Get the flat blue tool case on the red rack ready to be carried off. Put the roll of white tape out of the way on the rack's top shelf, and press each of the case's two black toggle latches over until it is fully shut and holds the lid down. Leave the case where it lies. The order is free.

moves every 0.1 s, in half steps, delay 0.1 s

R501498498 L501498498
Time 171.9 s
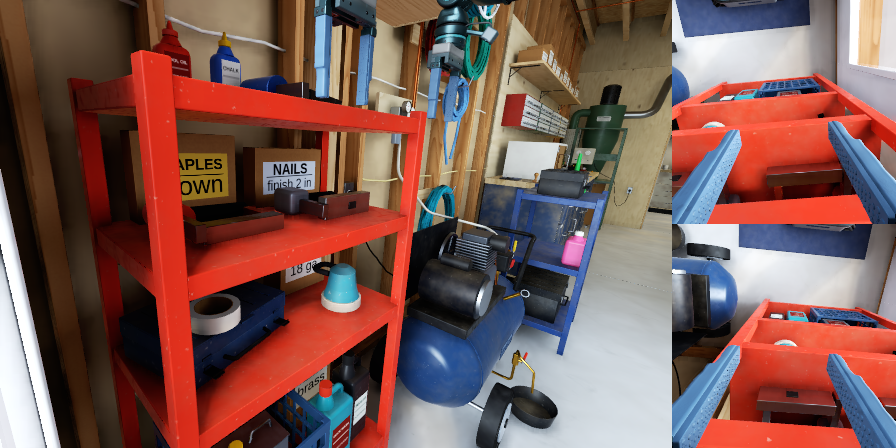C515 R560487440500600499434500425080e578424424 L502487376500600500434500425080e522424360

R499498502507500508500 L499498502507500508500
R493496505516500517500 L493496505516500517500
R492490507521500525500 L492490507521500525500
R490486510524500527500 L489486508524500527500
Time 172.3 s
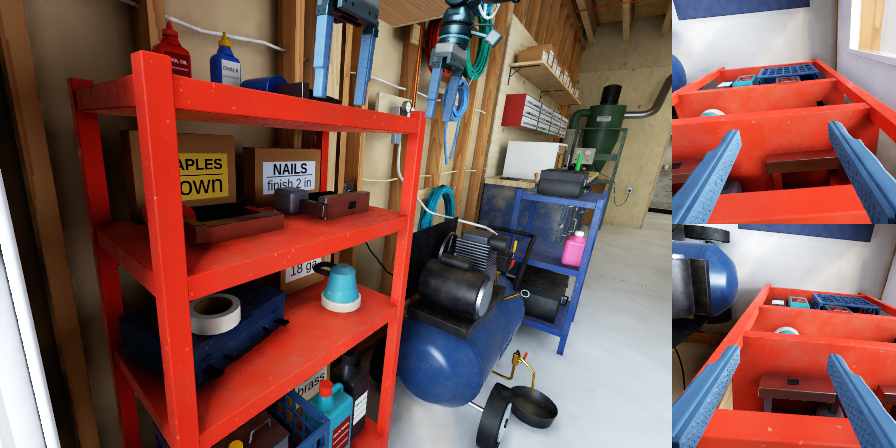C515 R558486441489599509434499425080e584424419 L500486377488599509434499425080e528424355

R490480510524500527500 L489480508524500527500
R488476510524500527500 L487476507524498527500
R488470510523500528500 L489470508523498528500
R488466510523498528500 L489466508523500528500
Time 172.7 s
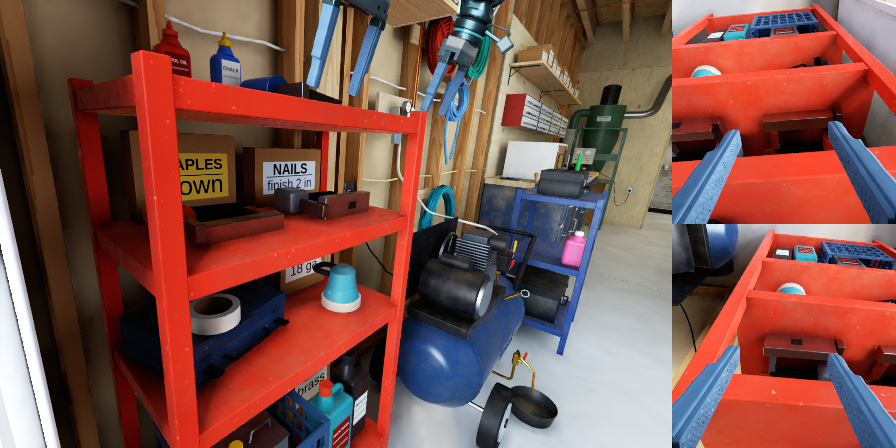C515 R555481444469591527434499425080e593424411 L497481379468591527435500424080e537424346

R491462509524498527500 L491462509524500527500
R491458509524500527500 L490456506524500527500
R491454509524500527500 L490452506523500528500
R491448509523500528500 L490448506523498528500
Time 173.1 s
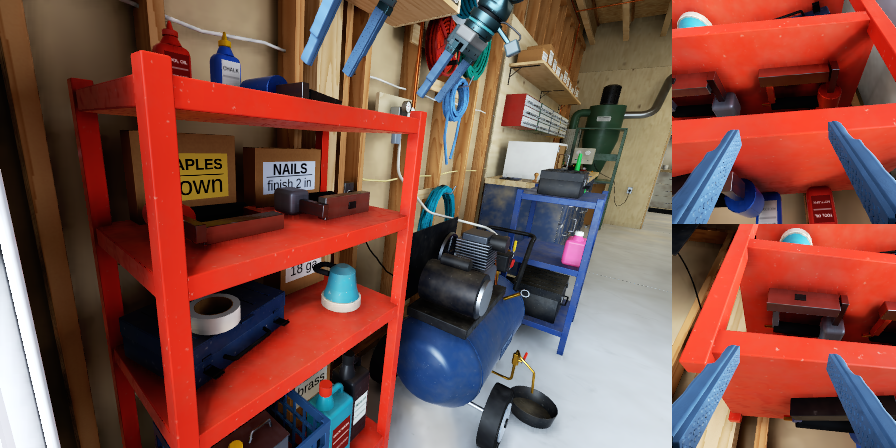C515 R553472446452577542434500425080e601424404 L495472381451576542435500424080e545424339

R493460505516500520500 L494460506516500520500
L499482502509500509500
R500496500
hold
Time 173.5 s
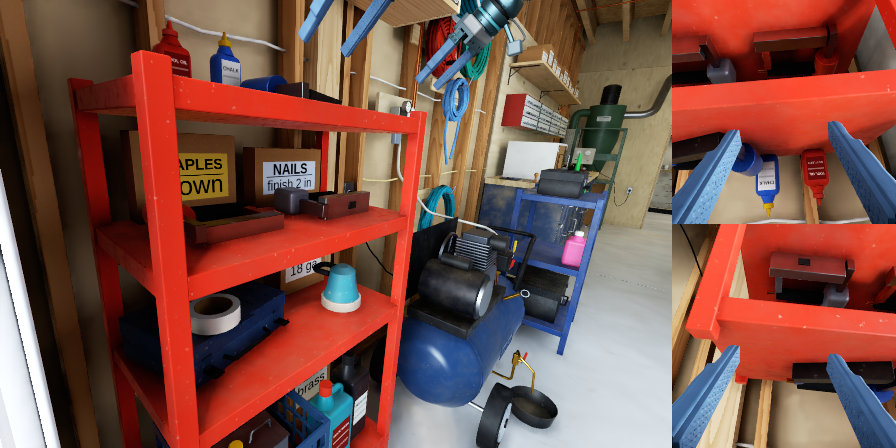C515 R551467447446569547434500425080e604424401 L494467382444568547435500424080e548424336

hold
hold
R501504498500500500500e501506498 L501506498e500506500
R501512498e500514500 L501514498e500514500
R501520498e500522500 L501520498e500522500
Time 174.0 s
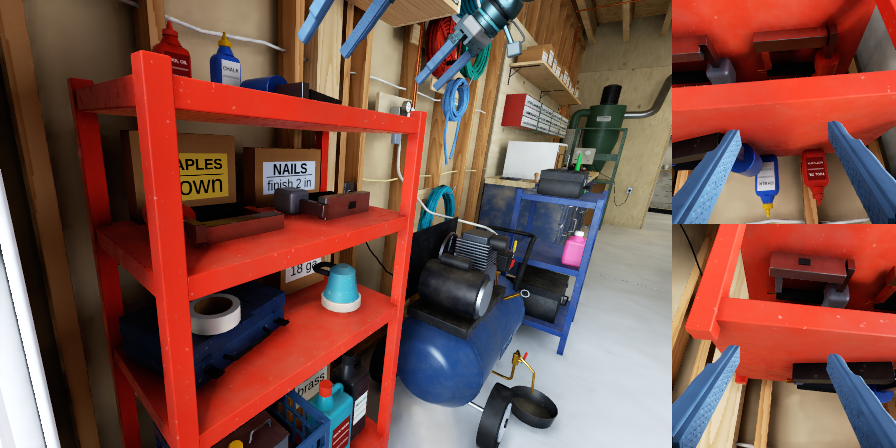C515 R551468447445569547434500425080e604425401 L494468382444568547435500424080e548425336

R503524499e500526500 L503526499e500526500
R503530499e500532500 L503532499e500532500
R503538499e500538500 L503538499e500538500
R501544498e499542502 L501544498e499542502
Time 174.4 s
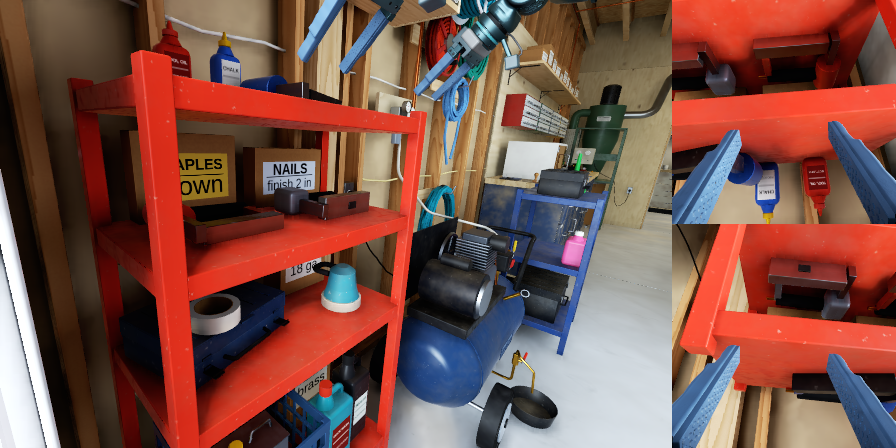C515 R551475447445569547434500425080e604430401 L494474382444568547435500424080e548430336

R501548498e497544501 L501550498e496544503
R501554498e496544503 L501554498e495544504
R501554498e496542503 L503554499e495542504
R501550498e499542502 L503552499e497542501
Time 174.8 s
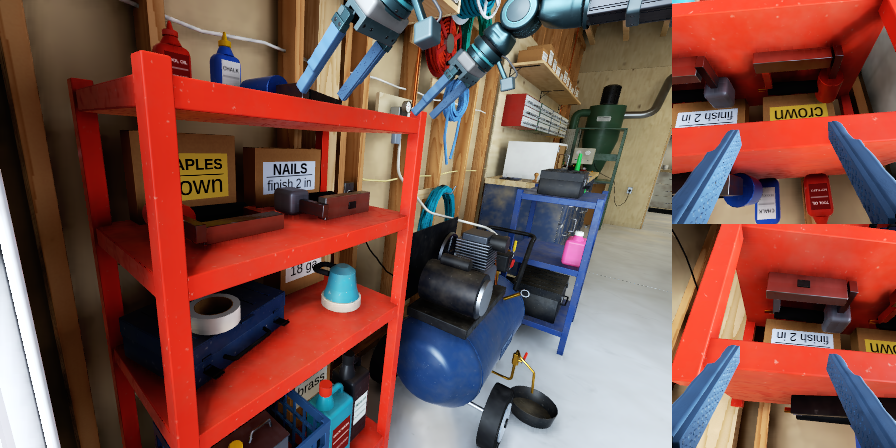C515 R551487447446571546434500425080e603443402 L494486382445569546435500424080e548443337

R504548497e500542500 L502550496e497542501
R504548497e500542500 L502548496503500504500e500542500
R503546499e500542500 L503548499e500542500
R501548498e499542502 L503550499e499542502
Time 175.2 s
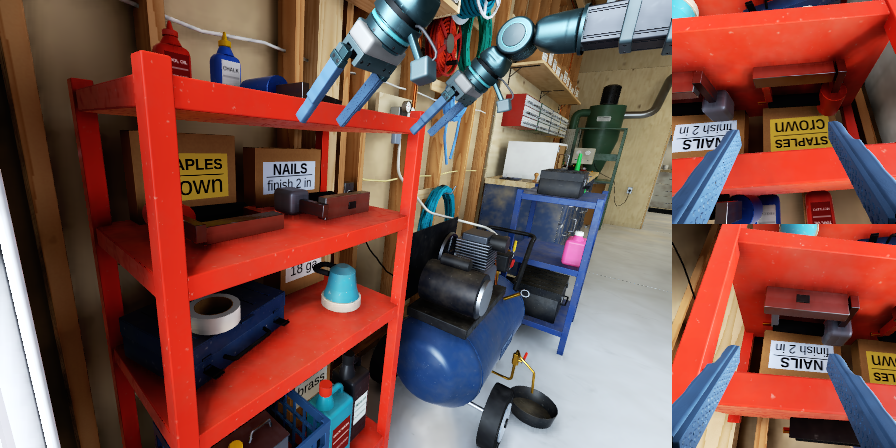C515 R552497447446570546434500425080e604453402 L494496381445570546435500424080e548453337

R501550498503500504500e497542501 L501550498e497542501
R501550498e499544502 L501550498e497544501
R503550499e499542502 L501550498e499542502
R503546499e500542500 L503546499e500542500
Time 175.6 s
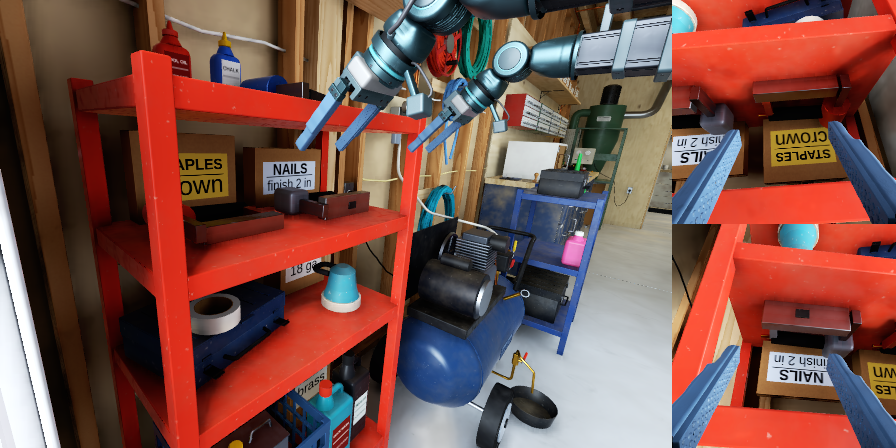C515 R551507447446571546434500425080e604463402 L494506381445570546435500424080e548463337

R501546498e500542500 L503546499e500542500
R501548498e497542501 L501548498e497542501
R501550498e497542501 L501550498e497542501
R501550498e497544501 L501552498e497544501
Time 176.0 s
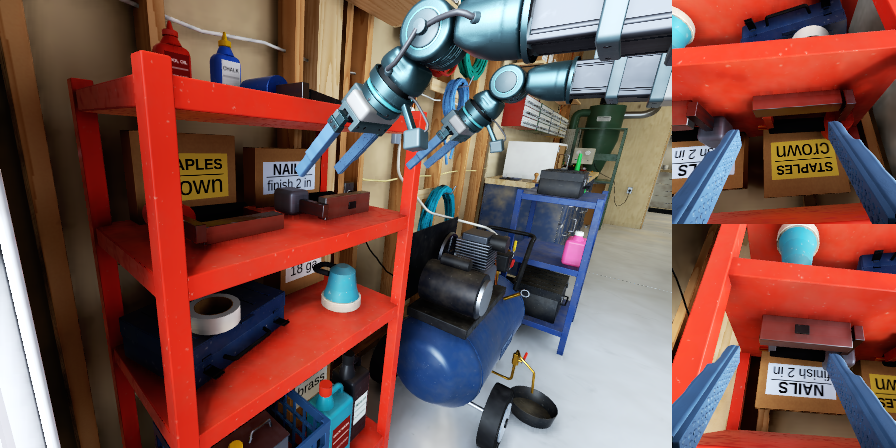C515 R551515447446570546434500425080e604470402 L494515381445570546435500424080e548470337

R503546499e500542500 L503546499e500542500
R503548499e500542500 L503546499e500542500
R501548498e499544502 L501548498e499544502
R501548498e497542501 L501550498e497542501
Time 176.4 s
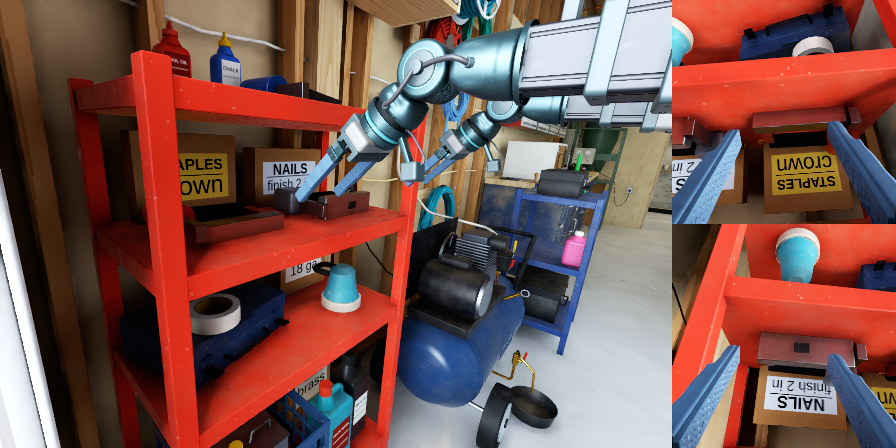C515 R551527447446570546434500425080e604483402 L494526381445569546435500424080e548483337

R501548498e499542502 L501550498e497542501
R503548499e499542502 L503548499e499542502
R503550499e497542501 L501550498e499542502
R501550498e497544501 L501550498e497544501
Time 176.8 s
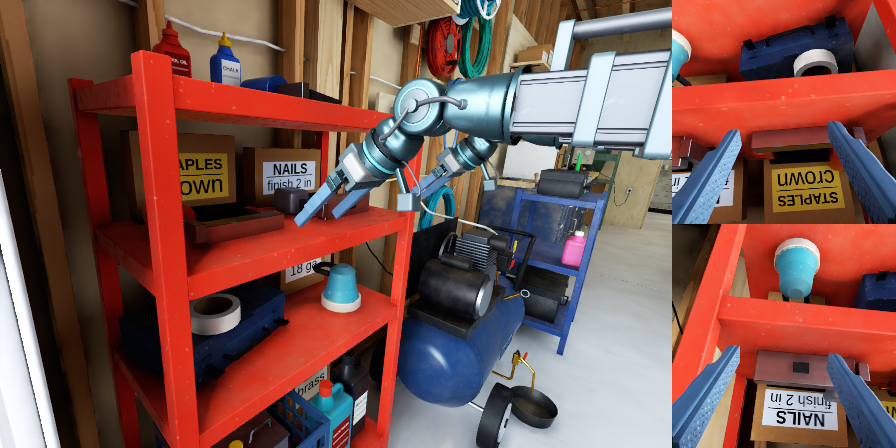C515 R552537447446570546434500425080e604493402 L494536381445570546435500424080e548493337

R500550500e497542501 L500550500e497542501
R501546498e500542500 L503546499e500542500
R503546499e500542500 L503546499e500542500
R501548498e499542502 L501548498e499542502
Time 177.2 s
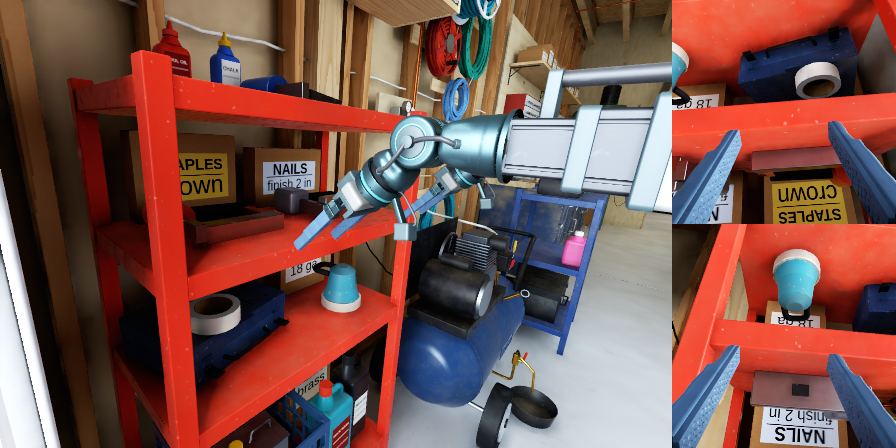C515 R551545447446570547434500425080e604500402 L494545381445569546435500424080e548500337

R501550498e497542501 L500550500e497542501
R501548498e500542500 L501548498e499542502
R503550499e499542502 L503550499e500542500
R503548499e499542502 L503548499e500542500
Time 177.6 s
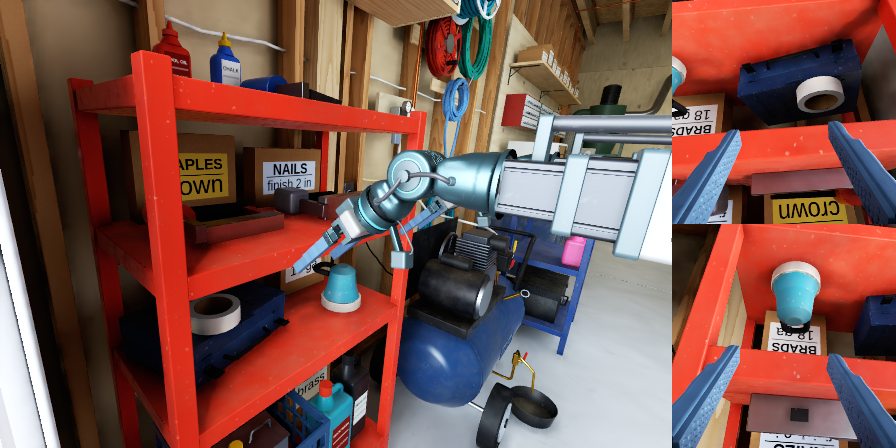C515 R551555447446570546434500425080e604510402 L494555381445569546435500424080e548510337

R500544500e500542500 L501544498e501542498
R501538498e502542496 L501538498e502542496
R501530498e504536497 L501530498e504536497
R501522498e501524498 L501522498e501524498
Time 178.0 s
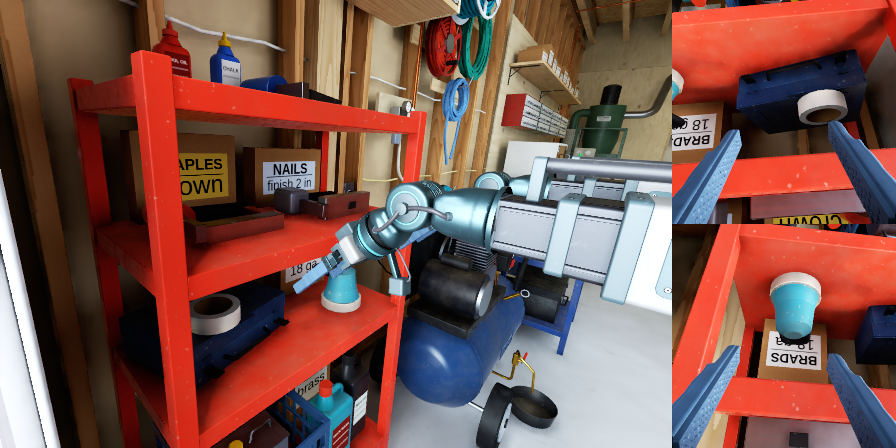C515 R552565447445569547434500425080e604520401 L494564381444568547435500424080e548520336

R500512500e500514500 L500514500e500514500
R501506498e500508500 L502508501e500508500
R503502499 L503502499
hold
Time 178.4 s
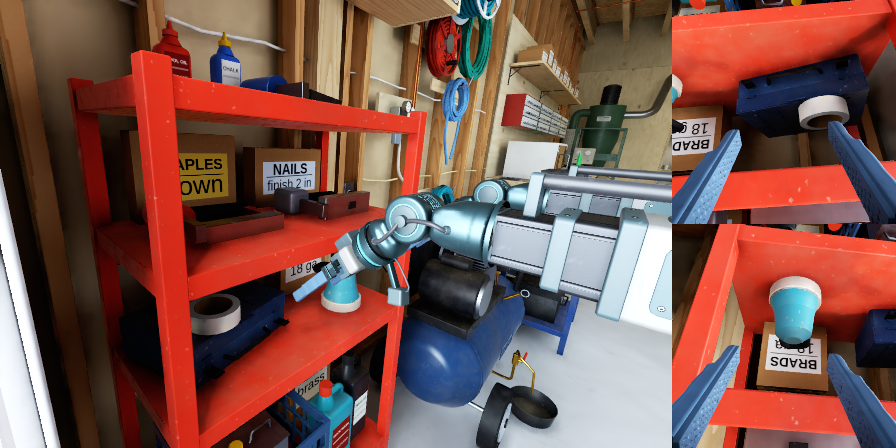C515 R552567447445569547434500425080e604524401 L494567382444568547435500424080e548524336

L501498498
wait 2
R501500498 L501500498
R501508498e498508499 L501508498e500508500
R501518498e500520500 L500518500e500520500
R500528500e500530500 L502530501e500530500
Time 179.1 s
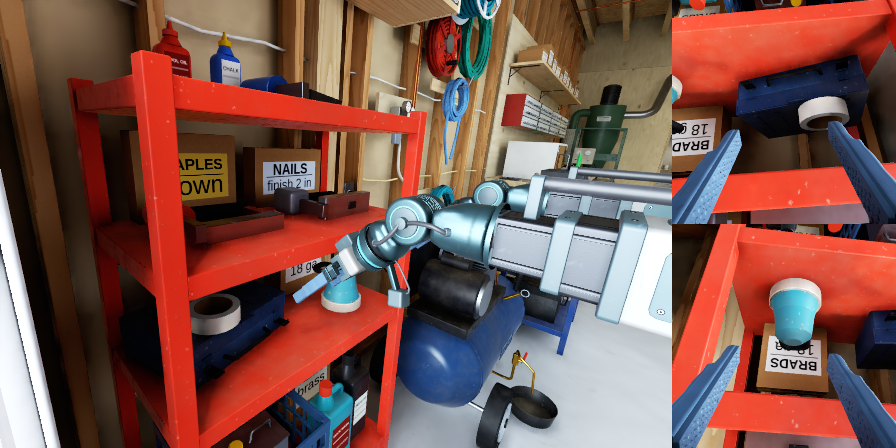C515 R552569447445569547434500425080e604526401 L494569381444568547435500424080e548526336

R500538500e499538502 L503538499e500538500
R501548498e496542503 L501546498e497542501
R501556498e495544504 L501556498e494544503
R501552498e495542504 L501554498e495542504
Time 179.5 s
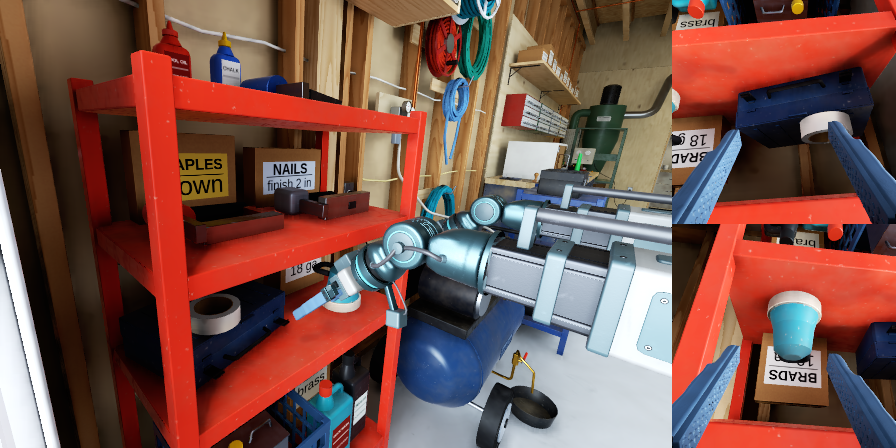C515 R551579447446570547434500425080e604535402 L494579381445569547435500424080e548535336

R503550499e499542502 L500550500e496542503
R503548499e499542502 L501548498e499542502
R500550500e497542501 L503550499e499542502
R500550500e497542501 L503550499e499542502
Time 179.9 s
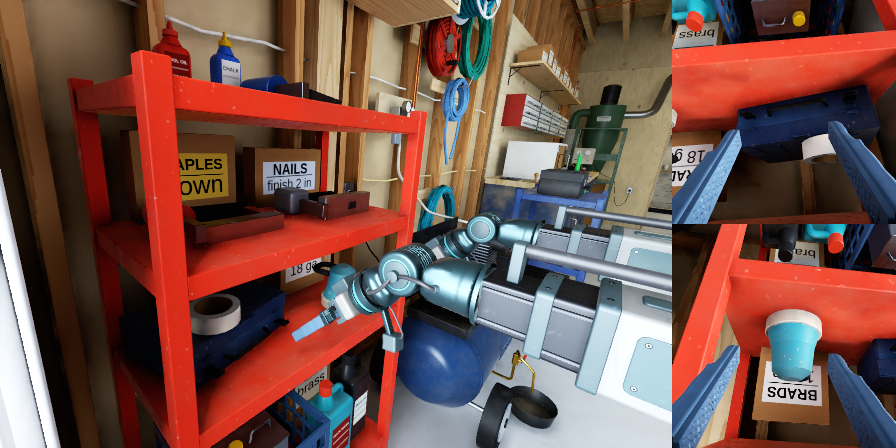C515 R551589447446570546434500425080e604545402 L494589381445570546435500424080e548545337

R501548498e500542500 L500548500e499542502
R503546499e501542498 L501546498e500542500
R501548498e500542500 L501548498e500542500
R501550498e497542501 L501550498e497542501
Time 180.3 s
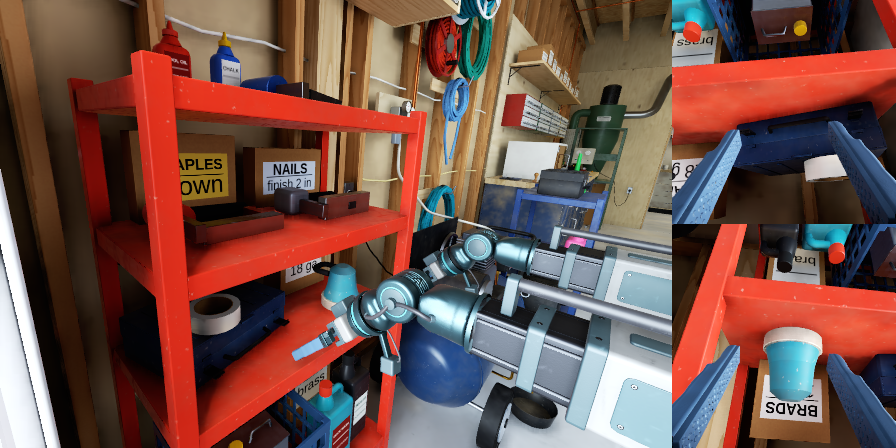C515 R552598447446570547434500425080e604553402 L494598381445569546435500424080e548553337

R501550498e497542501 L500550500e497542501
R503548499e500542500 L503548499e500542500
R500548500e500544500 L503548499e500544500
R500548500e499544502 L501548498e499544502
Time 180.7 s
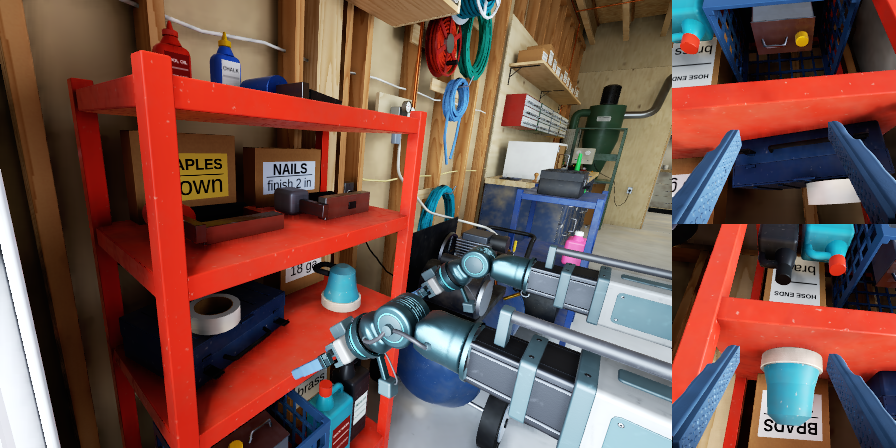C515 R552609447446570546434500425080e604565402 L494609381445570546435500424080e548565337

R501546498e500542500 L500546500e500542500
R503538499e504542497 L500538500e502542496
R501528498e504534497 L501528498e504534497
R500514500e501518498 L501514498e501518498
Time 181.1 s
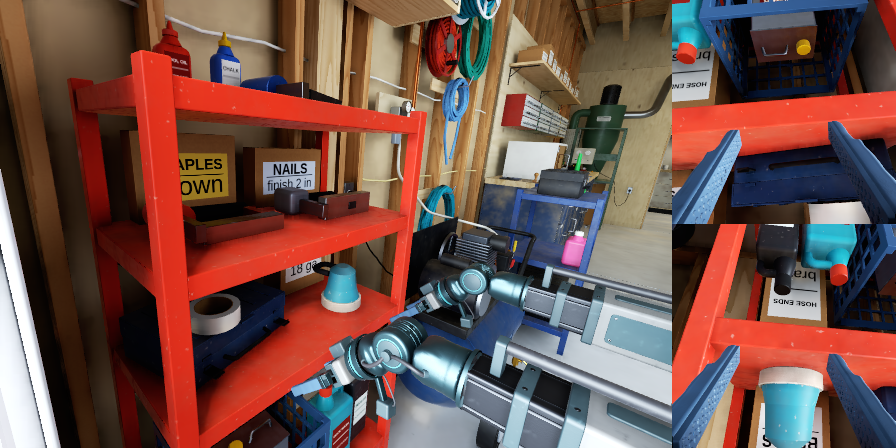C515 R552618447445569547434499425080e604575401 L494617381444568547435500424080e548575336

hold
hold
hold
hold
R488494484508486498460 L492500498500502500460
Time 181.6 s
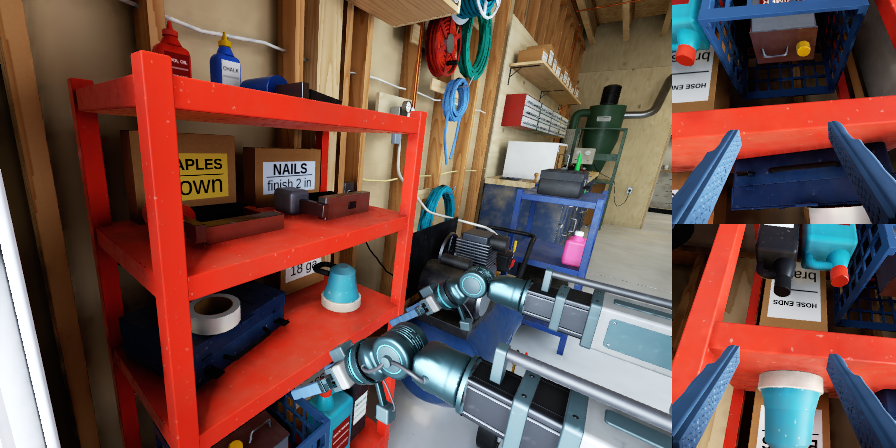C515 R551618447445569547434500425080e604575401 L494618381444568547435500424080e548575336

R474490468517474493460 L481500497500502500460
R468488462520470492460 L474500498500502500460
R465488463521468495500 L475500496500502500460
R464486465521468495500 L477502497500502500460
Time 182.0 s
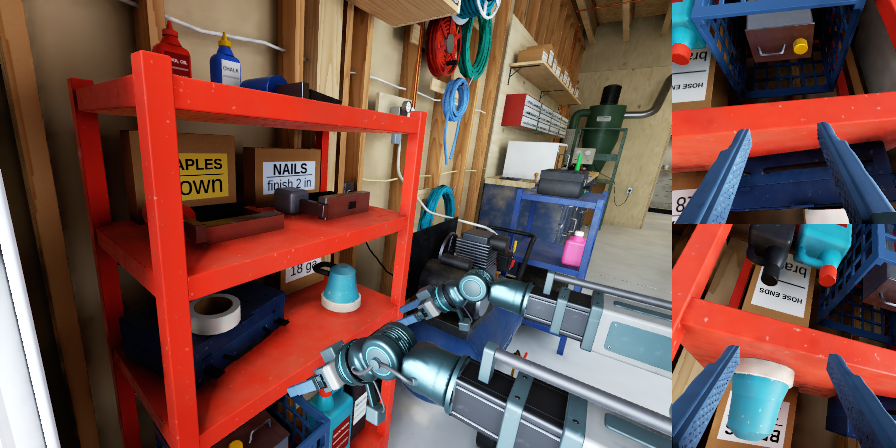C515 R546616441440566545450512414076e603575398 L490618381445568548434500425053e545575336

R466488466521470495460 L477500497498502499460
R464488465521470495472 L477500497498500499460
R462488464521470495500 L477500497500500500500
R460488465521470495500 L477500497500502500500
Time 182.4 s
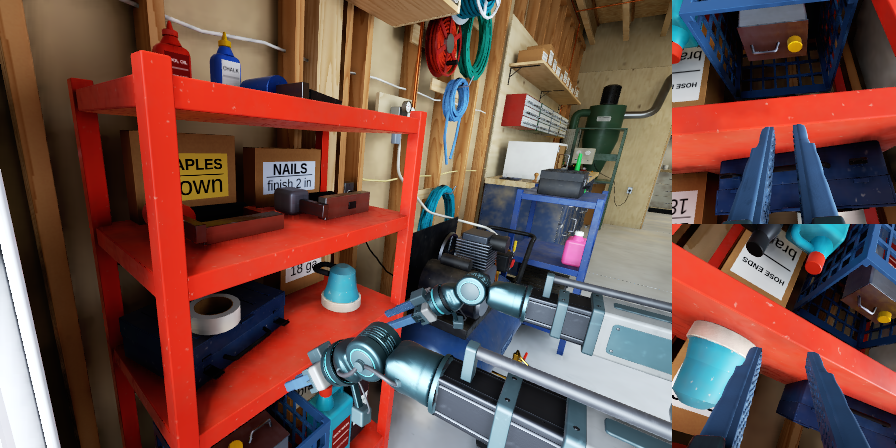C515 R536614432431562539475530408040e599575393 L483618380446569548433500425001e538575336

R460488465522470496500 L477500497
R460488465522470496500 L475500496500502500500
R458490464522470496500 L477500497
R455490465522470496500 L477500497498502499500
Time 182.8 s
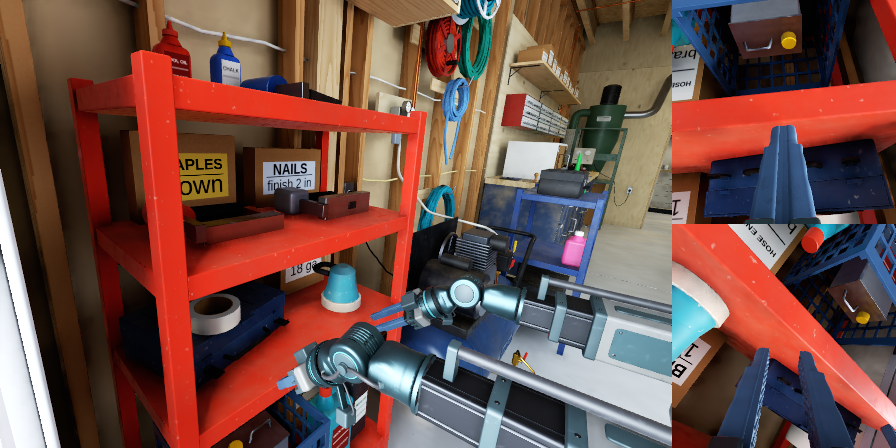C515 R528612425426558533494544410027e596575391 L479618380447569549432500426000e534575336

R453490466522470496500 L477500497
R451490465522470496500 L477500497501502498500
R449490464522472498500 L477500497501502498500
R445490464523472499500 L477500497
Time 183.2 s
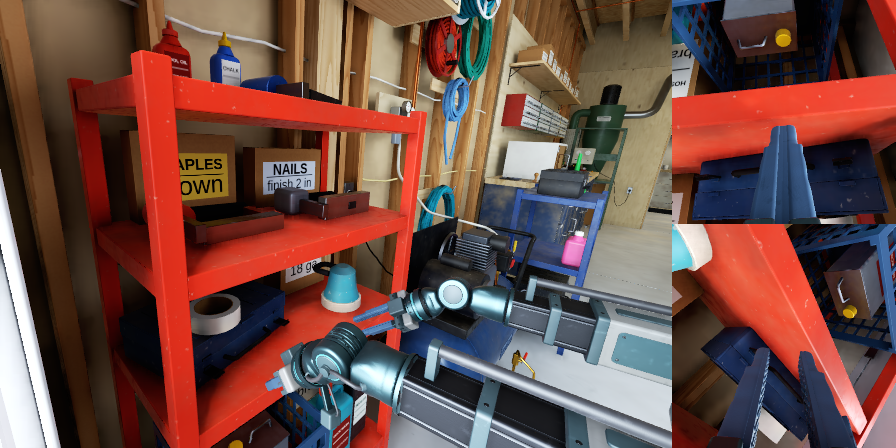C515 R517610418421555526515559421027e589575390 L473619379448570549431500427000e528575335

R442490465523470499500 L477500497500502500500
R437490464523470499500 L477500497
R433492464523472499500 L477500497498502499500
R423492461523472499500 L477500497
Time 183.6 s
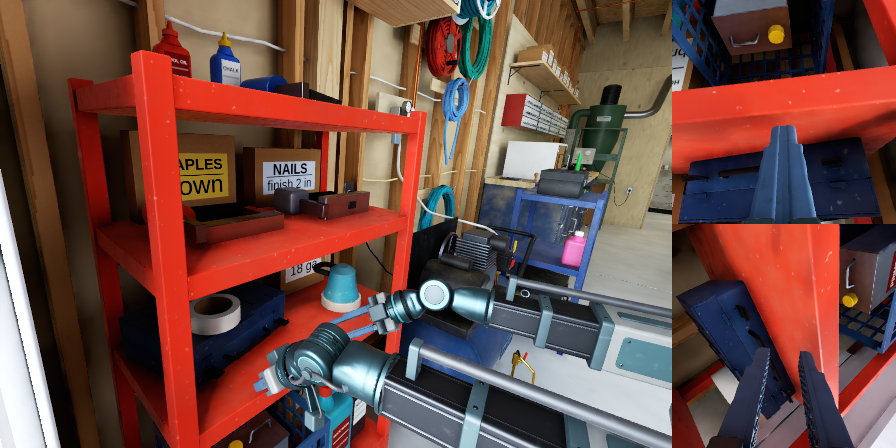C515 R501608409416552516534573441027e576575388 L467619378449571550430500428000e521575335

R416492462523472499500 L477498497500502500500
R407494462522474501500 L477498497
R402494466519478499500 L477500497500502500500
R399496469513482500500 L477500497
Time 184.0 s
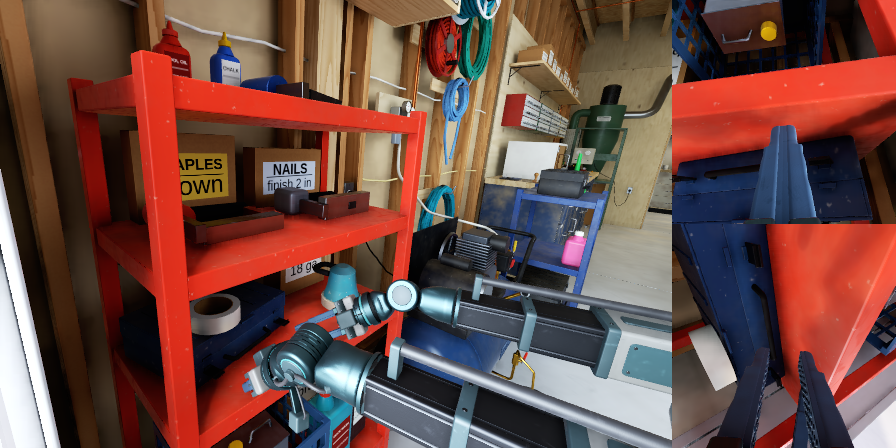C515 R484607402414551509543580459027e563575387 L462619378450571550429500429000e516575335

R400500471510488498500 L477500497500502500500
R412516483505494491500 L478500495
R428528491500498484500 L480500496500502500500
R460520499499500488500 L488500498
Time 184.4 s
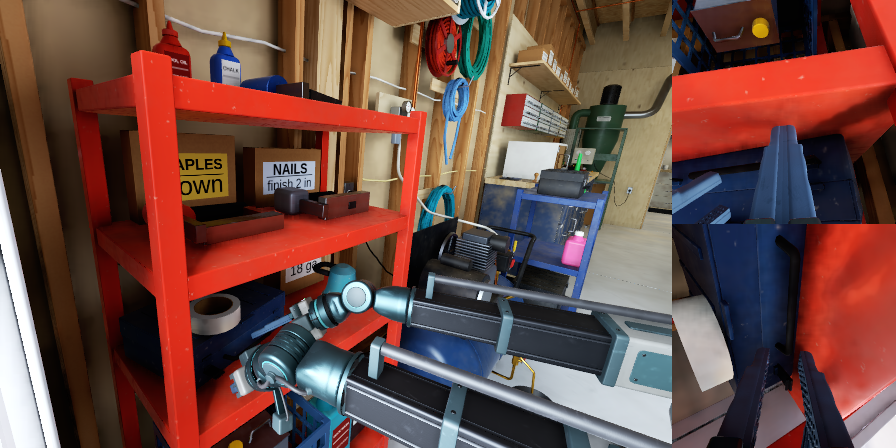C515 R461610397418557506552579467027e536575386 L456620377452571551428500430000e509575334

R489506499
hold
hold
L502498501
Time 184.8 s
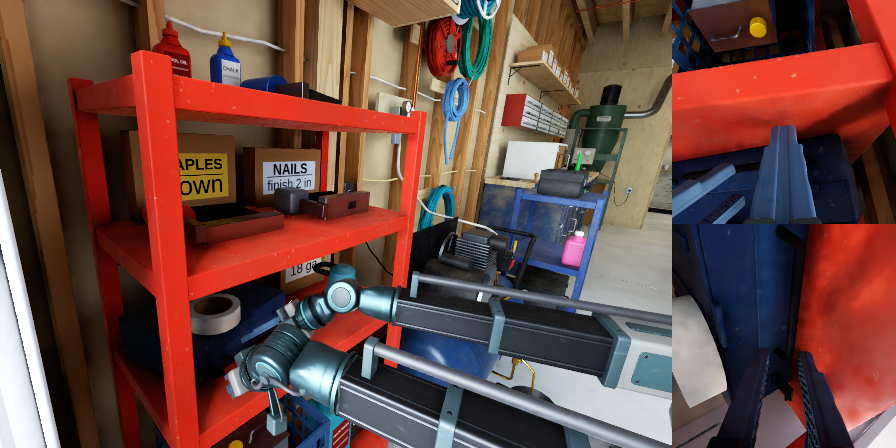C515 R459611397419558506554578467027e533575386 L456620377452571551428500431000e509575334

hold
hold
L504498502
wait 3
R496506500500500496500 L494500503
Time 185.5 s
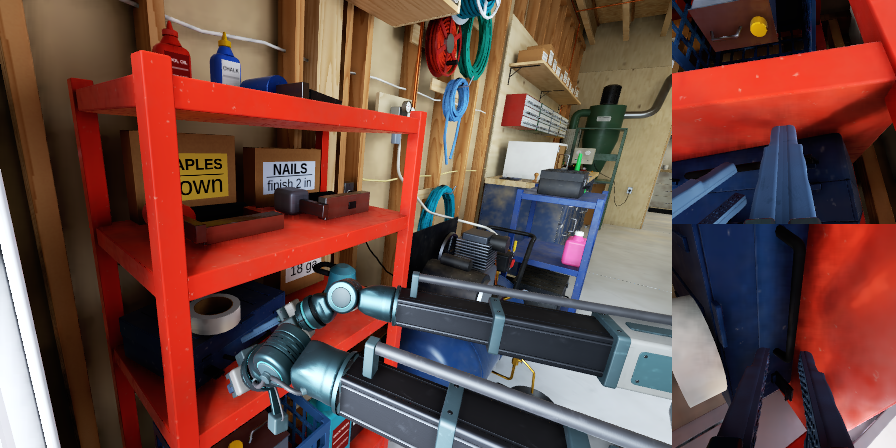C515 R459611397419558506553578467027e533575386 L456620377451571551428500431000e509575335

R489514499500500491500 L487500507498500499500
R485516499498498490500 L484500509
R485516499498498490500 L485500510
R487516500498500490500 L485500510
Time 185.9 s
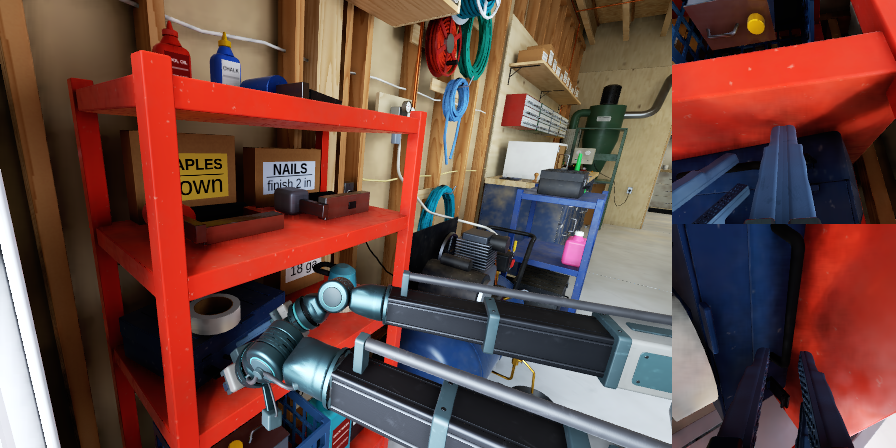C515 R456614397423563505559574467027e529575386 L453620379452572550428500431000e506575336

R488516498500500491500 L486500509
R493510501501500494500 L493500505499500502500
hold
R503496499
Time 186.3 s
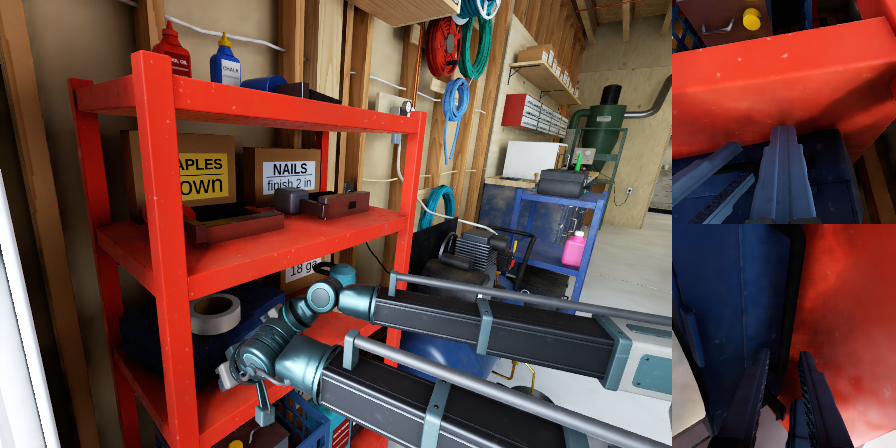C515 R454618397426568505563571467027e524575386 L450621380452572550428499431000e503575338

R503496499500500500474
hold
hold
hold
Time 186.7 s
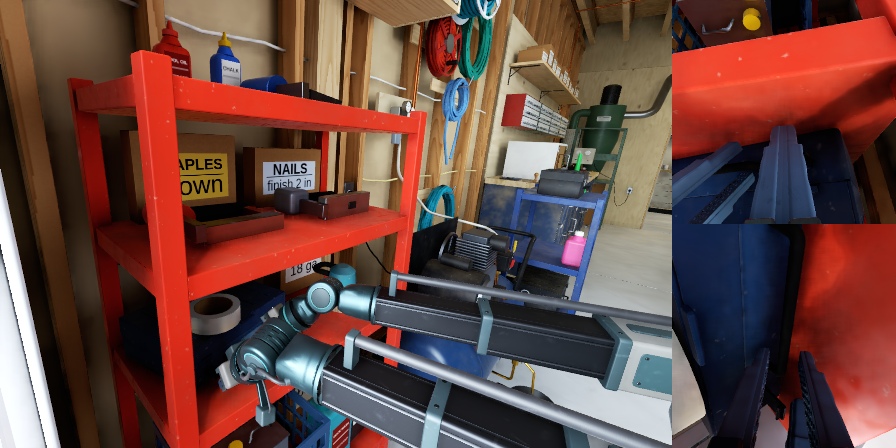C515 R454618397426567505563571467026e524575386 L450620380452572550428499431000e503575338

hold
hold
L500498500
hold
R503500499
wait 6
R503502499499500497500 L499484502506500506500
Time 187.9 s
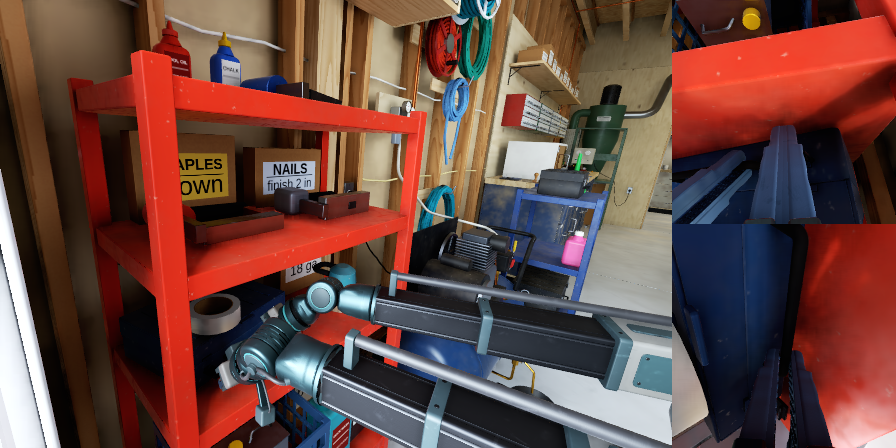C515 R454617397426567505562571467009e524575386 L450620380451572550428499431000e503575338

R503506499498500495500 L496468503514500512500
R503508499499500493500 L495462502515500515500
R503512499500500491500 L491462504515500515500
L487468507513500514500
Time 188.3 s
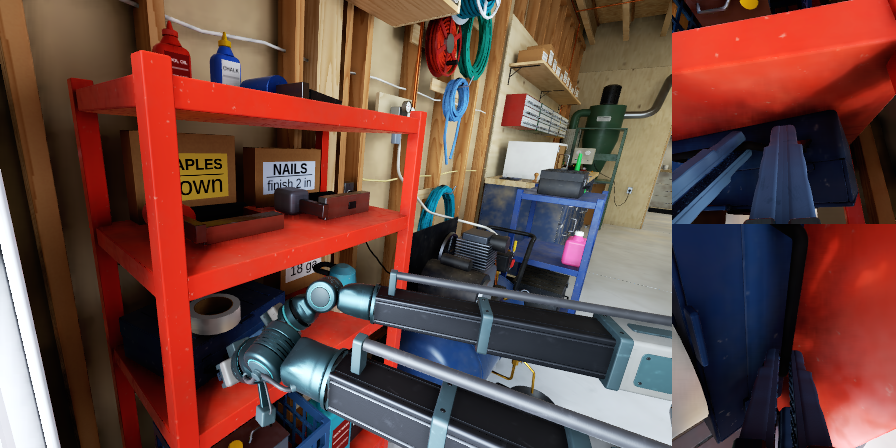C515 R454617397427568505563570467009e523575387 L449614381446563556428500431000e506575335

L484474509512500511500
L481484510508500506500
L482492508504498505500
L484496509
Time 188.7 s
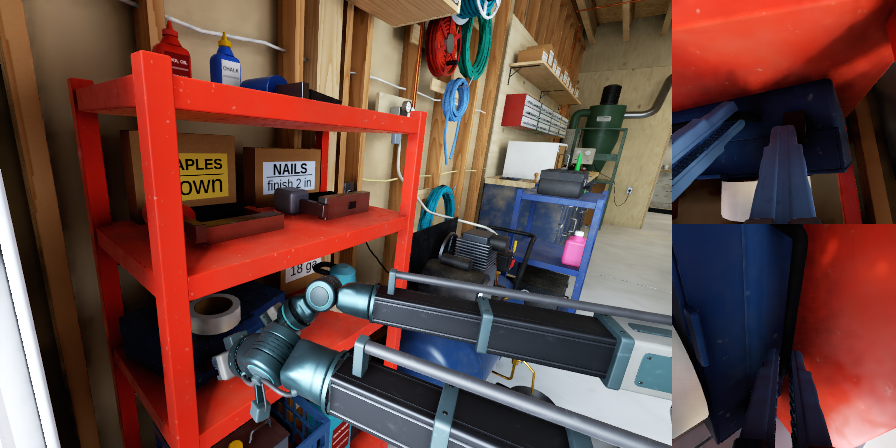C515 R454617397427568505563570467009e523575387 L446609383442555560428500431000e505575335

L481498510
L478498511
L476498512
R509512496 L472496514
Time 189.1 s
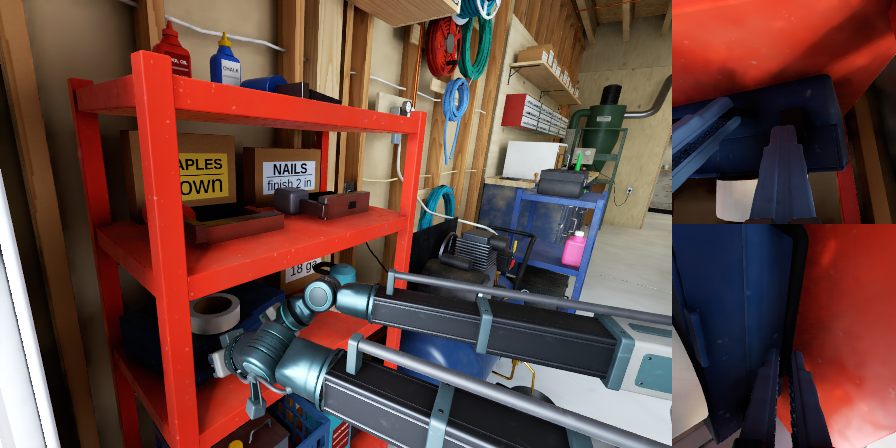C515 R453617397427568506563570466009e522575386 L444609384442555560428500430000e503575336

L472498514
L475496514
hold
hold
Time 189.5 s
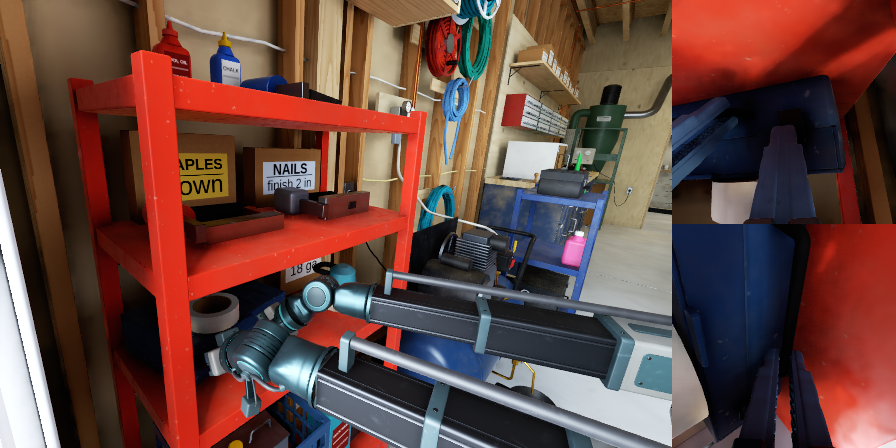C515 R452617398427568506562570465009e521575387 L442609384442555560428500430000e501575337

hold
L501494498
R516510491 L521494486503500504500
R515506492499494497500 L537496477
R509500496500496500517 L541500474
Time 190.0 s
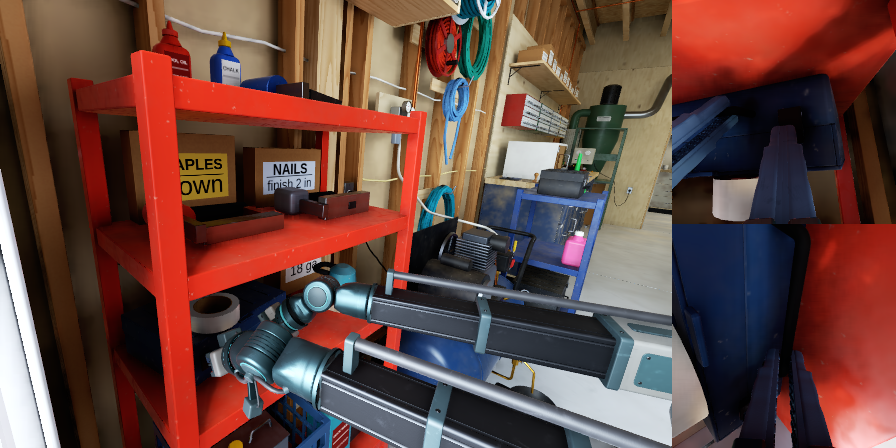C515 R453617397427568505563570466009e522575387 L444608383441554560428500430000e504575335

L529500484
hold
L503498499
hold
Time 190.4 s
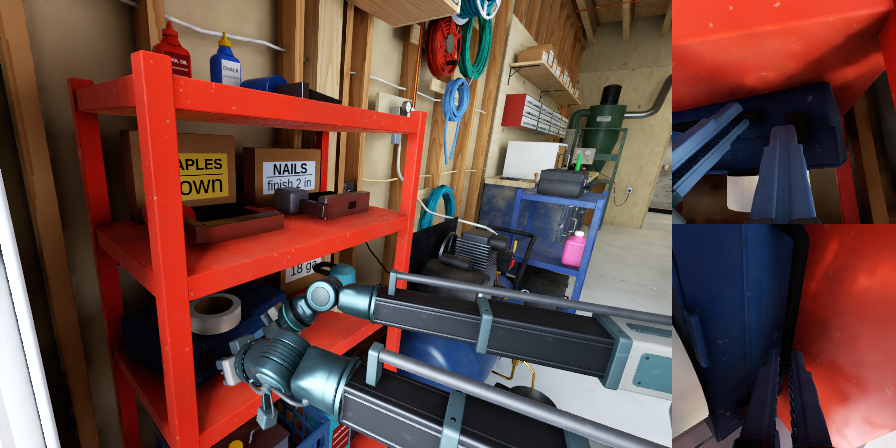C515 R454617397426567504562571466011e524575387 L450609380441553561428500430000e510575331

hold
R504494500501500503500 L506500497499500502526
R520478497495504513500 L523504483491506504500
R537462495490510522474 L537508470484512509500
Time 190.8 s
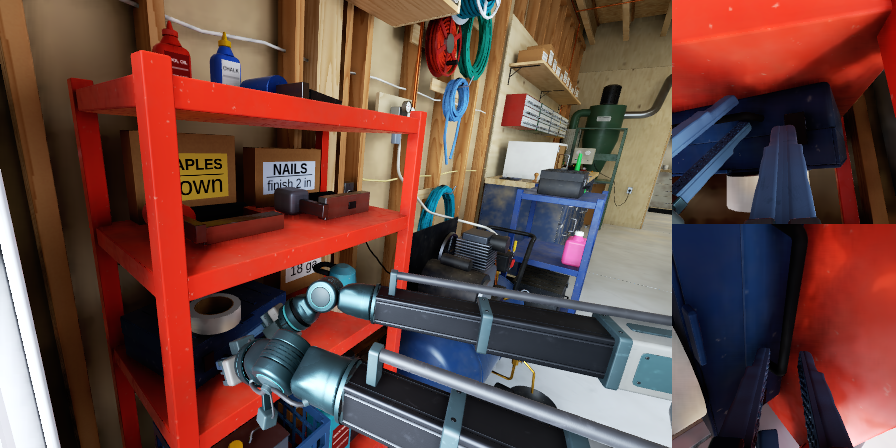C515 R454617397426567504562571467026e524575386 L450609379441553560428499430000e510575331

R543460500486514522500 L534504475481516515500
R541468508480516516500 L522502489479520518500
R534484513475516509500 L512500502480520521500
R526496514473518504500 L510498512482520522500
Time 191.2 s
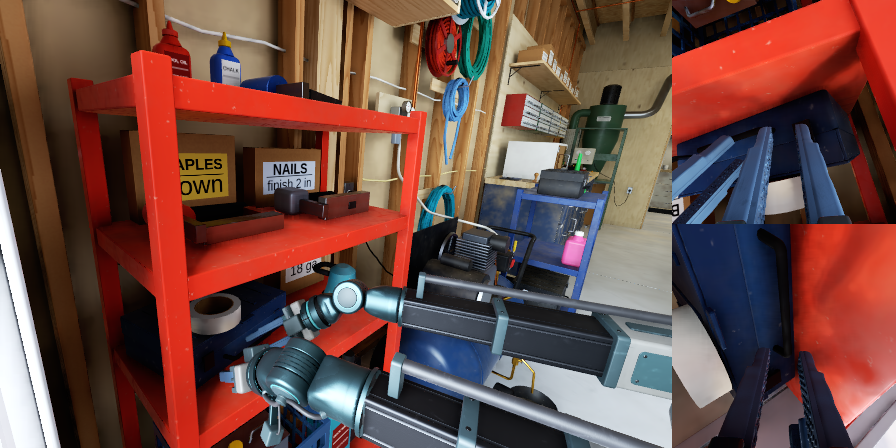C515 R462610397417556505547575453026e538575386 L456610375442556560421482441026e515575327

R523502517472520501500 L511498517482520522500
R522502518473520499500 L513496518482520522500
R520504518471520498500 L515494519482522520500
R521506516471520498500 L516494522484522521500
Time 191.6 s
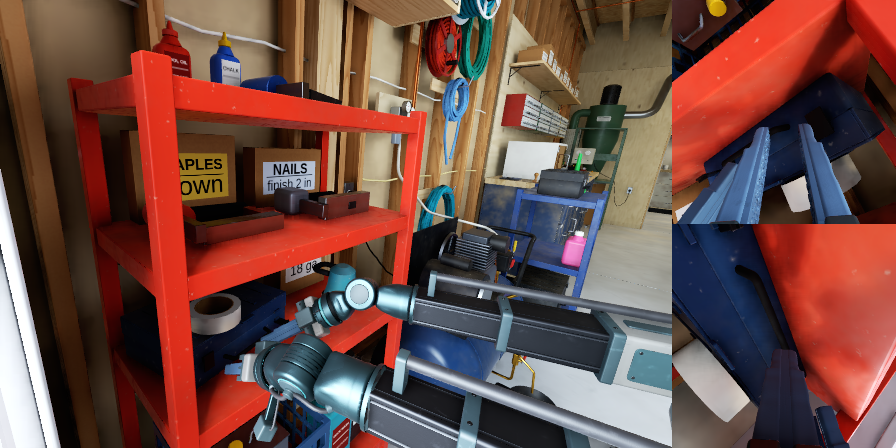C515 R468610401417556506537561430000e543575389 L459610379443555560418459460026e517575330

R520506518474520498500 L516494525483520523500
R519506519474522498500 L518496526483520523500
R521508520473522499500 L517496527483522523500
R522508523474522498500 L518494530484522521500
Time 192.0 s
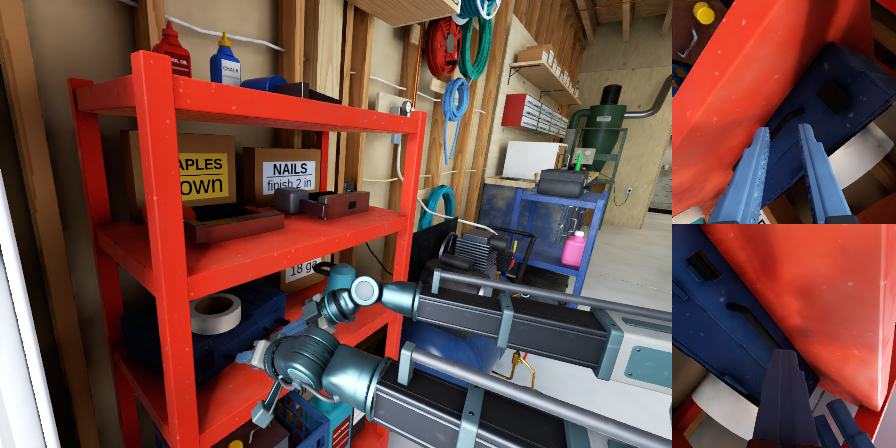C515 R472612405419559507526546415000e545575391 L462609383443554562421444477026e519575333

R522510527475522496500 L519494533484520521500
R521510529475522496500 L518492534485520524500
R519512533475522496500 L519494537485522524500
R518514534476524494500 L520494540486522522500
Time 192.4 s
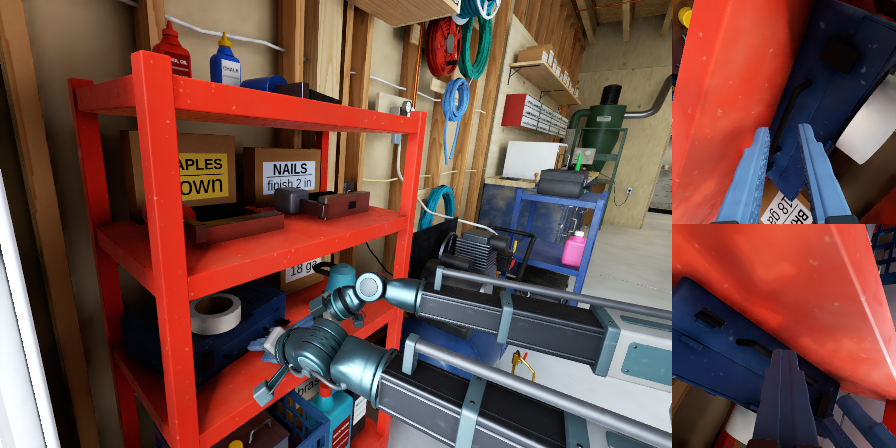C515 R477614411423563508510525404000e548575397 L466608392445553565431427500026e522575339

R517516536477524492500 L518494548486520522500
R516516538477524492500 L514496555484520521500
R515518540477526492500 L498514560484514509500
R513516539480524491500 L484528555483506498500
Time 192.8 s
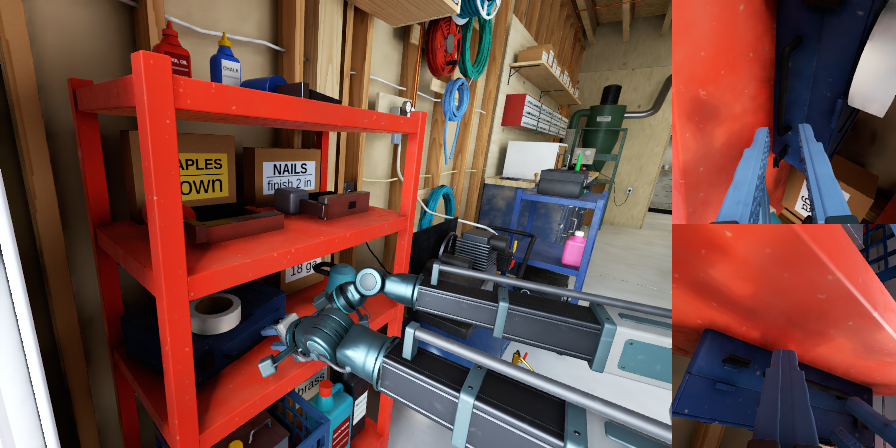C515 R480618420428569510492507401000e547575403 L469608403447553567444419520026e522575349

R509510525488514496500 L487522534489502494500
hold
hold
hold
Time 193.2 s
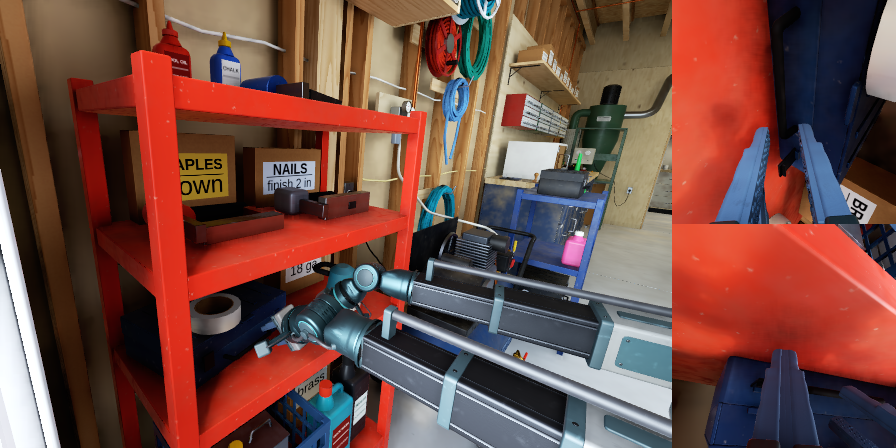C515 R482620424431572511483500401000e546575406 L466612409450559564442422526026e518575355

R493500501 L497506505496502498500
R485500503 L492512511493502496500
R481500506500502500500 L488516514492500494500
R481498506 L488514514492500494500
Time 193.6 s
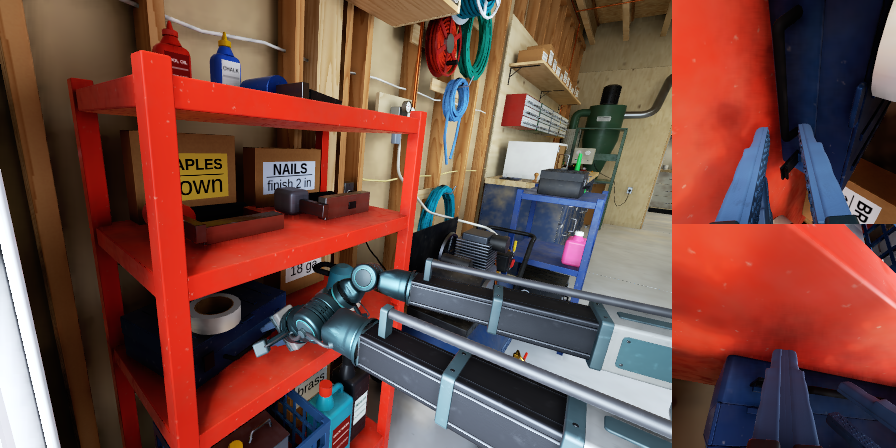C515 R480620425431572511483500401000e545575406 L465613411451561563442424528026e516575357

R481498506 L491514513492502494500
R484498505 L492512511492502494500
R492498502 L496508507
R499498502
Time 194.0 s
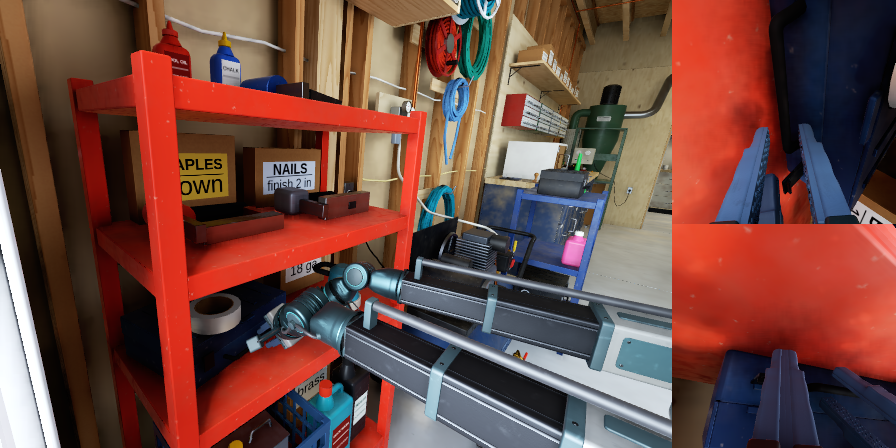C515 R475620426432572512482500402000e540575407 L463617413455567559438429533026e511575361

R502498501502502501500
L500498500499500502474
R501498498500500500500 L500498500
hold
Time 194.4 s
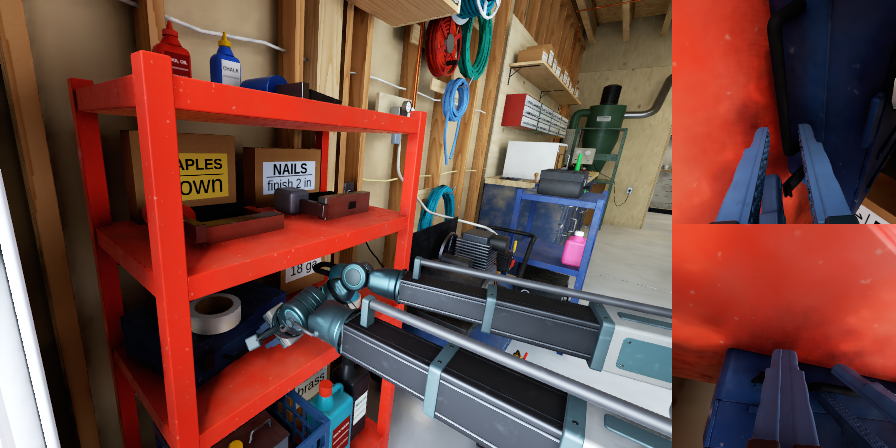C515 R475620426432572513482500402000e540575407 L462617414455567558438429534026e511575362

hold
hold
hold
hold
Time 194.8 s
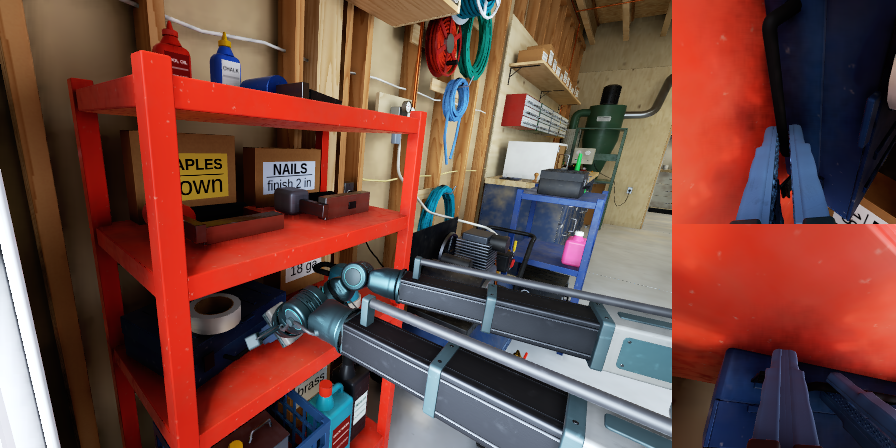C515 R475620426432572513482500402000e540575407 L462617414454567559439429534008e511575362

hold
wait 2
R500484500502500510500 L504504497499500497500
R497470501503500520500 L504506497497500496500
R495464504504500522500 L504510497496500495500
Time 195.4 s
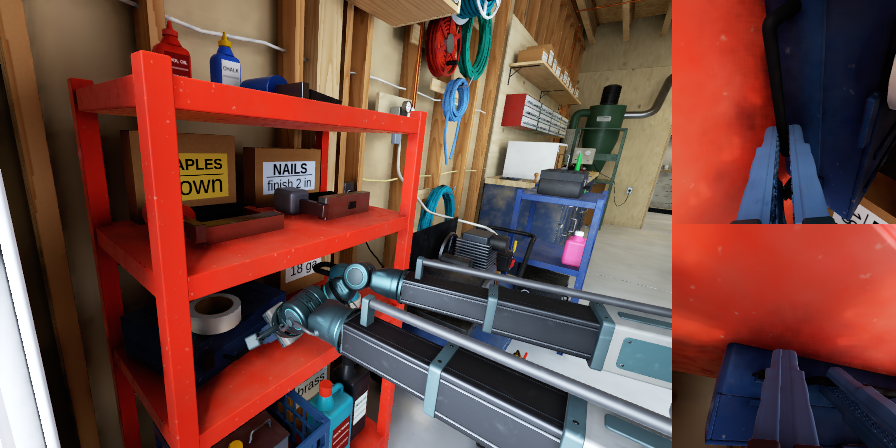C515 R475618426428569513482500402000e541575407 L462617414454567559438429533008e511575362

R490464506505500521500 L504512497
R486468506504500518500
R482472508503500515500
R482482508502500510500
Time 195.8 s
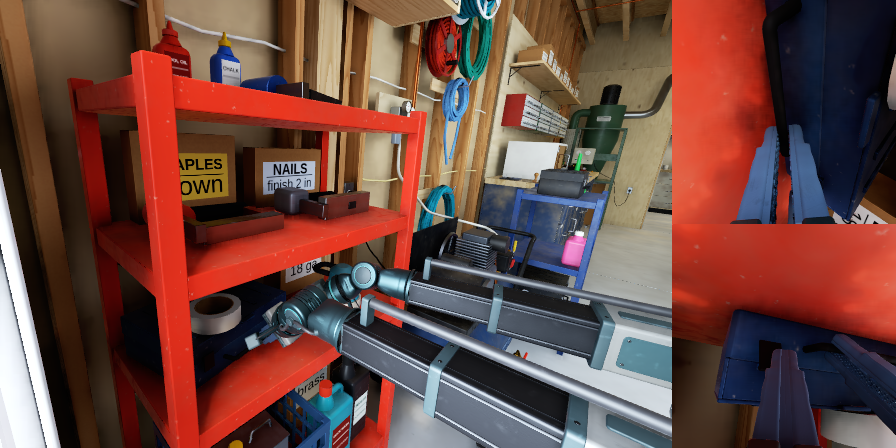C515 R472610428418556515482500402000e545575407 L462617414454567559438429533008e511575363

R484492509
R484496509501500503500
R481496510
R477496513
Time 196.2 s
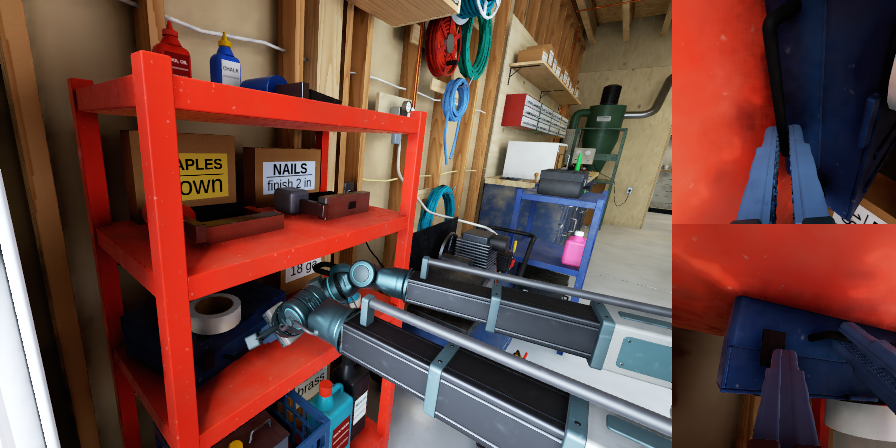C515 R470609429417554515482500402000e544575408 L462617414454567558438429533008e511575363

R474496515 L506512497496502495500
R474498515 L509512496
R471498516
hold
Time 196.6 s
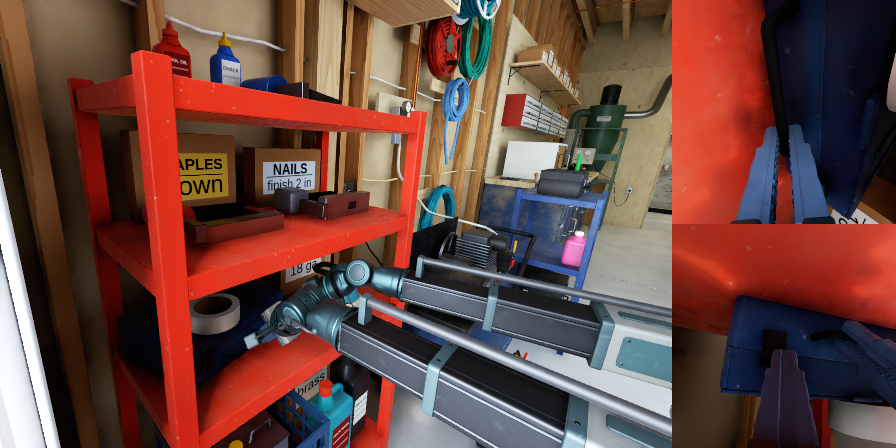C515 R468609430417554515482500402000e542575409 L461617415454567558438429532009e510575364

hold
hold
R479494509
R482494508
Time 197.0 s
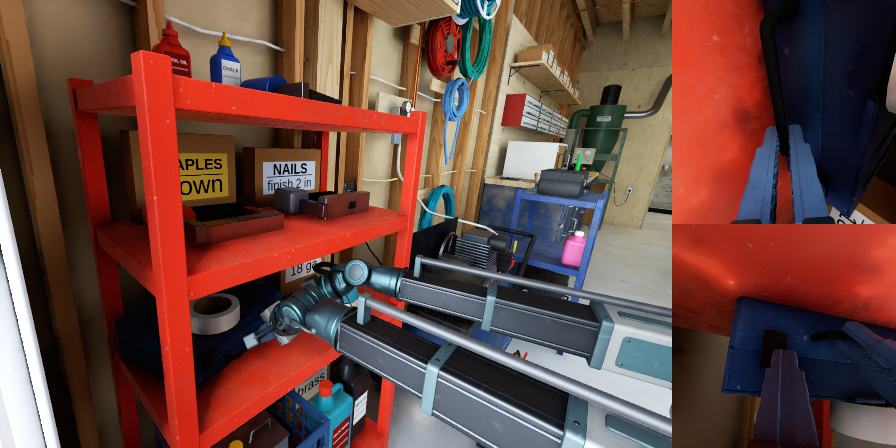C515 R467609430417554515482500402000e541575410 L460617415454567558437429532008e510575364

R502494501
R523494492
R539496482 L516506491496506498500
R544498478500500500500 L509502496497502501517
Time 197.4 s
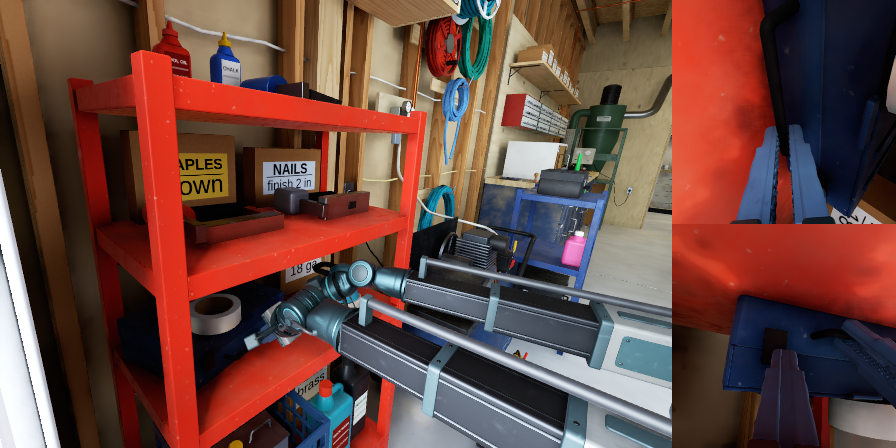C515 R472608428417553515482500402000e545575407 L462617414455567559438429533008e510575362

R530498486 L504502497
R512498495
hold
hold
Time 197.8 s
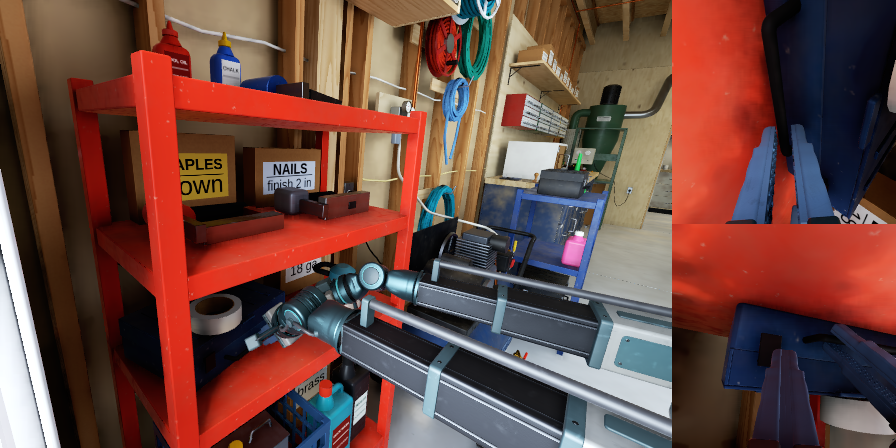C515 R475608427417553515482500402000e549575405 L462617414455567559438429533020e511575362

hold
R505498498 L504496497502500501500
R528504490499500497500 L516480483510500507500
R556510484498500495540 L526462468518500514530
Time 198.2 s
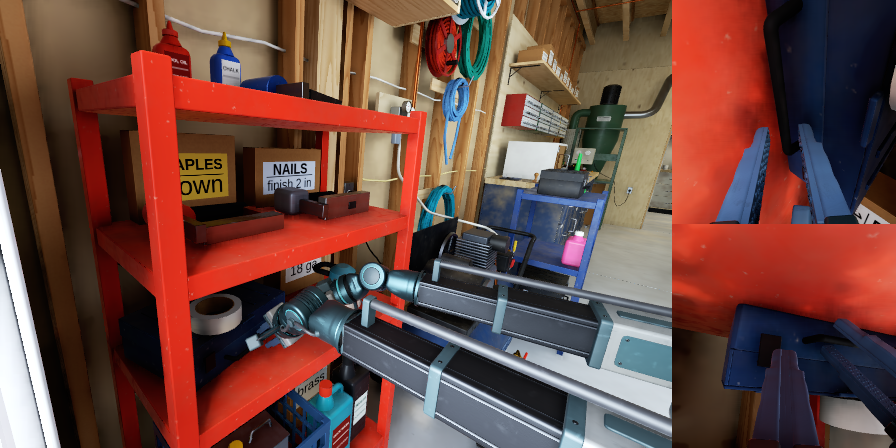C515 R476609426417554515482500402000e550575405 L463616413454566559439428533025e511575362

R579510488499502493540 L524450463522500518500
R590510496500504496540 L512446468523496521500
R596508503500506496540 L499446472519490524500
R597506509498510495540 L490448476512484524500
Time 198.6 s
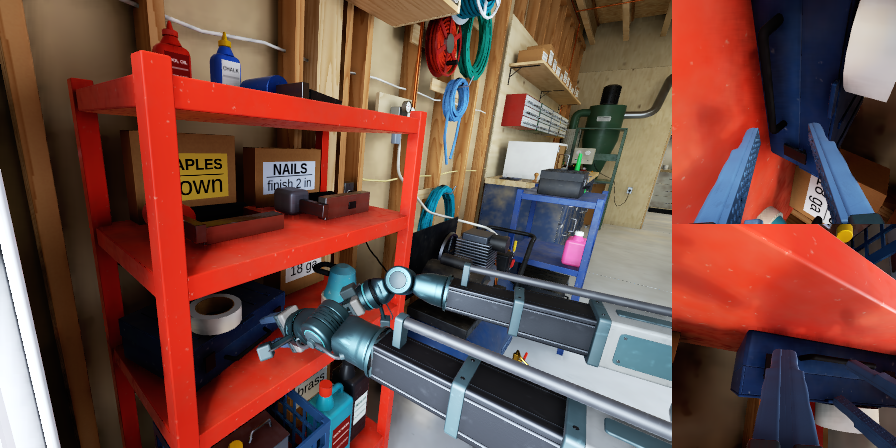C515 R494611424420557517480500402000e563575402 L467606406444549567449416519051e521575351

R600504517498516495540 L486452479507480524500
R599506523499518497500 L486458479506480523500
R596506528499520497500 L490464481505482521500
R595504535499522497500 L492466485504484518500
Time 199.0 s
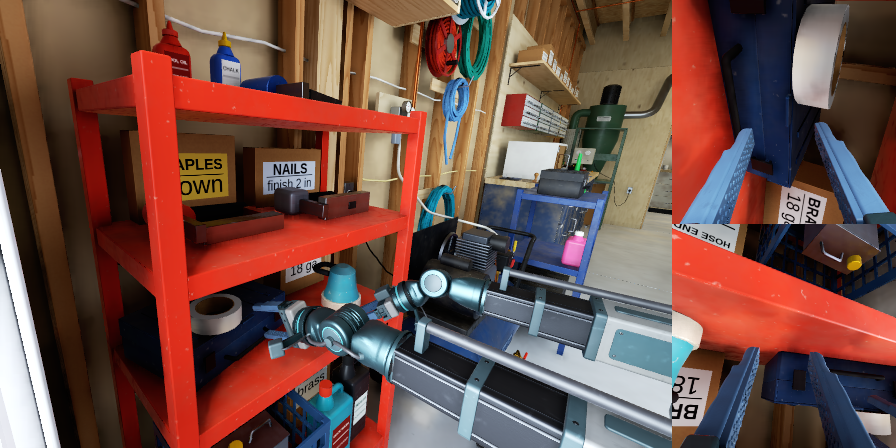C515 R518613430424560527467500406045e586575399 L464596401426533559465407508055e530575349

R593502543499526497500 L492466485503486515500
R590502548499528497500 L492470485501488514500
R587500553499528497500 L494472486500488513500
R586500559499530497500 L496472486501488514500
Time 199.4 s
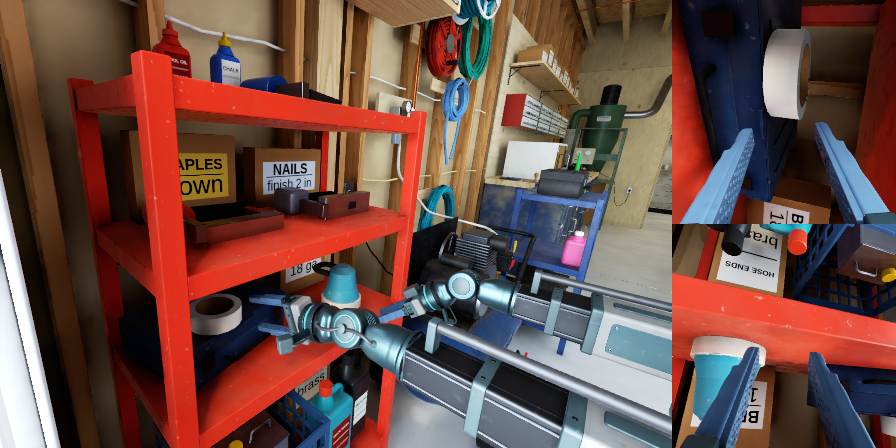C515 R536613439431561539450500413045e597575399 L462590398419524553474404504055e532575349

R582500564500532500500 L496472486501490514500
R574500562500530500500 L496474486501490514500
R546500538500518500500 L494472486501488514500
L492468485500486516500
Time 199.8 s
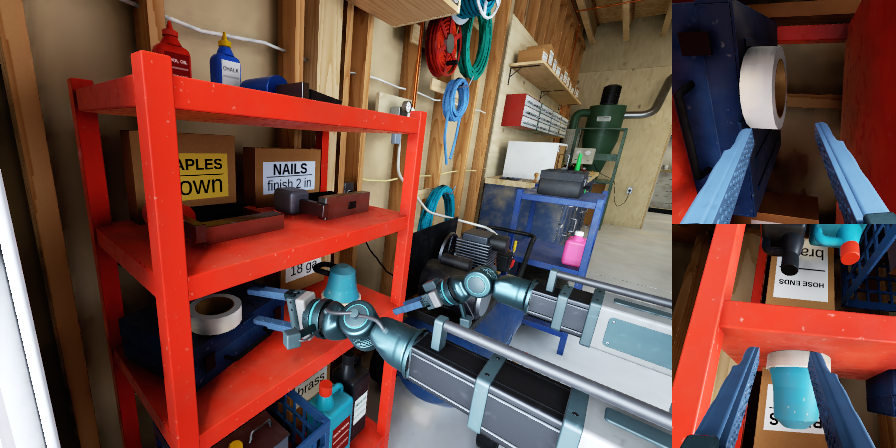C515 R553613452442561553432499426045e608575402 L461584395412514546485401502055e535575351

L493464483500484518500
L496462482499484520500
R501498498 L498472487500490513500
hold
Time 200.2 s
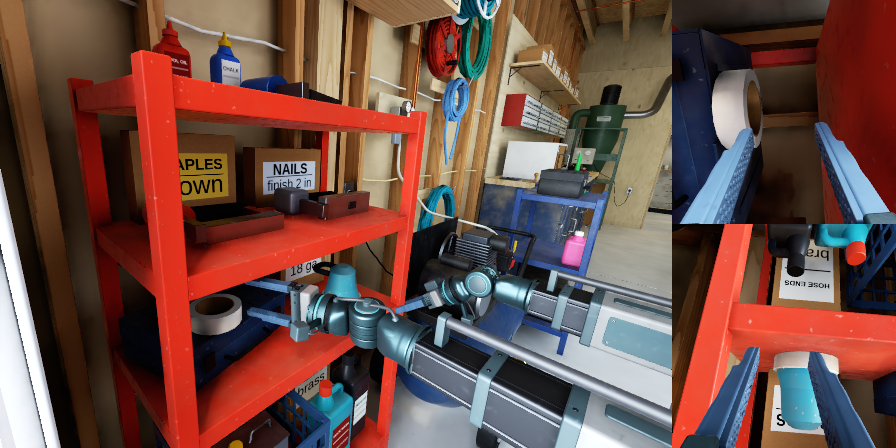C515 R553613452442562553432500427045e608575402 L460578393407504537496400502055e537575353

hold
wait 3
R499500497
hold
hold
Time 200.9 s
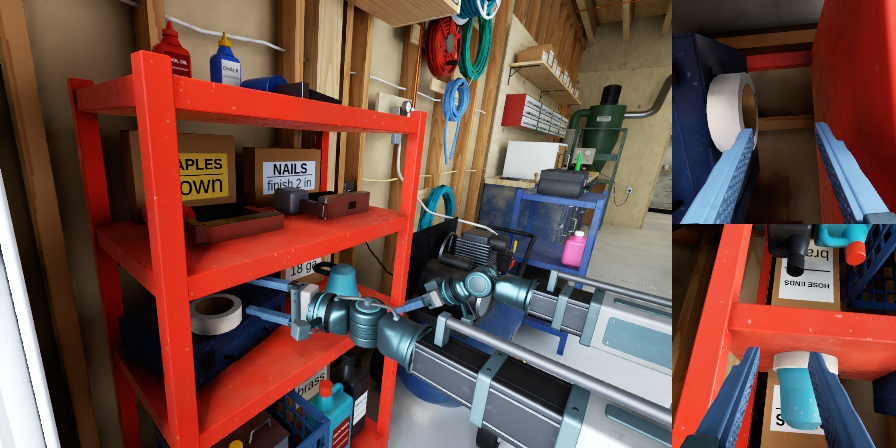C515 R553614452442562553432500426045e607575402 L460577392407503536497400501055e537575353

L502498496
hold
L501500498
R501508498e498510499 L500510500e499510502
R501524498e498526499 L501524498e499526502
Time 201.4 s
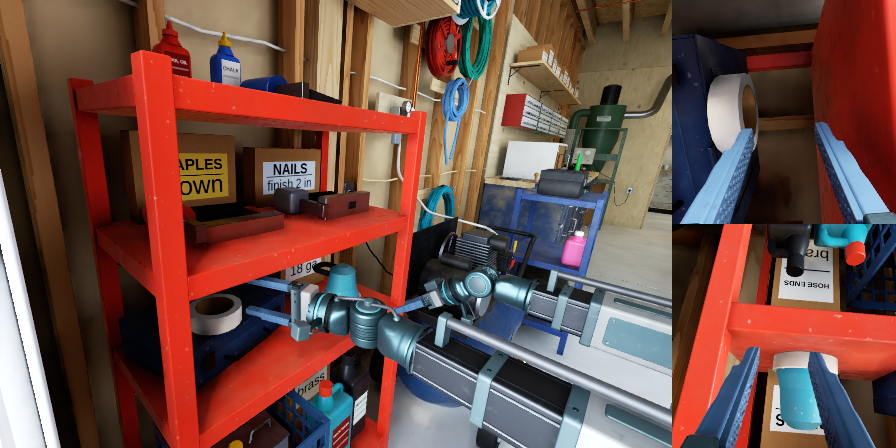C515 R553614452442562553432500426045e607576402 L460577392407503536497400501055e537576353

R500542500e497538501 L501540498e500538500
R502550501e496544503 L501550498e499544502
R503554499e496544503 L500554500e499544502
R501552498e496544500 L501552498e499544502
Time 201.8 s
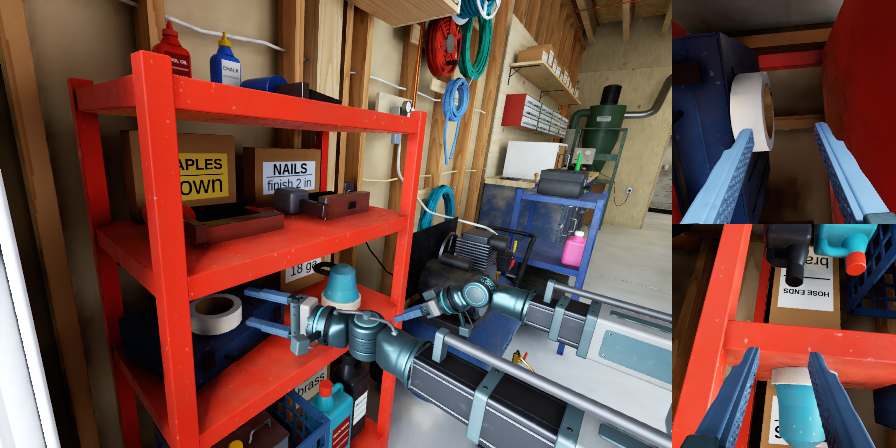C515 R553623452442562553432500427045e607585402 L460587392407504536496400502055e537585353

R500544500e498542499 L501542498e500542500
R500528500e503536495 L501526498e502536501
hold
hold
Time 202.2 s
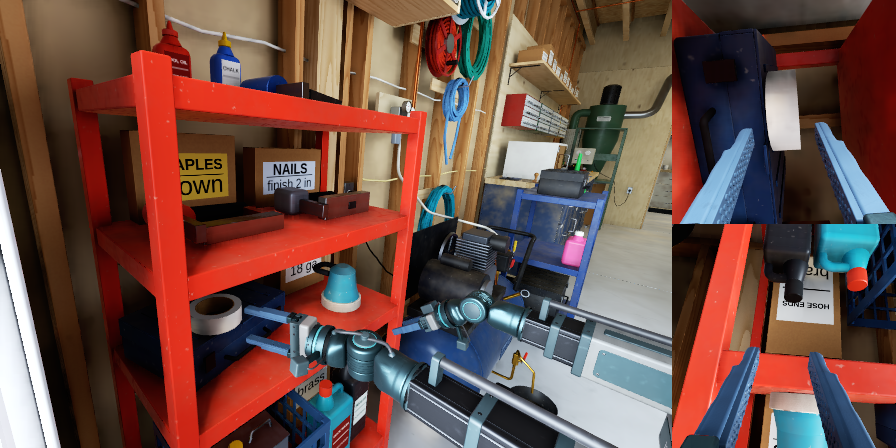C515 R553631452442561553432500427045e607592402 L460594392407503536497400501055e537592353

hold
hold
L485500508
L467502514
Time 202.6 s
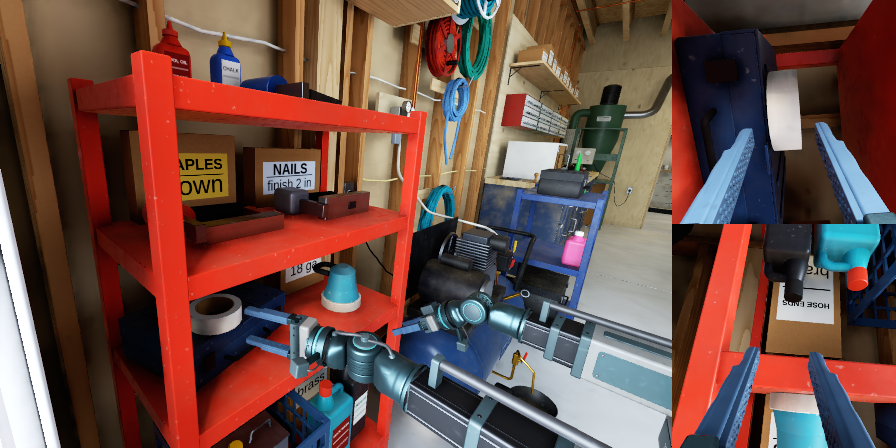C515 R553631452442561553432500427045e607592402 L459594392407503536497400501055e535592353

L459502517500498500500
L466500513
L474500511500500500500
L480500508
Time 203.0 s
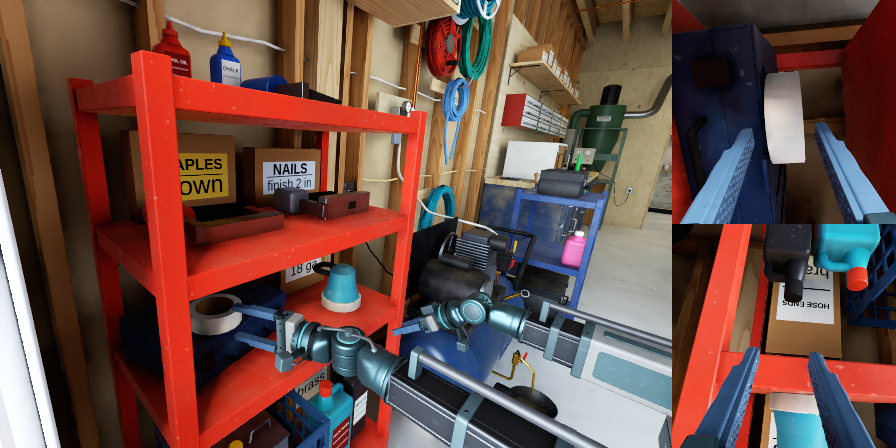C515 R553631452442561553432500426045e607592402 L451595396407504535497400501055e528592357

hold
hold
L501498498500500500460
L501498498500500500460
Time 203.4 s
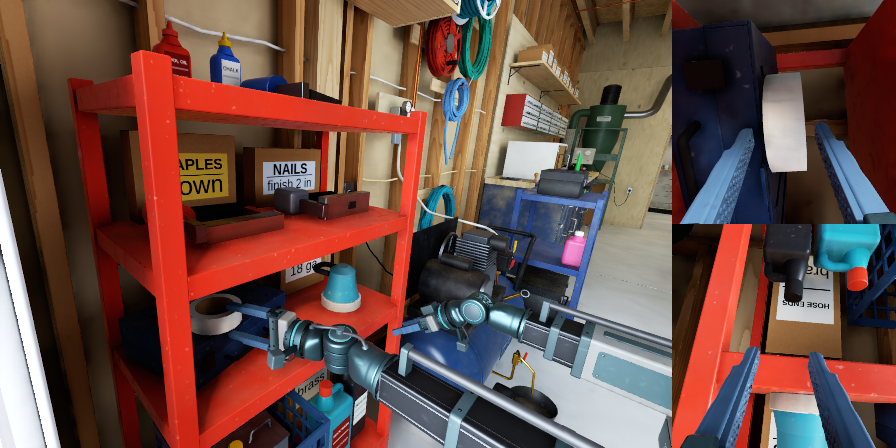C515 R553631452442561553432500426045e607592402 L449595396407504536496400502055e527592358

L501498498500500500460
hold
hold
L501498498500500500460
hold
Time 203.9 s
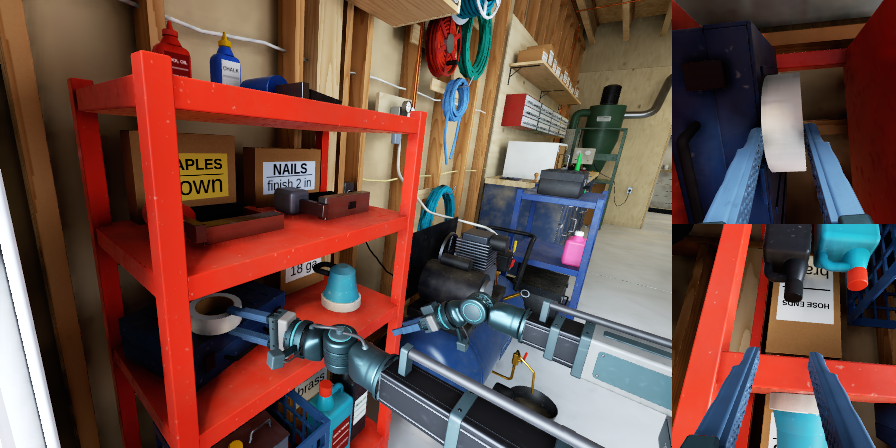C515 R553631452442561553432500426045e607592402 L449595396407504536496400502036e527592358

hold
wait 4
L511484497503500506500
L524472493505500512500
L548478482504500509500
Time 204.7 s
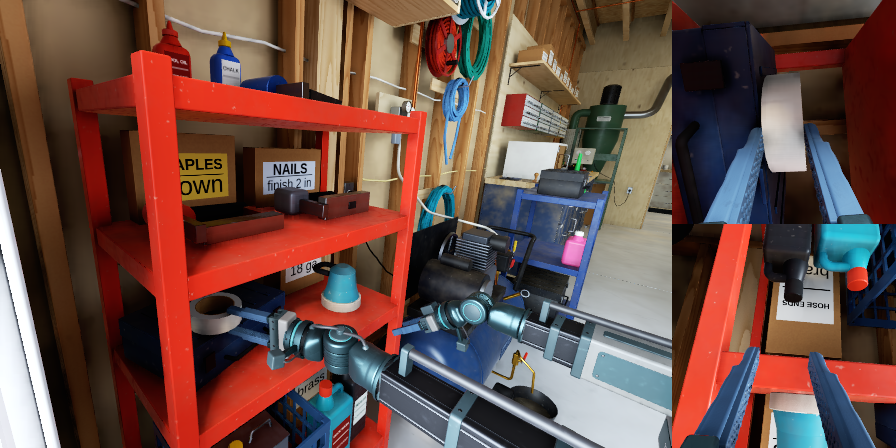C515 R553631452442562553432500426045e607592402 L450594396407502536498400501035e527592358

L566488474
L571494456501498503500
L566496440502494501500
L560498430502490501500
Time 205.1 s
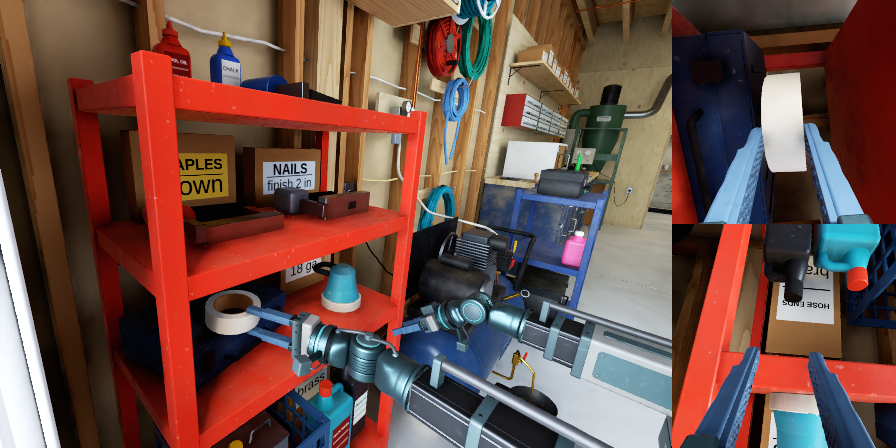C515 R553631452442561553432500426045e607592402 L462591390406498535502400499035e539592351

L554498424500486500500
L546498418499480502500
L538498412499476502500
L527498406500472500500
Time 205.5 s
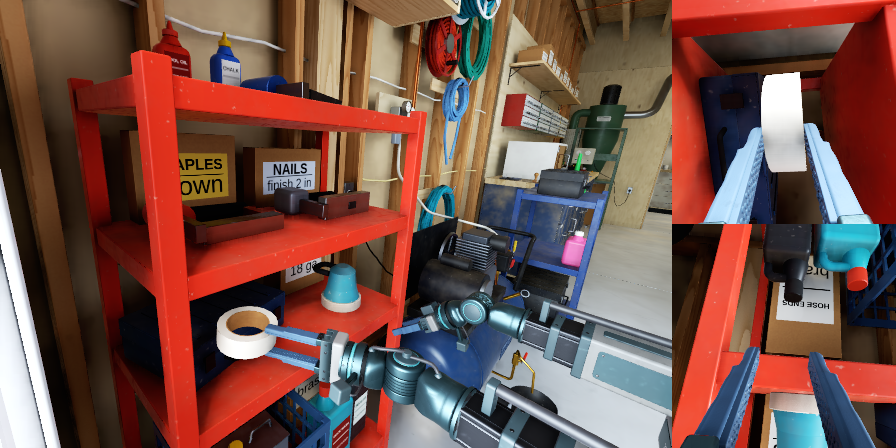C515 R553631452442561553432500426045e607592402 L475591371403498522502400499035e556592339

L519498401502470501500
L511498402502470501500
L506500408500470500500
L502500445500482500500
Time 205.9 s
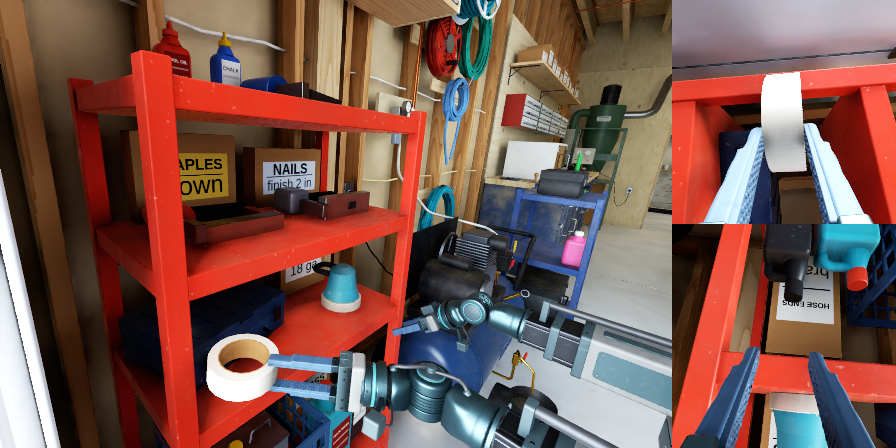C515 R553631452442561553432500426045e607592402 L479591350400498500502400499035e560592332

L500498482
L501498498499498502500
hold
hold
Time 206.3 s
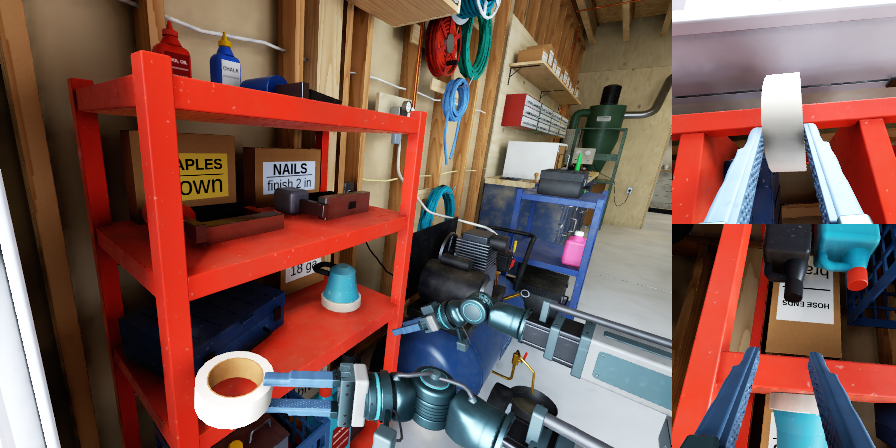C515 R553631452442561553432500426045e607592402 L479591345400498494502400500035e560592332

L500498500
R501496498 L500494500
R501490498e499492497 L501488498e501492498
R503484499e498484499 L501482498e501484498
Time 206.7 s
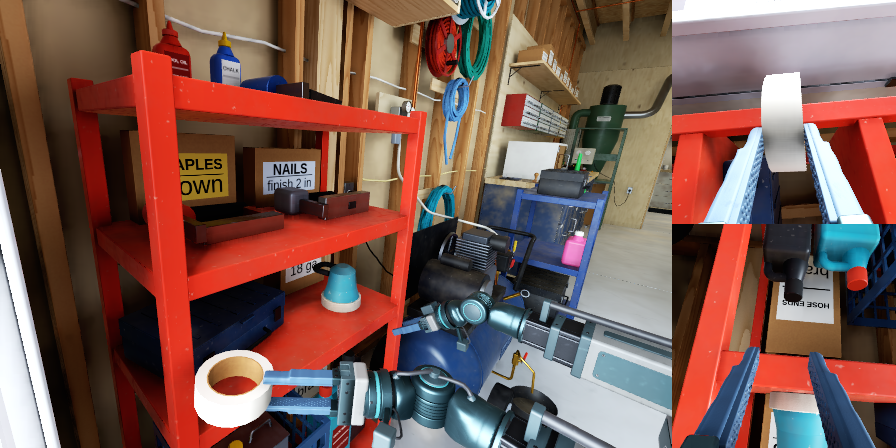C515 R553630452442561553432500426045e607592402 L479590345400498495502400500035e560592332

R503476499e498478499 L501476498e500478500
R500470500e498470499 L502470501e500470500
R500464500e498464499 L503462499e500464500
R501458498e499460497 L501456498e500460500
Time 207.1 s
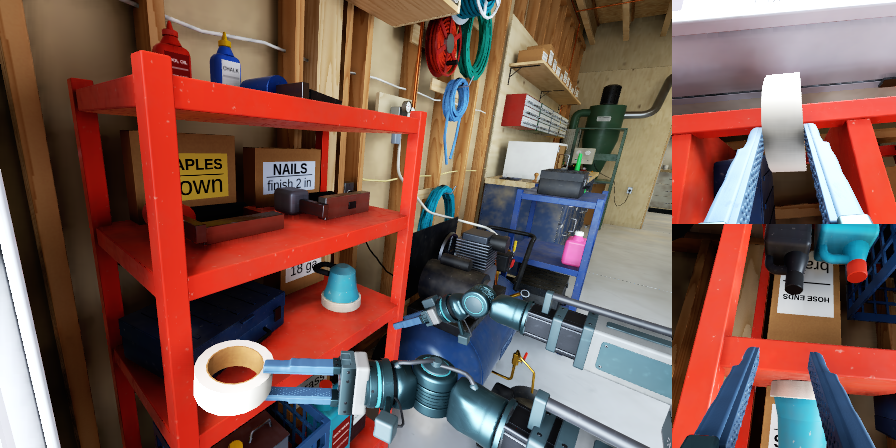C515 R553625452442561553432500427045e607587402 L479585345400498495502400500035e560587332

R501452498e502458496 L501452498e500458500
R500448500e502458496 L500448500e500458500
R502446501e502458496 L500444500e500458500
R503446499e503458495 L501444498e500458500
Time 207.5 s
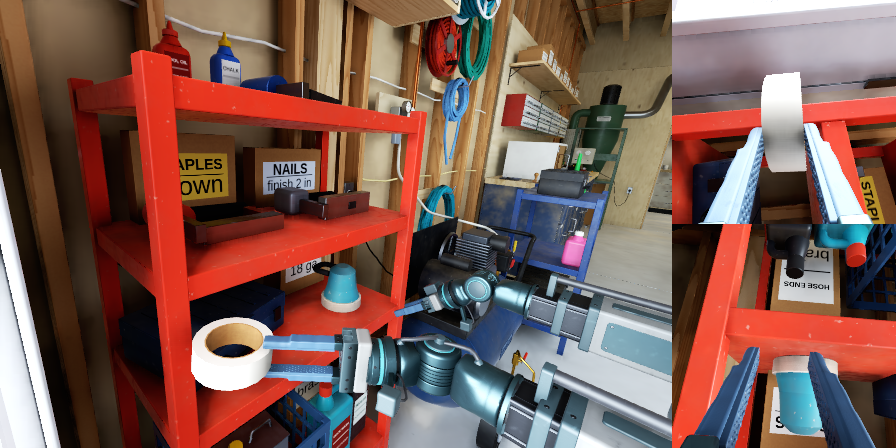C515 R553614452441561554432500427045e608578402 L479575345400497495503400500035e560578332

R501450498e499458497 L503450499e501458498
R500450500e499458497 L503452499e500458500
R500448500e499458497 L501448498e500458500
R501448498e499458497 L501448498e500458500
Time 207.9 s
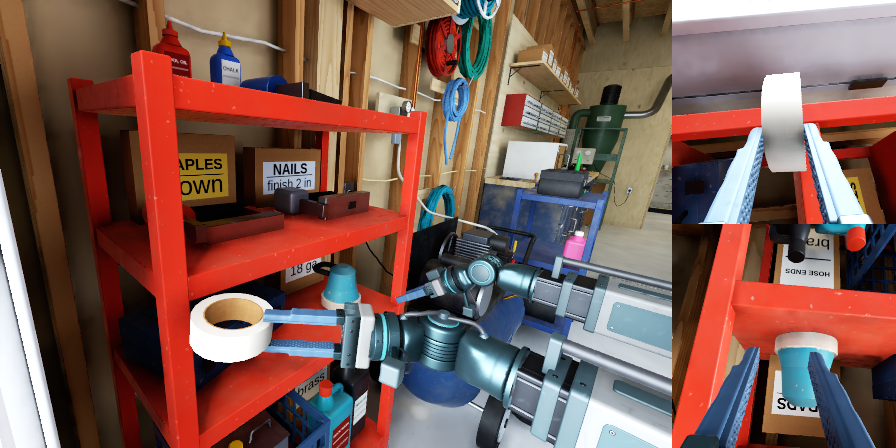C515 R553604452441560554432500427045e608568401 L479564345400496495504400500035e560568332

R501450498e499458497 L500450500e500458500
R503450499e498458499 L502450501e500458500
R502450501e500458500 L503450499e501458498
R500450500e498458499 L501450498e501458498
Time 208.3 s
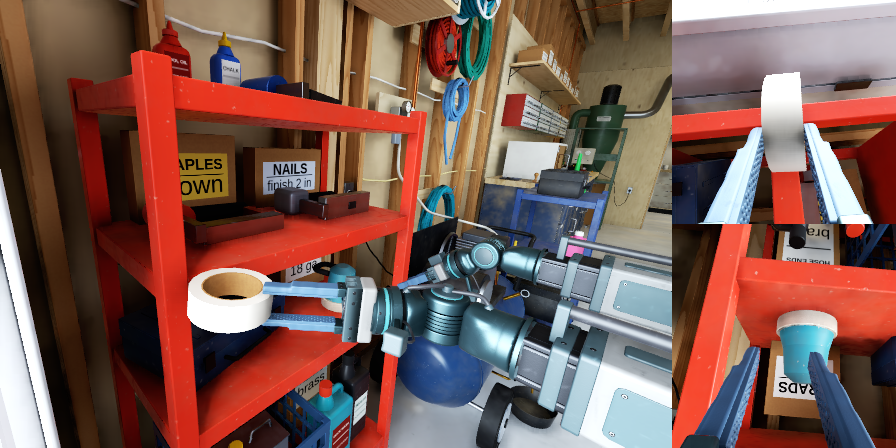C515 R553594452441560554432500427045e608558401 L479554345400496495504400500035e560558332

R501450498e499458497 L501450498e500458500
R501448498e499458497 L501450498e500458500
R501452498e498458499 L503452499e500458500
R500452500e498458499 L501452498e500458500
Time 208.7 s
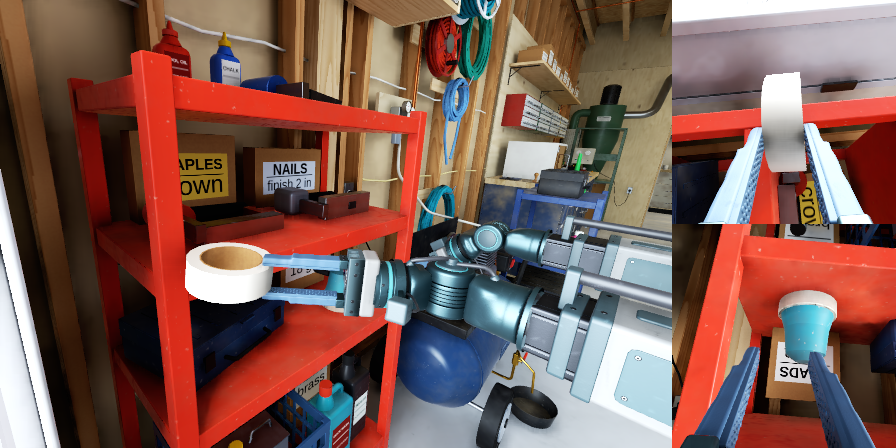C515 R553583452441560554432500427045e608545401 L479543345400496495504400500035e560545332

R502450501e501458498 L501450498e500458500
R503448499e501458498 L501448498e500458500
R501448498e500458496 L503448499e500458500
R501452498e498458499 L503452499e500458500
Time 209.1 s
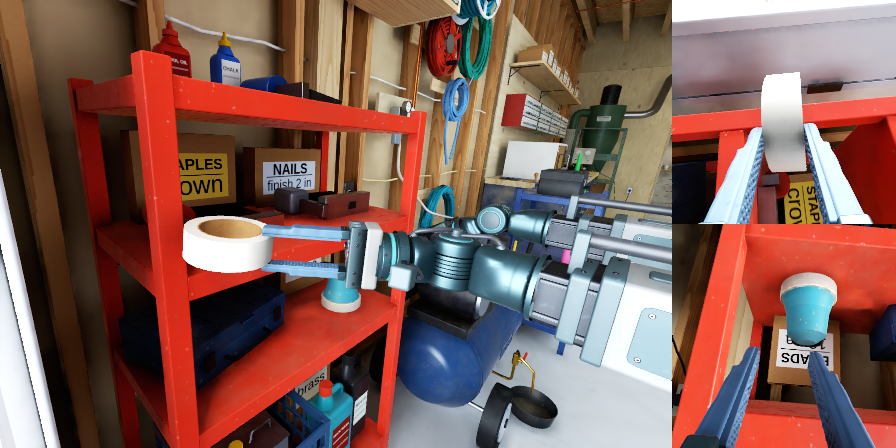C515 R553573452441560554432500427045e608535401 L479533345400496495504400500035e560535332

R501452498e498458499 L500452500e500458500
R503448499e501458498 L500448500e500458500
R502448501e501456498 L501448498e500456500
R500450500e498456499 L503450499e501456498
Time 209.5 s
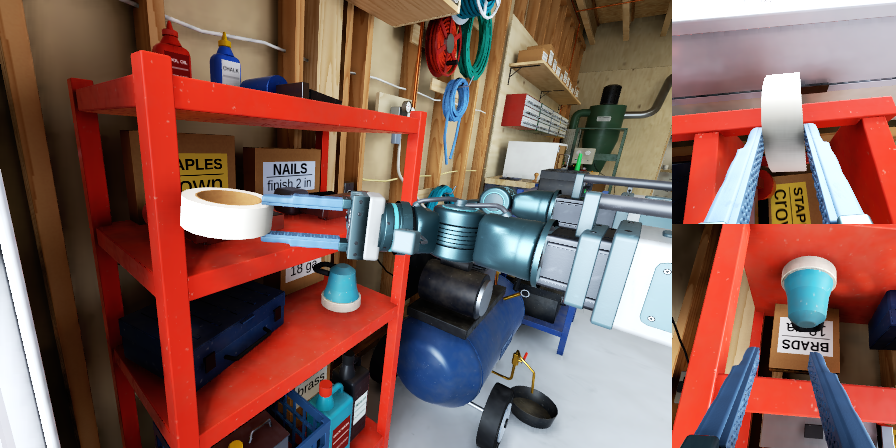C515 R553564452441560554432500427045e608528401 L479524345400496495504400500035e560528332

R501452498e498458499 L503452499e501458498
R501452498e499458497 L501452498e500458500
R503450499e499458497 L501450498e500458500
R501450498e499458497 L501450498e500458500
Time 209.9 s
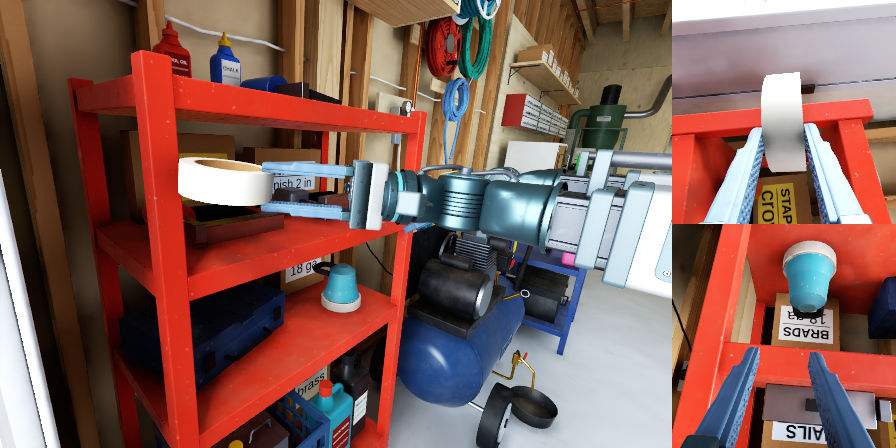C515 R553553452441560554432500427045e608515401 L479513345400496495504400500035e560515332

R501450498e499458497 L503450499e500458500
R500450500e498458499 L503450499e500458500
R502450501e501458498 L501450498e500458500
R503450499e501458498 L501450498e500458500
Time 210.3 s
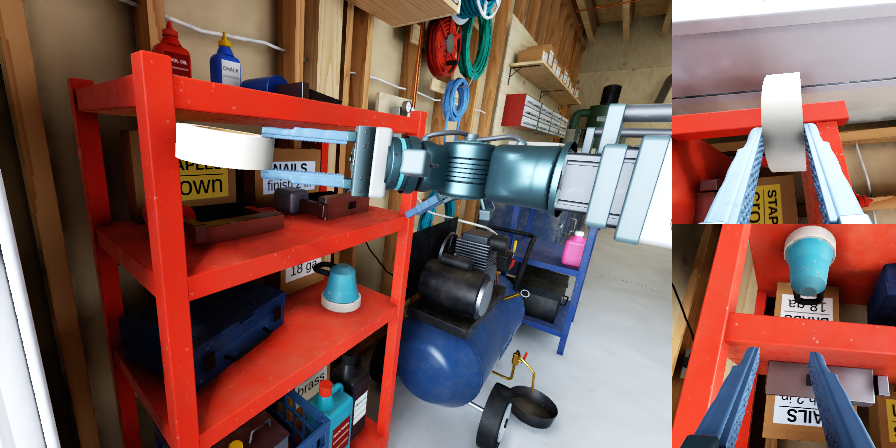C515 R553544452441560554432500427045e608508401 L479504345400496495504400500035e560508332

R501452498e499458497 L501452498e500458500
R501456498e498458499 L503456499e500458500
R503462499e495458502 L503462499e500458500
R503472499e497468501 L501470498e500468500
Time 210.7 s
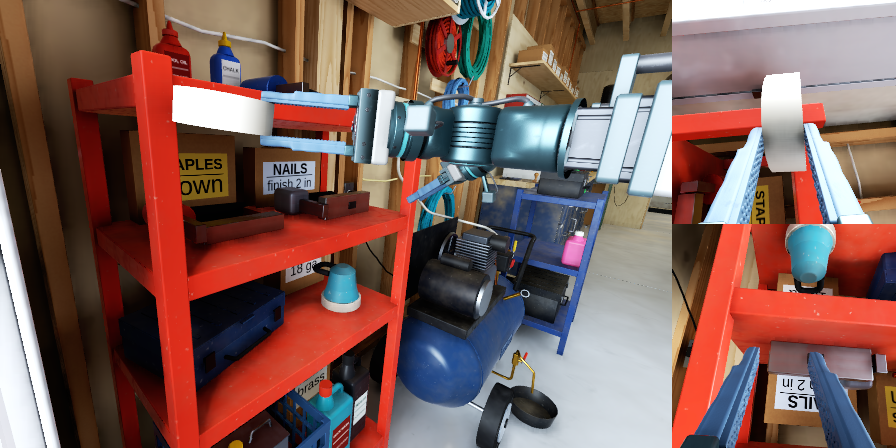C515 R553535452442561554432500427045e608498402 L479495345400497495503400500035e560498332

R501480498e498480499 L501480498e500480500
R501488498e498488499 L501488498e500488500
Re498494499 L503492499e500494500
hold
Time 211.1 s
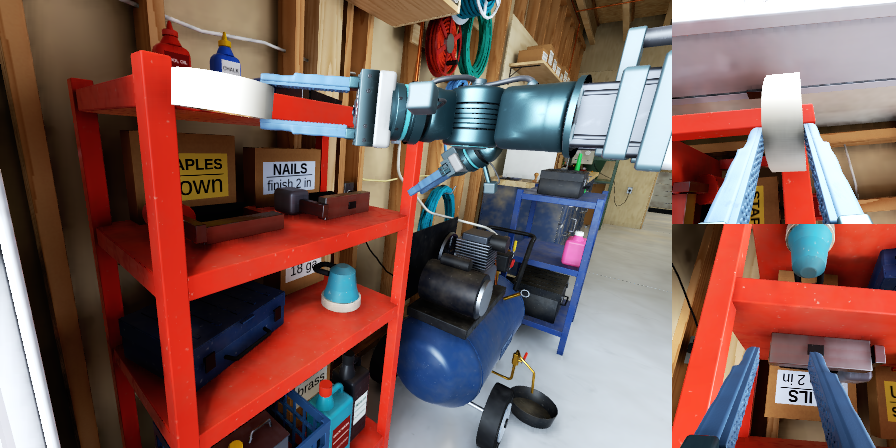C515 R553531452442562553432500427045e607492402 L479491345400498495502400500035e560492332

hold
R500498500
R501490498e498492499 L501492498e500492500
R503478499e498478499 L501476498e500478500
R503462499e499464497 L501460498e500464500
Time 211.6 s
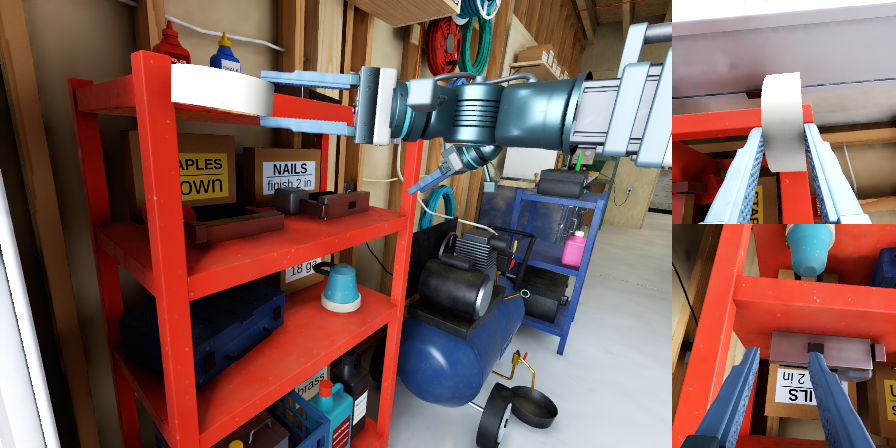C515 R553529452442561553432500427045e607490402 L479489345400498495502400500035e560490332

R501450498e501458498 L501450498e500458500
R501446498e502456496 L503446499e500456500
R501452498e499456497 L503450499e500456500
R503464499e497460501 L501462498e500460500
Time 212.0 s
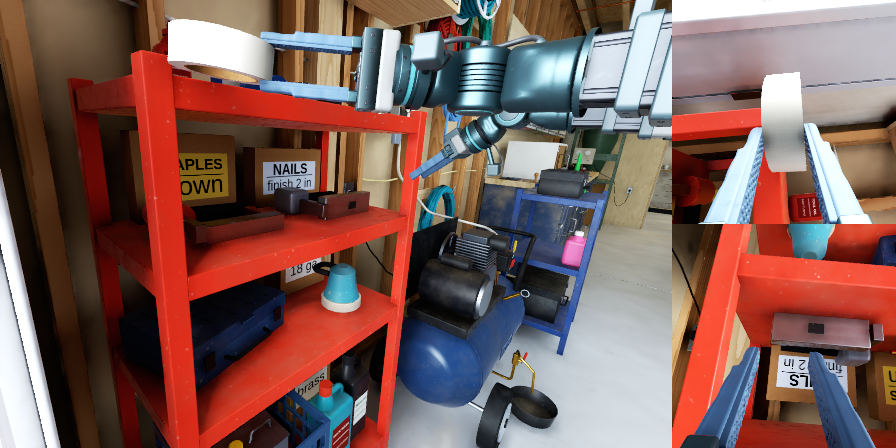C515 R553518452442561554432500427045e608480402 L479478345400497495503400500035e560480332

R503480499e497478501 L501480498e500478500
hold
hold
hold
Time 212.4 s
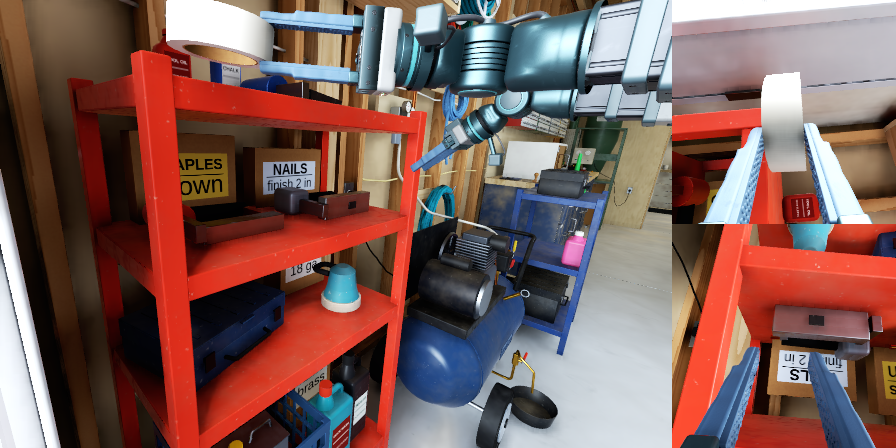C515 R553516452442561553432500427045e608477402 L479476345400498495502400500035e560477332

hold
L501496537501514503500
L500494577501530503500
L506494587501534503500
L512496584501536503500
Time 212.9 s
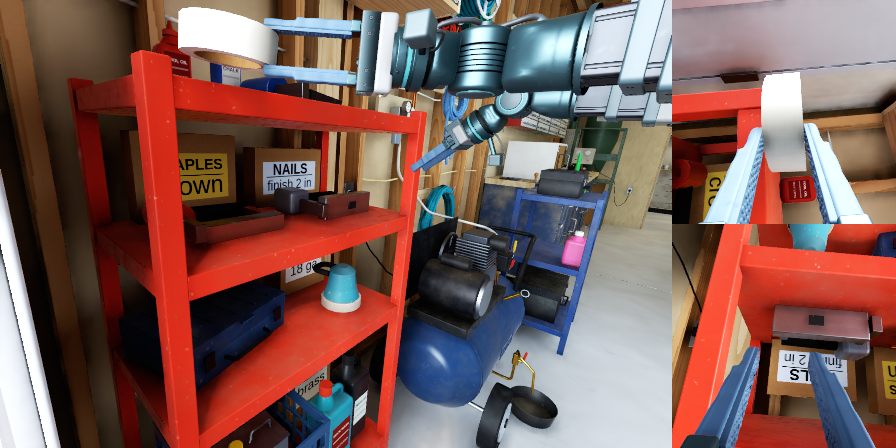C515 R553516452442561553432500426045e608477402 L479476356400497509503400499035e559477334

L512496584499536502500
L505498584499534502500
L488504573499524497500
L475510555498512495500
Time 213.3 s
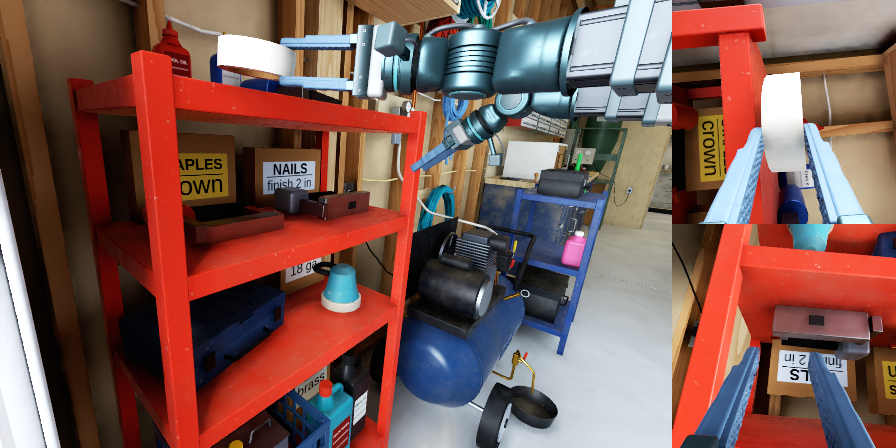C515 R553516452442561553432500426045e608477402 L480476373405497532503400499035e558477336

L480516530498504495500
L493516510498502492500
L500510500
hold
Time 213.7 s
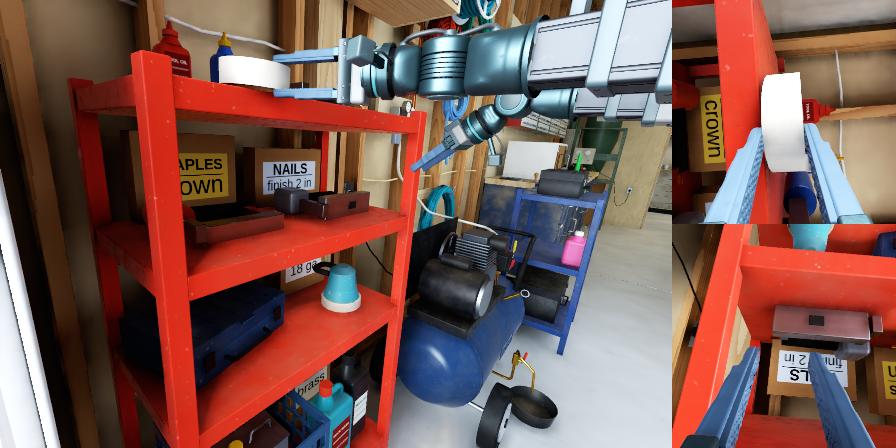C515 R553516452442561553432500426045e608477402 L476479381407503537498400501035e552477341

hold
hold
L504498497500500500514
hold
hold
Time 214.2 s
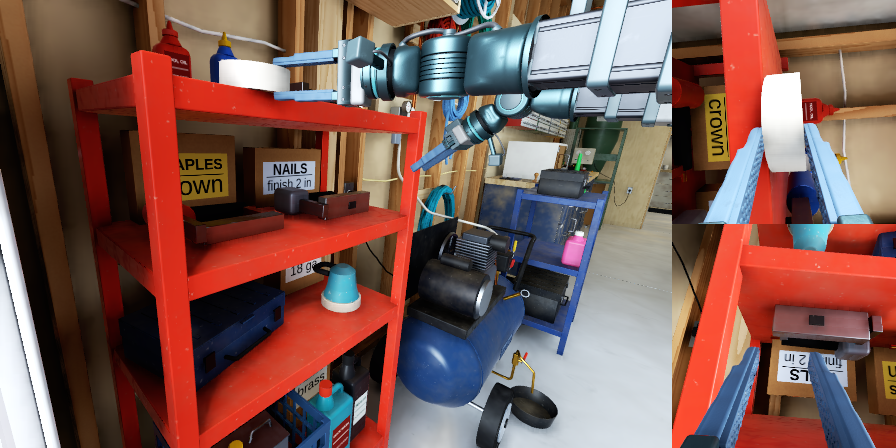C515 R553516452442561553432500426045e608477402 L476479381407503537497400501035e552477341

hold
hold
hold
L503498490
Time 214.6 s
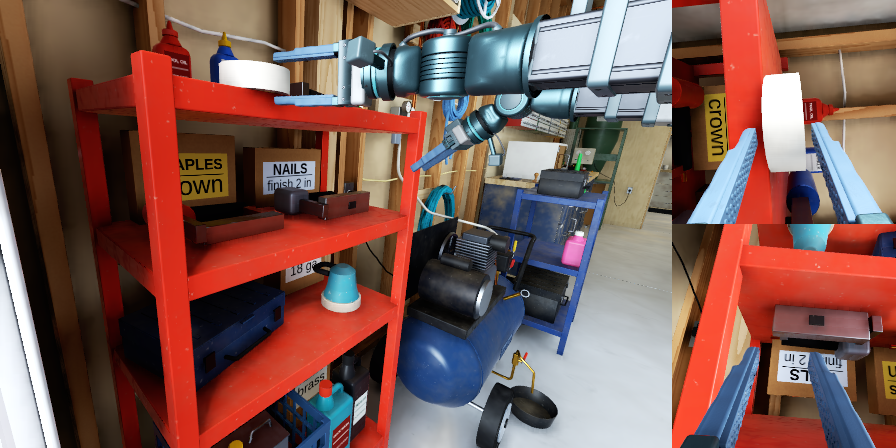C515 R553516452442561553432500426045e608477402 L476479381407503537497400501049e553477340

L507498474
L511496463
L514494462501500503500
L512482470503500506500
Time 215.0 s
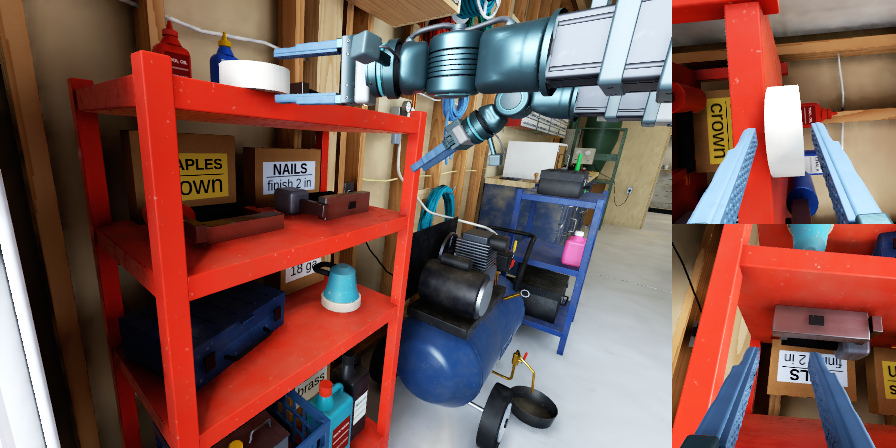C515 R553516452442561553432500426045e608477402 L478479375407502537498400501049e554477336

L508466481506500514500
L502458496507500517500
L491462509508500515500
L481472519505500512500
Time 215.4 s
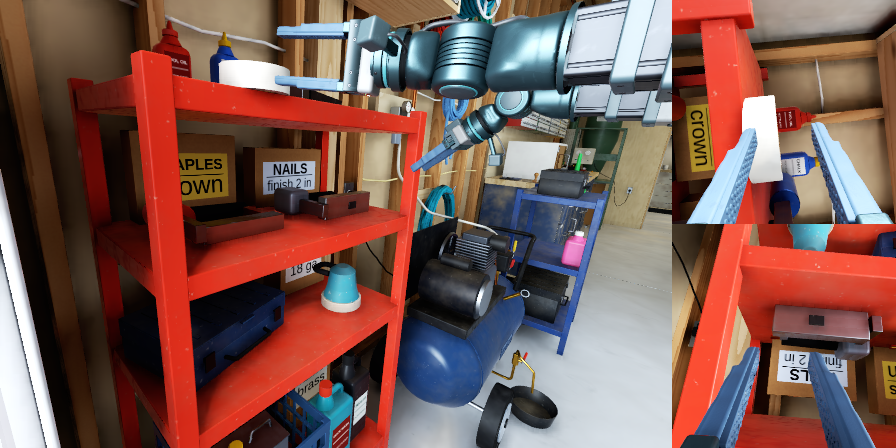C515 R553516452442561553432500426045e608477402 L478471373408490537509400496049e555477334

L471486525
L466496530
L466498530
L469498529
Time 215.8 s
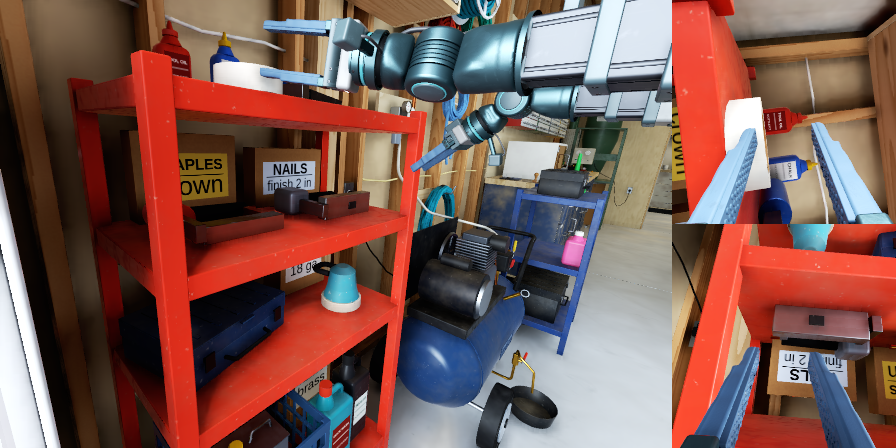C515 R553516452442561553432500426045e608477402 L471470380408488537511401495049e547477340

L476498524
L485500515
L494500506
L500498500
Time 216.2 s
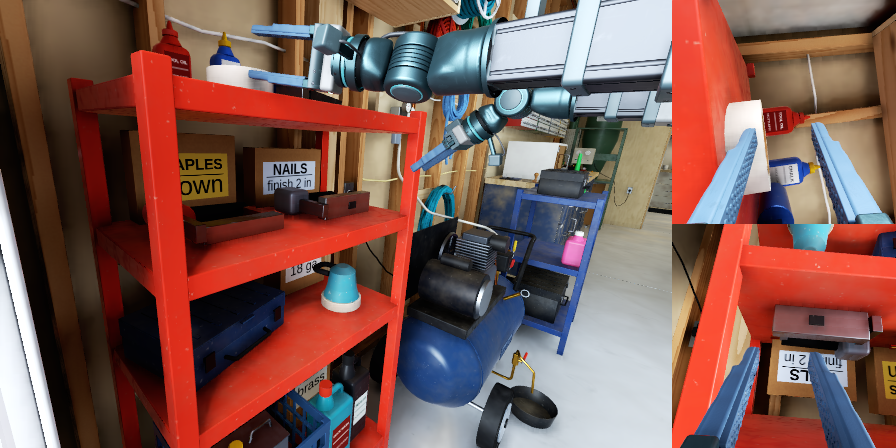C515 R553516452442561553432500426045e608477402 L466470383408488537511401495049e543477344

hold
hold
L535500469500498500500
L565502442501498498500
L568514441502502492500
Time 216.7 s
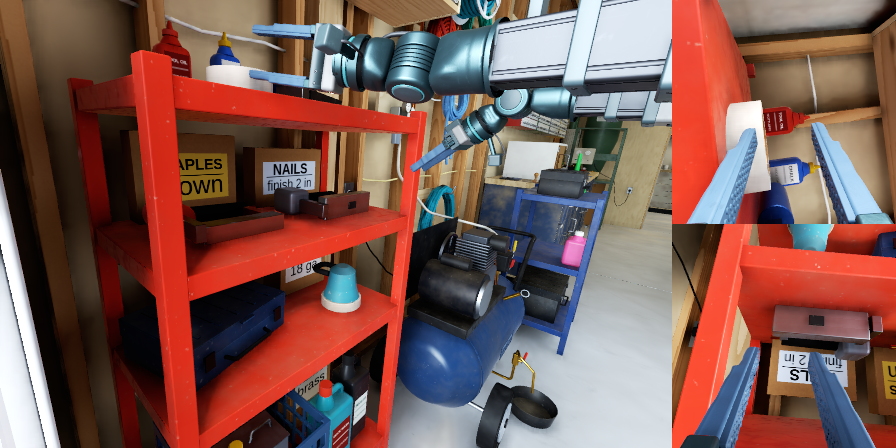C515 R553516452442561553432500426045e608477402 L469470381408488537511401495049e546477342

L553530456502504483500
L532542474503506477500
L516546491504506475500
L510546498504506475500
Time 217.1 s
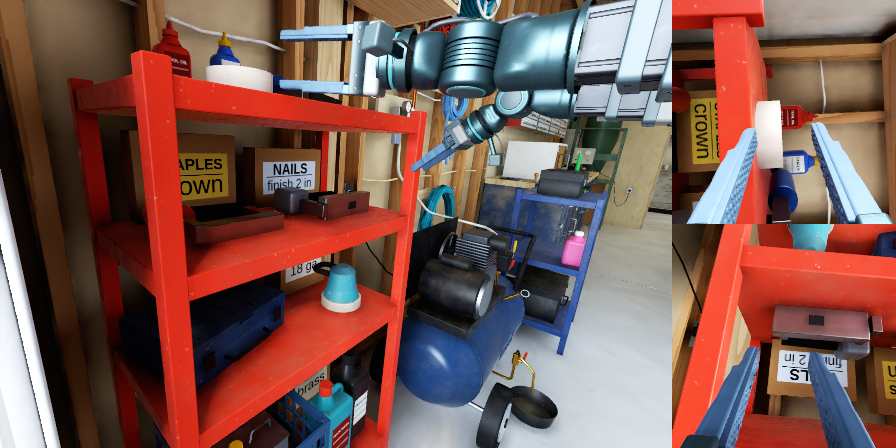C515 R553516452442561553432500426045e608477402 L481477371408499540498400493049e558477330

L507544499506504476500
L507542499506504476500
L506540501503504477500
L504524500
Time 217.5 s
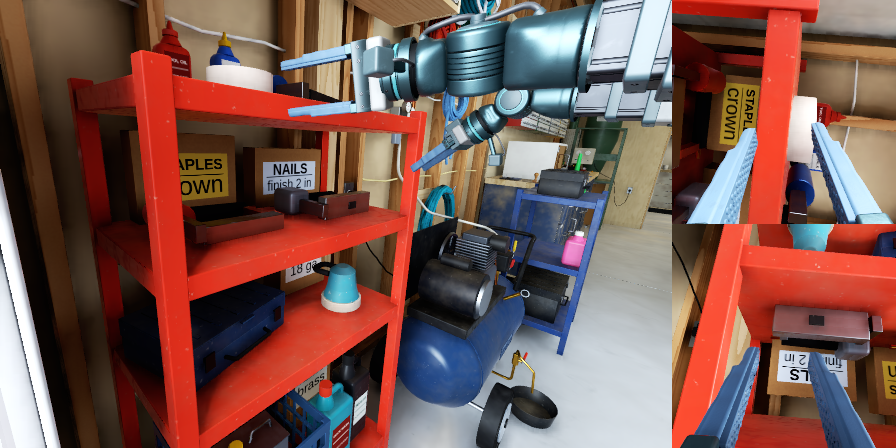C515 R553516452442561553432500426045e608477402 L482486371411514543479403489049e557477328

L502508501500500496500
hold
hold
hold
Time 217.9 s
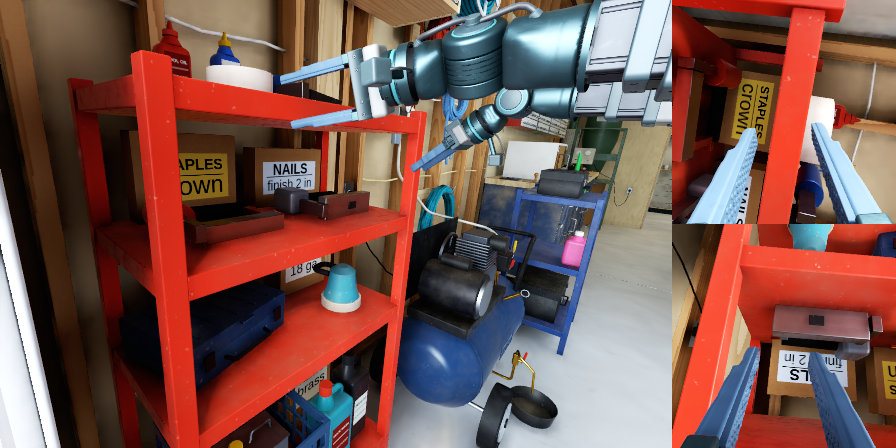C515 R553516452442561553432500426045e608477402 L483488372412517543476404489049e557477329

hold
hold
hold
hold
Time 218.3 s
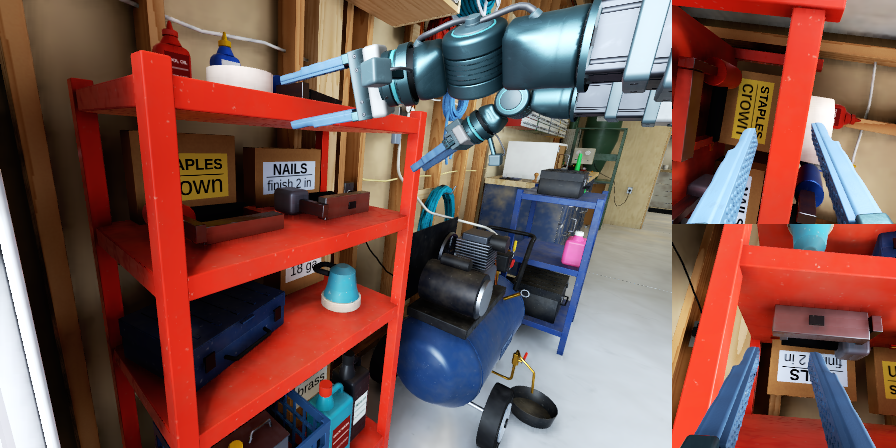C515 R553516452442561553432500426045e608477402 L483488372412517543476404489049e557477329

hold
hold
hold
hold
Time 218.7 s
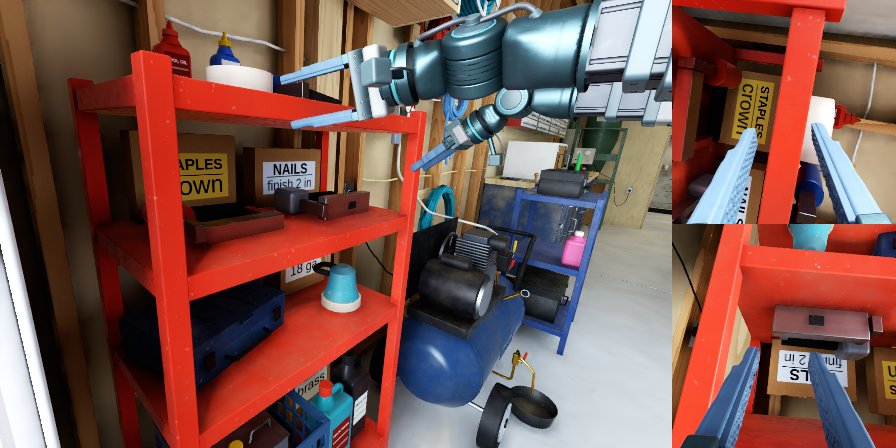C515 R553516452442561553432500426045e608477402 L483488372412517543476404489049e557477329

done
